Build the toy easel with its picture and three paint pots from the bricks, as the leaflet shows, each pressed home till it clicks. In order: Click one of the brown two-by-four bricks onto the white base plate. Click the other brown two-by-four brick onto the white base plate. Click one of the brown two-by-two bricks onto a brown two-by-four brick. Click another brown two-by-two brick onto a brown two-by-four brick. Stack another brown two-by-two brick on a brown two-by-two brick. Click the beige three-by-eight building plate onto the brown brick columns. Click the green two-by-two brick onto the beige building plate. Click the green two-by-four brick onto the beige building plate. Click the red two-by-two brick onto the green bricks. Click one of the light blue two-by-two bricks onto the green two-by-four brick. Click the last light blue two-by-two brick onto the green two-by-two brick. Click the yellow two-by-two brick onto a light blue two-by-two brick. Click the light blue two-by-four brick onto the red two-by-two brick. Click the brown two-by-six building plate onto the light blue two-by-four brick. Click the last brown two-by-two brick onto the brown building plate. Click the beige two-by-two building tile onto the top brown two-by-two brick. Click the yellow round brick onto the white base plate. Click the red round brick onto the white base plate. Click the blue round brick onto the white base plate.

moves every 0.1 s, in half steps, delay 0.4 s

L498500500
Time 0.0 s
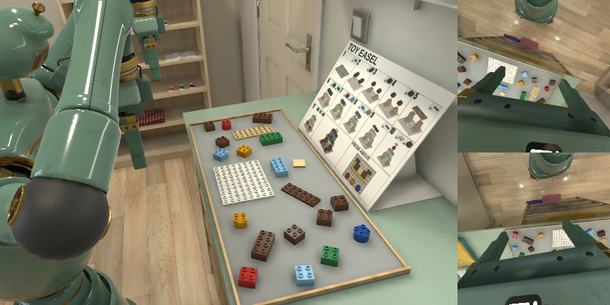C533 R452582384500600499468501595110e450562320 L447575461499600500469500595110e405541516

hold
Re500498498 L500502500e502496502
R498500500e499494496 Le501492504
Re499490494 Le501488506
R498502500e497488494 Le501486506
Re497484492 Le499482506
Re495484491 Le499482506
Re495482493 Le499480506
Re495482493 Le499482506
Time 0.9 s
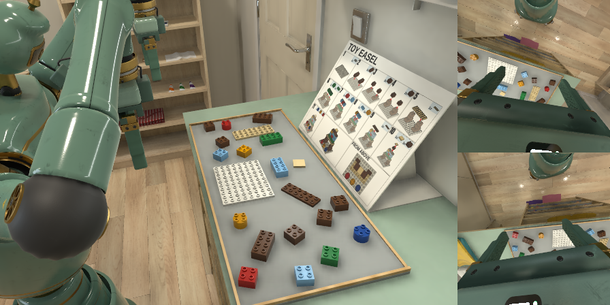C533 R452582384500600499468501595110e450561319 L447576461499600500469500595110e406540517

R500498500e495482493 L500498500e499482504
R500498500e495486495 Le499486504
R500496500e497488495 L500496500e500490502
Le500494500
L498498500
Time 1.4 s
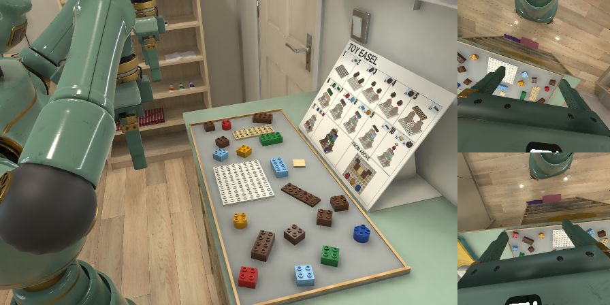C533 R452583384500600499468501595110e449556317 L447575461499600500470500595110e405535518

hold
R498498500
hold
hold
B501500500
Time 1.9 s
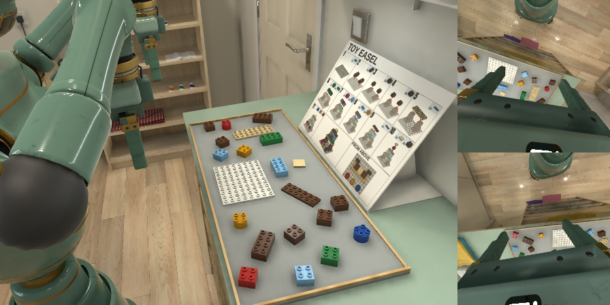C533 R453582384500600499468500595110e448554317 L447575461499600500469500595110e406533519

B503499498
B507497496
B512495494
B517494493
L502500500 B520493491
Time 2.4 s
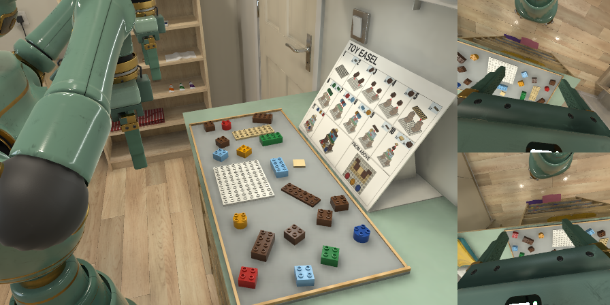C533 R453582384500600500468500595110e448554317 L448575461499600500470500595110e406533519

B522492489
B524491488
B526491488
B528490487
B527490487
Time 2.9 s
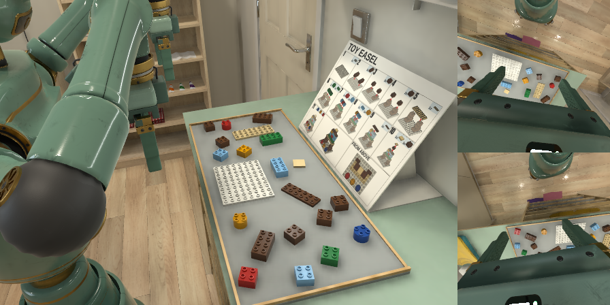C533 R460582382500600499471501596110e453554314 L457575459499600500472500596110e415533517

B526491488
B524492488
B522492489
B520493491
B516494493
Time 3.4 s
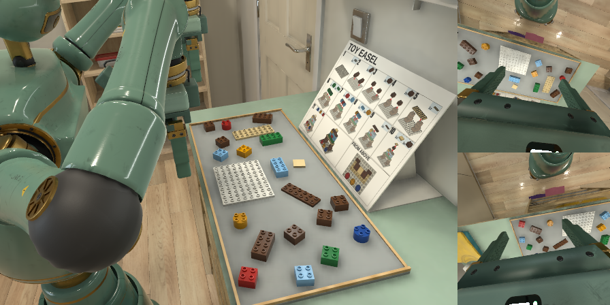C533 R473582376500600499475500597110e463554309 L474575453499600500476500597110e434533514

B512496494
B507498497
hold
hold
hold
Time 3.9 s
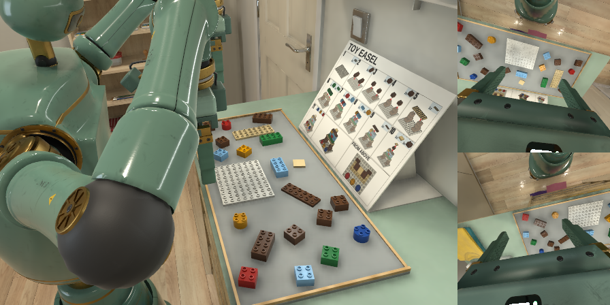C533 R483582372500600500478500598110e470554305 L486575449499600500480500598110e449533511

hold
hold
hold
hold
E508509
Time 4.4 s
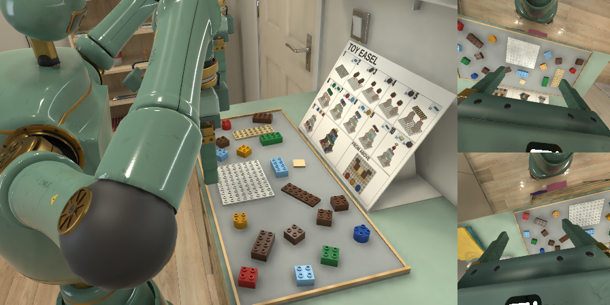C533 R483582372500600500479500598110e472554304 L487575448499600500480500598110e451532510

E526527
E542543
E543544
hold
hold
hold
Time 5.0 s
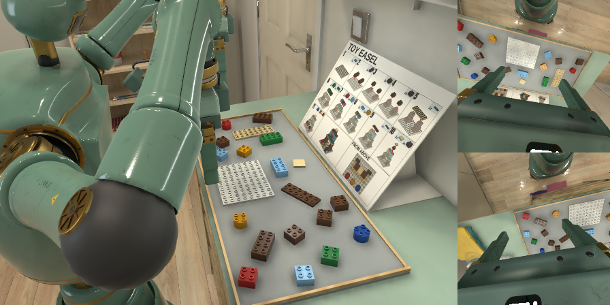C533 R483582372500600500479500598110e472554304 L487575448499600500480500598110e451533510

hold
hold
hold
hold
R504510501500504500500 L502506509500496500500
R509522504500508500468 L508516520500492500468
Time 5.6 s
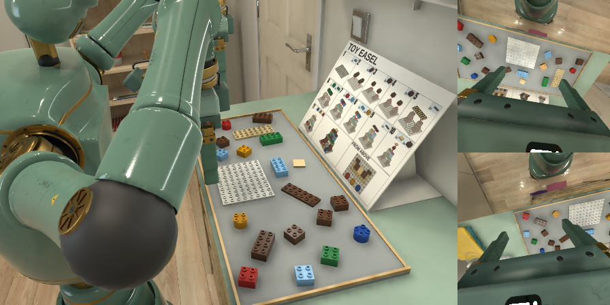C533 R483582372500600500479500598110e472554305 L487575448499600500480500598110e451533510

R519544508500516500500 L518532541500484500500
R526562512500522500500 L524546560500476500500
R536580514500530500500 L529558576500470500500
R540590515500534500500 L534564583500466500500
R542594515500534498500 L535566585500464500500
R542596515500534498500 L535568585500464498500
R541594517500534498500 L535566585500466498500
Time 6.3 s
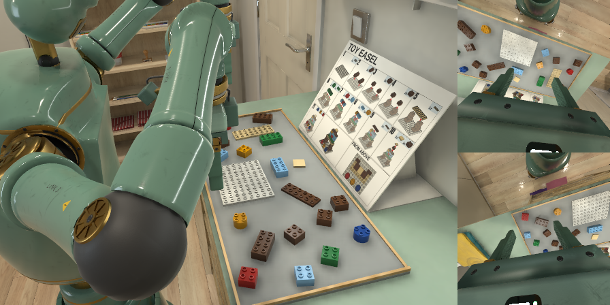C533 R487591373500600500489500599078e474558305 L490582456499600500469500595078e451537516

R541592517500534498500 L535568585502466500500
R536580514500528498500 L535566585502464500500
R529566510500524498500 L535566585500464498500
R519544506500516498500 L535566585500466498500
R511526504500510498500 L533568587500466498500
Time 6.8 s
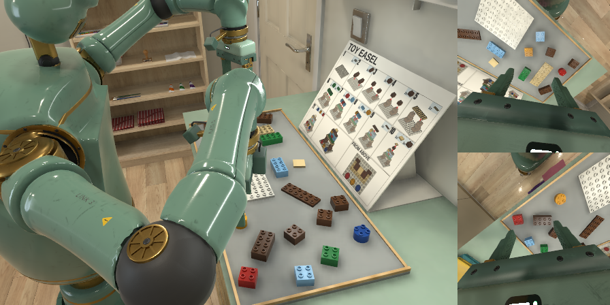C533 R498616377499600499520501598078e479571307 L499599478500600499441500581078e447548529

R506512501 L533566585502466498500
R502504500 L534564583502466498500
L530556572500470500500
L526548561500474500500
L518532541500482498500
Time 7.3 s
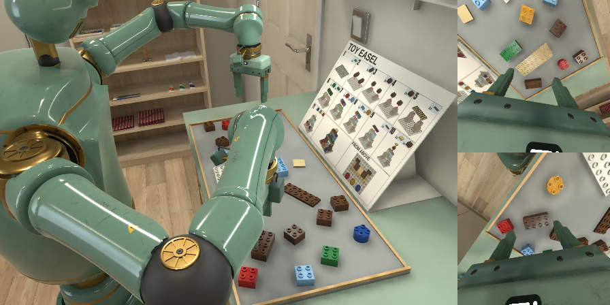C533 R504631380500600500537500593078e482578310 L509617500500600499419500559078e445559535

L512518523502490498500
L506506509
L502500502
L498498500500500498500
hold
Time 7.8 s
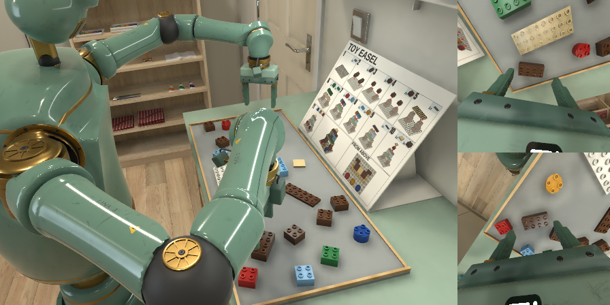C533 R505632380500600500538500593078e482579310 L516631517499600499407499537078e447567536

hold
hold
hold
L500498500
hold
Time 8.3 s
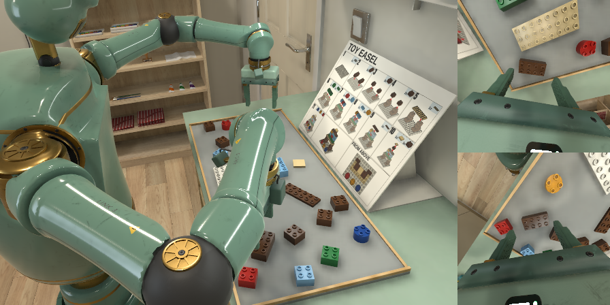C533 R505632380500600500538500593078e482579310 L517632519500600500406500535078e447568536

L500498498
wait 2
L498498500
L498500500
L500510498500496500500
L503522496500492500500
L503534496500490500500
L503540496500490500500
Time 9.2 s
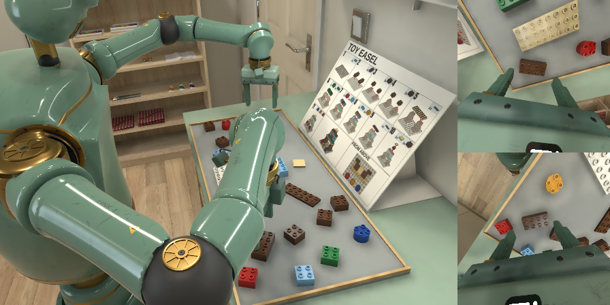C533 R505632380500600500538500593078e482579310 L517632519500600500406500535078e447568536

L500538498
L500532500
L498522500
L498510500
hold
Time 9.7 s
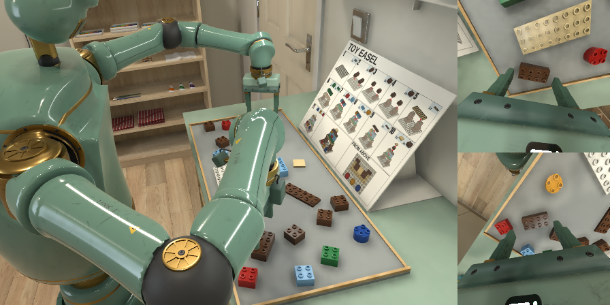C533 R505632380500600500538500593078e482579310 L518639518500600500404500528078e448571535

hold
L500500500500498500460
L500500500500498500460
L498500500500500500460
L498498500500500500490
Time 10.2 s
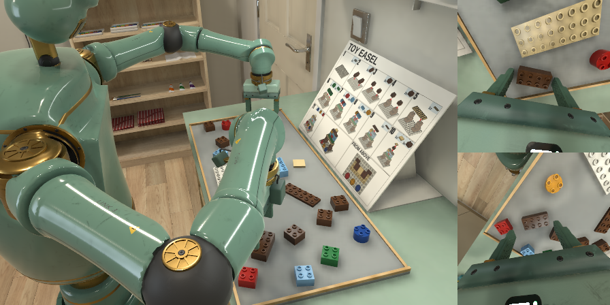C533 R505632380500600500538500593078e482579310 L518643518500600500404500528078e449574535

L498498500500500500490
L500498500500500500490
hold
hold
L498500500
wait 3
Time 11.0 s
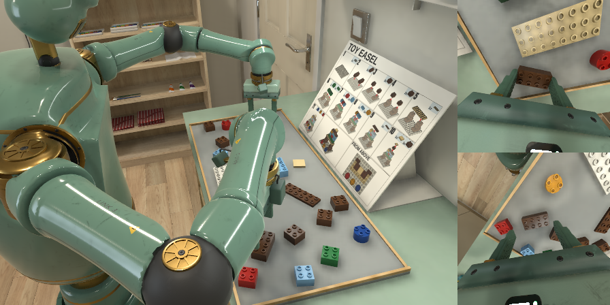C533 R505632380500600500538500593078e482579310 L518643518500600500404500528062e449574535

L498486500
L497472495
L493460476500496500500
L486456450500490500500
L478462422500484500500
L473472402498482500500
L470482391498480500500
L470486388498480500500
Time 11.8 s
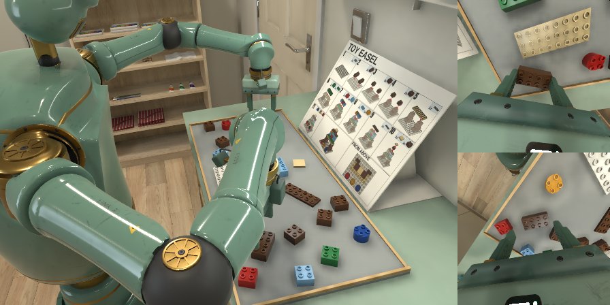C533 R505632380500600500538500593078e482579310 L517638515500600500403500525062e448572535

L470490388500480500500
L469494387500478502500
L468498389498478502500
L468502389498478500500
L470506391498480500500
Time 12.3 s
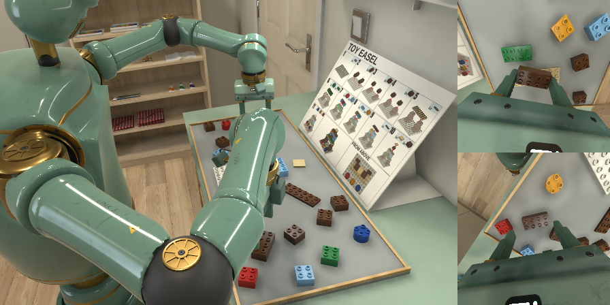C533 R505632380500600500538500593078e482579310 L510632489501600500400501508062e451568532

L470508398500482500500
L475514413498484500500
L483520437498488500500
L489524467
L495522487500498500500
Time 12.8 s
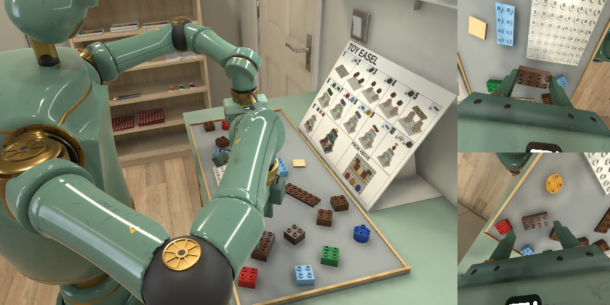C533 R505632380500600500538500593078e482579310 L501632460500600500401500489062e460569521

L498518498
L500512500
hold
hold
hold
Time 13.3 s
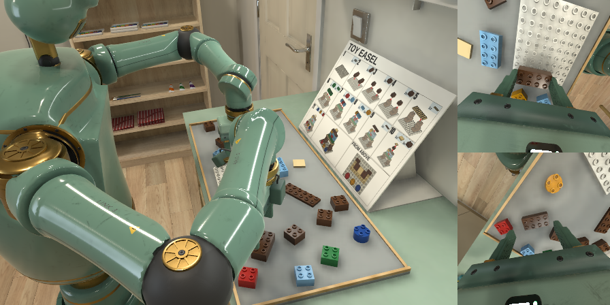C533 R505632380500600500538500593078e482579310 L498637449500600500402500482062e465573513

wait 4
L500504500
L498508500
L498510500
L498510500
L500514500
L500518500
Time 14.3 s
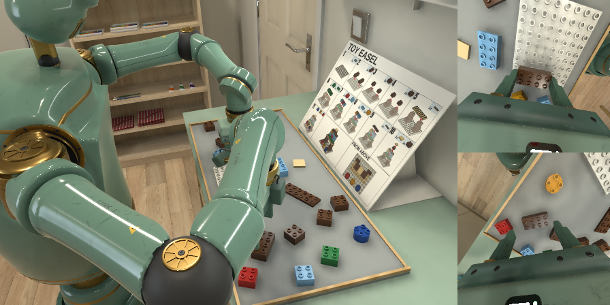C533 R505632380500600500538500593078e482579310 L498639449500600500402500482062e465575513

L500524500
L500528500500500500500
L500524500
hold
L500512500
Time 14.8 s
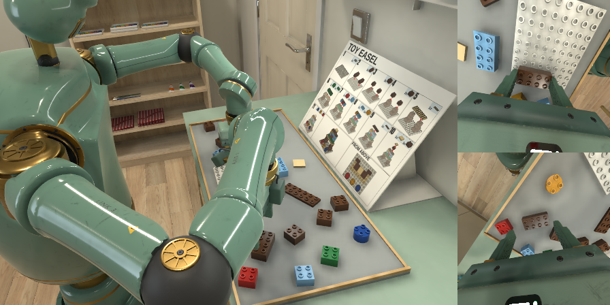C533 R504631380500600500538500593078e482578310 L498641449500600500402500482062e466576512

L500502500
L498498500
hold
hold
hold
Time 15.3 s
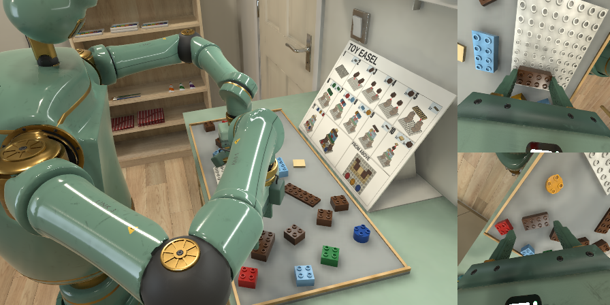C533 R505632380500600500538500593078e482579310 L498642449500600500402500482062e466576512

hold
R500510502 L500500500500500500514
R502522502 L500500500500500500509
R504534503
R504542503
R502540502
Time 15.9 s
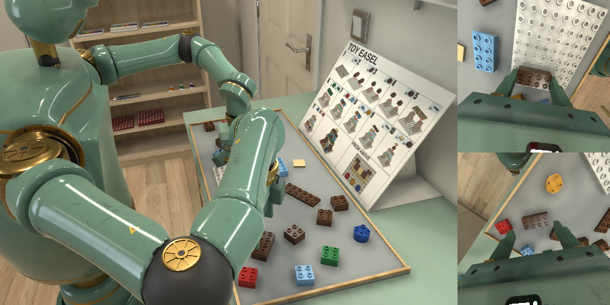C533 R505632380500600500538500593078e482579310 L498642449500600500402500482062e466576512

R500532500
R500520500
R500510500
hold
R498500500
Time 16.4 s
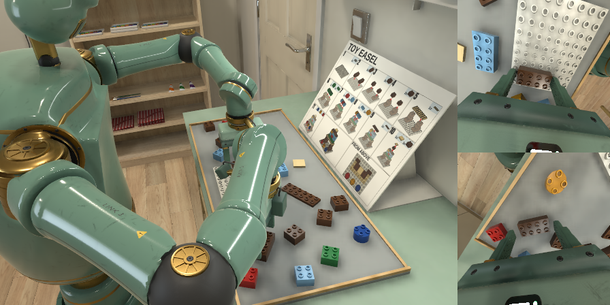C533 R506640381500600500538500593078e482583311 L498642449500600500402500482071e466576512

R498500500500500500460
R498500500500500500460
R500500500500500500460
R500500500500500500490
R498500500500500500490
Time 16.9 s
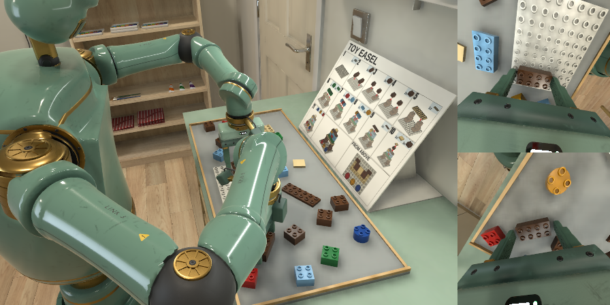C533 R506643381500600500538500593078e482584311 L498642449500600500402500482071e466576512

R498500500500500500490
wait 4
L500488500
R500498500 L498476502
R500486500 L494462509500498500500
R499474504500502500500 L490454520500494500474e487482522
R497462522500512500500 L481458543500486500500
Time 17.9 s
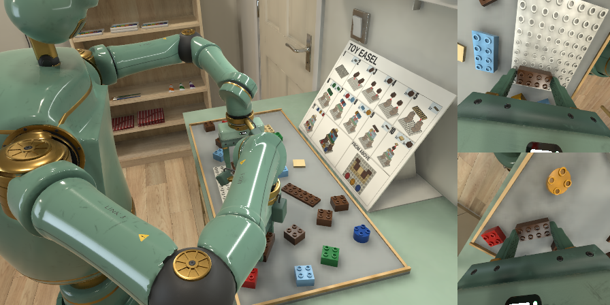C533 R506643381500600500538500593062e482584311 L498642449500600500402500482071e466576512

R495458544500526500500 L472470566500480500500
R495466573500544500500 L466482583500476500500
R495480593500558500500 L463490588500474500500
R495492601500564500500e544524591 L463498588500474502500
R495500601500564498500 L464502582500476502500
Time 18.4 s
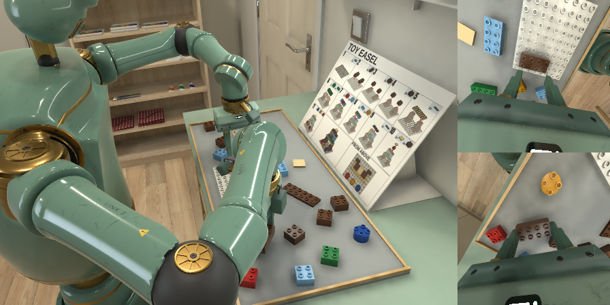C533 R505638383500600500543500590062e483582312 L495632455500600500403500476045e463572517

R493504603502566498500 L467504571500478500500
R494506599502564498500 L474504558502482500500
R496508587500556498500 L481504541502488502500
R497508571500546498500 L489502524
R499512545502528498500 L494500509500496500500
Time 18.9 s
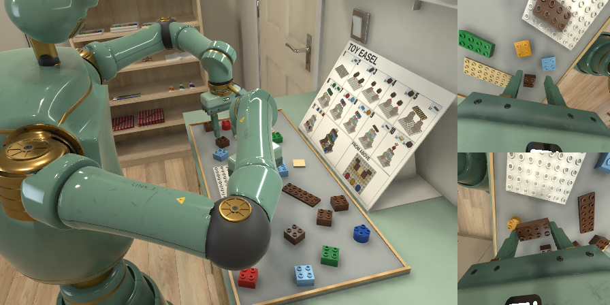C533 R504634408500600499583501555062e494585333 L487630477500600499411500455045e448571536

R498514520502514498500 L498498502
R499514504
R500510500
hold
hold
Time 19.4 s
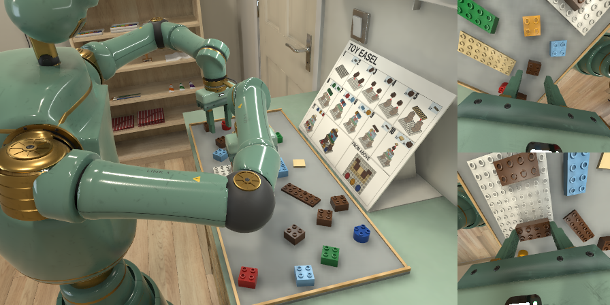C533 R503637426500600500598500518062e497589353 L483631484500600500415500448045e439572542

hold
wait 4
R498504502500498500500
R495508503500496500500
R495506503
R498504502
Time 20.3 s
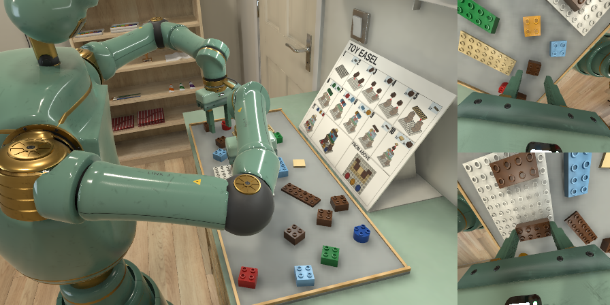C533 R503639426500600500598500517062e497591353 L483631484500600500415500448045e439572542

R498504500
R498508500
R498512500
R500518500
R500526500e496522501
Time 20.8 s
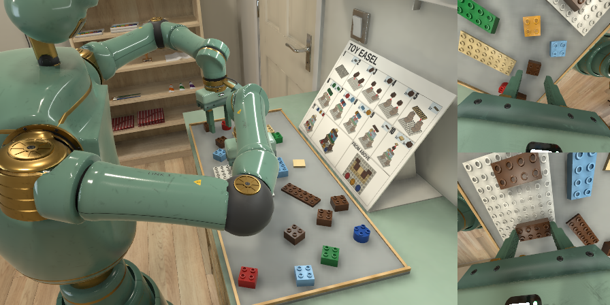C533 R502640427500600500598500519062e497592354 L483631484500600500415500448045e439572542

R500530500
hold
hold
R500514500
R498502500
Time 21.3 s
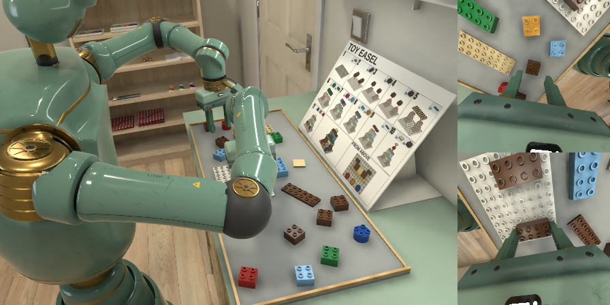C533 R502641427500600500598500519062e497593354 L483631484500600500415500448045e439572542

R498500500
hold
hold
hold
R500500500
hold
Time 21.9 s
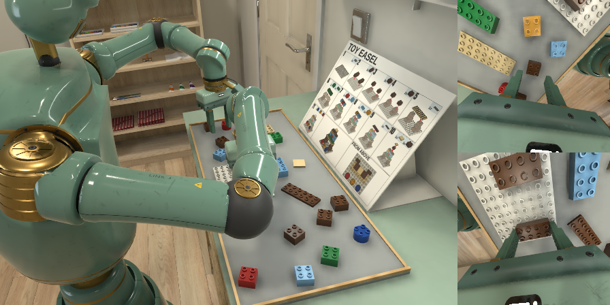C533 R502641427500600500598500519062e497593354 L483631484500600500415500448045e439572542

R500500500500500500514 L498502500
R500500500500500500509 L500512500
L500522500500502500500
L500534500
L500542500
L500542500
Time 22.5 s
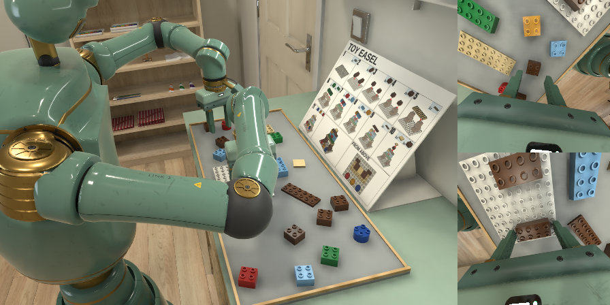C533 R502642427500600500598500519076e497593354 L483631484500600500415500448045e439572542

L500534500
L498520500
L498510500
hold
L500500500
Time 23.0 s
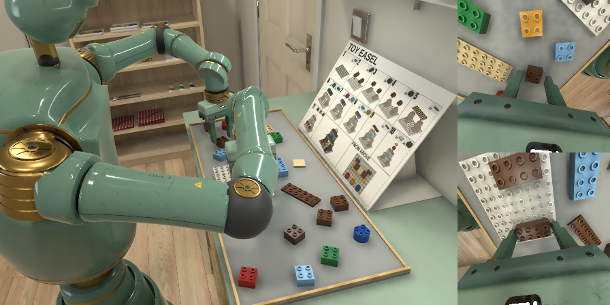C533 R502642427500600500598500519071e497593354 L484641484500600500414500448045e440576542

L500500500500500500460
L500500500500500500460
L498498500500500500463
hold
hold
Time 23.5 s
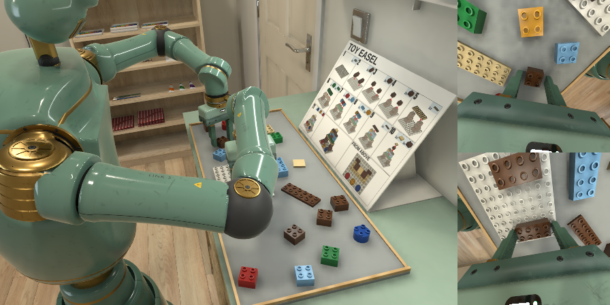C533 R502642427500600500598500519071e497593354 L483643484500600500414500448045e440578542

L500500500
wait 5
R498488500
R500474498 L498498500
R505458485500496500500 L498490500
R513452468500490500474 L501478496
R526458442500482500500 L505464485500504500500
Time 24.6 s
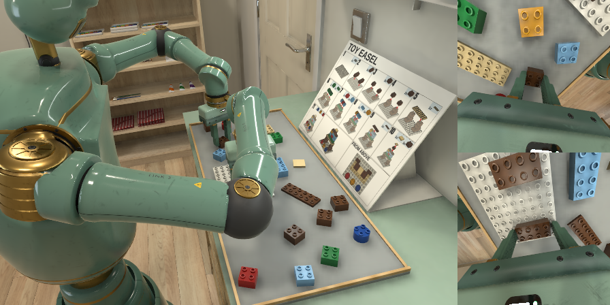C533 R502642427500600500598500519071e497593354 L483643484500600500414500448030e440578542

R535472421500474500500 L510458470502508500500
R542484409500472500500e486482421 L519460447502514500500
R542492407500470500500e480488420 L527470428500520500500
R542498407500470502500 L534480415500524500500
R542500409500472502500 L535486413500524500500
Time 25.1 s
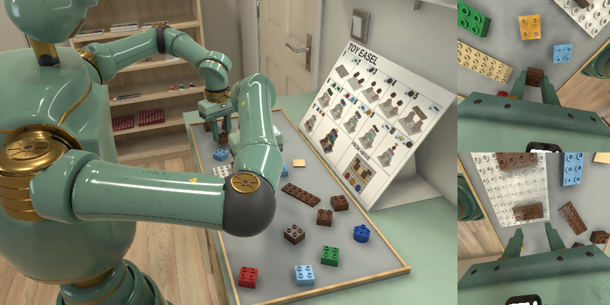C533 R506632418500600500596500528045e497586348 L484638483500600500413500450030e441576541

R538502418500476500500 L533490413498524500500
R530502433498480500500 L532494417498524500500
R520502455498486500500 L529498430498520498500
R512502474498490500500 L522500445498516498500
R505500487 L511506468
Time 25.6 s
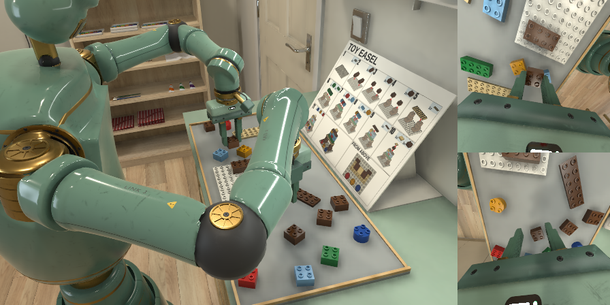C533 R518631394499600501585500552045e492582327 L492632463499600501406500467030e456572527

R501498496 L505512487500504500500
L500514498
L500510502
hold
L498500500
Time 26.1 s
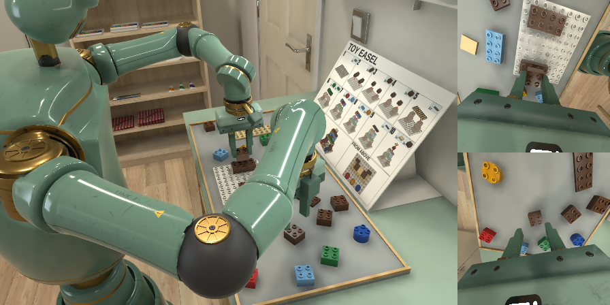C533 R522631385500600500579500561045e488580320 L498632449500600500402500480030e465571513

hold
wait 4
L500504502
L500508502500502500500
L500508502
L500508500
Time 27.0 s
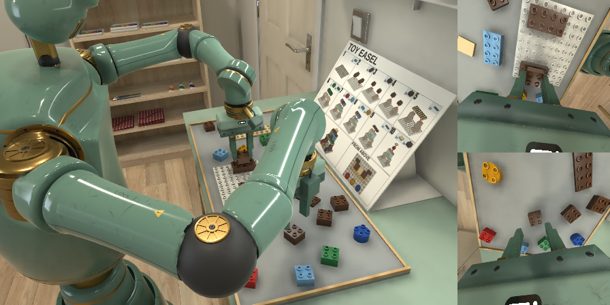C533 R522631385500600499580501561045e489580320 L498634449500600500402500481030e465572513

L500516500
L500522500
L500522500
hold
L500510500
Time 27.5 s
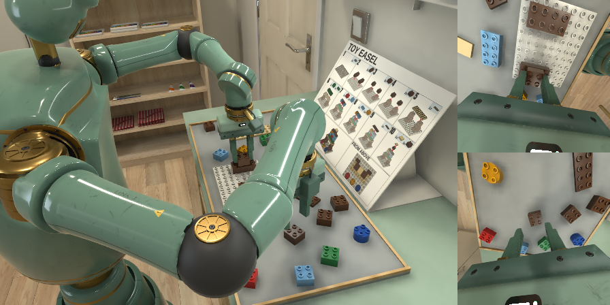C533 R522631385500600499580501561045e489580320 L498636449500600500402500482030e465573513

L500502500
L498500500
hold
hold
R499510504 L498500500500500500515
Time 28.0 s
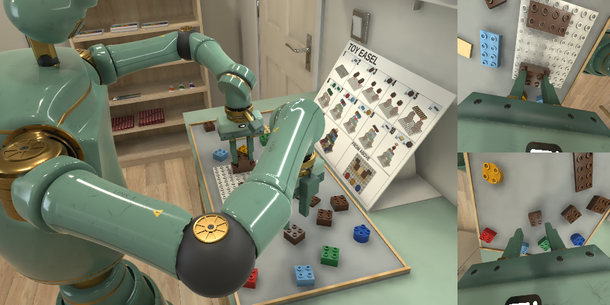C533 R522631385500600499580501561045e489580320 L498637449500600500402500482030e465574513

R501524506500498500500 L498500500500500500509
R503536507
R503542507500498500500
R501540504
R500534502
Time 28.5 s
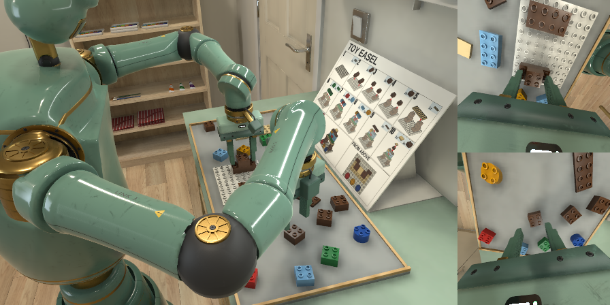C533 R522633386500600500580500561045e489581321 L498637449500600500402500482044e465574513

R498522500
R498512500
hold
hold
R500500500500498498460
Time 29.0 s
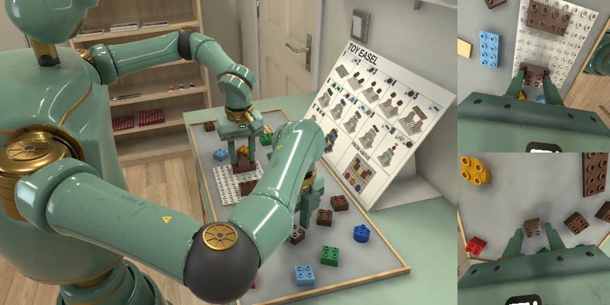C533 R523642387499600499579501562045e489585322 L498637449500600500402500482039e465574513

R500500500500498500460
R498498500500500500460
R498498500500500500490
R498498500500500500490
R500500500500500500490
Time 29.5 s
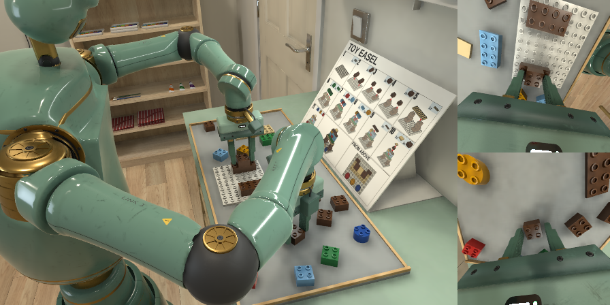C533 R523643387500600500578500562031e489586322 L498637449500600500402500482039e465574513

hold
hold
R498498500
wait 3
L500488502
L500474502
R498488502 L496454507
R494478507500502500500 L490442518500500500506
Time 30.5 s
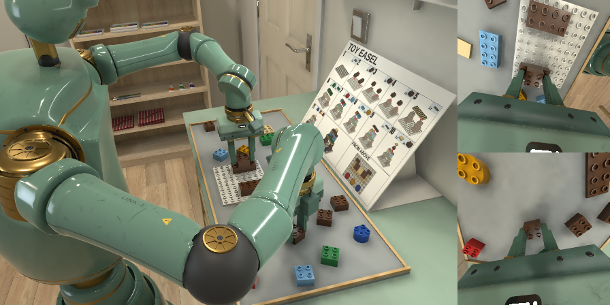C533 R523643387500600500578500562030e489586322 L498637449500600500402500482039e465574513

R487472524500510500500 L480446545500498500500
R476472546500516500500 L469460569500496500500
R465474568500522500500e520506543 L461478590500494500500
R458478581500528500500 L459492600500494500500
R455482587500530500500 L456504603502494502500
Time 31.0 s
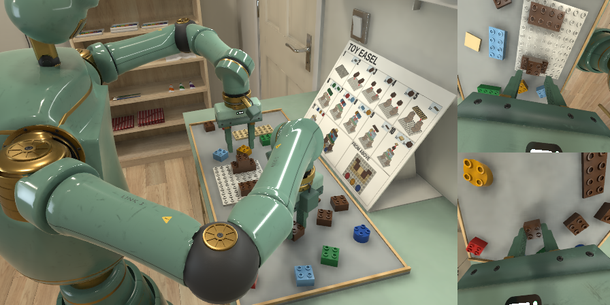C533 R522641388500600500579500561030e489585322 L497627452500600500402500482045e464569515

R455482587500530500500 L455510605502494502500
R455484587502530500500 L456514603502494500500
R456486583502530500500 L456516603500494500500
R460488573500526500500 L456520601500494502500
R469492559500522500500 L459520598502496502500
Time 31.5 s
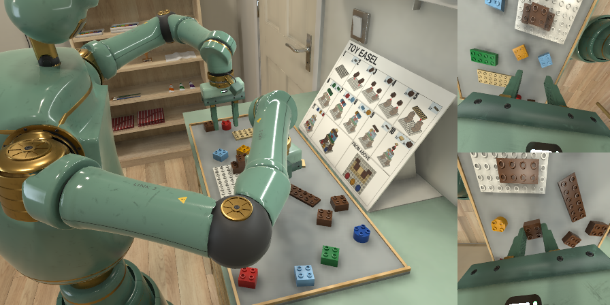C533 R512635407500600499591500541030e494586334 L487624476500600500403500477045e448566534

R480500537e501514535 L464520584502496500500
R491510514502506500500 L470516567502496500500
R498512502 L478512546
R500510498500500498500 L488508530502498500500
R500506500
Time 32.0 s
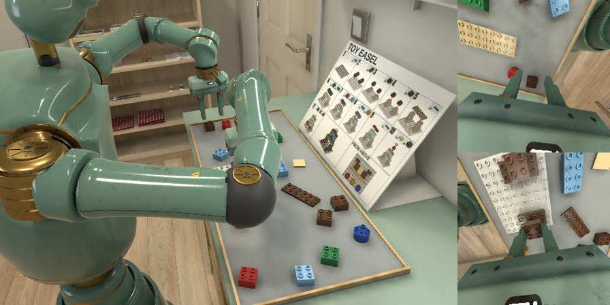C533 R503632426500600499598501519030e498586352 L476628502500600499404500472045e425569550

L497500504
hold
hold
hold
hold
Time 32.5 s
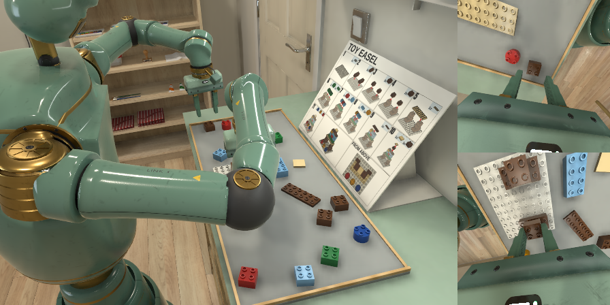C533 R502634427500600500598500518030e498589354 L473631510500600500405500470045e414571553

hold
R500504498
R501508496500498500500
R501508496
R498508498
R498516500
R498522500
R500522500
hold
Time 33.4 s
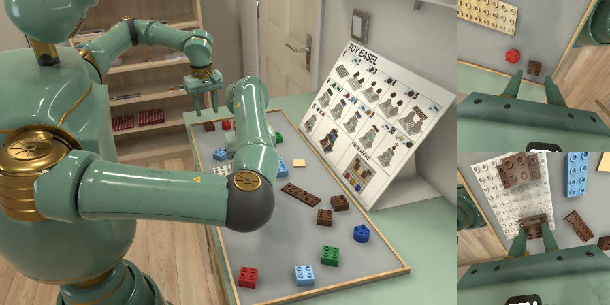C533 R502636426500600500598500519030e497590353 L473631510500600500405500470045e414571553

R498510500
R498502500
R498500500
hold
hold
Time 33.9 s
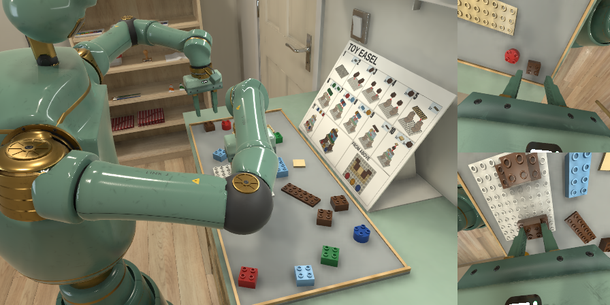C533 R502637426500600500598500519030e497591353 L472631510500600500405500470045e414571553

hold
R500500500500500500515 L500512502
R500500500500500500509 L500524502
L498536502
L498542500
L498542500
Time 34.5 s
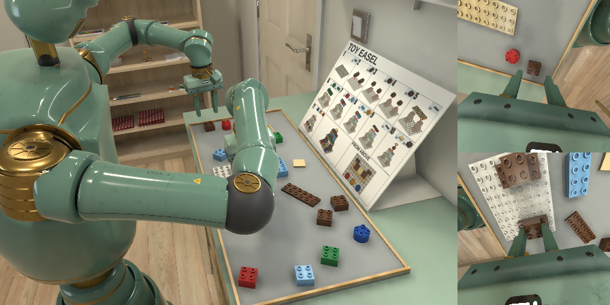C533 R502637426500600500598500519030e497591353 L472631510500600500405500470045e414571553

L500534500
L500522500
L500512500
hold
L498500498
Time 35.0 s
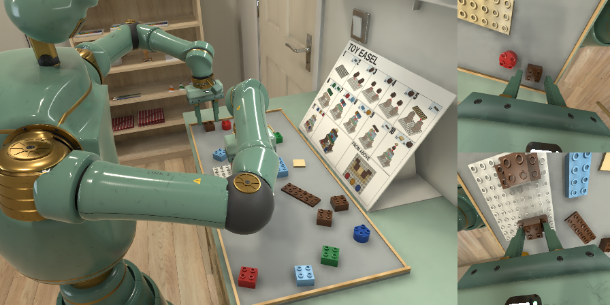C533 R502637426500600500598500519039e497591353 L472640511500600500405500470045e415575553

L498498498500500500460
L498498500500500500460
L500500500500500500469
hold
hold
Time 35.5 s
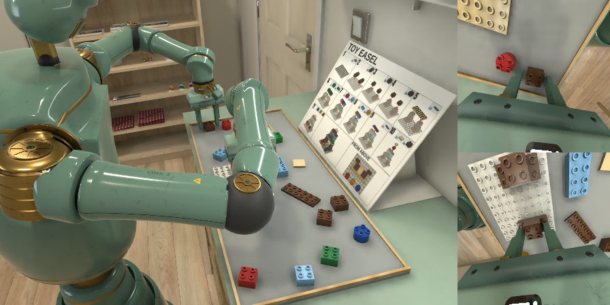C533 R502637426500600500598500519039e497591353 L472643511500600500405500470045e415576553

hold
R498488500 L501492496
R500478498 L503484486
R508464493500502500500 L514478464500502500500
R517458485500506500506 L523476441
R537464471500514500500 L533472421500504500500
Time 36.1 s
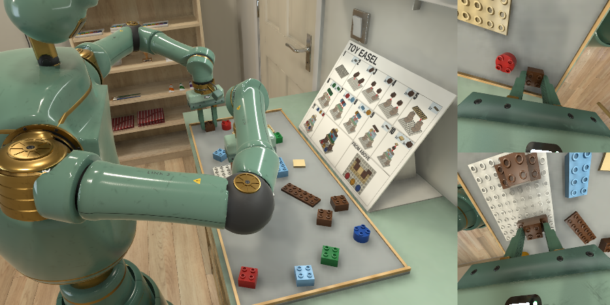C533 R502637426500600500598500519039e497591353 L473643511500600500405500470030e415576553

R556476459500520500500 L538470408500504500500
R568488449500524500500 L539468402498506500500
R573496444500528500500e495500466 L539468402
R573504444500528500500 L539470404498504500500
R571508443500526500500 L539472404500504500500
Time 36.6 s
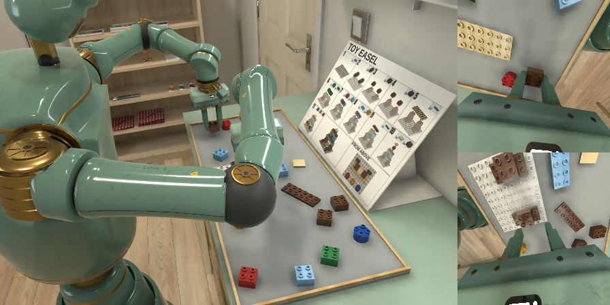C533 R508629422500600500599500512045e498585351 L478637497500600500404500472030e425574550

R573508446500526498500 L539472404500506498500
R568510449500526498500 L539472404498506498500
R558510455500522500500 L536476407498504500500
R547508463498518500500 L534482415498504500500
R534504476498512498500 L529492432
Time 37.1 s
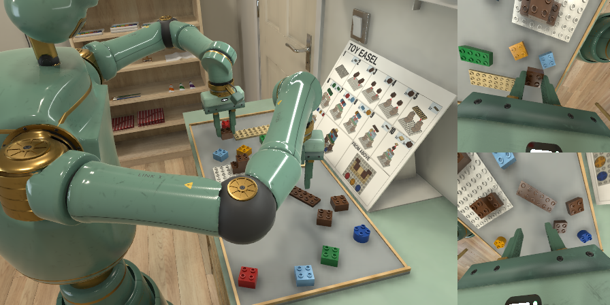C533 R527629408499600500599501488045e497584343 L488630472499600501403500476030e448570535

R519502486500508498500 L519504451498502498500
R507500495 L510514473500502498500
L504518493
L500516500
L498510502
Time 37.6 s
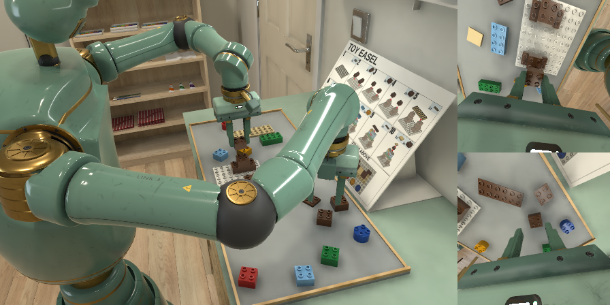C533 R540631399500600500596500472045e496584341 L497626451500600500402500479030e463567516

hold
hold
L500500500
hold
hold
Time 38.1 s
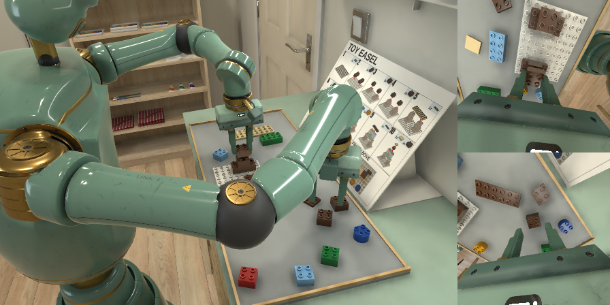C533 R541631398500600500596500471045e496584340 L498629449500600500402500480030e465569513

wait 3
L498504500500502500500
L498508500500504500500
L498508500
L500508500
L500516500
L500522500
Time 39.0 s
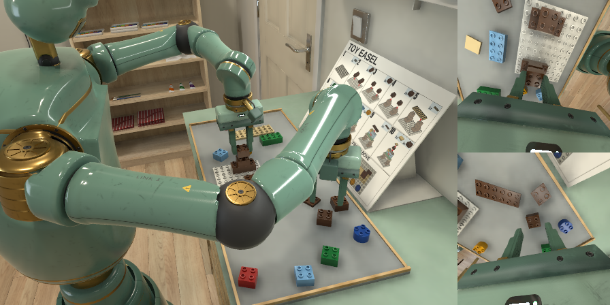C533 R541631398500600500596500471045e496584340 L498630449500600500402500481030e465570513

L498520500
hold
L498508502
L498500502
hold
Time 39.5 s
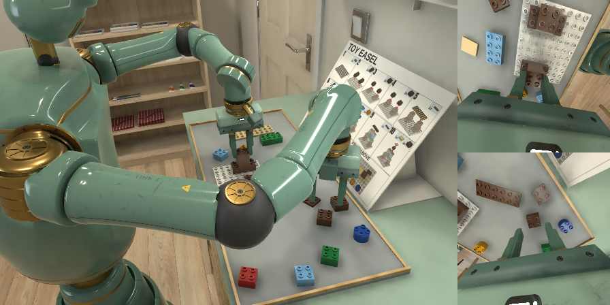C533 R540631398500600500596500471045e496584340 L498632449500600500402500482030e465571513

R500498500 L498498500
hold
hold
hold
R498510500 L500498500500500500515
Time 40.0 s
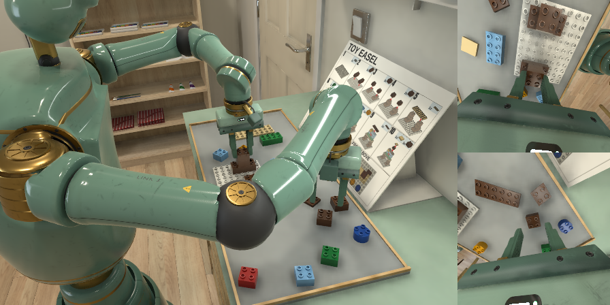C533 R541631398500600500596500471045e496584340 L498632449500600500402500482030e465571513

R498522500 L500498500500500500509
R498536500
R498542500
R498542500 L498500500
R498534500
R498520500
R500510500
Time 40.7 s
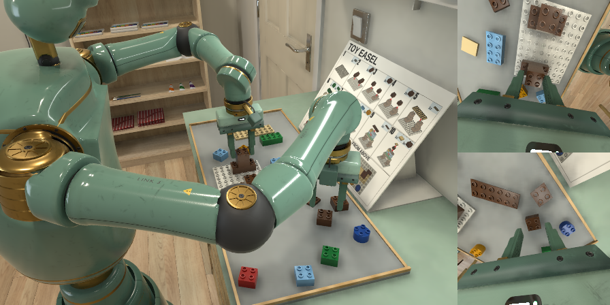C533 R541636398500600500596500471045e496586340 L498632449500600500402500482039e465571513

hold
hold
R498500502
R498500500498500500460
R498498500498498500460
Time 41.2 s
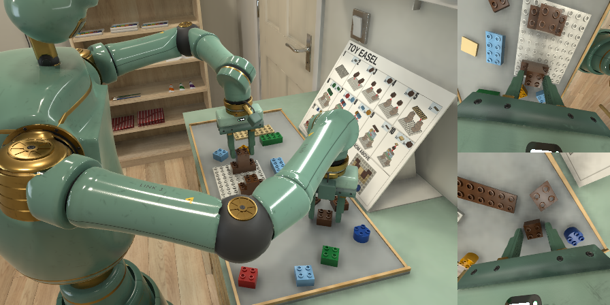C533 R541643398500600500596500471045e495591341 L498632449500600500402500482039e465571513

R500498500500500500460
hold
R498500500
hold
hold
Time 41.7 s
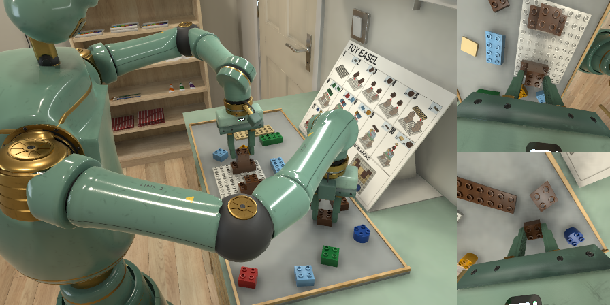C533 R540643398500600500596500472030e495591341 L498632449500600500402500482039e465571513

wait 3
L498488500
R500496500 L500474502500498500522
R498488500 L501462513500488500500
R496478501500498500500e500496498 L504462528500476500500
R486464509500496500500 L506472548500456500500
R474454519500492500500 L511488564498442500500
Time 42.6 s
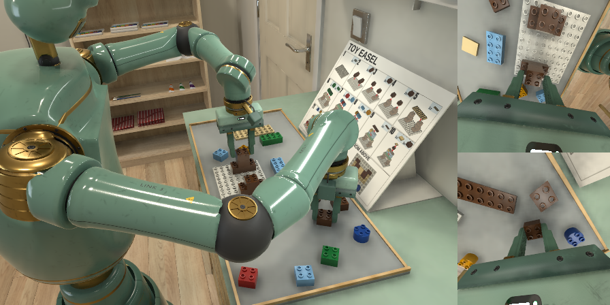C533 R540644398500600500596500471030e495591341 L498631449500600500402500482044e465570513

R454454533500484500500 L513500574500430500500
R437462546500478500500 L514506579500428500500
R427470554500474500500 L514510579500426500500
R425476556500474502500 L514514579500426500500
R423482555500474502500 L512516578500428500500
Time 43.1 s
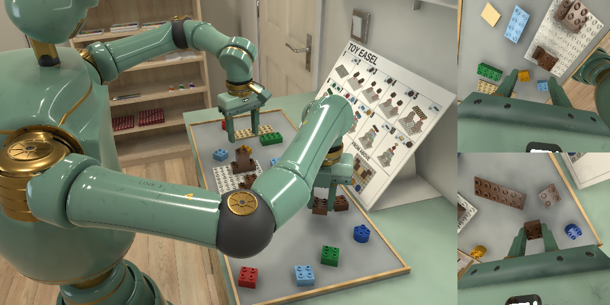C533 R537635401500600500597500475030e496588340 L500624460500600500414500449061e461567519

R423484555500474502500 L514516579500428500500
R425488554500474500500 L513518576502428500500
R428490552500474500500e504506538 L513520574502430500500
R438492544500478502500 L511516566500440498500
R452494535500482502500 L509514553500452498500
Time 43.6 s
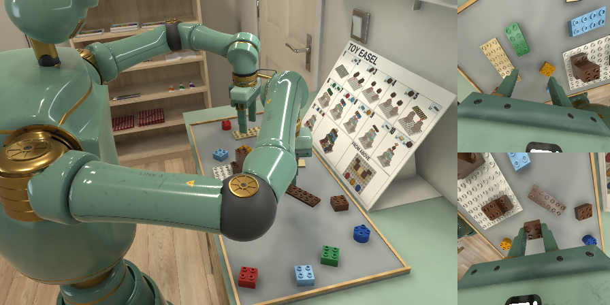C533 R518629415500600500600500498030e497584344 L504628480500600499464499407061e453572530

R471502521 L507508536502466500500
R488512508502496500500 L504506521502480500500
R498514500 L502502511500490500500
R500510500
hold
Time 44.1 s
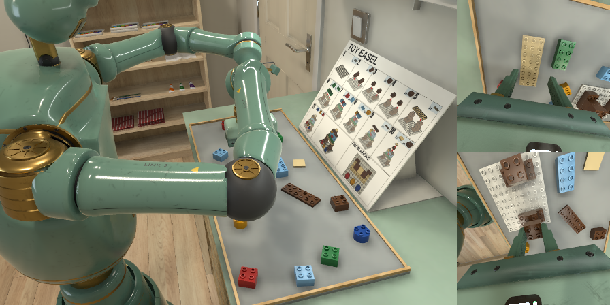C533 R502627426500600499598500518030e498584353 L507632497500600500518500402061e447576536

hold
hold
hold
hold
hold
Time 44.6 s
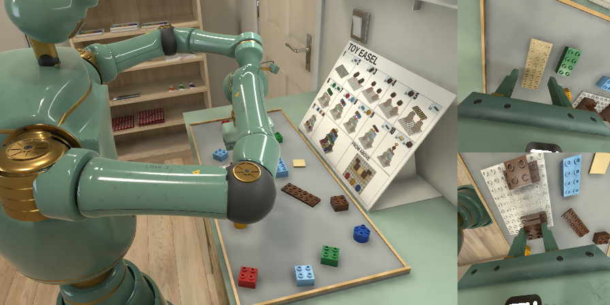C533 R502629427500600500598500518030e498586354 L508633499500600500524500403061e446577537

hold
R500504498500498500500
R501508496
R500510498
R500510500
R498516500
R498522500
R498522500
hold
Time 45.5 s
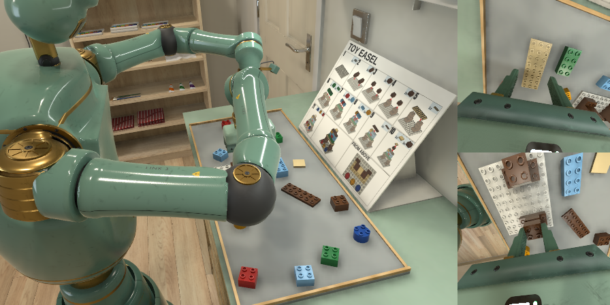C533 R502631426500600500598500519030e498587354 L508633499500600500524500403061e446577537

R498510500
R498502500
R498500500
hold
hold
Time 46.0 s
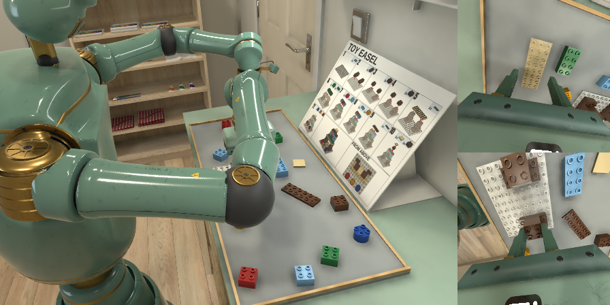C533 R502632426500600500598500519030e498588354 L507633499500600500524500403061e446577537

hold
R498500500500500500514 L500510498
R498500500500500500509 L500524498
L500536498500502500500
L500542498
L500540498
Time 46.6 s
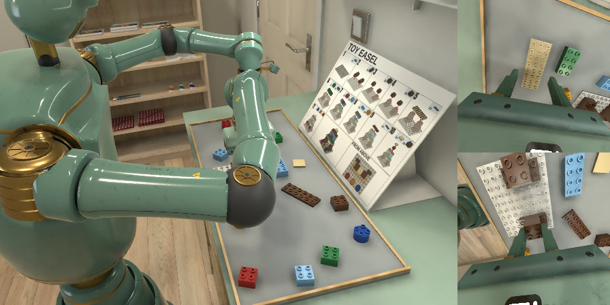C533 R502632426500600500598500519030e498588354 L508633499500600500524500403061e446577537

L498534500
L498522500500500498500
L498512502
hold
L500500500
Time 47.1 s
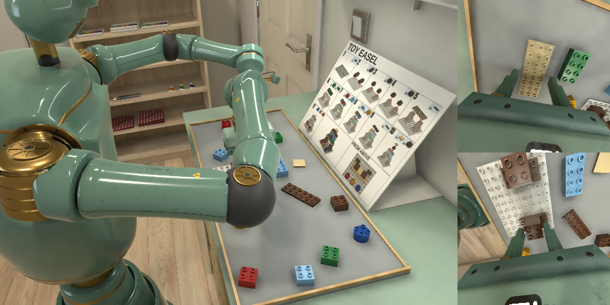C533 R502632426500600500598500519039e498588354 L508642498499600500523500403061e447581536

L500498498500500500460
L500498500500500500460
L500498500500500500460
L498500500500500500490
L498500500500500500490
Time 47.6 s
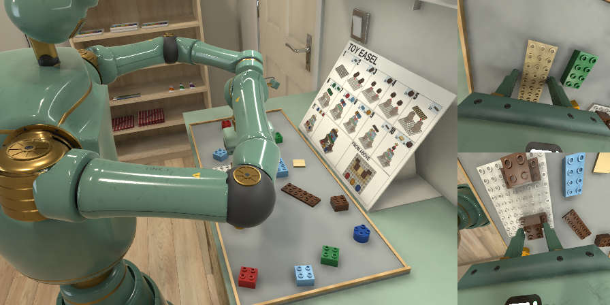C533 R502632426500600500598500519039e498588354 L508645499500600500523500403061e446583537

L498498500500500500490
hold
hold
L500500500
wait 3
R500488500 L498488500
R500476498 L498474498
R507464487500502500500 L497450493500496500500
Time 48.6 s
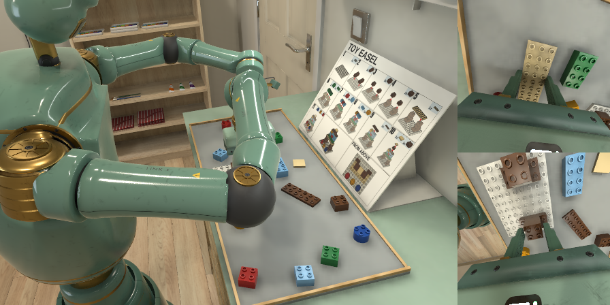C533 R502632426500600500598500519039e498588354 L508645498500600500523500403046e447583536

R514460472500506500506 L495434483500488500500
R529468449500514500500 L494430460500472500500
R541484429500520500500 L491438437500458500500
R549496414500522500500e486504430 L488452422500446502500
R551504411500524500500 L486466413500440502500
R554510409500524500500 L484478409500438500500
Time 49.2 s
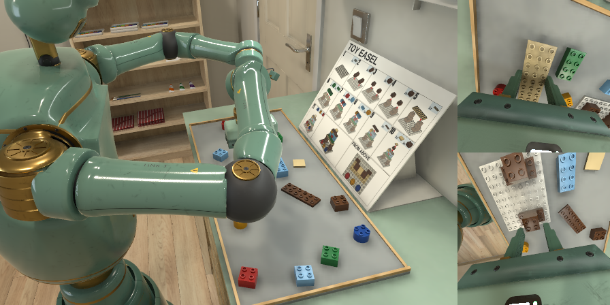C533 R504626424500600500599500517039e498583351 L508636497500600500527500404046e447579537

R554512409500524500500 L484484409500436500500
R552514409498524500500 L484488409500436500500
R551514413498524500500 L484492411498436500500
R551514413500524500500 L484496409498436500500
R551514415500524500500 L484498409498436500500e537528438
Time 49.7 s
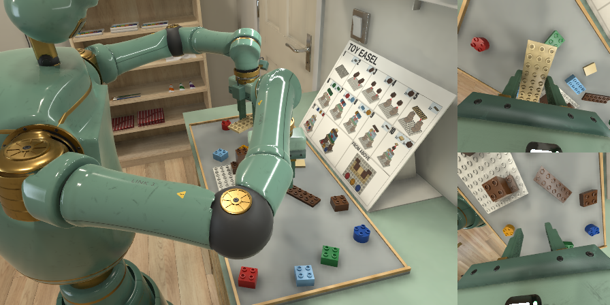C533 R517625403500600501600500497045e494583334 L505625478500600500568500427046e454576529

R544514426500520500500 L484500409500436500500
R535514440498516500500 L485502415500440500500
R523508460498512498500 L489502428498448500500
R513504476 L490504443498458500500e515506456
R506500489 L493508464500474500500e507502475
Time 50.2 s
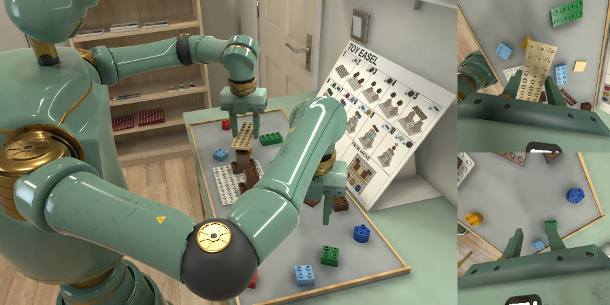C533 R531629380499600501597501476045e488583321 L501623454500600500597500476046e464580515

R501500496500502500500 L497512485500488500500e502506488
L498514498e500510500
L498512500
hold
hold
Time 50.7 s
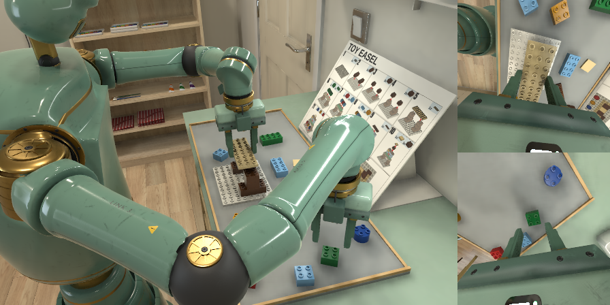C533 R537631370500600500595500467045e486584317 L498624437500600501598500518046e470583502

hold
hold
hold
hold
hold
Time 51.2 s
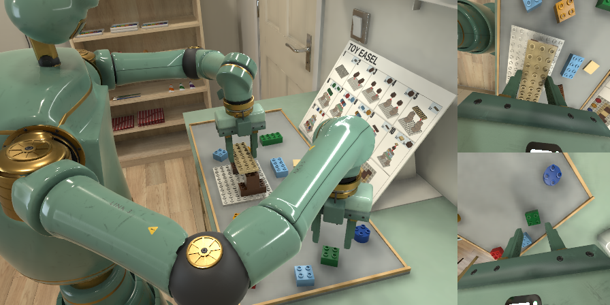C533 R537632370500600500594500466045e486584317 L498626436500600500598500520046e470585501

hold
L500504500500502500500
L502508498500504500500
L500508498
L500508498
L498512500
L498518500
L498526500
L498530500
R502500500 L498526500
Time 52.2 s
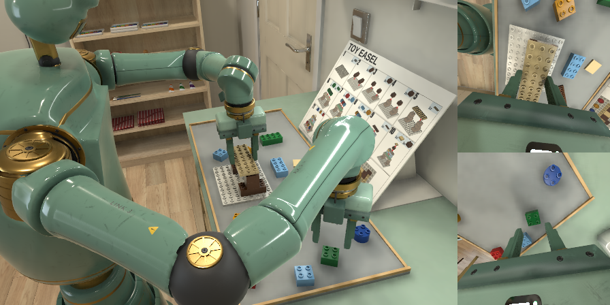C533 R537632370500600500594500466045e486584317 L498628436500600500598500518046e470586501

L498524500
L498514500
L498502500
L498500500
hold
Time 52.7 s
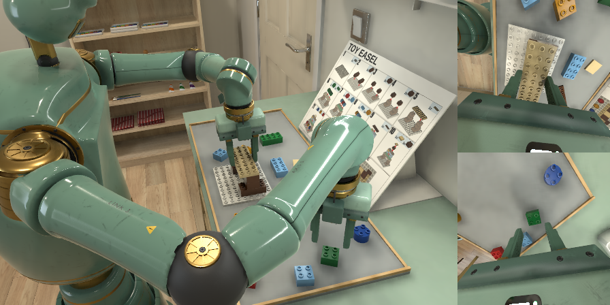C533 R536631370500600500594500466045e486584317 L498629436501600500598499518046e470586501

hold
hold
hold
R500510502500498500500 L498500500500500500514
R501522506 L498500500500500500509
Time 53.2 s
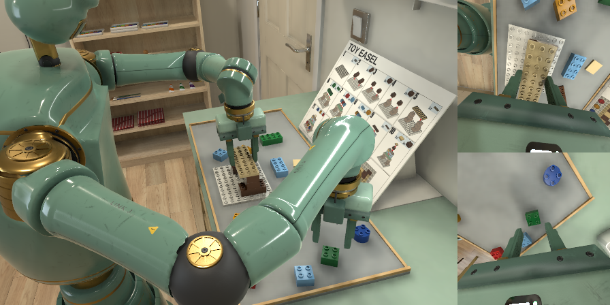C533 R537631370500600500594500466045e486584317 L498629436500600500598500518046e470586501

R500536508500498500500
R500542508
R501540504
R500532502
R500520500
R498510500
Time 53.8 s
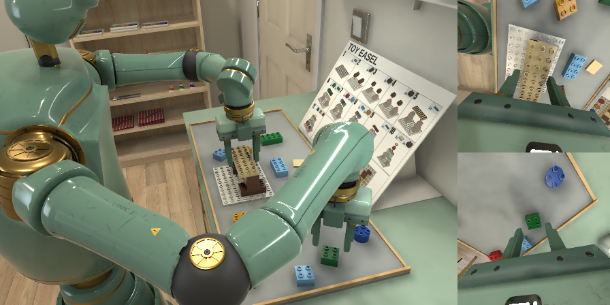C533 R537636371500600500595500467045e487586318 L498629436500600500598500518055e470586501

hold
R498500500
hold
R500500500500500500460
R500500500500500500460
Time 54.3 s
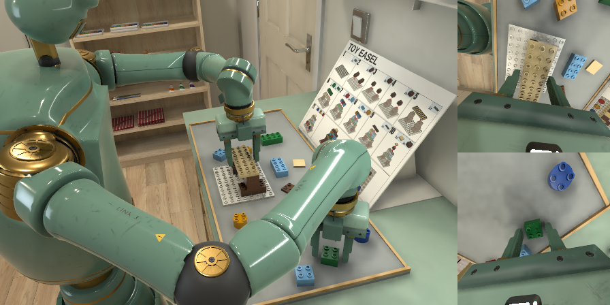C533 R537643372500600500595500468045e486590319 L498629436500600500598500518055e470586501

R500498500500498500470
R498498500e500508502
hold
hold
hold
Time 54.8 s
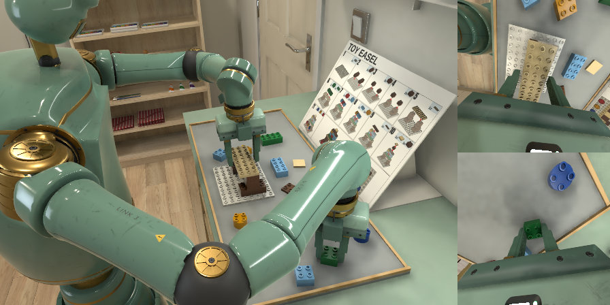C533 R537643372500600500595500468030e486590319 L498629436500600500598500518055e470586501

R498488502 L500488500
R494476507 L500478502500502500500
R482464525500494500500 L505472513500512500500
R469460549500488500500 L512476529500526500490
R457458571500484500500 L520482549500544500500
R449458585500480500500 L528490563500558500500
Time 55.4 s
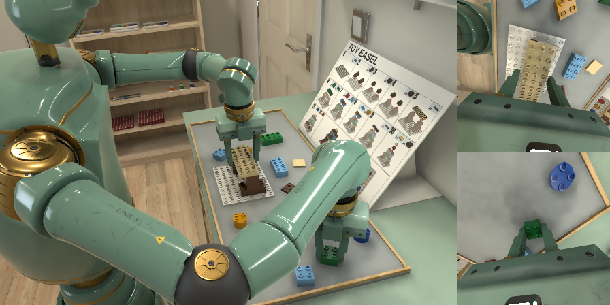C533 R537643372500600500595500468030e486591319 L498629436500600500598500518055e470586501

R446458591500478500500 L532496572500566500500
R444462592500478502500 L533500574502568500500
R444464592500478502500 L533502576502570500500
R444466590500478500500 L533504576500570500500
R442466592500476500500e522490570 L535506577500570500500
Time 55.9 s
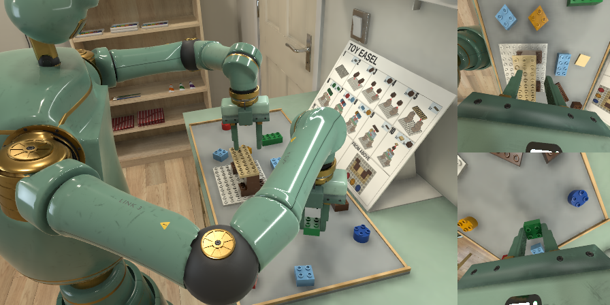C533 R529633385500600500598500479030e490586323 L503623445500600500599500489045e468580508

R442470592502476500500 L533508574500570500500
R444474590502478500500 L533510574500568498500
R449478585500480500500 L532512570500566498500
R456488573500482500500 L528514563500558500500
R466500554502486500500 L522518550502546500500
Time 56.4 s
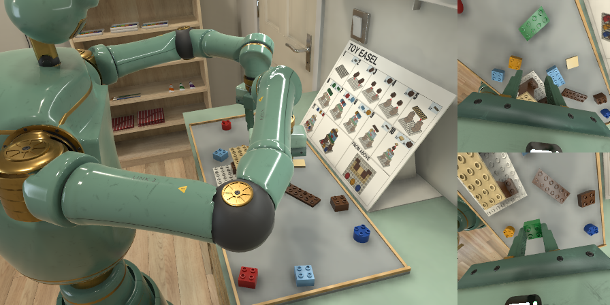C533 R514623409500600499600500499030e496581339 L512625465500600500574500432045e463574518

R482512529 L512520529502528498500
R494520509 L505516513500514498500
R498518500500500500500 L501510504500506500500
R498512498
hold
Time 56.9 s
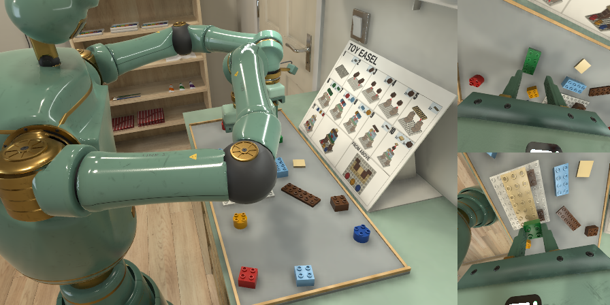C533 R502619429500600500599500517030e499579357 L520629482499600500528500404045e460573522

hold
hold
hold
hold
hold
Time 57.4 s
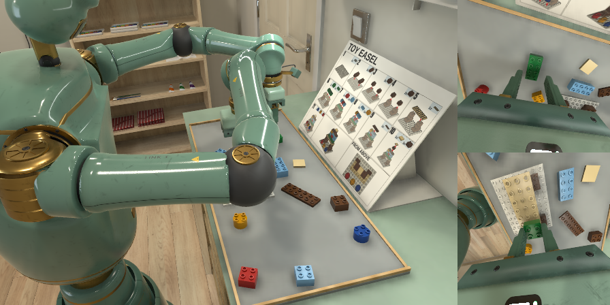C533 R501623430500600500598500517030e499581358 L521631483500600500522500402045e460574522

hold
R500504500500496500500
R502506498500494500500
R500508498
R500508500
R498516500
R498522500
R498522500
hold
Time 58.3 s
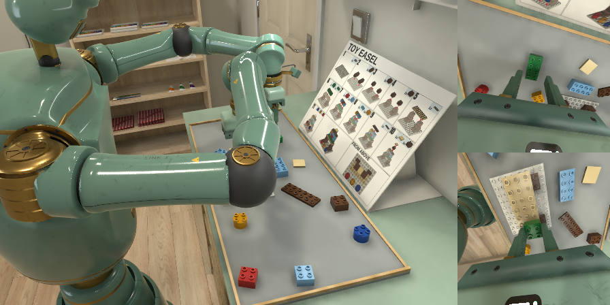C533 R501624430500600500598500520030e499582358 L521631483500600500522500402045e460574522

R498510500
R498502500
R498500500
hold
hold
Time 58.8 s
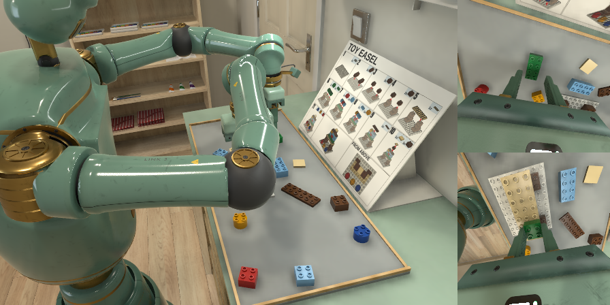C533 R501626430500600500598499520030e499583357 L520631483500600500522500402045e460574522

hold
R498500500500500500515 L500510502
R498500500500500500509 L500524502
L500538502
L498544502
L498540500
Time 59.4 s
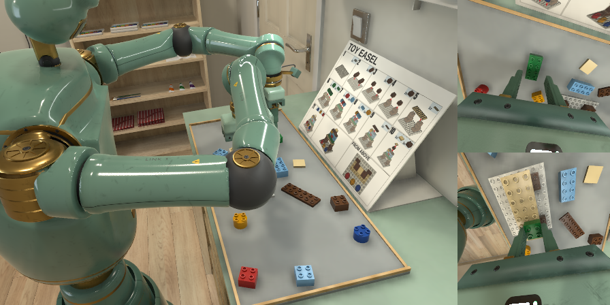C533 R501626430500600500598500520030e499583357 L521631483500600500522500402045e460574522

L498532500
L500522500
L498512500
hold
hold
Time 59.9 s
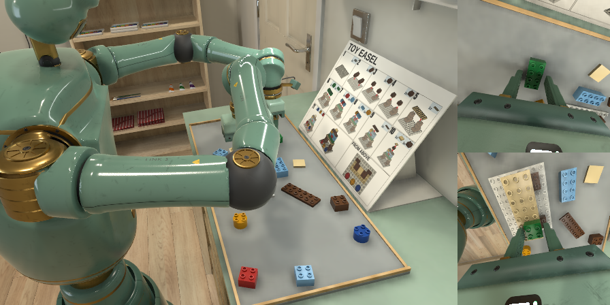C533 R501626430500600500598500520039e499583357 L521641484500600500522500402045e460579522

hold
L500500500500500500460
L500500500500500500460
L498500500500500500460
L498498500
hold
L500498500500500500469
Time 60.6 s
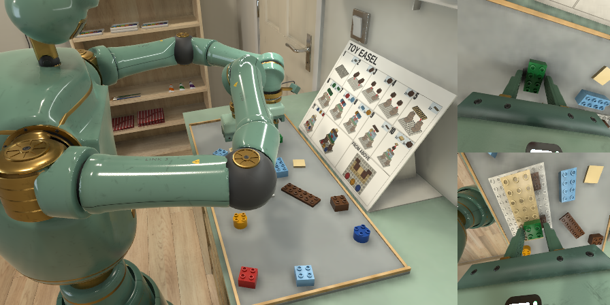C533 R501626430500600500598500520039e499583357 L521643484500600500522500402045e460581522

hold
hold
hold
hold
R500488500 L498488500
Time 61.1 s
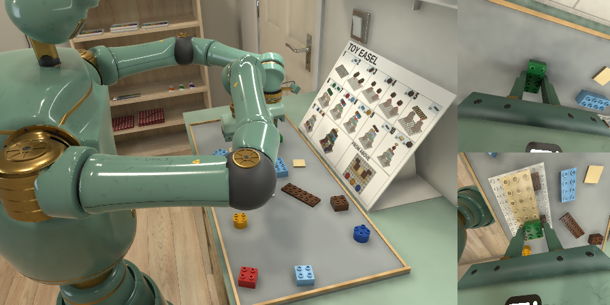C533 R501626430500600500598500520039e499583357 L521643484500600500522500402030e460581522

R498476498e500490502 L496472497500498498500
R497464485500502500500e500486490 L493450486500488498500
R495464466500506500506 L485436474500474500500
R495476438500512500500 L477436454500454502500
R494490413500516500500 L472442441500438502500
R489506396500518502500 L467454432500430500500e512496482
R489514389498520502500 L463462431500428500500
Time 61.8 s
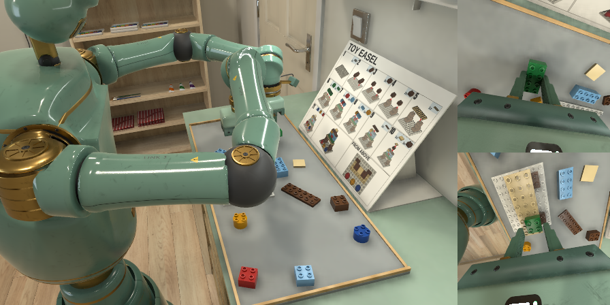C533 R501621428500600500598500519039e499581357 L520636482501600500528500404030e459578523

R490518392498520502500 L464470429500428500500
R490522392498520502500e456522397 L463472431498426502500
R490524392500520500500 L464478429498426502500
R491526390500520500500 L464480429500426500500
R490526392498520500500 L465486431500428500500
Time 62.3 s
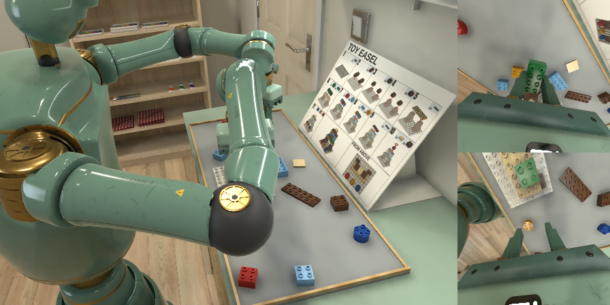C533 R500620404500600500600500504045e495581335 L512623467501600500575500434030e462574519

R491526396498518502500 L466490438500432502500
R492522410498516502500 L472500449498444502500
R492518429498514500500 L480510461500460500500
R494512450498510500500 L488518479500478500500
R496508469 L495520493500490500500
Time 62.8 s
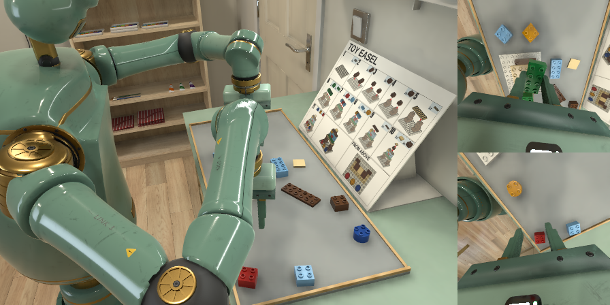C533 R498627376500600501599500486045e480585309 L503618448500600500600500494030e466576511

R499504485500502500500 L498518500
L500512502
L500506500
hold
hold
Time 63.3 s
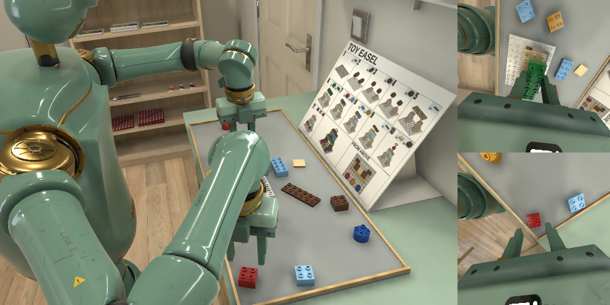C533 R497631362500600500597500477045e466584296 L499622442500600500598500520030e469580506

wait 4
L501502496500502500500
L501504494500504500500
L501504494
L501504496500502500500
L498504498
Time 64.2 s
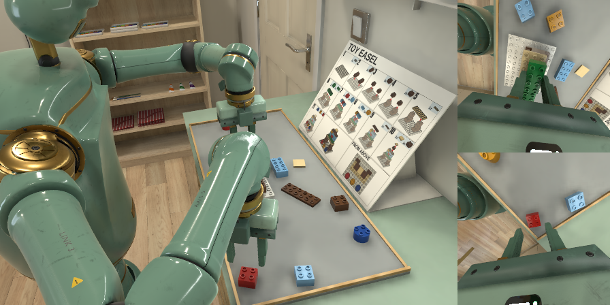C533 R497631361500600500597500477045e466584296 L499623442500600500598500520030e468581506

L498506500
L498512500
L500518500
L500524500
R500500500 L500530500
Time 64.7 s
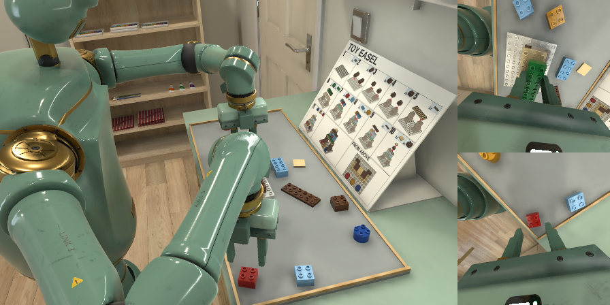C533 R497631361500600500597500477045e466584296 L500624440500600500598500518030e469582504

L500526500
L500524500
L500512500
L500502500
L500500500
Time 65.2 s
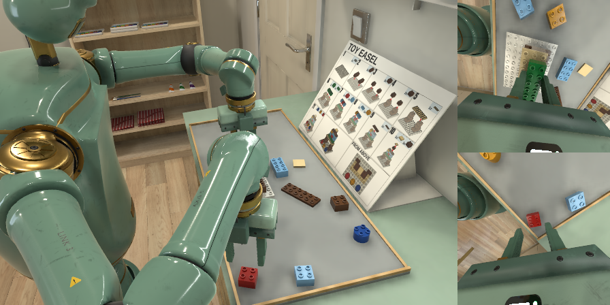C533 R497631361500600500597500477045e466584296 L500626440500600500598500518030e469583504

hold
hold
hold
R500510500 L498500500500500500514
R500524500 L498500500500500500509
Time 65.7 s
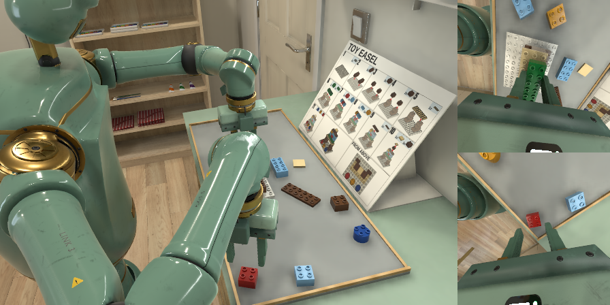C533 R497631361500600500597500477045e466585296 L500626440500600500598500518030e469583505

R500536500
R498542500
R498540500500500500500
R498534500
R500522500
R500510502
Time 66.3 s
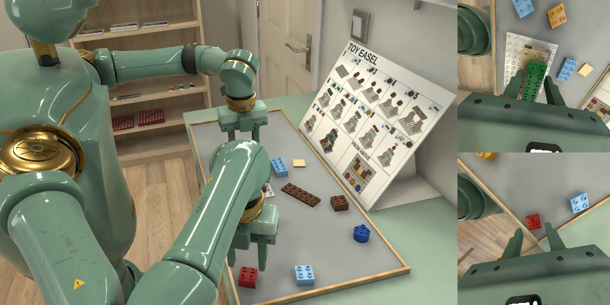C533 R497635361500600500597500477045e465586295 L500626440500600500598500518044e469583505

hold
R498500500
R500500500500500500460
R500500500500500500460
R500500500500500500460
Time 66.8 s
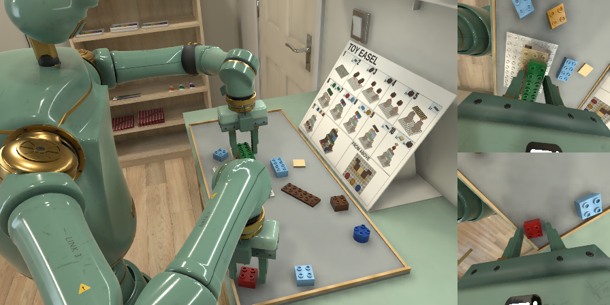C533 R497643361500600500597500477045e465589296 L500626440500600500598500518039e469583505

R498498500500500500490
R498498500500500500490
R500500500500500500490
R500500500
hold
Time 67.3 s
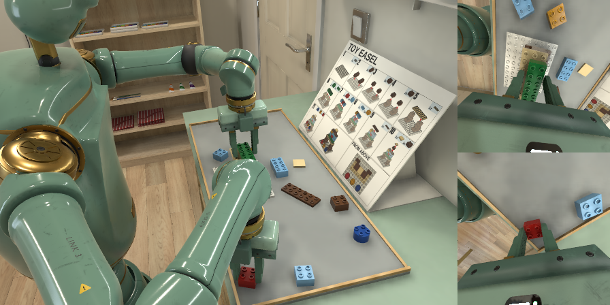C533 R497643362500600500597500477030e465589296 L500626440500600500598500518039e469583505

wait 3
R498488502 L500486500
R499474504 L497472504500502500500
R499458522500496500500 L491458514500510500500
R501446545500492500500 L483452531500522500506
R503444572500488500500 L470458555500538500500
R503450591500486500500 L460474575500552500500e462482576
R503456603500484500500 L453490588500562500500e452490584
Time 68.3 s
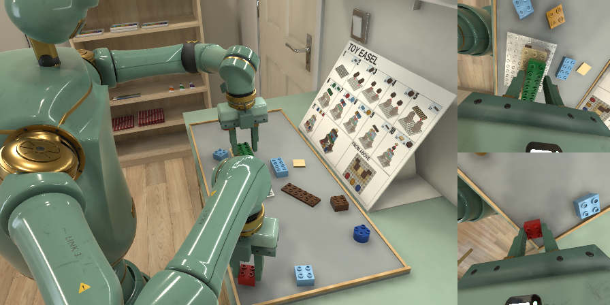C533 R497640362500600500597500477030e465588296 L500623440500600500598500517039e469581505

R504458605500484500500 L450500590500564502500e443494584
R504462605500484500500 L450512590502564502500
R504464605500484500500 L452524584502562500500
R502468607502484500500 L459536571502552500500
R504470607502484498500 L471542551502536502500
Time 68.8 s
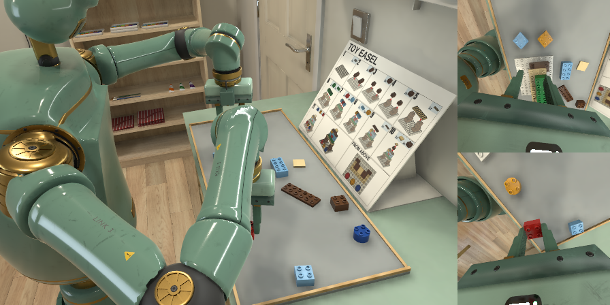C533 R498627381500600500599500487030e481586311 L492615455501600500598499481045e461575520

R506472606502484498500e529484604 L484538527500520502500
R504474605502482500500 L494530511500508500500
R505478603502484500500 L497516504
R504482599502484498500
R504492580502488498500
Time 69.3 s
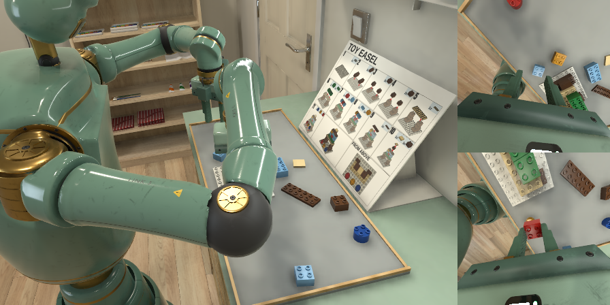C533 R498618408500600499600500502030e496580337 L481622475500600500578500437045e446576537

R502504560502490498500
R504516531
R502520511
R500518500
R500512498
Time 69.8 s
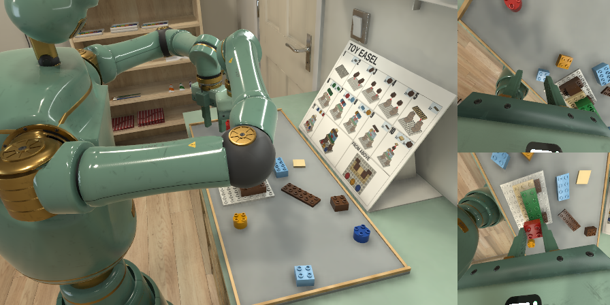C533 R499614434500600499599501516030e499575363 L480626476500600500575500434045e444578539

hold
hold
hold
hold
hold
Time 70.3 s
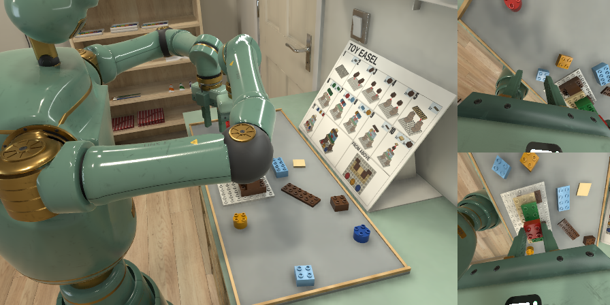C533 R500618438500600500598500518030e498577366 L480626476500600500575500434045e444578539

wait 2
R498504500500498500500
R498506500500496500500
R500508498
R500508498
R498516500e500518502
R498522500e500522502
R498522500
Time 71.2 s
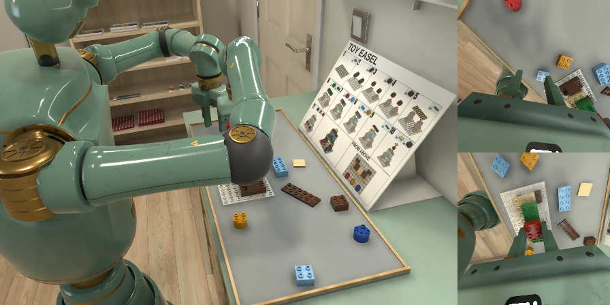C533 R500619438500600500598500519030e498578366 L480626476500600500575500434045e444578539

R498516500
R498508500
R498502500
R498500500
hold
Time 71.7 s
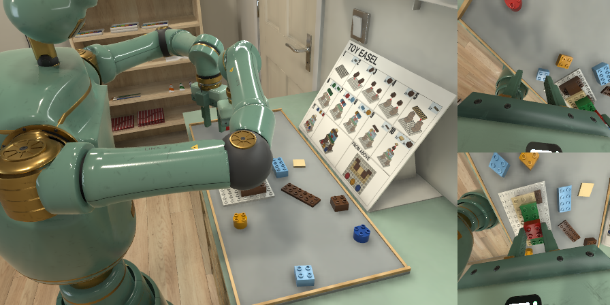C533 R500620438501600500598499519030e498580366 L480626476500600500575500434045e444578539

hold
R498500500500500502515
R498500500500500502509
R498498500500500500500
hold
R500498500
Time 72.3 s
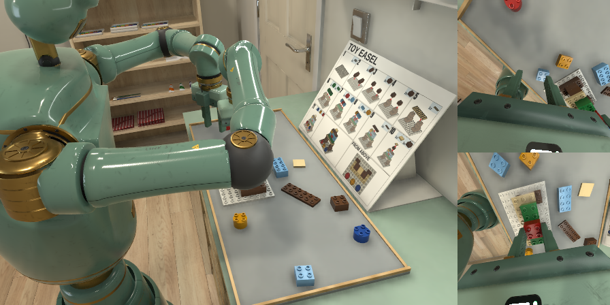C533 R500620438500600500598500519030e498579366 L480626476500600500575500434045e444578539

R500500500500500500504
hold
hold
hold
hold
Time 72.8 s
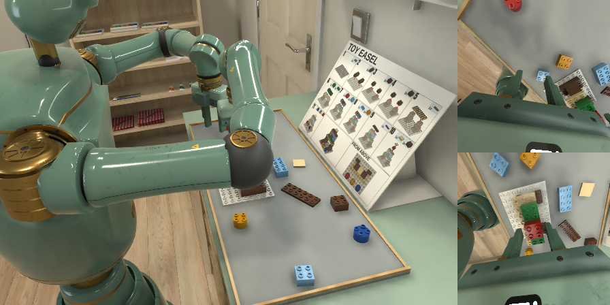C533 R500620438500600500598500519045e498579366 L480626476500600500575500434045e444578539

R498488500
R500476498 L500500498
R503466486 L502504490
R509466469500502500506 L502510480
R517480440500504500500 L505516464
R524496415500506500500 L508520455
R527510399500508500500e493514405 L506518460
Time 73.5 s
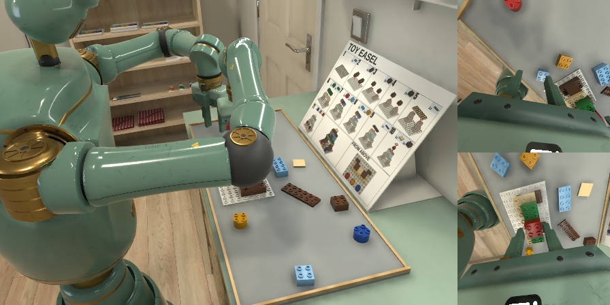C533 R500618438500600500598500519039e498578366 L480626476500600500575500434045e444578539

R528516394500508500500e488520403 L503512474
R528520394500508502500 L501506488
R528524396498508502500
R528526396498508500500
R528528396498508500500
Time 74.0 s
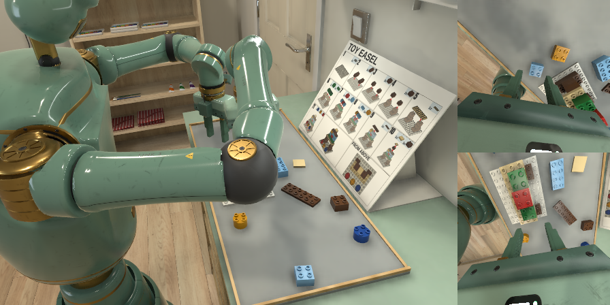C533 R505615421500600500599500515045e498576350 L482630468500600500575500434045e451581533

R528528396500508500500
R528528398500506500500
R528530398498506500500
R527530399498508500500e455514440
R524524413
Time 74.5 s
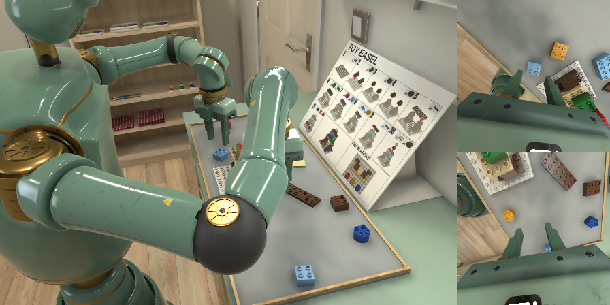C533 R513621394500600500600500508045e491580325 L482631466500600500575500434045e452582532

R519520430500504500500
R514514452500504500500
R509510469
R503504486498502500500
hold
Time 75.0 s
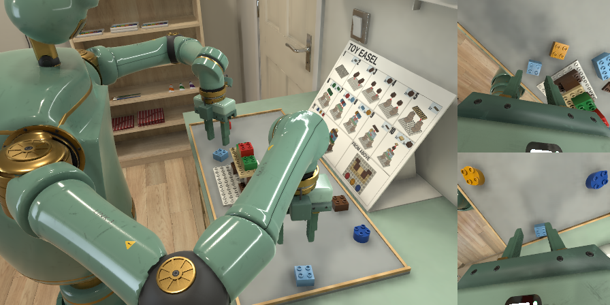C533 R520629368500600500600500503045e480583308 L482631466500600500575500434045e452582532

hold
hold
hold
L500510500
L500524500
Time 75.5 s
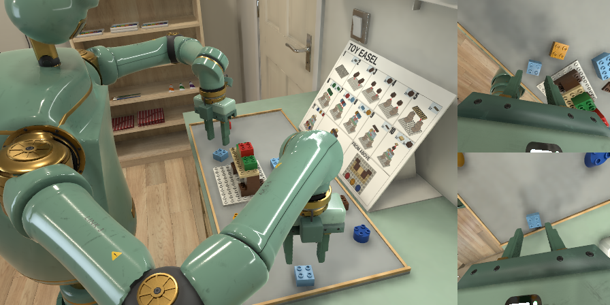C533 R523632361500600500600500500045e476583304 L482631466500600500575500434045e452582532

R500498500 L500538502
L500542502
L500542502
L500534500
L500522500
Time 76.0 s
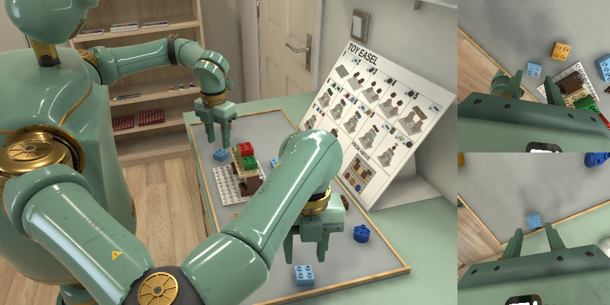C533 R523631361500600500600500500045e476583304 L482634466500600500575500434045e452583532

L498512500
L498504500
hold
L500498500500500500460
L500498500500500500460
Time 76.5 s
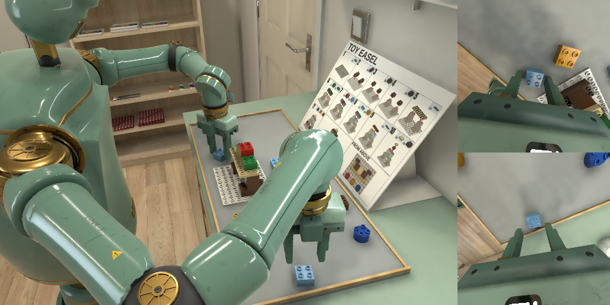C533 R523631361500600500600500500045e476583304 L482643467500600500575500434045e451589532

L498498500500500500460
hold
hold
L500500500
hold
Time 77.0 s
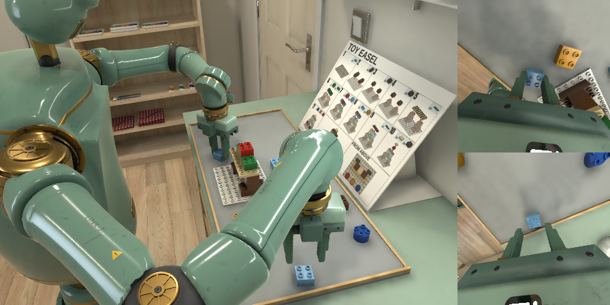C533 R523631361500600500600500500045e476583304 L482643467500600500575500434030e451589532

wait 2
L498486500
L498470500
L500446498500498500500
L503424495500494500500
L512408482500480500500
L523406470500464500500
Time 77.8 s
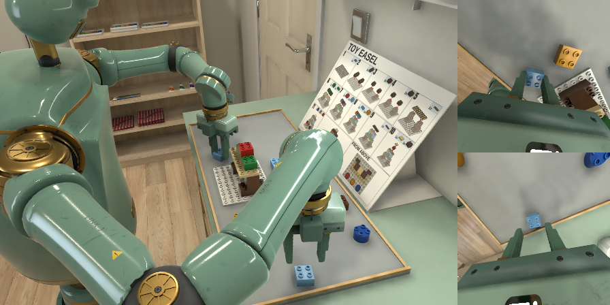C533 R523631361500600500600500500045e476583304 L482643467500600500575500434030e451589532

L532424456500446502500
L540446447500434502500
L545468442500428500500
L545482442500428498500
L540494447500436498500
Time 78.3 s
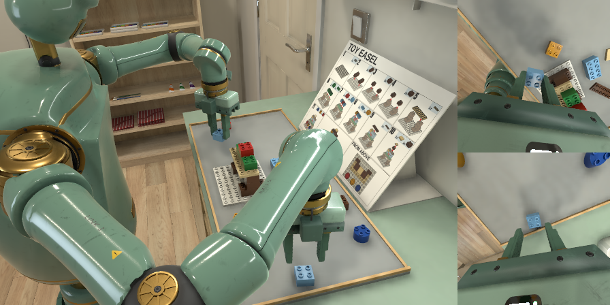C533 R523631361500600500600500500045e476583304 L485623463500600500584500446030e455578529

L531502458498448498500
L518510475498468498500
L508514489500484500500
L502514498
L500510500
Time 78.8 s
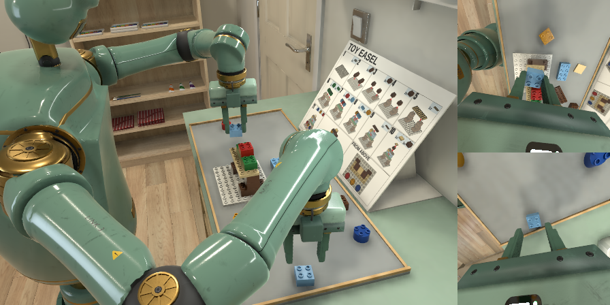C533 R523631361500600500600500500045e476583304 L496615449499600501600501504030e466576513

hold
hold
hold
hold
hold
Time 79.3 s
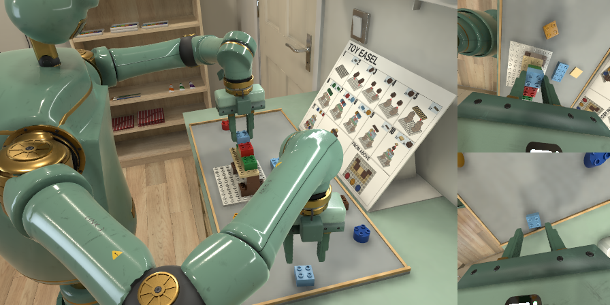C533 R523631361500600500600500500045e476583304 L499618446499600500598501520030e467578509

L498500500
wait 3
L500502498
L501506494500502498500
L502506492
L499504494500502500500
L498506498
L500508500
L500516502
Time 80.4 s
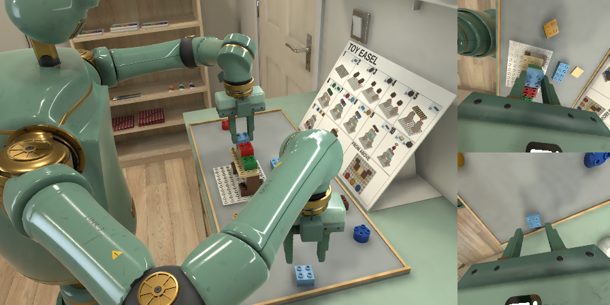C533 R523631361500600500600500500045e476583304 L499619445500600500598500518030e468579508

L498522500
L498522500
R500500500
L500508500
L498502502
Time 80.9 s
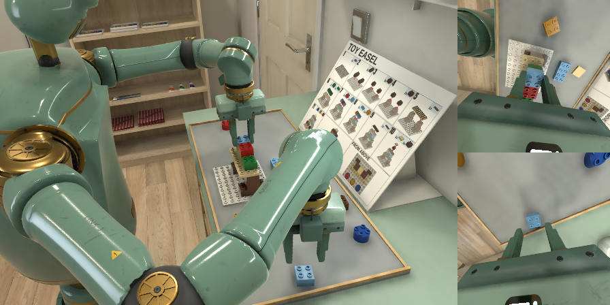C533 R523631361500600500600500500045e476583304 L499621444500600500598500518030e468580508

L498500502
hold
hold
R500510500 L498500500500500500515
R500524500 L500500500500500500509
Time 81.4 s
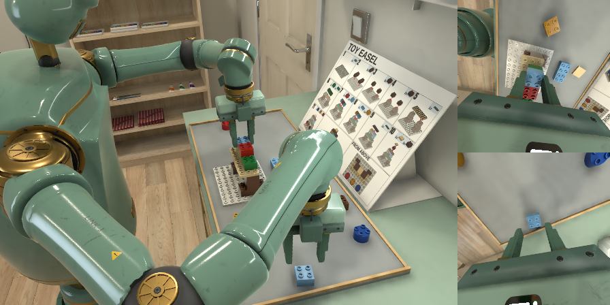C533 R523631361500600500600500500045e476583304 L499621444500600500598500518030e468580508

R500536500
R500542500
R500542500 L498498500
R500534500
R500522500
R500512500
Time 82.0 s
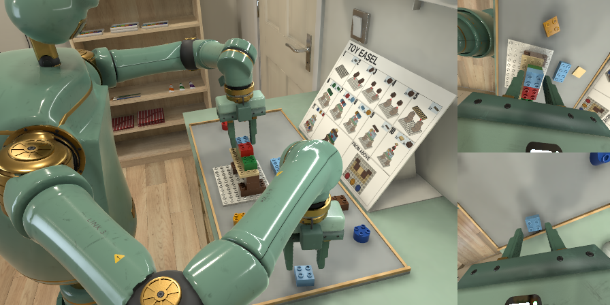C533 R523637361500600500600500500045e476585304 L499621444500600500598500518039e468580508

hold
hold
hold
R498498500500500500460
R498498500500500500460
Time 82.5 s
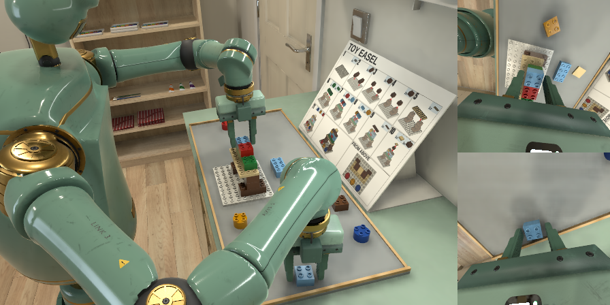C533 R523644361500600500600500500045e476588305 L499621444500600500598500518039e468580508

R500498500500500500469
hold
hold
R498500500
hold
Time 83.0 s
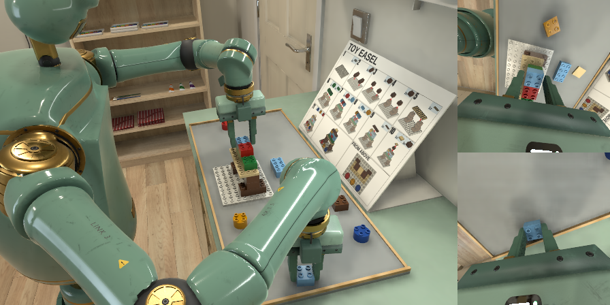C533 R523644361500600500600500500030e476588305 L499621444500600500598500518039e468580508

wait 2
R497490505 L498488500
R495480515500498500500 L498474502
R487470540500496500500 L499454506500498500500
R478466567500494500500 L499442514500492500506
R471460588500494500500 L497454534498480500500
R470456596500494500500 L496480556498470500500
R468452602500492500500 L496510577500458500500
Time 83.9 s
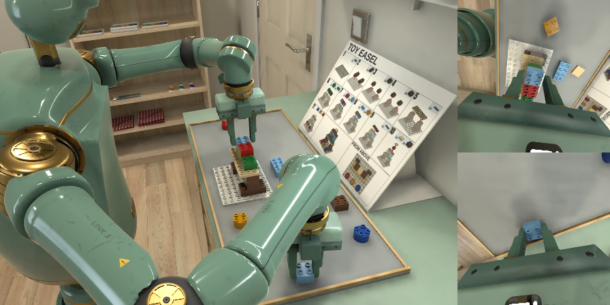C533 R523642362500600500600500501030e476587305 L499619444500600500598500518039e468579508

R466452603500492500500 L496532589500450500500
R466454603502492500500 L495548591500450502500
R466454601502492500500 L494552587500452502500
R468456602500492502500e534484589 L495548574502458500500
R468458602500494500500 L495542560502466500500e464538535
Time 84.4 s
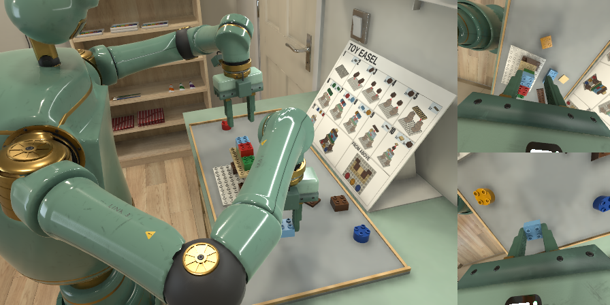C533 R516631384500600500600500506030e486584317 L498611455500600500592500538045e464575516

R469460600502494500500 L498530540502478500500
R470464594502494500500 L497520524500486500500
R473476578502494500500 L500506510
R479492561500494500500
R489506534
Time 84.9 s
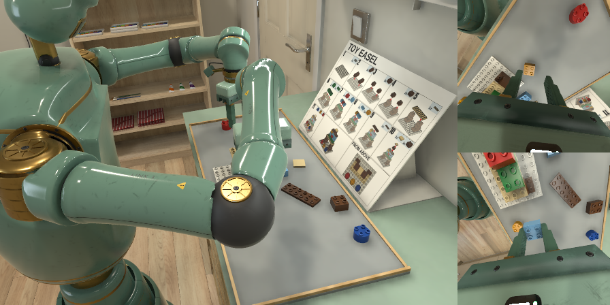C533 R507620411500600499599500513030e496579340 L498623476500600500570500571045e453585530

R496516511
R498518500
R500512498
R500506500
hold
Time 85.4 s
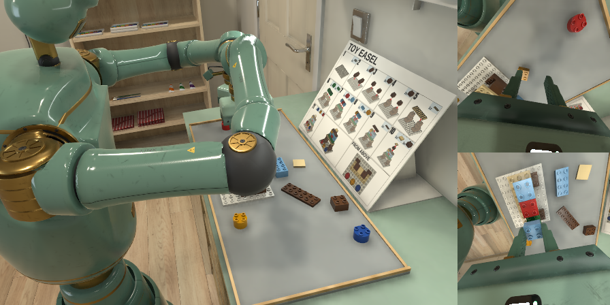C533 R501615429499600499598501518030e499576357 L498626479500600500566500576045e451588532

L498500500
hold
hold
hold
hold
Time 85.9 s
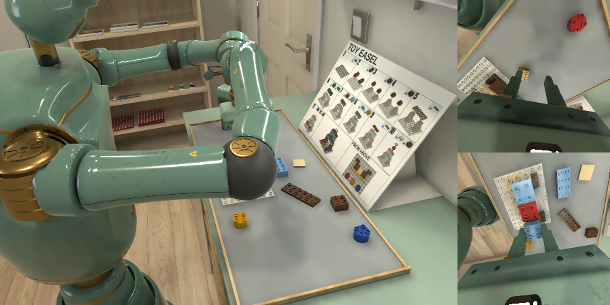C533 R501618429499600500598501518030e499578357 L497626479500600500566500575045e451588532

hold
hold
R498498498
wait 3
R497502504
R499506506500498498500
R499506506
R499504504500498500500
R498504502
R498508500
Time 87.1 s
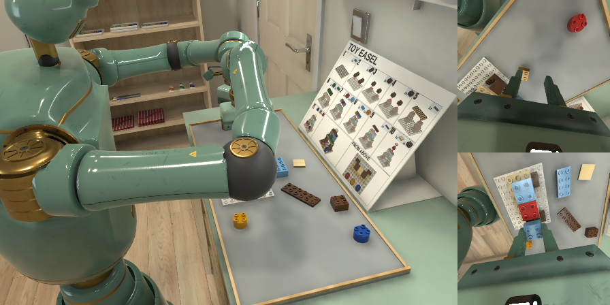C533 R501618429499600500598501518030e499578357 L497626479500600500566500575045e451588532

R498516500
R500522500
R500524500
R500522500
R500514500
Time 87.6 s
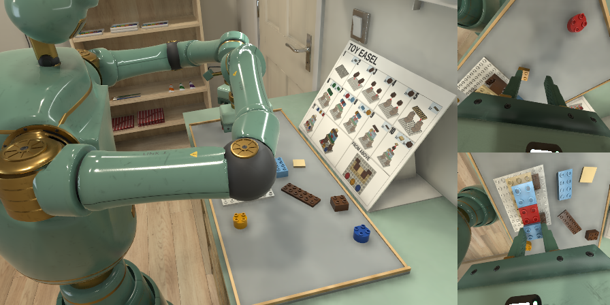C533 R501620430500600500598500519030e499579358 L497626479500600500566500575045e451588532

R500508500
R500506500
hold
hold
R500500500
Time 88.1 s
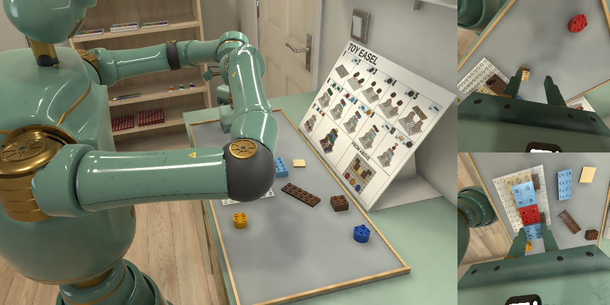C533 R501620430501600500598499519030e499579358 L497626479500600500566500575045e451588532

R500496500
R500494502
R498496502
R498500500
R500504500
Re500512500
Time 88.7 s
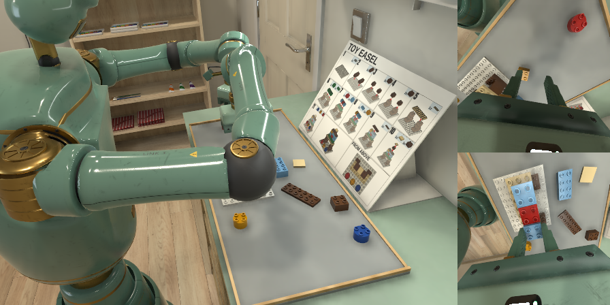C533 R501620430500600500598500519030e499578358 L497626479500600500566500575045e451588532

R498502502
R498500502
R500500502
R500500500
R498504498
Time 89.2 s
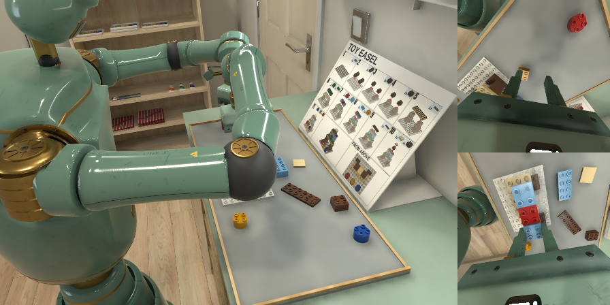C533 R501620430500600500598500519030e499579358 L497626479500600500566500575045e451588532

R498512498
R498520498
R498520498
hold
R498506498
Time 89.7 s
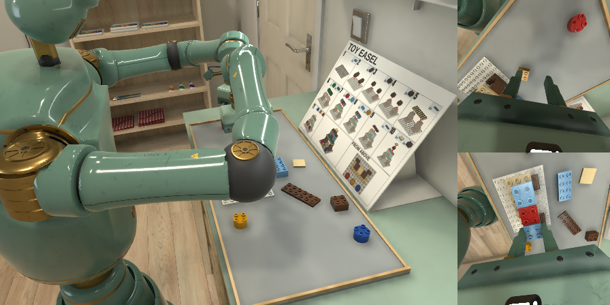C533 R501621430500600500598500519030e499580358 L497626479500600500566500575045e451588532

R498500498
R498498498
hold
hold
hold
R498498500500498500515
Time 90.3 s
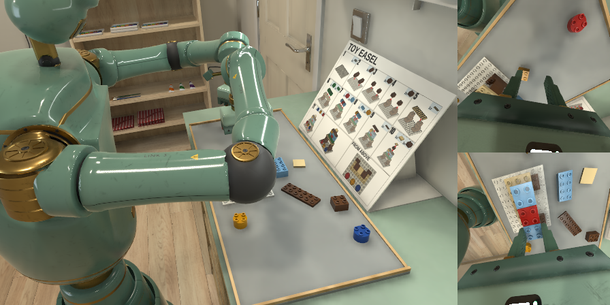C533 R501621430500600500598500519030e499580358 L497626479500600500566500575045e451588532

R498498500500498500509
R498498500500500500500
hold
hold
hold
R500488500
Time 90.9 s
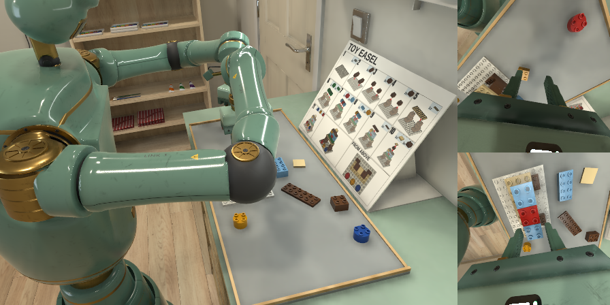C533 R501621430500600500598500520045e499580358 L497626479500600500566500575045e451588532

R500476498
R508464491500496500500
R518464481500490500506
R534478464500482500500 L502504490
R550498449500476500500 L503510478
R562514437500472500500 L505516464
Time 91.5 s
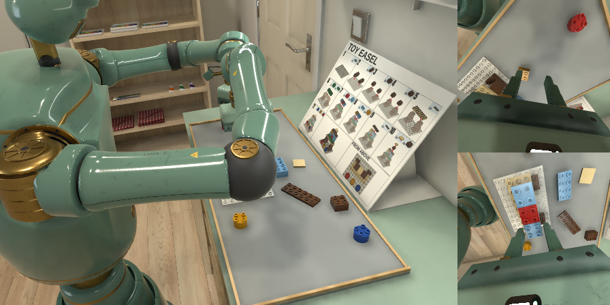C533 R501619430500600500598500519039e499578358 L497626479500600500566500575045e451588532

R565522434500470500500 L507520457
R565528434500470500500 L506518460
R565532436500470500500e491514455 L504512472
R562532437500470500500 L501506488
R560534439500472500500
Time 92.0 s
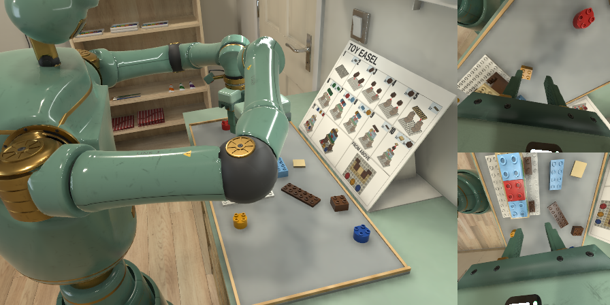C533 R512616420500600500593500536045e498573349 L498628475500600500566500575045e453589529

R552530446500476498500
R542524456500480498500
R529516469498486498500
R518510481498492500500
R508504491500496500500
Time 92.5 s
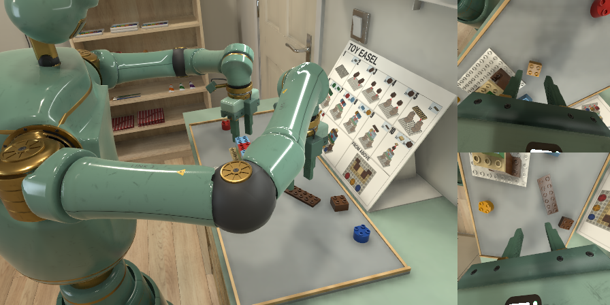C533 R529624404499600500580501559045e496576338 L499631469500600500566500575045e456591525

hold
hold
hold
L500510500
L502524498
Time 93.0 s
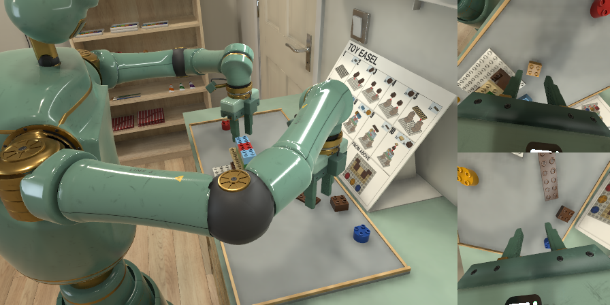C533 R536628396500600500573500568045e495577335 L499631469500600500566500575045e456591525

L502536498
L502542500
L500542500
L498534500500502500500
L498520500
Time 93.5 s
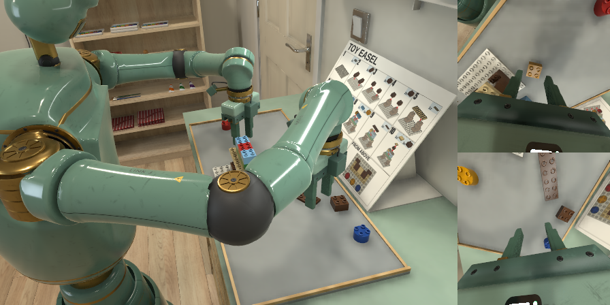C533 R536628396500600500573500568045e495577335 L500635469500600500566501575045e456593525

L500510500
hold
hold
L498498500500500498460
L498498500500500498460
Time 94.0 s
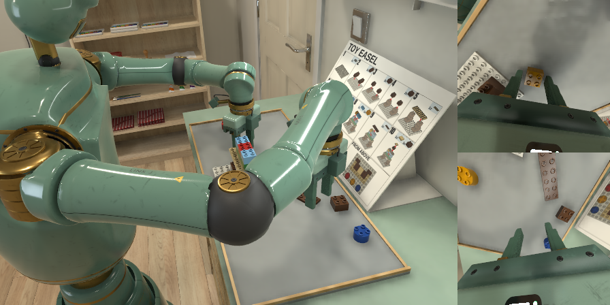C533 R536628396500600500573500568045e495577335 L500643469500600500566501575045e454598525

L498500500500500500463
hold
hold
hold
L500488500
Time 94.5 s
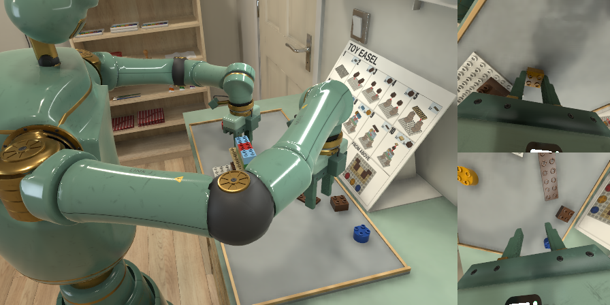C533 R536628396500600500573500568045e495577335 L500643469500600500566500575030e454599525

L500474500
L498448498
L499428496500502500500
L499408487500508500500
L499400477500518500500
L496406458502532500500
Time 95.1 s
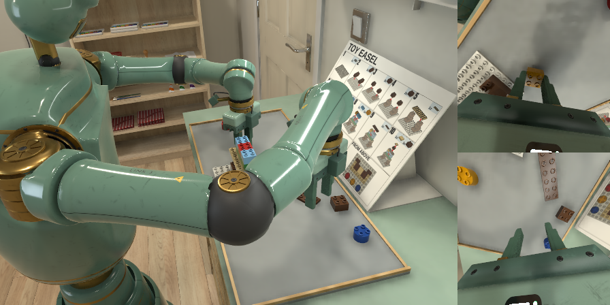C533 R536628396500600500573500568045e495577335 L500640469500600500566500575030e455597525

L496420440502544502500
L495444425500554502500
L496464420498558500500
L495484427498554500500
L496496440500544500500
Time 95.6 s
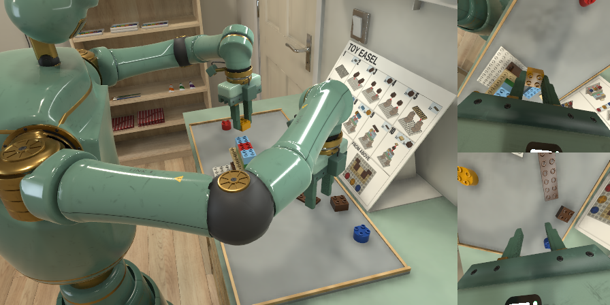C533 R536628397500600500573500568045e495577335 L499617463500600500578500562030e460582522

L497508465500526500500
L499512485500512498500
L498512498
L498510500498500500500
hold
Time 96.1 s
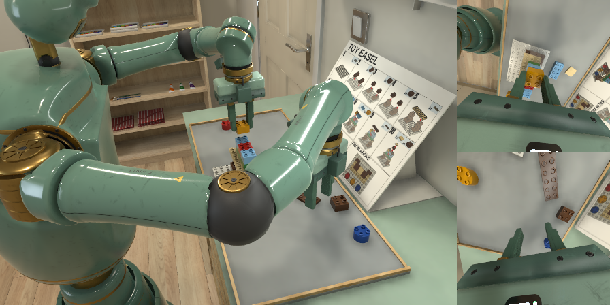C533 R536628396500600500573500568045e495577335 L499611445499600501598500522030e467573509

hold
hold
hold
hold
L500500500
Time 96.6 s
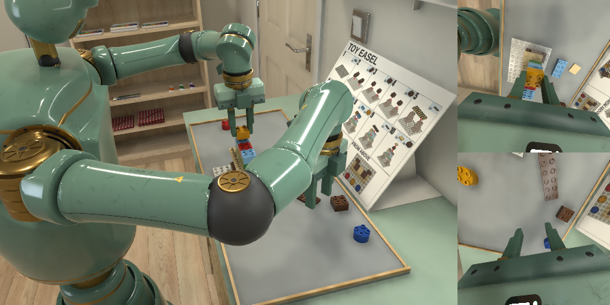C533 R536628396500600500573500568045e495577335 L499613444500600500598500520030e468575508

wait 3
L498504500500502500500
L498508502500504500500
L500508502500504500500
L500506502
L498506500
L498506500
L498514500
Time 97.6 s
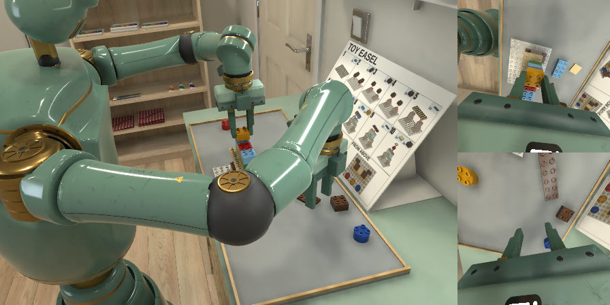C533 R536628396500600500573500568045e495577335 L499615444500600500598500518030e468576508

L498524500
L498526500
L498524500
L498516500
L498510500
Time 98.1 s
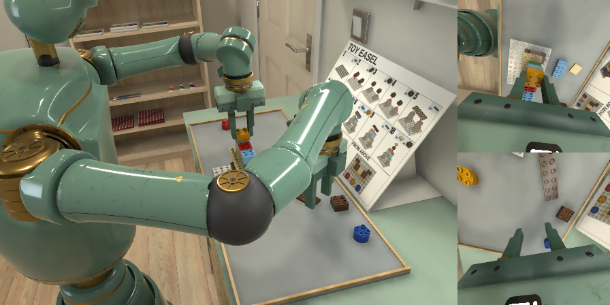C533 R536628396500600500573500568045e495577335 L499615445500600500598500517030e468576508

L498508500
hold
hold
hold
L498502500
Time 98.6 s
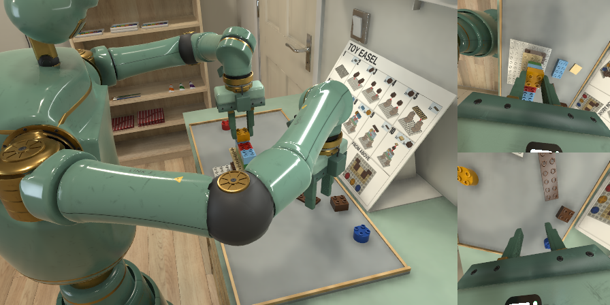C533 R536628396500600500573500568045e495577335 L499615445500600500598500517030e468576508

L498496500
hold
L498498498
hold
L498502498
L498504500
L498502502
hold
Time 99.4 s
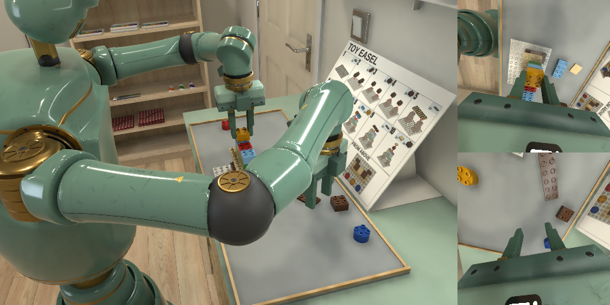C533 R536628396500600500573500568045e495577335 L499615444500600500598500517030e468576508

L500502502
hold
L500504500
L500512500
L500522500
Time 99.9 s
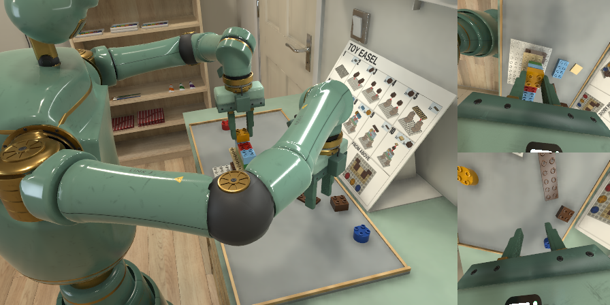C533 R536628396500600500573500568045e495577335 L499616444500600500598500517030e468576508

L500522500
L500516500
L500508500
L500500500
hold
L498498500
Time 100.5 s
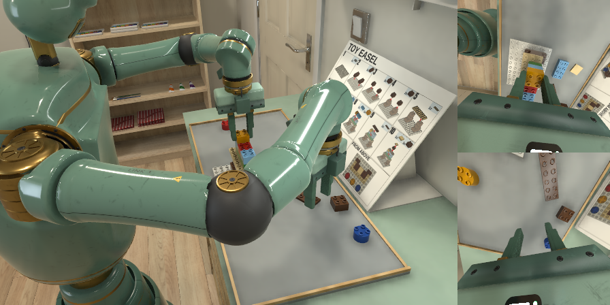C533 R536628396500600500573500568045e495577335 L499616444500600500598500517030e468577508

hold
hold
hold
L500498500500500500514
L500498500500500500509
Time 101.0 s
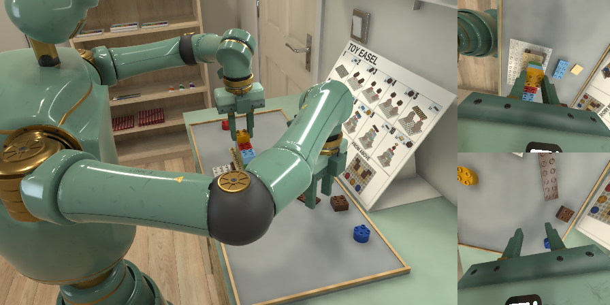C533 R536628396500600500573500568045e495577335 L499616444500600500598500517030e468577508

hold
L498500500
hold
hold
hold
L498490500
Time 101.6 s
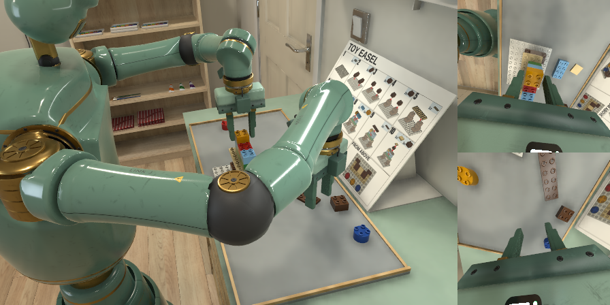C533 R536628396500600500573500568045e495577335 L499616444500600500598500517039e468577508

L502478500
L514464501
L528458502500502500506
L554468503
L576486506500502500500
L581514505
L571540505500502498500
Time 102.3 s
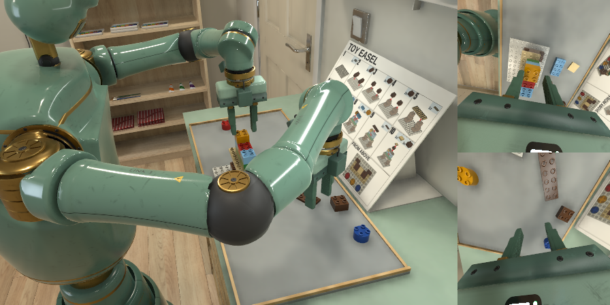C533 R536628396500600500573500568045e495577335 L501611444500600500599500517042e468574507

L548568504e511544476
L532582505500502498500e507558487
L516580501
L506566501
L500544500
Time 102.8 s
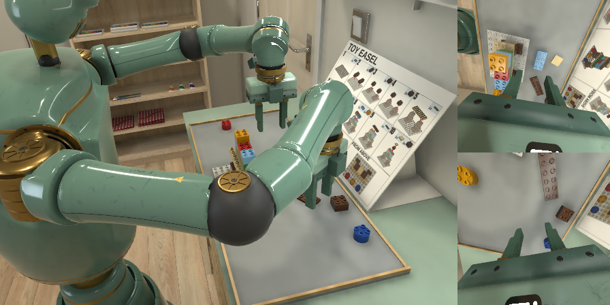C533 R536628396500600500573500568045e495577335 L519613445499600500599501515045e471570499

L498528500
hold
hold
hold
hold
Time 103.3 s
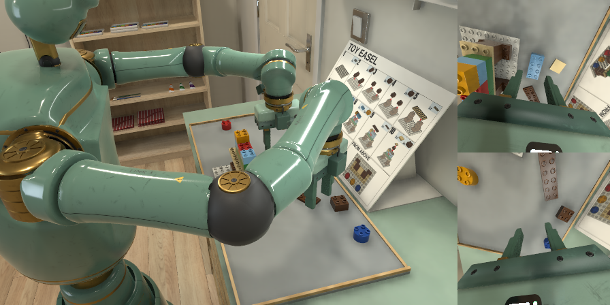C533 R536628396500600500573500568045e495577335 L522630446500600500599500515045e471582497

hold
L500512502
L502524502
L501536504
L501542504
L500542502
L500532500
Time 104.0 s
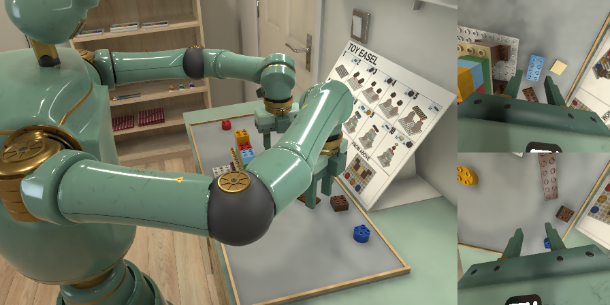C533 R536628396500600500573500568045e495577335 L522633446500600500599500515045e471583497

L498520500
L498510500
L498504500
hold
hold
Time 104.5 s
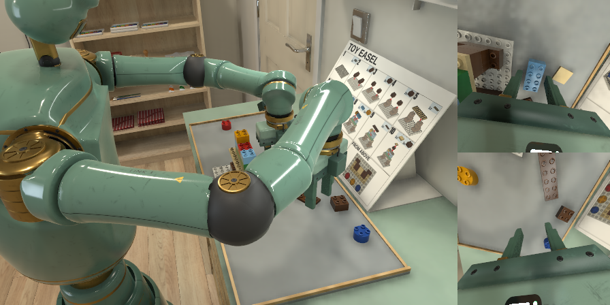C533 R536628396500600500573500568045e495577335 L522642446500600500599500515045e471589497

L498498500500500500460
L500498500500500500460
L500498500500500500469
hold
hold
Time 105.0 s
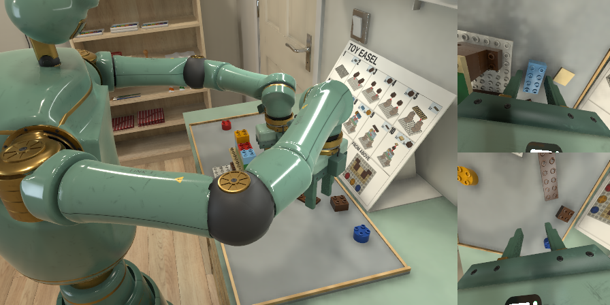C533 R536628396500600500573500568045e495577335 L522643446500600500599500515044e470590497

hold
R500500502500492500500
R499500504500484500500
R497498505500468500500 L498488500
R496498507500454500500 L498472498
R496498509500440500500 L502448492
R496498511500432500500 L506426481
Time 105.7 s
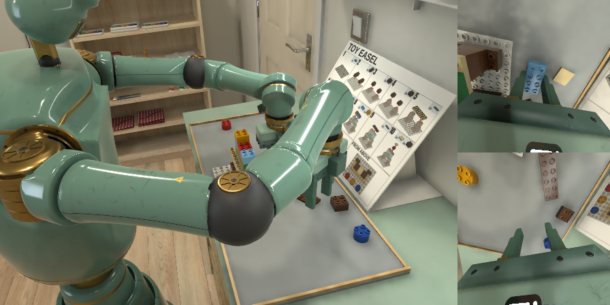C533 R536628397500600500572500570045e495577335 L522643446500600500599500515030e470590497

R495498513500428498500 L504412462
R494500511500432500500 L497408446
R496498509500440500500 L479412434500498500500
R496498507500452500500 L461426433
R499498506500466500500e501502504 L434444445500496500500
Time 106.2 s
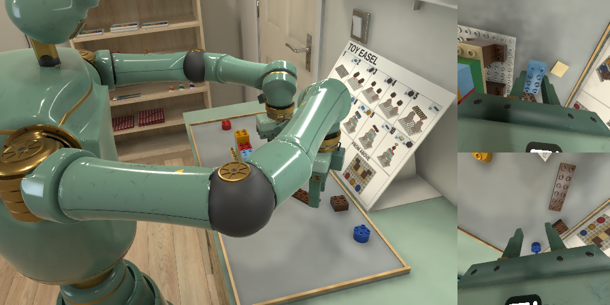C533 R535628399500600500535500594045e496574337 L523634445500600500599500515030e472584496

R497498504500480500500 L417462466
R497500504500492500500 L417478497
L429490518500498502500
L455504521
L481514514
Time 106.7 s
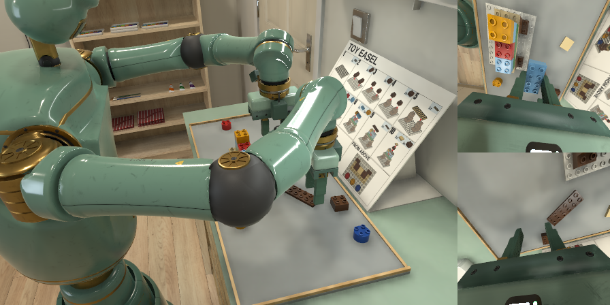C533 R535628401500600500486500599045e496572339 L515613429500600500599500516030e473571487

R500498498 L495514505
L500510502
hold
hold
L498500500
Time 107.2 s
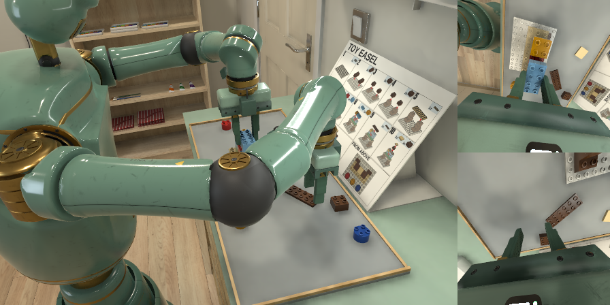C533 R534628401500600500483500598045e496573339 L501612431500600500598500518030e472573495

hold
hold
hold
hold
L499504504e500512502
L498508508
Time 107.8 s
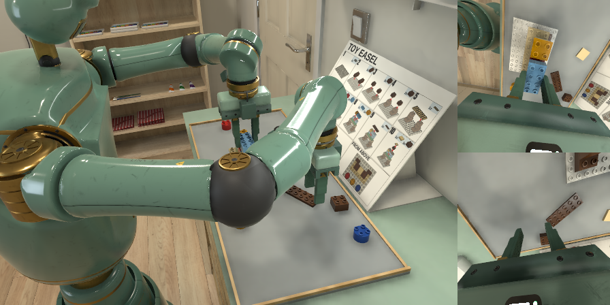C533 R535628401500600500483500599045e496573339 L501613431500600500598500518030e472574496

hold
L497504504
L498504502
L498506500
L500504500
L498504500
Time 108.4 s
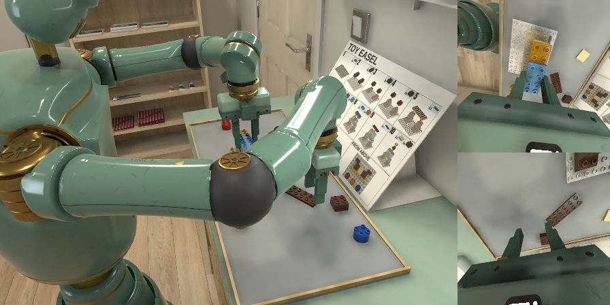C533 R535628401500600500483500599045e496572339 L501615432500600500598500518030e472576496

L498512500
L498520500
L500526500
L500530500
hold
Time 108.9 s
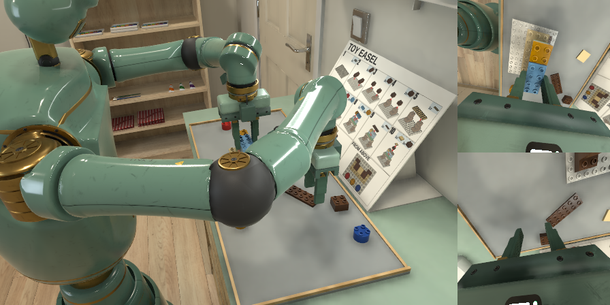C533 R535628401500600500483500599045e496572339 L501615433500600500598500518030e471576497

hold
L500514500
L500504500
L498502500
L498500500
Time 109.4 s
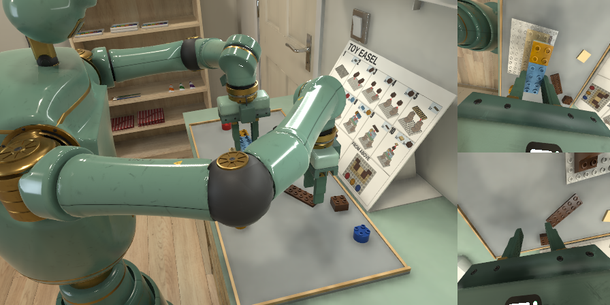C533 R534628401500600500483500599045e496572339 L501616432500600500598500518030e471577497

hold
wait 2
L498500500500500500515
L498500500500500500509
hold
hold
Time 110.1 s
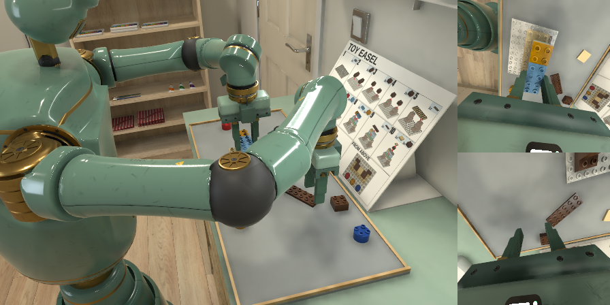C533 R535628401500600500483500599045e496572339 L501616433500600500598500518030e471577497

L500500500
hold
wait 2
L498488500
L500476502
R497500505500506500500 L506464509500502500500
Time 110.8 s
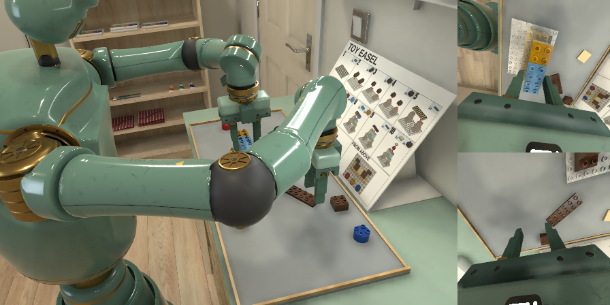C533 R535628401500600500483500599045e496572339 L501617432500600500598500518039e471577497

R496502511500516500500 L516460522500504500506
R495506522500532500500 L535470546500510500500
R495508532500546500500 L553488566500514500500
R493510543500560500500 L563508579500516500500
R492510547500568500500 L564518583500516500500
R490512549500570498500 L565526581500516500500
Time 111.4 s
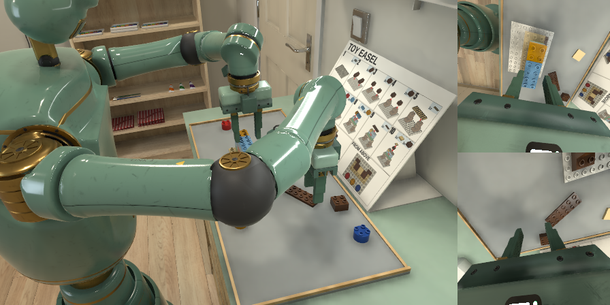C533 R534629402500600500488500599045e496573340 L502610434500600500599500516041e471572498

R490512547500570498500 L565532579500516498500
R491510541500560500500e503524535 L561542578502516498500
R493506533500548500500 L557546571502514498500
R495506522500534500500 L545550557500510498500
R497502514500520498500 L533550540500508498500
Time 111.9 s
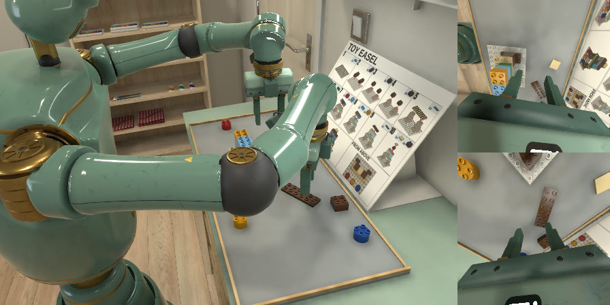C533 R533631413500600500540500592045e498576348 L518612454499600499600501503045e469570505

R499500506500510498500 L516544522
L505530505
L500514500
hold
hold
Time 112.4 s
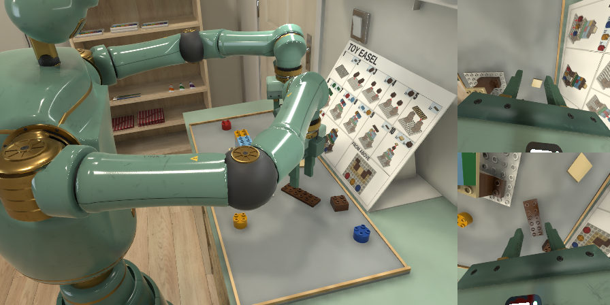C533 R531633421500600500572500569045e499580355 L532624470500600499600500492045e469575505

R498510500
R498522500
R498536500
R498540500
R498540500
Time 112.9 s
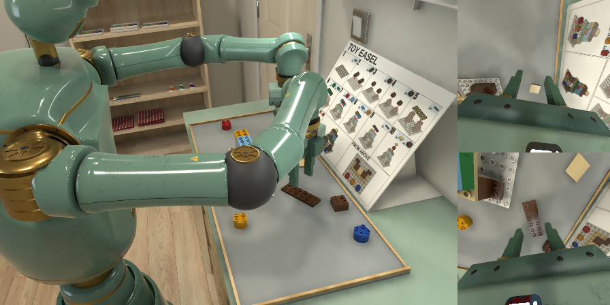C533 R531633421500600500573500568045e499580355 L532628471500600500600500491045e469577505

R498532500
R498520500
R500510500
hold
hold
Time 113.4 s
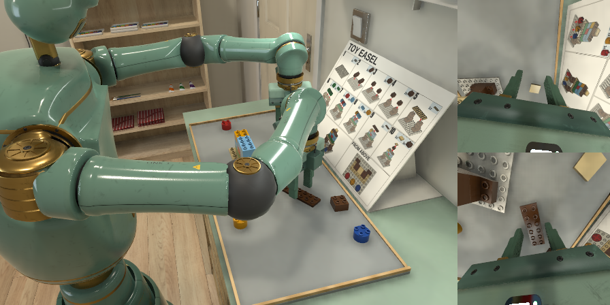C533 R531643421500600500573500568045e498585355 L533628471500600500600500491045e469577505

R498498500500500500460
R498498500500500500460
R498498500500500500469
hold
hold
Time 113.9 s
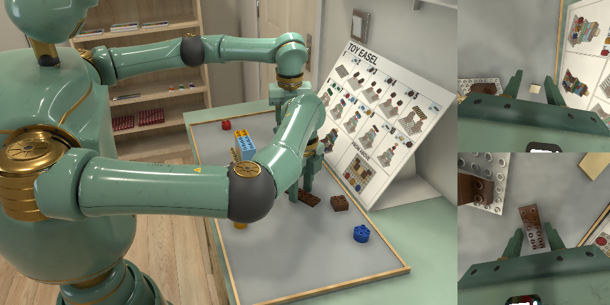C533 R531645421500600500573500568043e498587356 L533628471500600500600500491045e469577505

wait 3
R498488500
R498474500
R498450502
R496430501
R491412504500504500500
R482402508500510502500e501450504
R468404518500516502500
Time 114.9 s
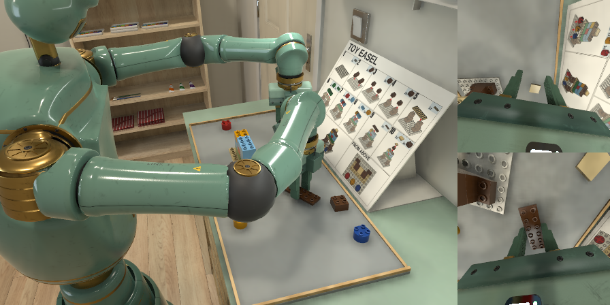C533 R531643421500600500573500568031e498586355 L533628471500600500600500491045e469577505

R456414523500522500500
R447432530500528500500
R440448532500532500500
R436464533500532502500
R435474535500532502500
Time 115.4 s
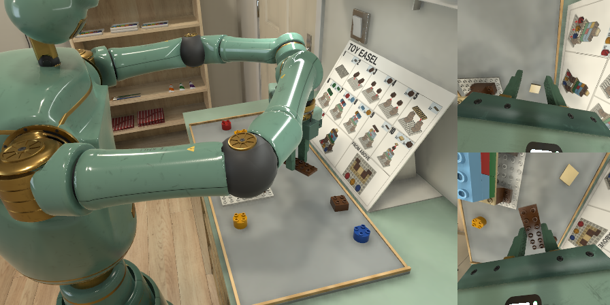C533 R527621423500600500577500563031e499574356 L532628471500600500600500491045e469577505

R436486533500534500500
R438492534500532500500
R445498529502528500500e501518527
R456500523502522500500
R475508513500514500500
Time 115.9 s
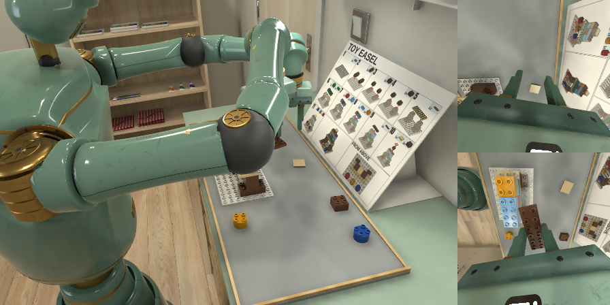C533 R512608431500600500592500540031e498568361 L532628471500600500600500491045e469577505

R489514506
R496514501
R498510500
hold
hold
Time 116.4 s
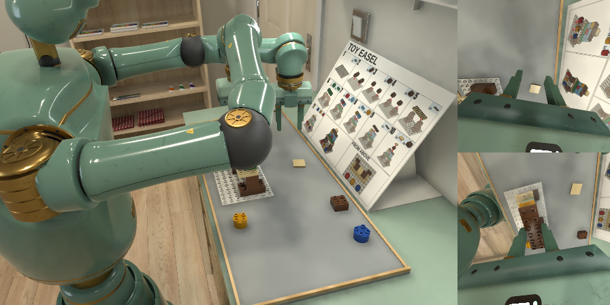C533 R500608438500600500598500518031e498571367 L532628471500600500600500491045e469577505

hold
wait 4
R500504500500498500500
R500508500
R498508500500498500500
R498506500
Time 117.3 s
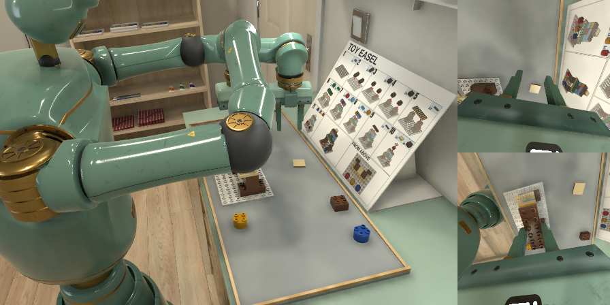C533 R499610438500600500598500518031e498572367 L532628471500600500600500491045e469577506

R498506500
R500506500
R500512500
R500520500
R500528500
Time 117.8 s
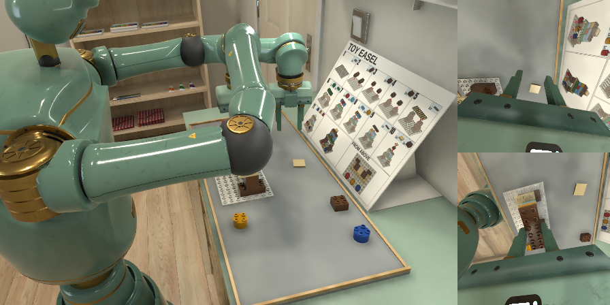C533 R499612438500600500598500519031e498573367 L532628471500600500600500491045e469577506

R500534500
R500536498
R500528498
R500514498
R500502500
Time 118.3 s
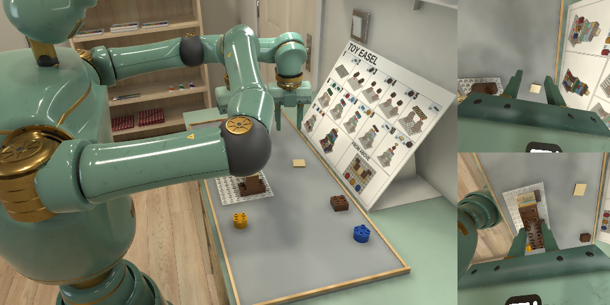C533 R499613438501600500598499519031e498574366 L532628471500600500600500491045e469577505

R498498500
hold
hold
hold
hold
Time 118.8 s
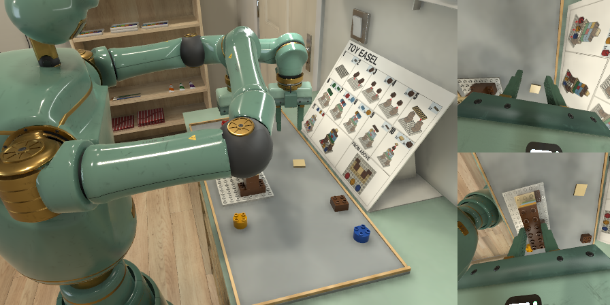C533 R500613438500600500598500519031e498574366 L533628471500600500600500491045e469577506

R500498498500500502514
R498498498500500502509
hold
hold
hold
R500500500
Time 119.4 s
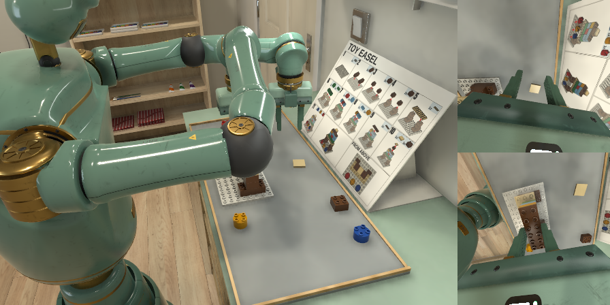C533 R500613438500600500598500519042e498574366 L533628471500600500600500491045e469577506

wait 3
R498488500
R500476500
R507468495
R521468488500500500506
R544480475500502500500e500490480
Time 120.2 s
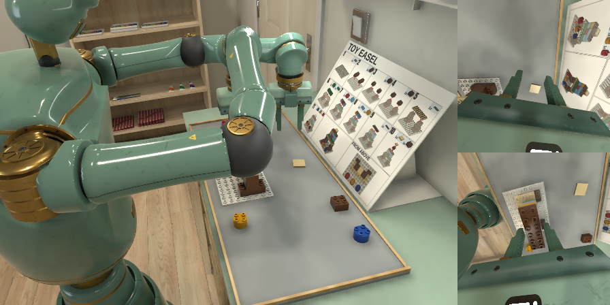C533 R500613438499600500598501519040e498574366 L532628471500600500600500491045e469577506

R565500463500504500500
R579518453500504500500
R586528449500504498500
R586534449500504498500
R586536451500504500500
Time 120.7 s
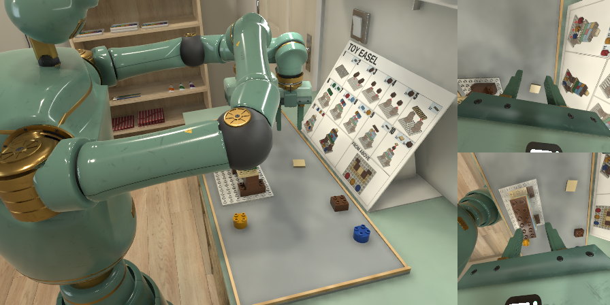C533 R506607434499600500598501518046e498569364 L532628471500600500600500491045e469577505

R584538452500504500500
R584542452500504498500
R582546452498504498500
R579546455
R565542463500502498500
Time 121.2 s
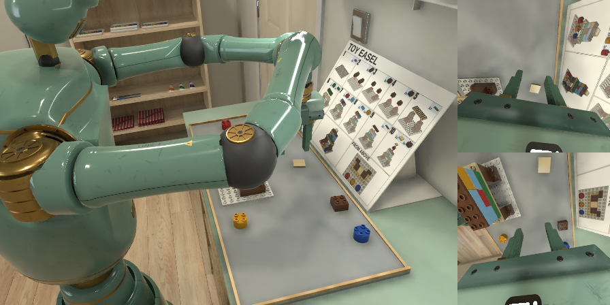C533 R529615422499600500599501515046e499572356 L532628471500600500600500491045e469577505

R551540472500502498500
R530532484
R513522495
hold
R500502500
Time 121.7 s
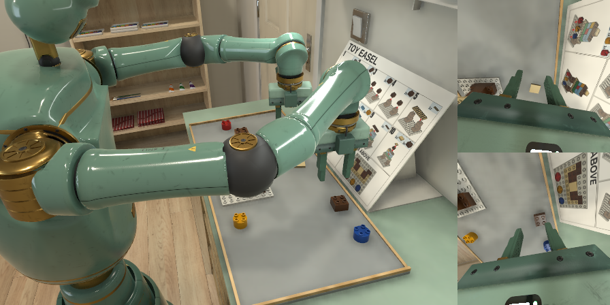C533 R548627411499600500599501512046e499576357 L533628471500600500600500491045e469577505

hold
hold
hold
R498502500500502500493
R498504500
R498510500
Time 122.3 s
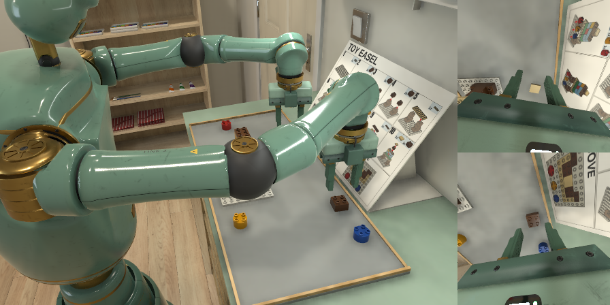C533 R552631409500600500599500512046e499578359 L533628471500600500600500491045e469577505

R498514502
R498520502e498522500
R498524500
R498532500
R500532500
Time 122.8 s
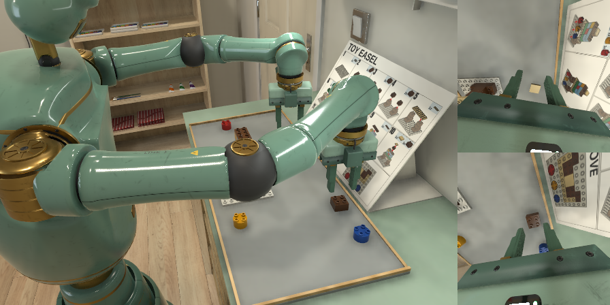C533 R551633409499600500599501511039e499579359 L532628471500600500600500491045e469577505

R498530500
R498522500
R498516500
R500508500
hold
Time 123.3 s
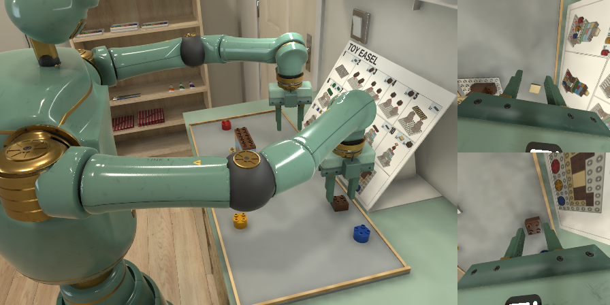C533 R551640409499600500599501511039e498584359 L533628471500600500600500491045e469577505

hold
R498498500500500498461
hold
hold
hold
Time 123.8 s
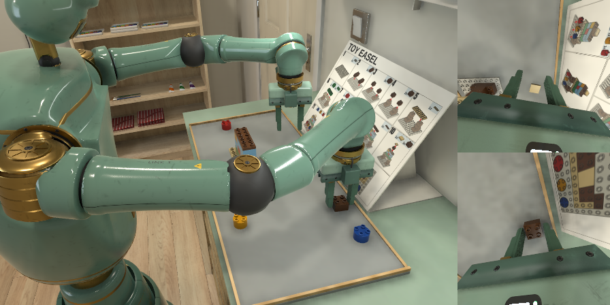C533 R551643409499600500599501511039e498587359 L533628471500600500600500491045e469577505

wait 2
R498486500
R496472501
R489448506
R475430513
R454420525500498502500
R435420535500496502500
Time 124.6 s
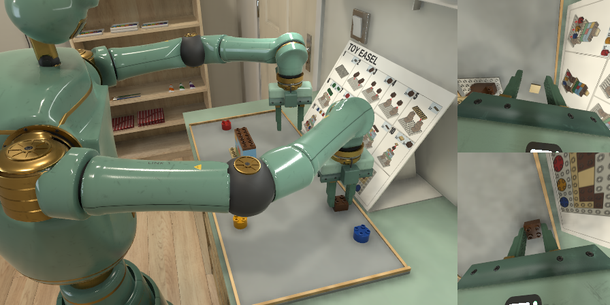C533 R551642409500600500599500511030e498586358 L533628471500600500600500491045e469577505

R422426543
R414434547500496502500
R412440549500496502500
R412444551500496502500e498480518
R409448552500494502500
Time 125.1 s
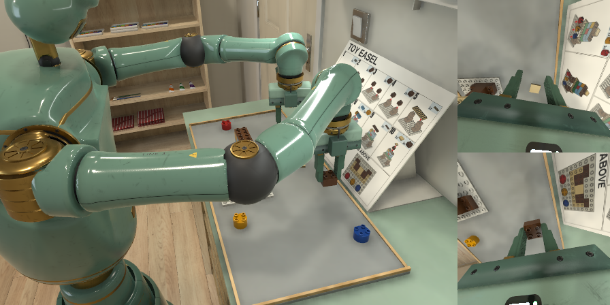C533 R543625414500600500599500512030e499577355 L533628471500600500600500491045e469577505

R407452552
R410458550500496500500
R414464547500496500500
R426478540500496502500
R445494529502496502500
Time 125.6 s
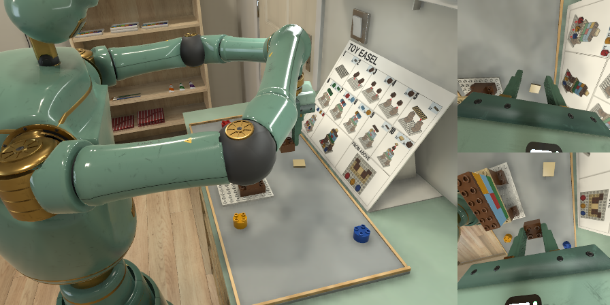C533 R520610426500600500599500516030e498570358 L533628471500600500600500491045e469577505

R470510516
R489518506
R498518502500500500500
R500512500
hold
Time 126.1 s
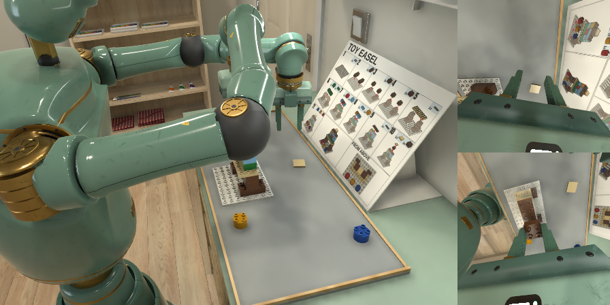C533 R501603437500600500598500519030e498566366 L532628471500600500600500491045e469577505

hold
hold
hold
hold
hold
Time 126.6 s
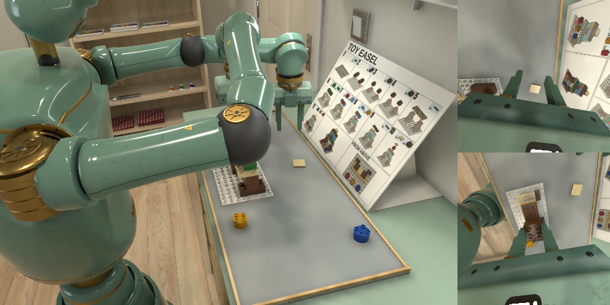C533 R499606438500600500598500520030e498569367 L532628471500600500600500491045e469577505

hold
R498504500
R500508500500502500500
R500508500
R500506500
R498506500
R498506500
R498512500
R498520500e502522500
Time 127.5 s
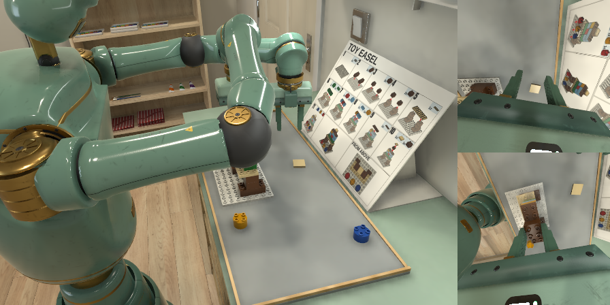C533 R500608438500600500598500519030e498570367 L532628471500600500600500491045e469577505

R498520500
R500514500
R500506500
R500500500
R500498500
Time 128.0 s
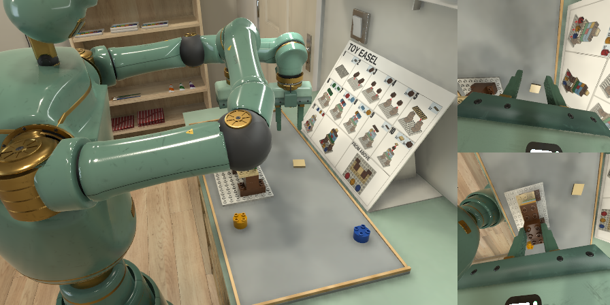C533 R499609438500600501598500519030e498572366 L532628471500600500600500491045e469577505

hold
R498498500
hold
hold
R498498500500500500515
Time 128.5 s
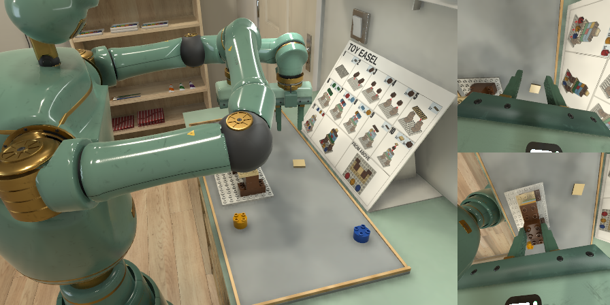C533 R500609438500600500598500519030e498572367 L533628471500600500600500491045e469577505

R498498500500500500509
hold
hold
hold
hold
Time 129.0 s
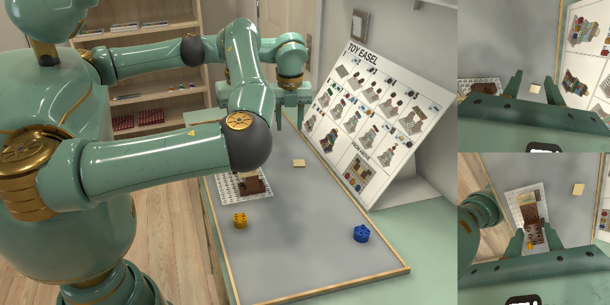C533 R500609438500600500598500519044e498572367 L533628471500600500600500491045e469577505

R498488500
R498474498500498500500 L498500498
R498464491498490500500 L500502490
R494464478496478499506 L503504476
R492476460494460499500 L508510453
R490494441495444497500 L510516435
R488512430493432496500 L511518427
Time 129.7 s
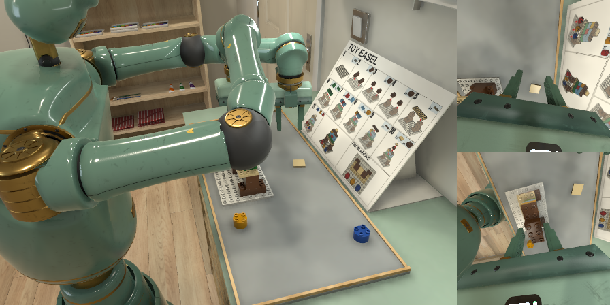C533 R499607438500600500598500519039e498570367 L533628471500600500600500491045e469577505

R489522428491428494500e498498434 L512516433
R488530432491428494500e496504434 L508510453
R488536432493430494500e492508429 L504506472
R488542432493430494500e490514430 L501502488
R489548434495432493500
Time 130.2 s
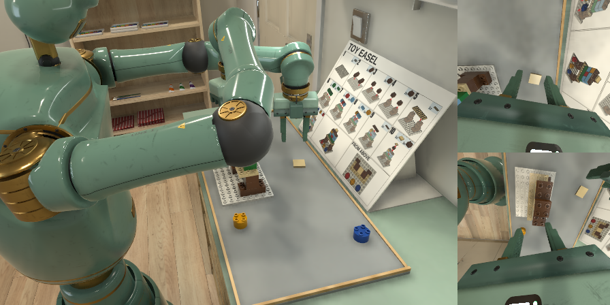C533 R498603426503600496583499556045e497563357 L535631458500600500600500491045e472579495

R490558439495434493500 L500498500
R491564445497440493500
R493566458499456494500
R493562474499474496500
R496548489498488500500
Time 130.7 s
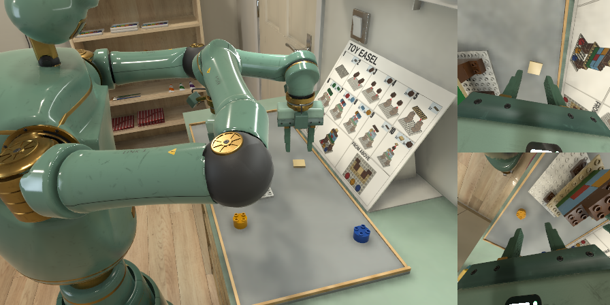C533 R495614409513599496533500594045e495566338 L536633451500600500600500491045e473580488

R498530498500496500500
R500512500
hold
R498500500
hold
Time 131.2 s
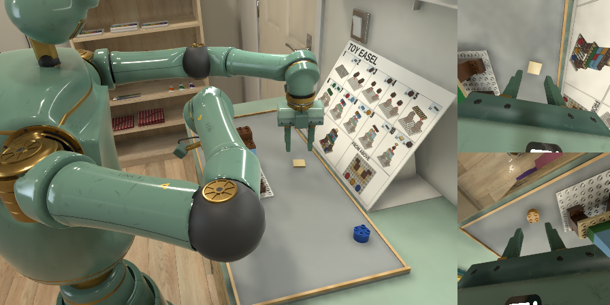C533 R494629399518598500499500600045e492574327 L536633451500600500600500491045e473580488

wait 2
L500510500
L500522500
L502536500
L502544500500502500500
L500542500
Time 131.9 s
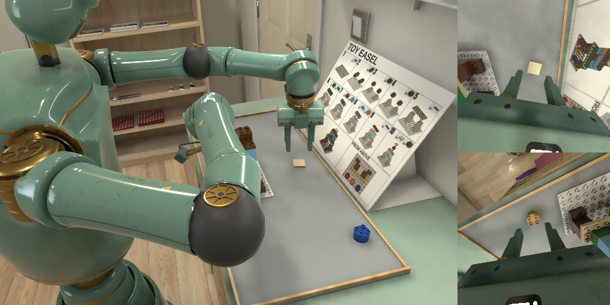C533 R494631399518598500499500600045e492575326 L536633451500600500600500491045e473580488

L498534500
L500520500
L498510500
L498504500
hold
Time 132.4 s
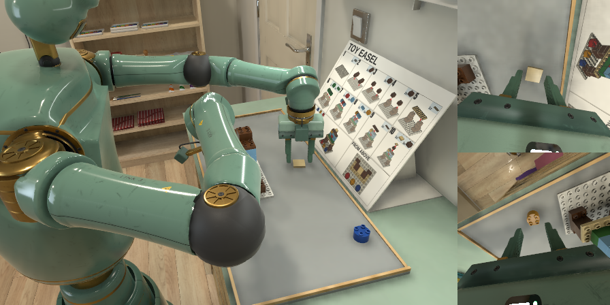C533 R494631399518598500499500600045e492575326 L536643451500600500600500490045e473585487

hold
L500500500500500500460
L500500500500500500460
L500500500500500500460
hold
hold
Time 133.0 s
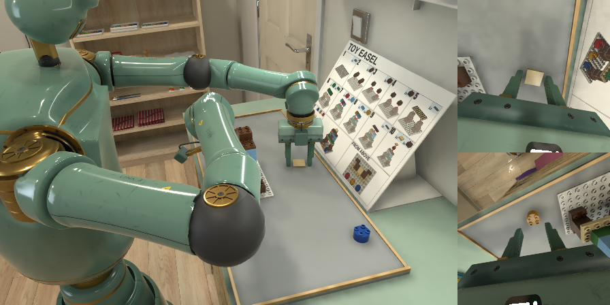C533 R494631399518598500499500600045e492575326 L536645451500600500600500490045e473587486

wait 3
L500486500
L498470500
L498442500
L494418499500498500500
L489398496
L479390492500496500500
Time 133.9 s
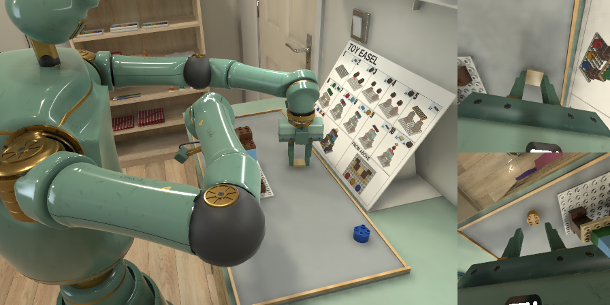C533 R494631399518598500499500600045e492575326 L537644451500600500600500490030e473586486

L464392486500492502500e494446517
L447398479500488502500
L430416471500484502500
L416434464500480502500
L404454461500478502500
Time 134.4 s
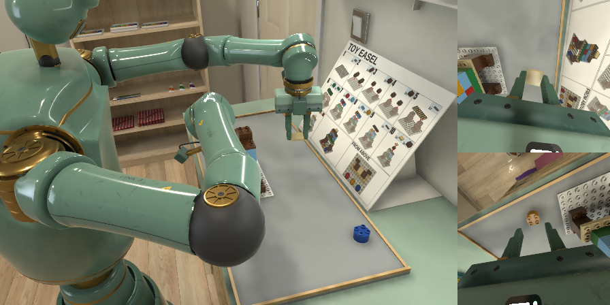C533 R494631399518598500499500600045e492575326 L534620450501600500600499493030e473574489

L400470461500478502500
L408486462500480502500
L425496468500484502500
L453508480500490502500
L477514491500494502500
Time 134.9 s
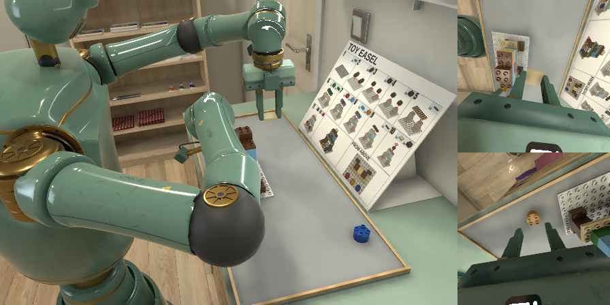C533 R494631399518598500499500600045e492575326 L513602442501600500600499509030e470565497

L490516498
L496510499
L498506500
hold
L500500500
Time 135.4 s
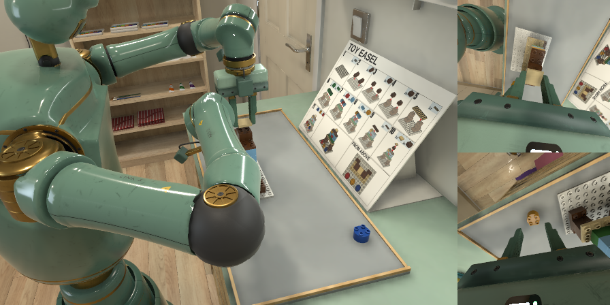C533 R494631399518598500499500600045e492575326 L500603437500600500598500519030e470567500

hold
hold
hold
hold
L500502500500502500500
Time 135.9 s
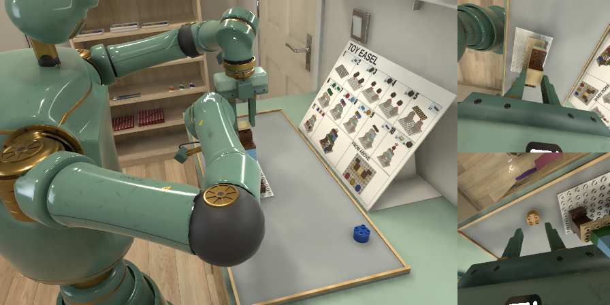C533 R494631399518598500499500600045e492575326 L500604437500600500598500519030e470568500

L500506500500504500500
L500508500500504500500
L500506500
L500504500
L498506500
L498514500
L500520500
L498520500
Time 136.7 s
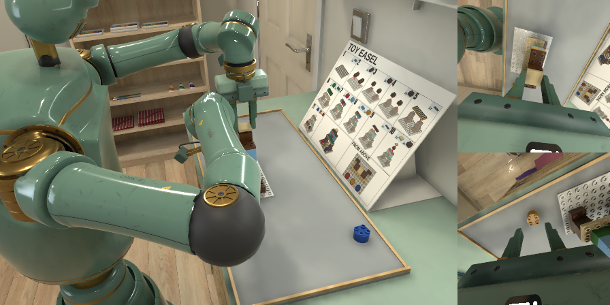C533 R494631399518598500499500600045e492575326 L500606437500600500599500517030e470569500

hold
L500508502
L500500500
R500498500 L500498500
hold
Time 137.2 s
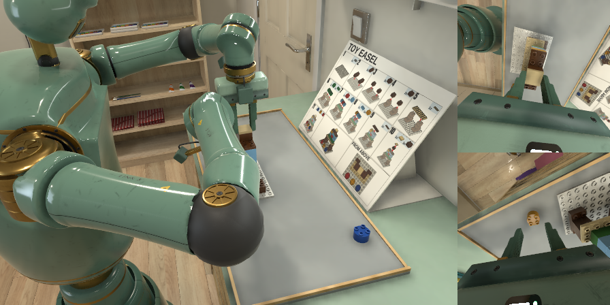C533 R494631399518598500499500600045e491575326 L500607436500600500599500517030e470570500

hold
hold
R500510500 L498498500500500500515
R500522500 L498498500500500500509
R502534500
R502540500
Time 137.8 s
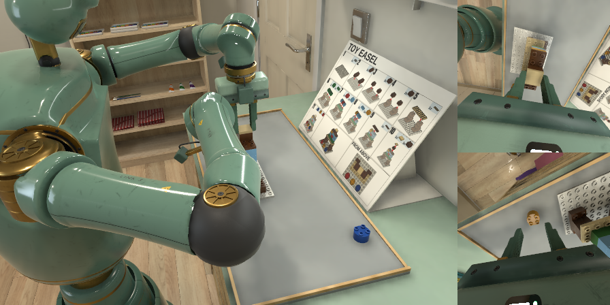C533 R494631399518598500499500600045e492575326 L500607437500600500599500517030e470570500

R500540500
R500532500
R500520500 L498500502500500500504
R500510500
R498504500
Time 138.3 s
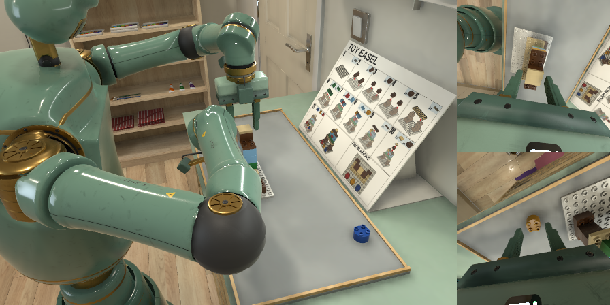C533 R494639399518598500499500600045e492578326 L500607436500600500599500517045e470570500

hold
hold
R500498500500500500460
R500498500500500500460
R500498500500500500469
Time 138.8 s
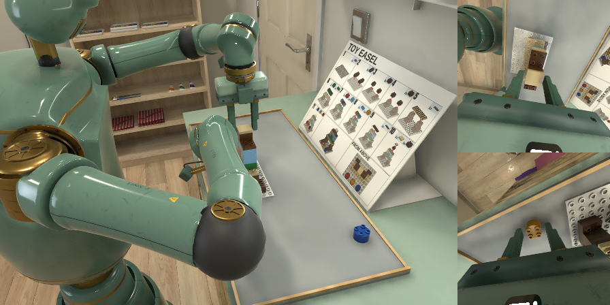C533 R494643399518598500499500600045e492581326 L500607437500600500599500517039e470570500

R498500500
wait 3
R498490500 L500486500
R492480500 L500474500500502500506
R472474506 L496470507500516500500
R451476518500496500500 L495472515498532500500
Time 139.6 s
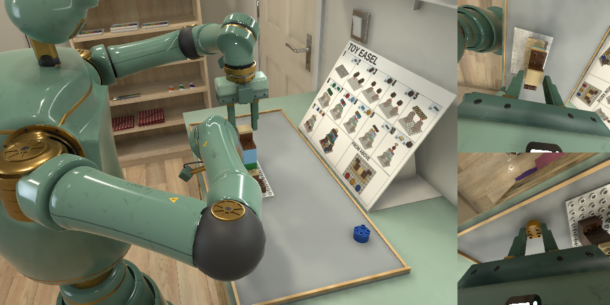C533 R494643399518598500499500600030e492581326 L500607437500600500599500517039e470570500

R438480544498492500500e523498558 L494484529498550500500e490490529
R437484566498490500500 L492494537498566500500
R449490585500488500500 L491506541498576502500
R465494597502488500500 L491508543498578502500
R487496600502488502500 L489512543498578502500
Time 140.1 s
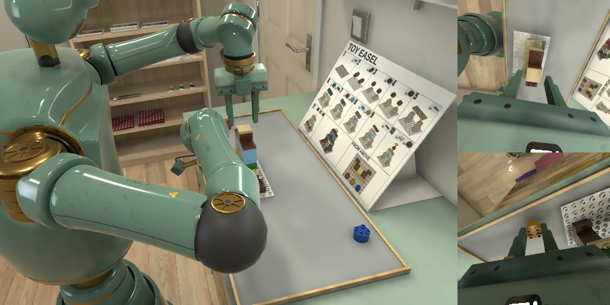C533 R489638401518598501498500600030e493579329 L500602438500600500600500506045e469565501

R507496595500488500500e503504591 L489512543498580502500
R524498579500490500500e502504560 L489514543498580502500
R533500556502494500500 L489514543500580502500
R527506528 L489516543500580502500
R514512509 L491514543500580502500
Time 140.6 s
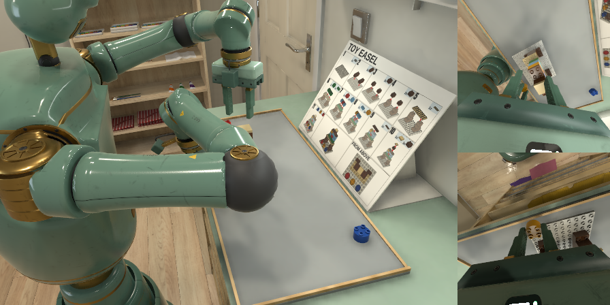C533 R478636422518598502488501599030e499578355 L498603448498600497583500444045e465564512

R504514501 L489516545499580504500
R502510500 L489516545501580504500
L491518545502580502500
L491518543502580502500
L491518545502580502500
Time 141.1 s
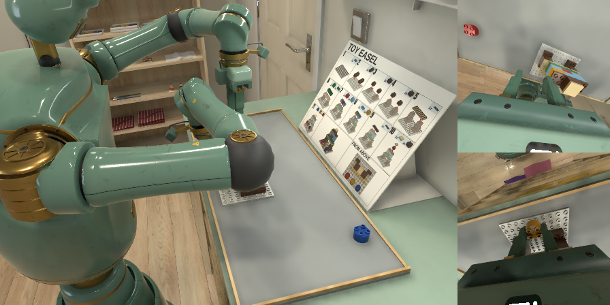C533 R483637435517598503483500599030e499579364 L495607460495600498524500403045e459562521

L491516545504580503500
L491518545504580503500
L491518543504580503500
L492520545504580503500
L492520545504580503500
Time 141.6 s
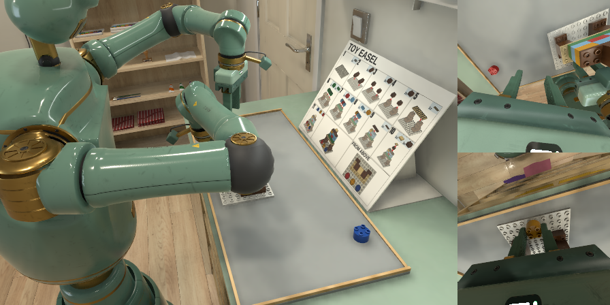C533 R484639435517598503483500599030e498580364 L493612472493600504453500412045e453559527

L493520543504580501500
L493518543504580501500
L493518543504580501500
L493520543504580501500
R498500500 L493520543504580499500
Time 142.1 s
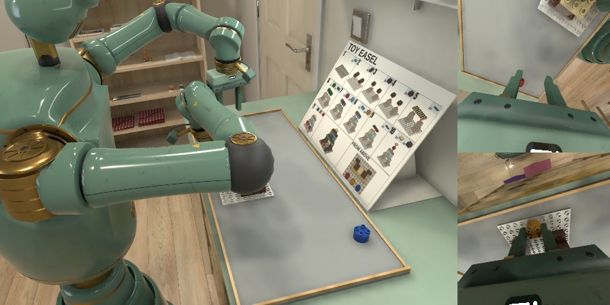C533 R484639435517598503483500599030e498580364 L491617483496599510406500465045e447557533

L493520543502578498500
L493520542502580498500
L493520542504580499500
L493520542504578499500
L494520540502576498500
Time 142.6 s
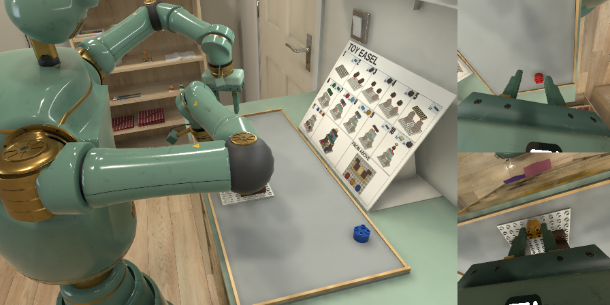C533 R484639435517598503483500599030e498580364 L489623495505599513407500536045e438558540

L493516533500568498500
L494514527502556498500
L496510520502538498500
L498506512500524498500
L497502505500512500500
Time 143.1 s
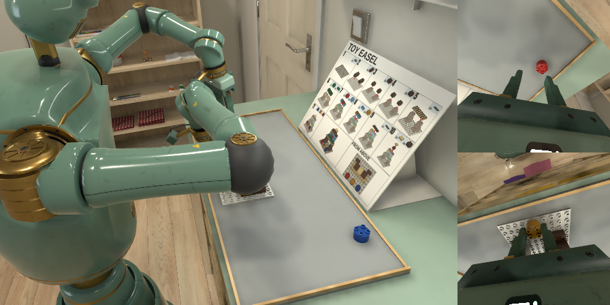C533 R484639435517598503483500599030e498580364 L488628506515599508453500588045e426561548

hold
hold
hold
hold
R500502500500496500500
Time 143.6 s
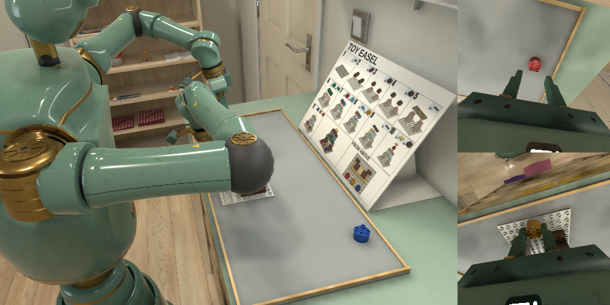C533 R484639435517598503483500599030e498580364 L487631510518598503484500599045e420564551

R502506498500494500500
R502508498
R500508498
R498506500
R498506500
R498512500
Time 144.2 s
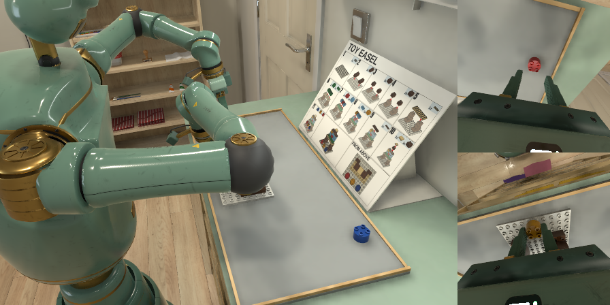C533 R484639435517598503481500598030e499581364 L487631510517598503484500599045e420564551

R498522500
R498522500
R498516500
R498508500
R498500500
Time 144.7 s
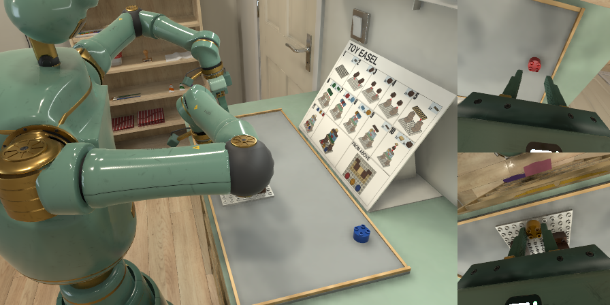C533 R484641435518598503480500598030e498581364 L487631510517598503484500599045e420564551

hold
hold
hold
hold
R500498500500500500514 L500510500
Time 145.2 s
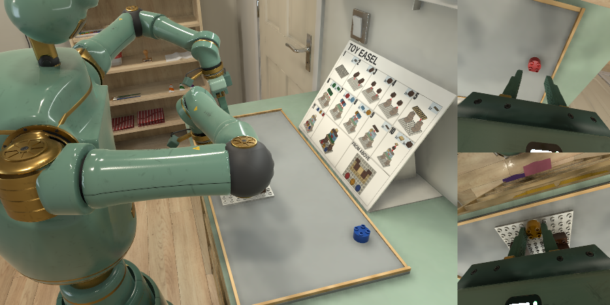C533 R484641435518598504480500598030e499582364 L487631510517598503484500599045e420564551

R500498500500500500510 L498524500
L498536500
R498500500 L498542498
L500540500
L500532500
L498520500
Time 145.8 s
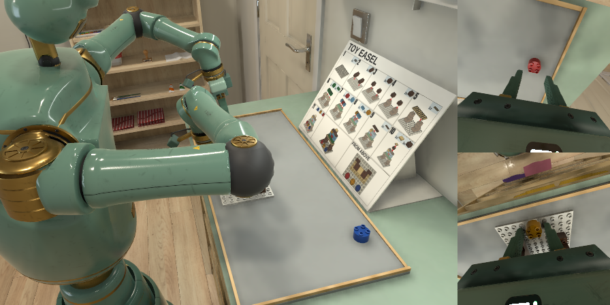C533 R484641435518598504480500598040e498581364 L487633510517598503484500599045e420565551

L498510500
L498504500
hold
hold
L500498500500500500460
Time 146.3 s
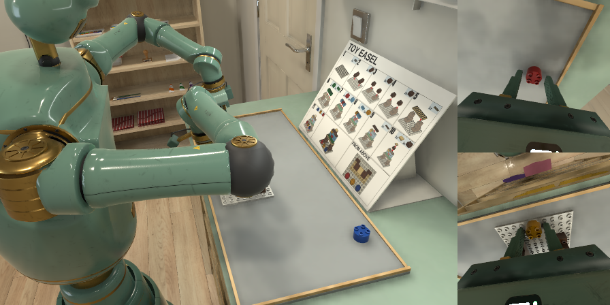C533 R484641435518598504480500598040e498582364 L487642510517598503484500599045e422568551

L500498500500500500460
L500498500500500500460
L498500498500500500490
L498500498500500500490
L498500500500500500490
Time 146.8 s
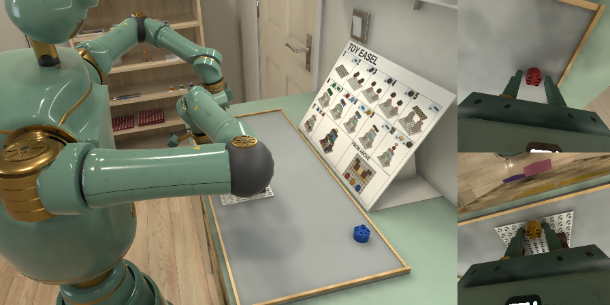C533 R484641435518598504480500598040e498582364 L487643510517598503484500599043e422568551

hold
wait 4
R500488500 L499492494
R499474496 L498486481
R494456478500504500500 L496482452
R491446455500508500506 L496482423
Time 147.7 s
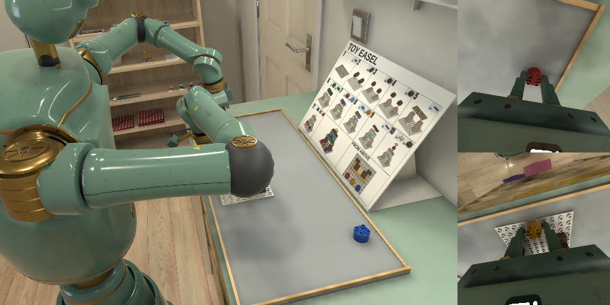C533 R484641435518598504480500598040e498582364 L487643510517598503484500599029e422568551

R501448429500520500500e499476436 L495482399500498500500
R515458407500530500500e494484413 L493482388
R532470398500538500500e488488401 L492482382
R543480401500544502500e482490402 L490482381498500500500
R556490408498548502500e478496410 L490484383498498500500
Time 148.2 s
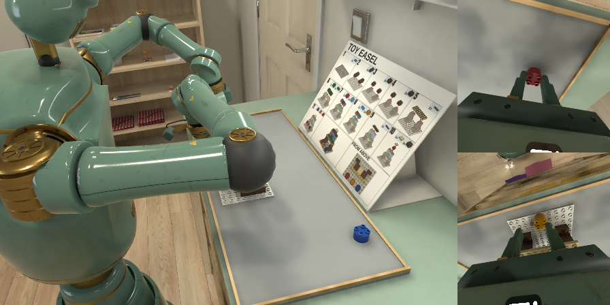C533 R483632429518598503484500599046e499576360 L486639499517598503483500599029e427566548

R565494414498550500500 L491484386
R574498420498550500500 L491488386
R579500425500550500500 L492492392498500500500
R584502432500552500500 L492500410
R587504438498552500500 L496508434498498500500
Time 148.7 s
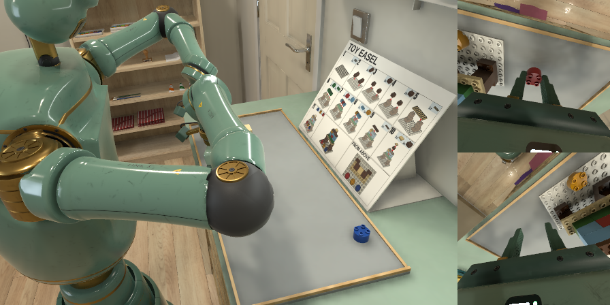C533 R494626405517598496522500598046e495574336 L484635469517598504481500598029e447562534

R591506448498550500500 L497516465
R595506457498550498500 L499522487
R600508464498550498500 L500518500
R601508474500548498500 L500512502
R603510487500544498500
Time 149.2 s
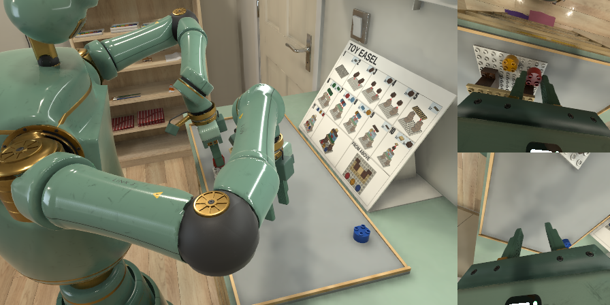C533 R516627387513599489563501578046e490574322 L482635446517598504480500598029e463562514

R602510499498540498500e528512569
R589508513498532498500
R571504521500522498500
R548500522501512496500
R526500520499506496500
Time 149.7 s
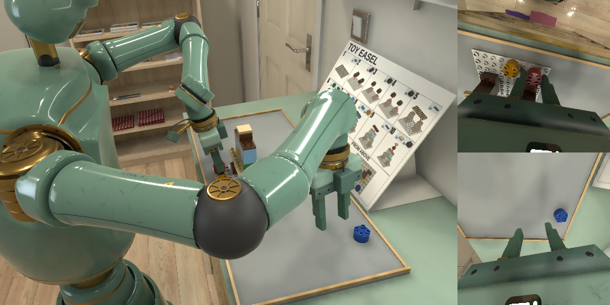C533 R542629380507599484589501545046e492574329 L482638445517598503480500598029e464564513

R512500513
hold
hold
hold
hold
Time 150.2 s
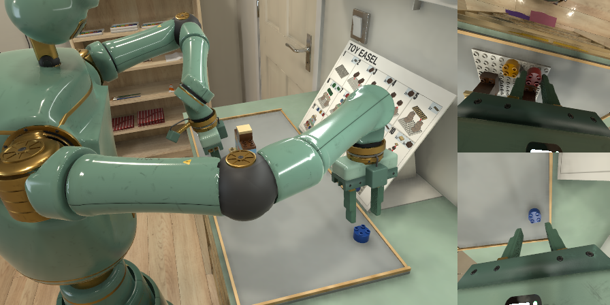C533 R556630384505598483595500531046e498576345 L482638445517598503480500598029e464564513

L498504502500502500500
L498508502500504500500
L498508502500504500500
L500506500
L500504500
L500504500
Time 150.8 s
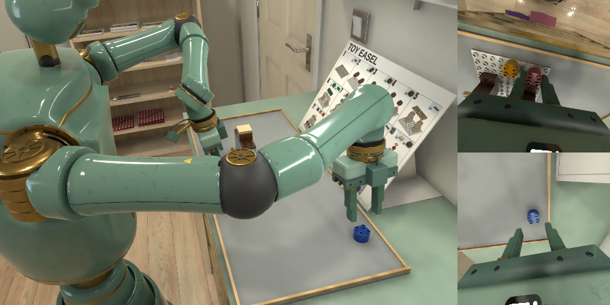C533 R556630385506598483595500531046e498576346 L482639446517598503481500598029e464565513

L498514500
L498522500
L498520500
hold
L498508502
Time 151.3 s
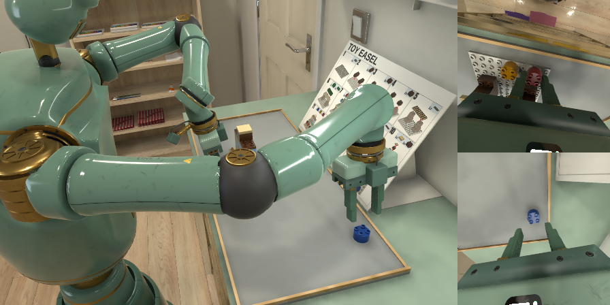C533 R556630385506598483595500531046e498576346 L482640446517598503482500598029e464565513

L498502502
L498500502
hold
L498500500500500500500
hold
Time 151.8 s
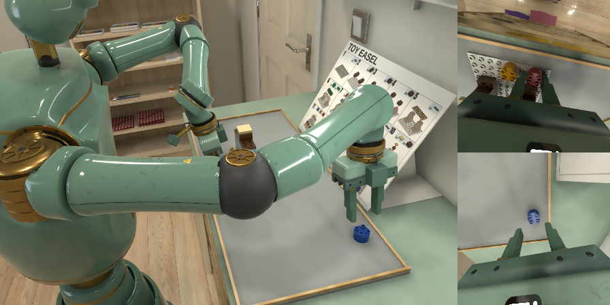C533 R556630385506598483595500531046e498576346 L482641446518598503482500598029e465566513

hold
R500510500 L500500500500500500515
R500524500 L500500500500500500510
R500536500
R500544500
R500540500
R498534500
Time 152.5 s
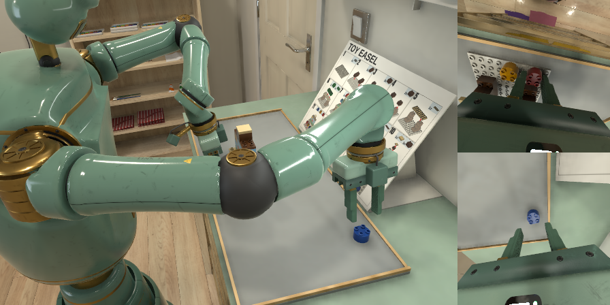C533 R556631385506598483595500531046e498576346 L482641446518598503483500598041e465566513

R498522500
R498512500
hold
R500500500
R500500500500500500460
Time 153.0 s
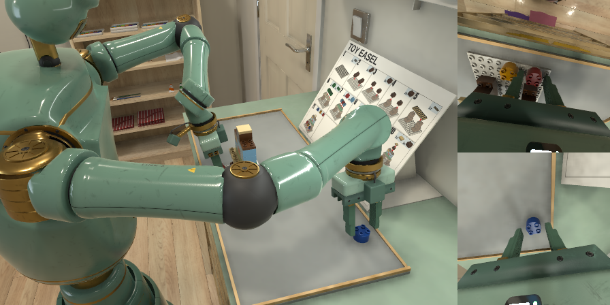C533 R556641385506598483595500531046e498582347 L482641446518598503483500598039e465566513

R500498500500500500460
R498498500500500500469
hold
hold
hold
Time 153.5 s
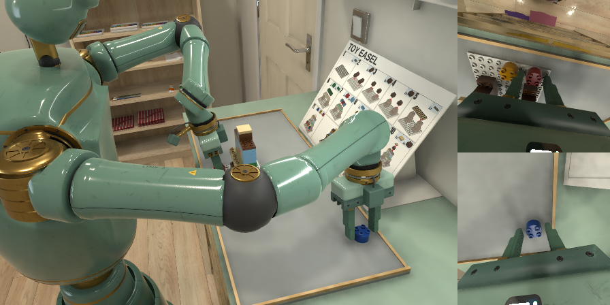C533 R556643385506598483595500531031e498583347 L482641446518598503483500598039e465566513

R495494495500498500500 L498488500
R488488487500496500500 L498476502
R465488474500490500500 L500458510500500502500
R438492464500482500500 L501446523499500504540
R413494467500470502500e469502406 L507440546499500506540
R396494480500460502500 L510444570498500510540
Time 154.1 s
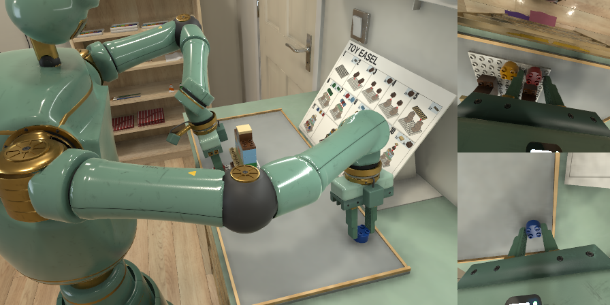C533 R556642384506598483595500532030e498582346 L482640446518598503483500599039e464565513

R390494497500452502500 L512450586499500512530
R391494512499450504500 L512456590499500512500
R397494523499448504500 L514460591499500512500
R397492533500446502500 L512464588499498512500
R401492545500446502500 L511472576500498510500
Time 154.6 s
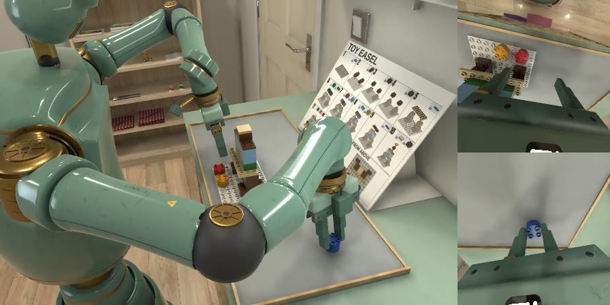C533 R537640377511598485584499554030e491582326 L484626457512599501483501599106e457558522

R405492552500444502500 L508478561500500508500
R412494561500444502500 L505486542501500506500
R416492570500446502500 L503492525501500504500
R422492580500446502500 L501496513
R429492585500448502500e533504576
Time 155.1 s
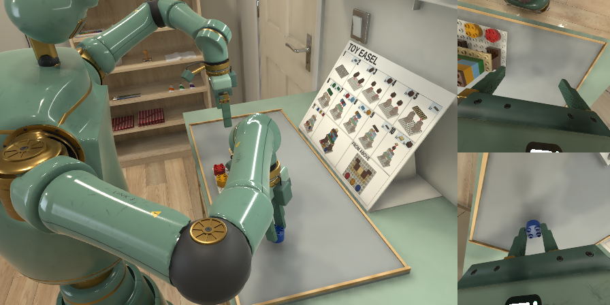C533 R510638385516598491550500587030e487580318 L487617478503600500483501598110e443554535

R441494594500452502500
R455494599502456502500 L500500500
R474496593502466500500
R492498578502478500500
R500504549502490500500
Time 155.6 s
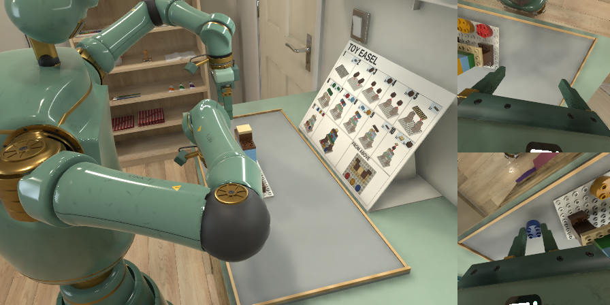C533 R490636404518598499504501600030e494579331 L488616483500600500483500599110e440553537

R504510521502496500500
R503512505
R500510500
hold
hold
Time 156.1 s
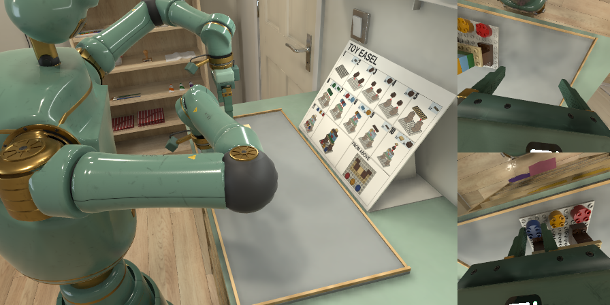C533 R486636423517598503482500598030e498578351 L488616483500600500483500599110e440553537

R500500500
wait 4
R498502500500498500500
R498506500
R498508500
R500508500
R500506500
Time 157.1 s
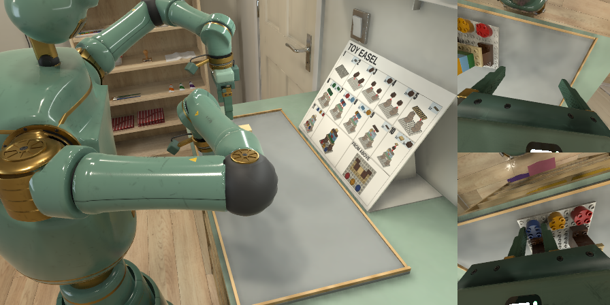C533 R486638423517598503482500598030e498580352 L488616483500600500483500599110e440553537

R500504500
R500514500
R500522500
R500520500
R500516500
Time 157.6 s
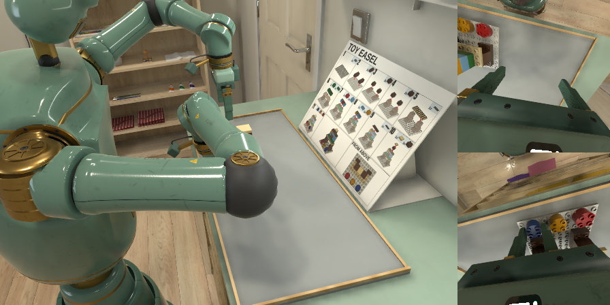C533 R486640423517598503481500598030e498581352 L488616483500600500483500599110e440553537

R500508500
R500502500
R500500500
hold
hold
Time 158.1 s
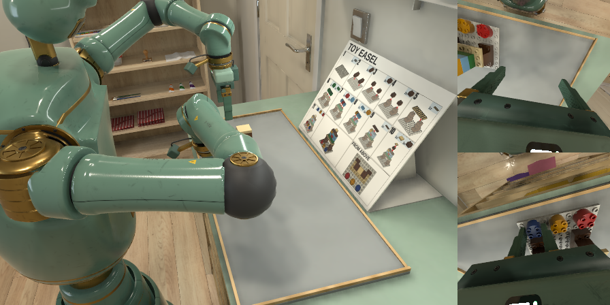C533 R486641423518598504481500598030e498581352 L488616483500600500483500599110e440553537

R498500500500498500515
R498500500500498500510
hold
hold
hold
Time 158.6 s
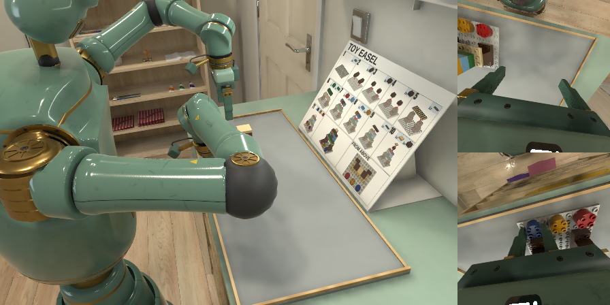C533 R486641423517598504481500598030e498581352 L488616483500600500483500599110e440553537

hold
R500488500e500500502
R500476498
R504460491
R511446478500500502540
R523442458498500508540
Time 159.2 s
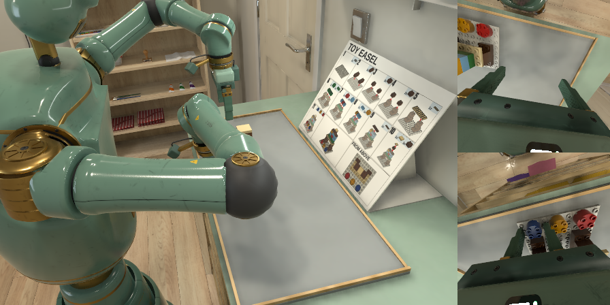C533 R486641423517598504481500598040e498581351 L488616483500600500483500599110e440553537

R534444438498500510540
R542450425498500512530
R543456421498500512500
R544462419497502514500e471482426
R543466421496502511500e471486435
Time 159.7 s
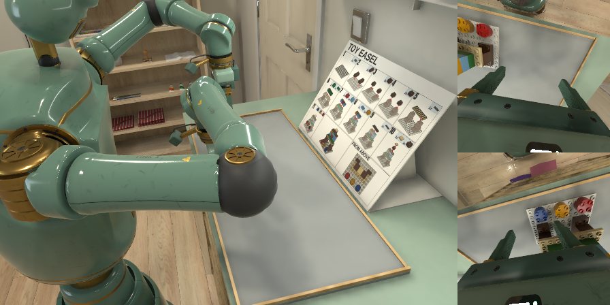C533 R490629417514599503481500598094e498575346 L488616483500600500483500599110e440553537

R537472432496500509500
R530478447498500508500
R520486463499500506500
R513492476497500504500
R504496489
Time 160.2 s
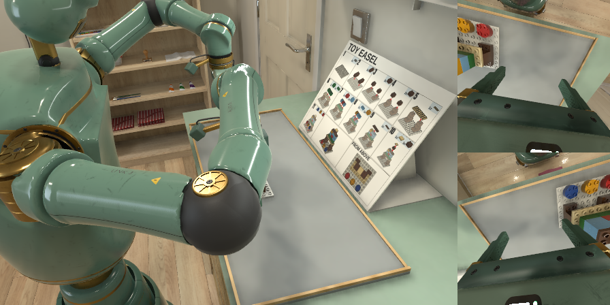C533 R501618397504600501481500598110e491569325 L488616483500600500483500599110e440553537

hold
hold
hold
hold
hold
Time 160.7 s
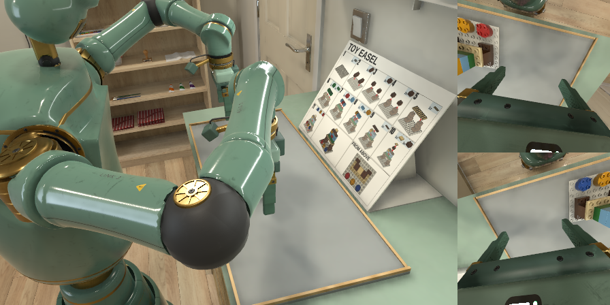C533 R506616390500600500481500598110e487567319 L488616483500600500483500599110e440553537

hold
hold
hold
hold
hold
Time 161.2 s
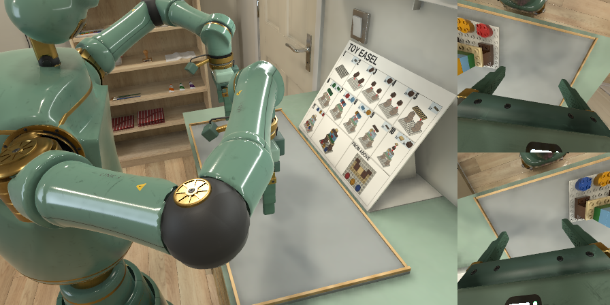C533 R505616390500600500481500598110e487567319 L488616483500600500483500599110e440553537

hold
hold
hold
hold
hold
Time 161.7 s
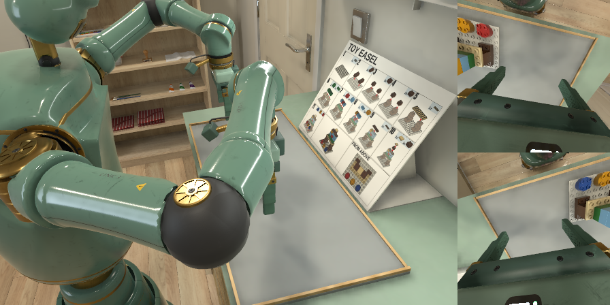C533 R505616390500600500481500598110e487567319 L488616483500600500483500599110e440553537

done
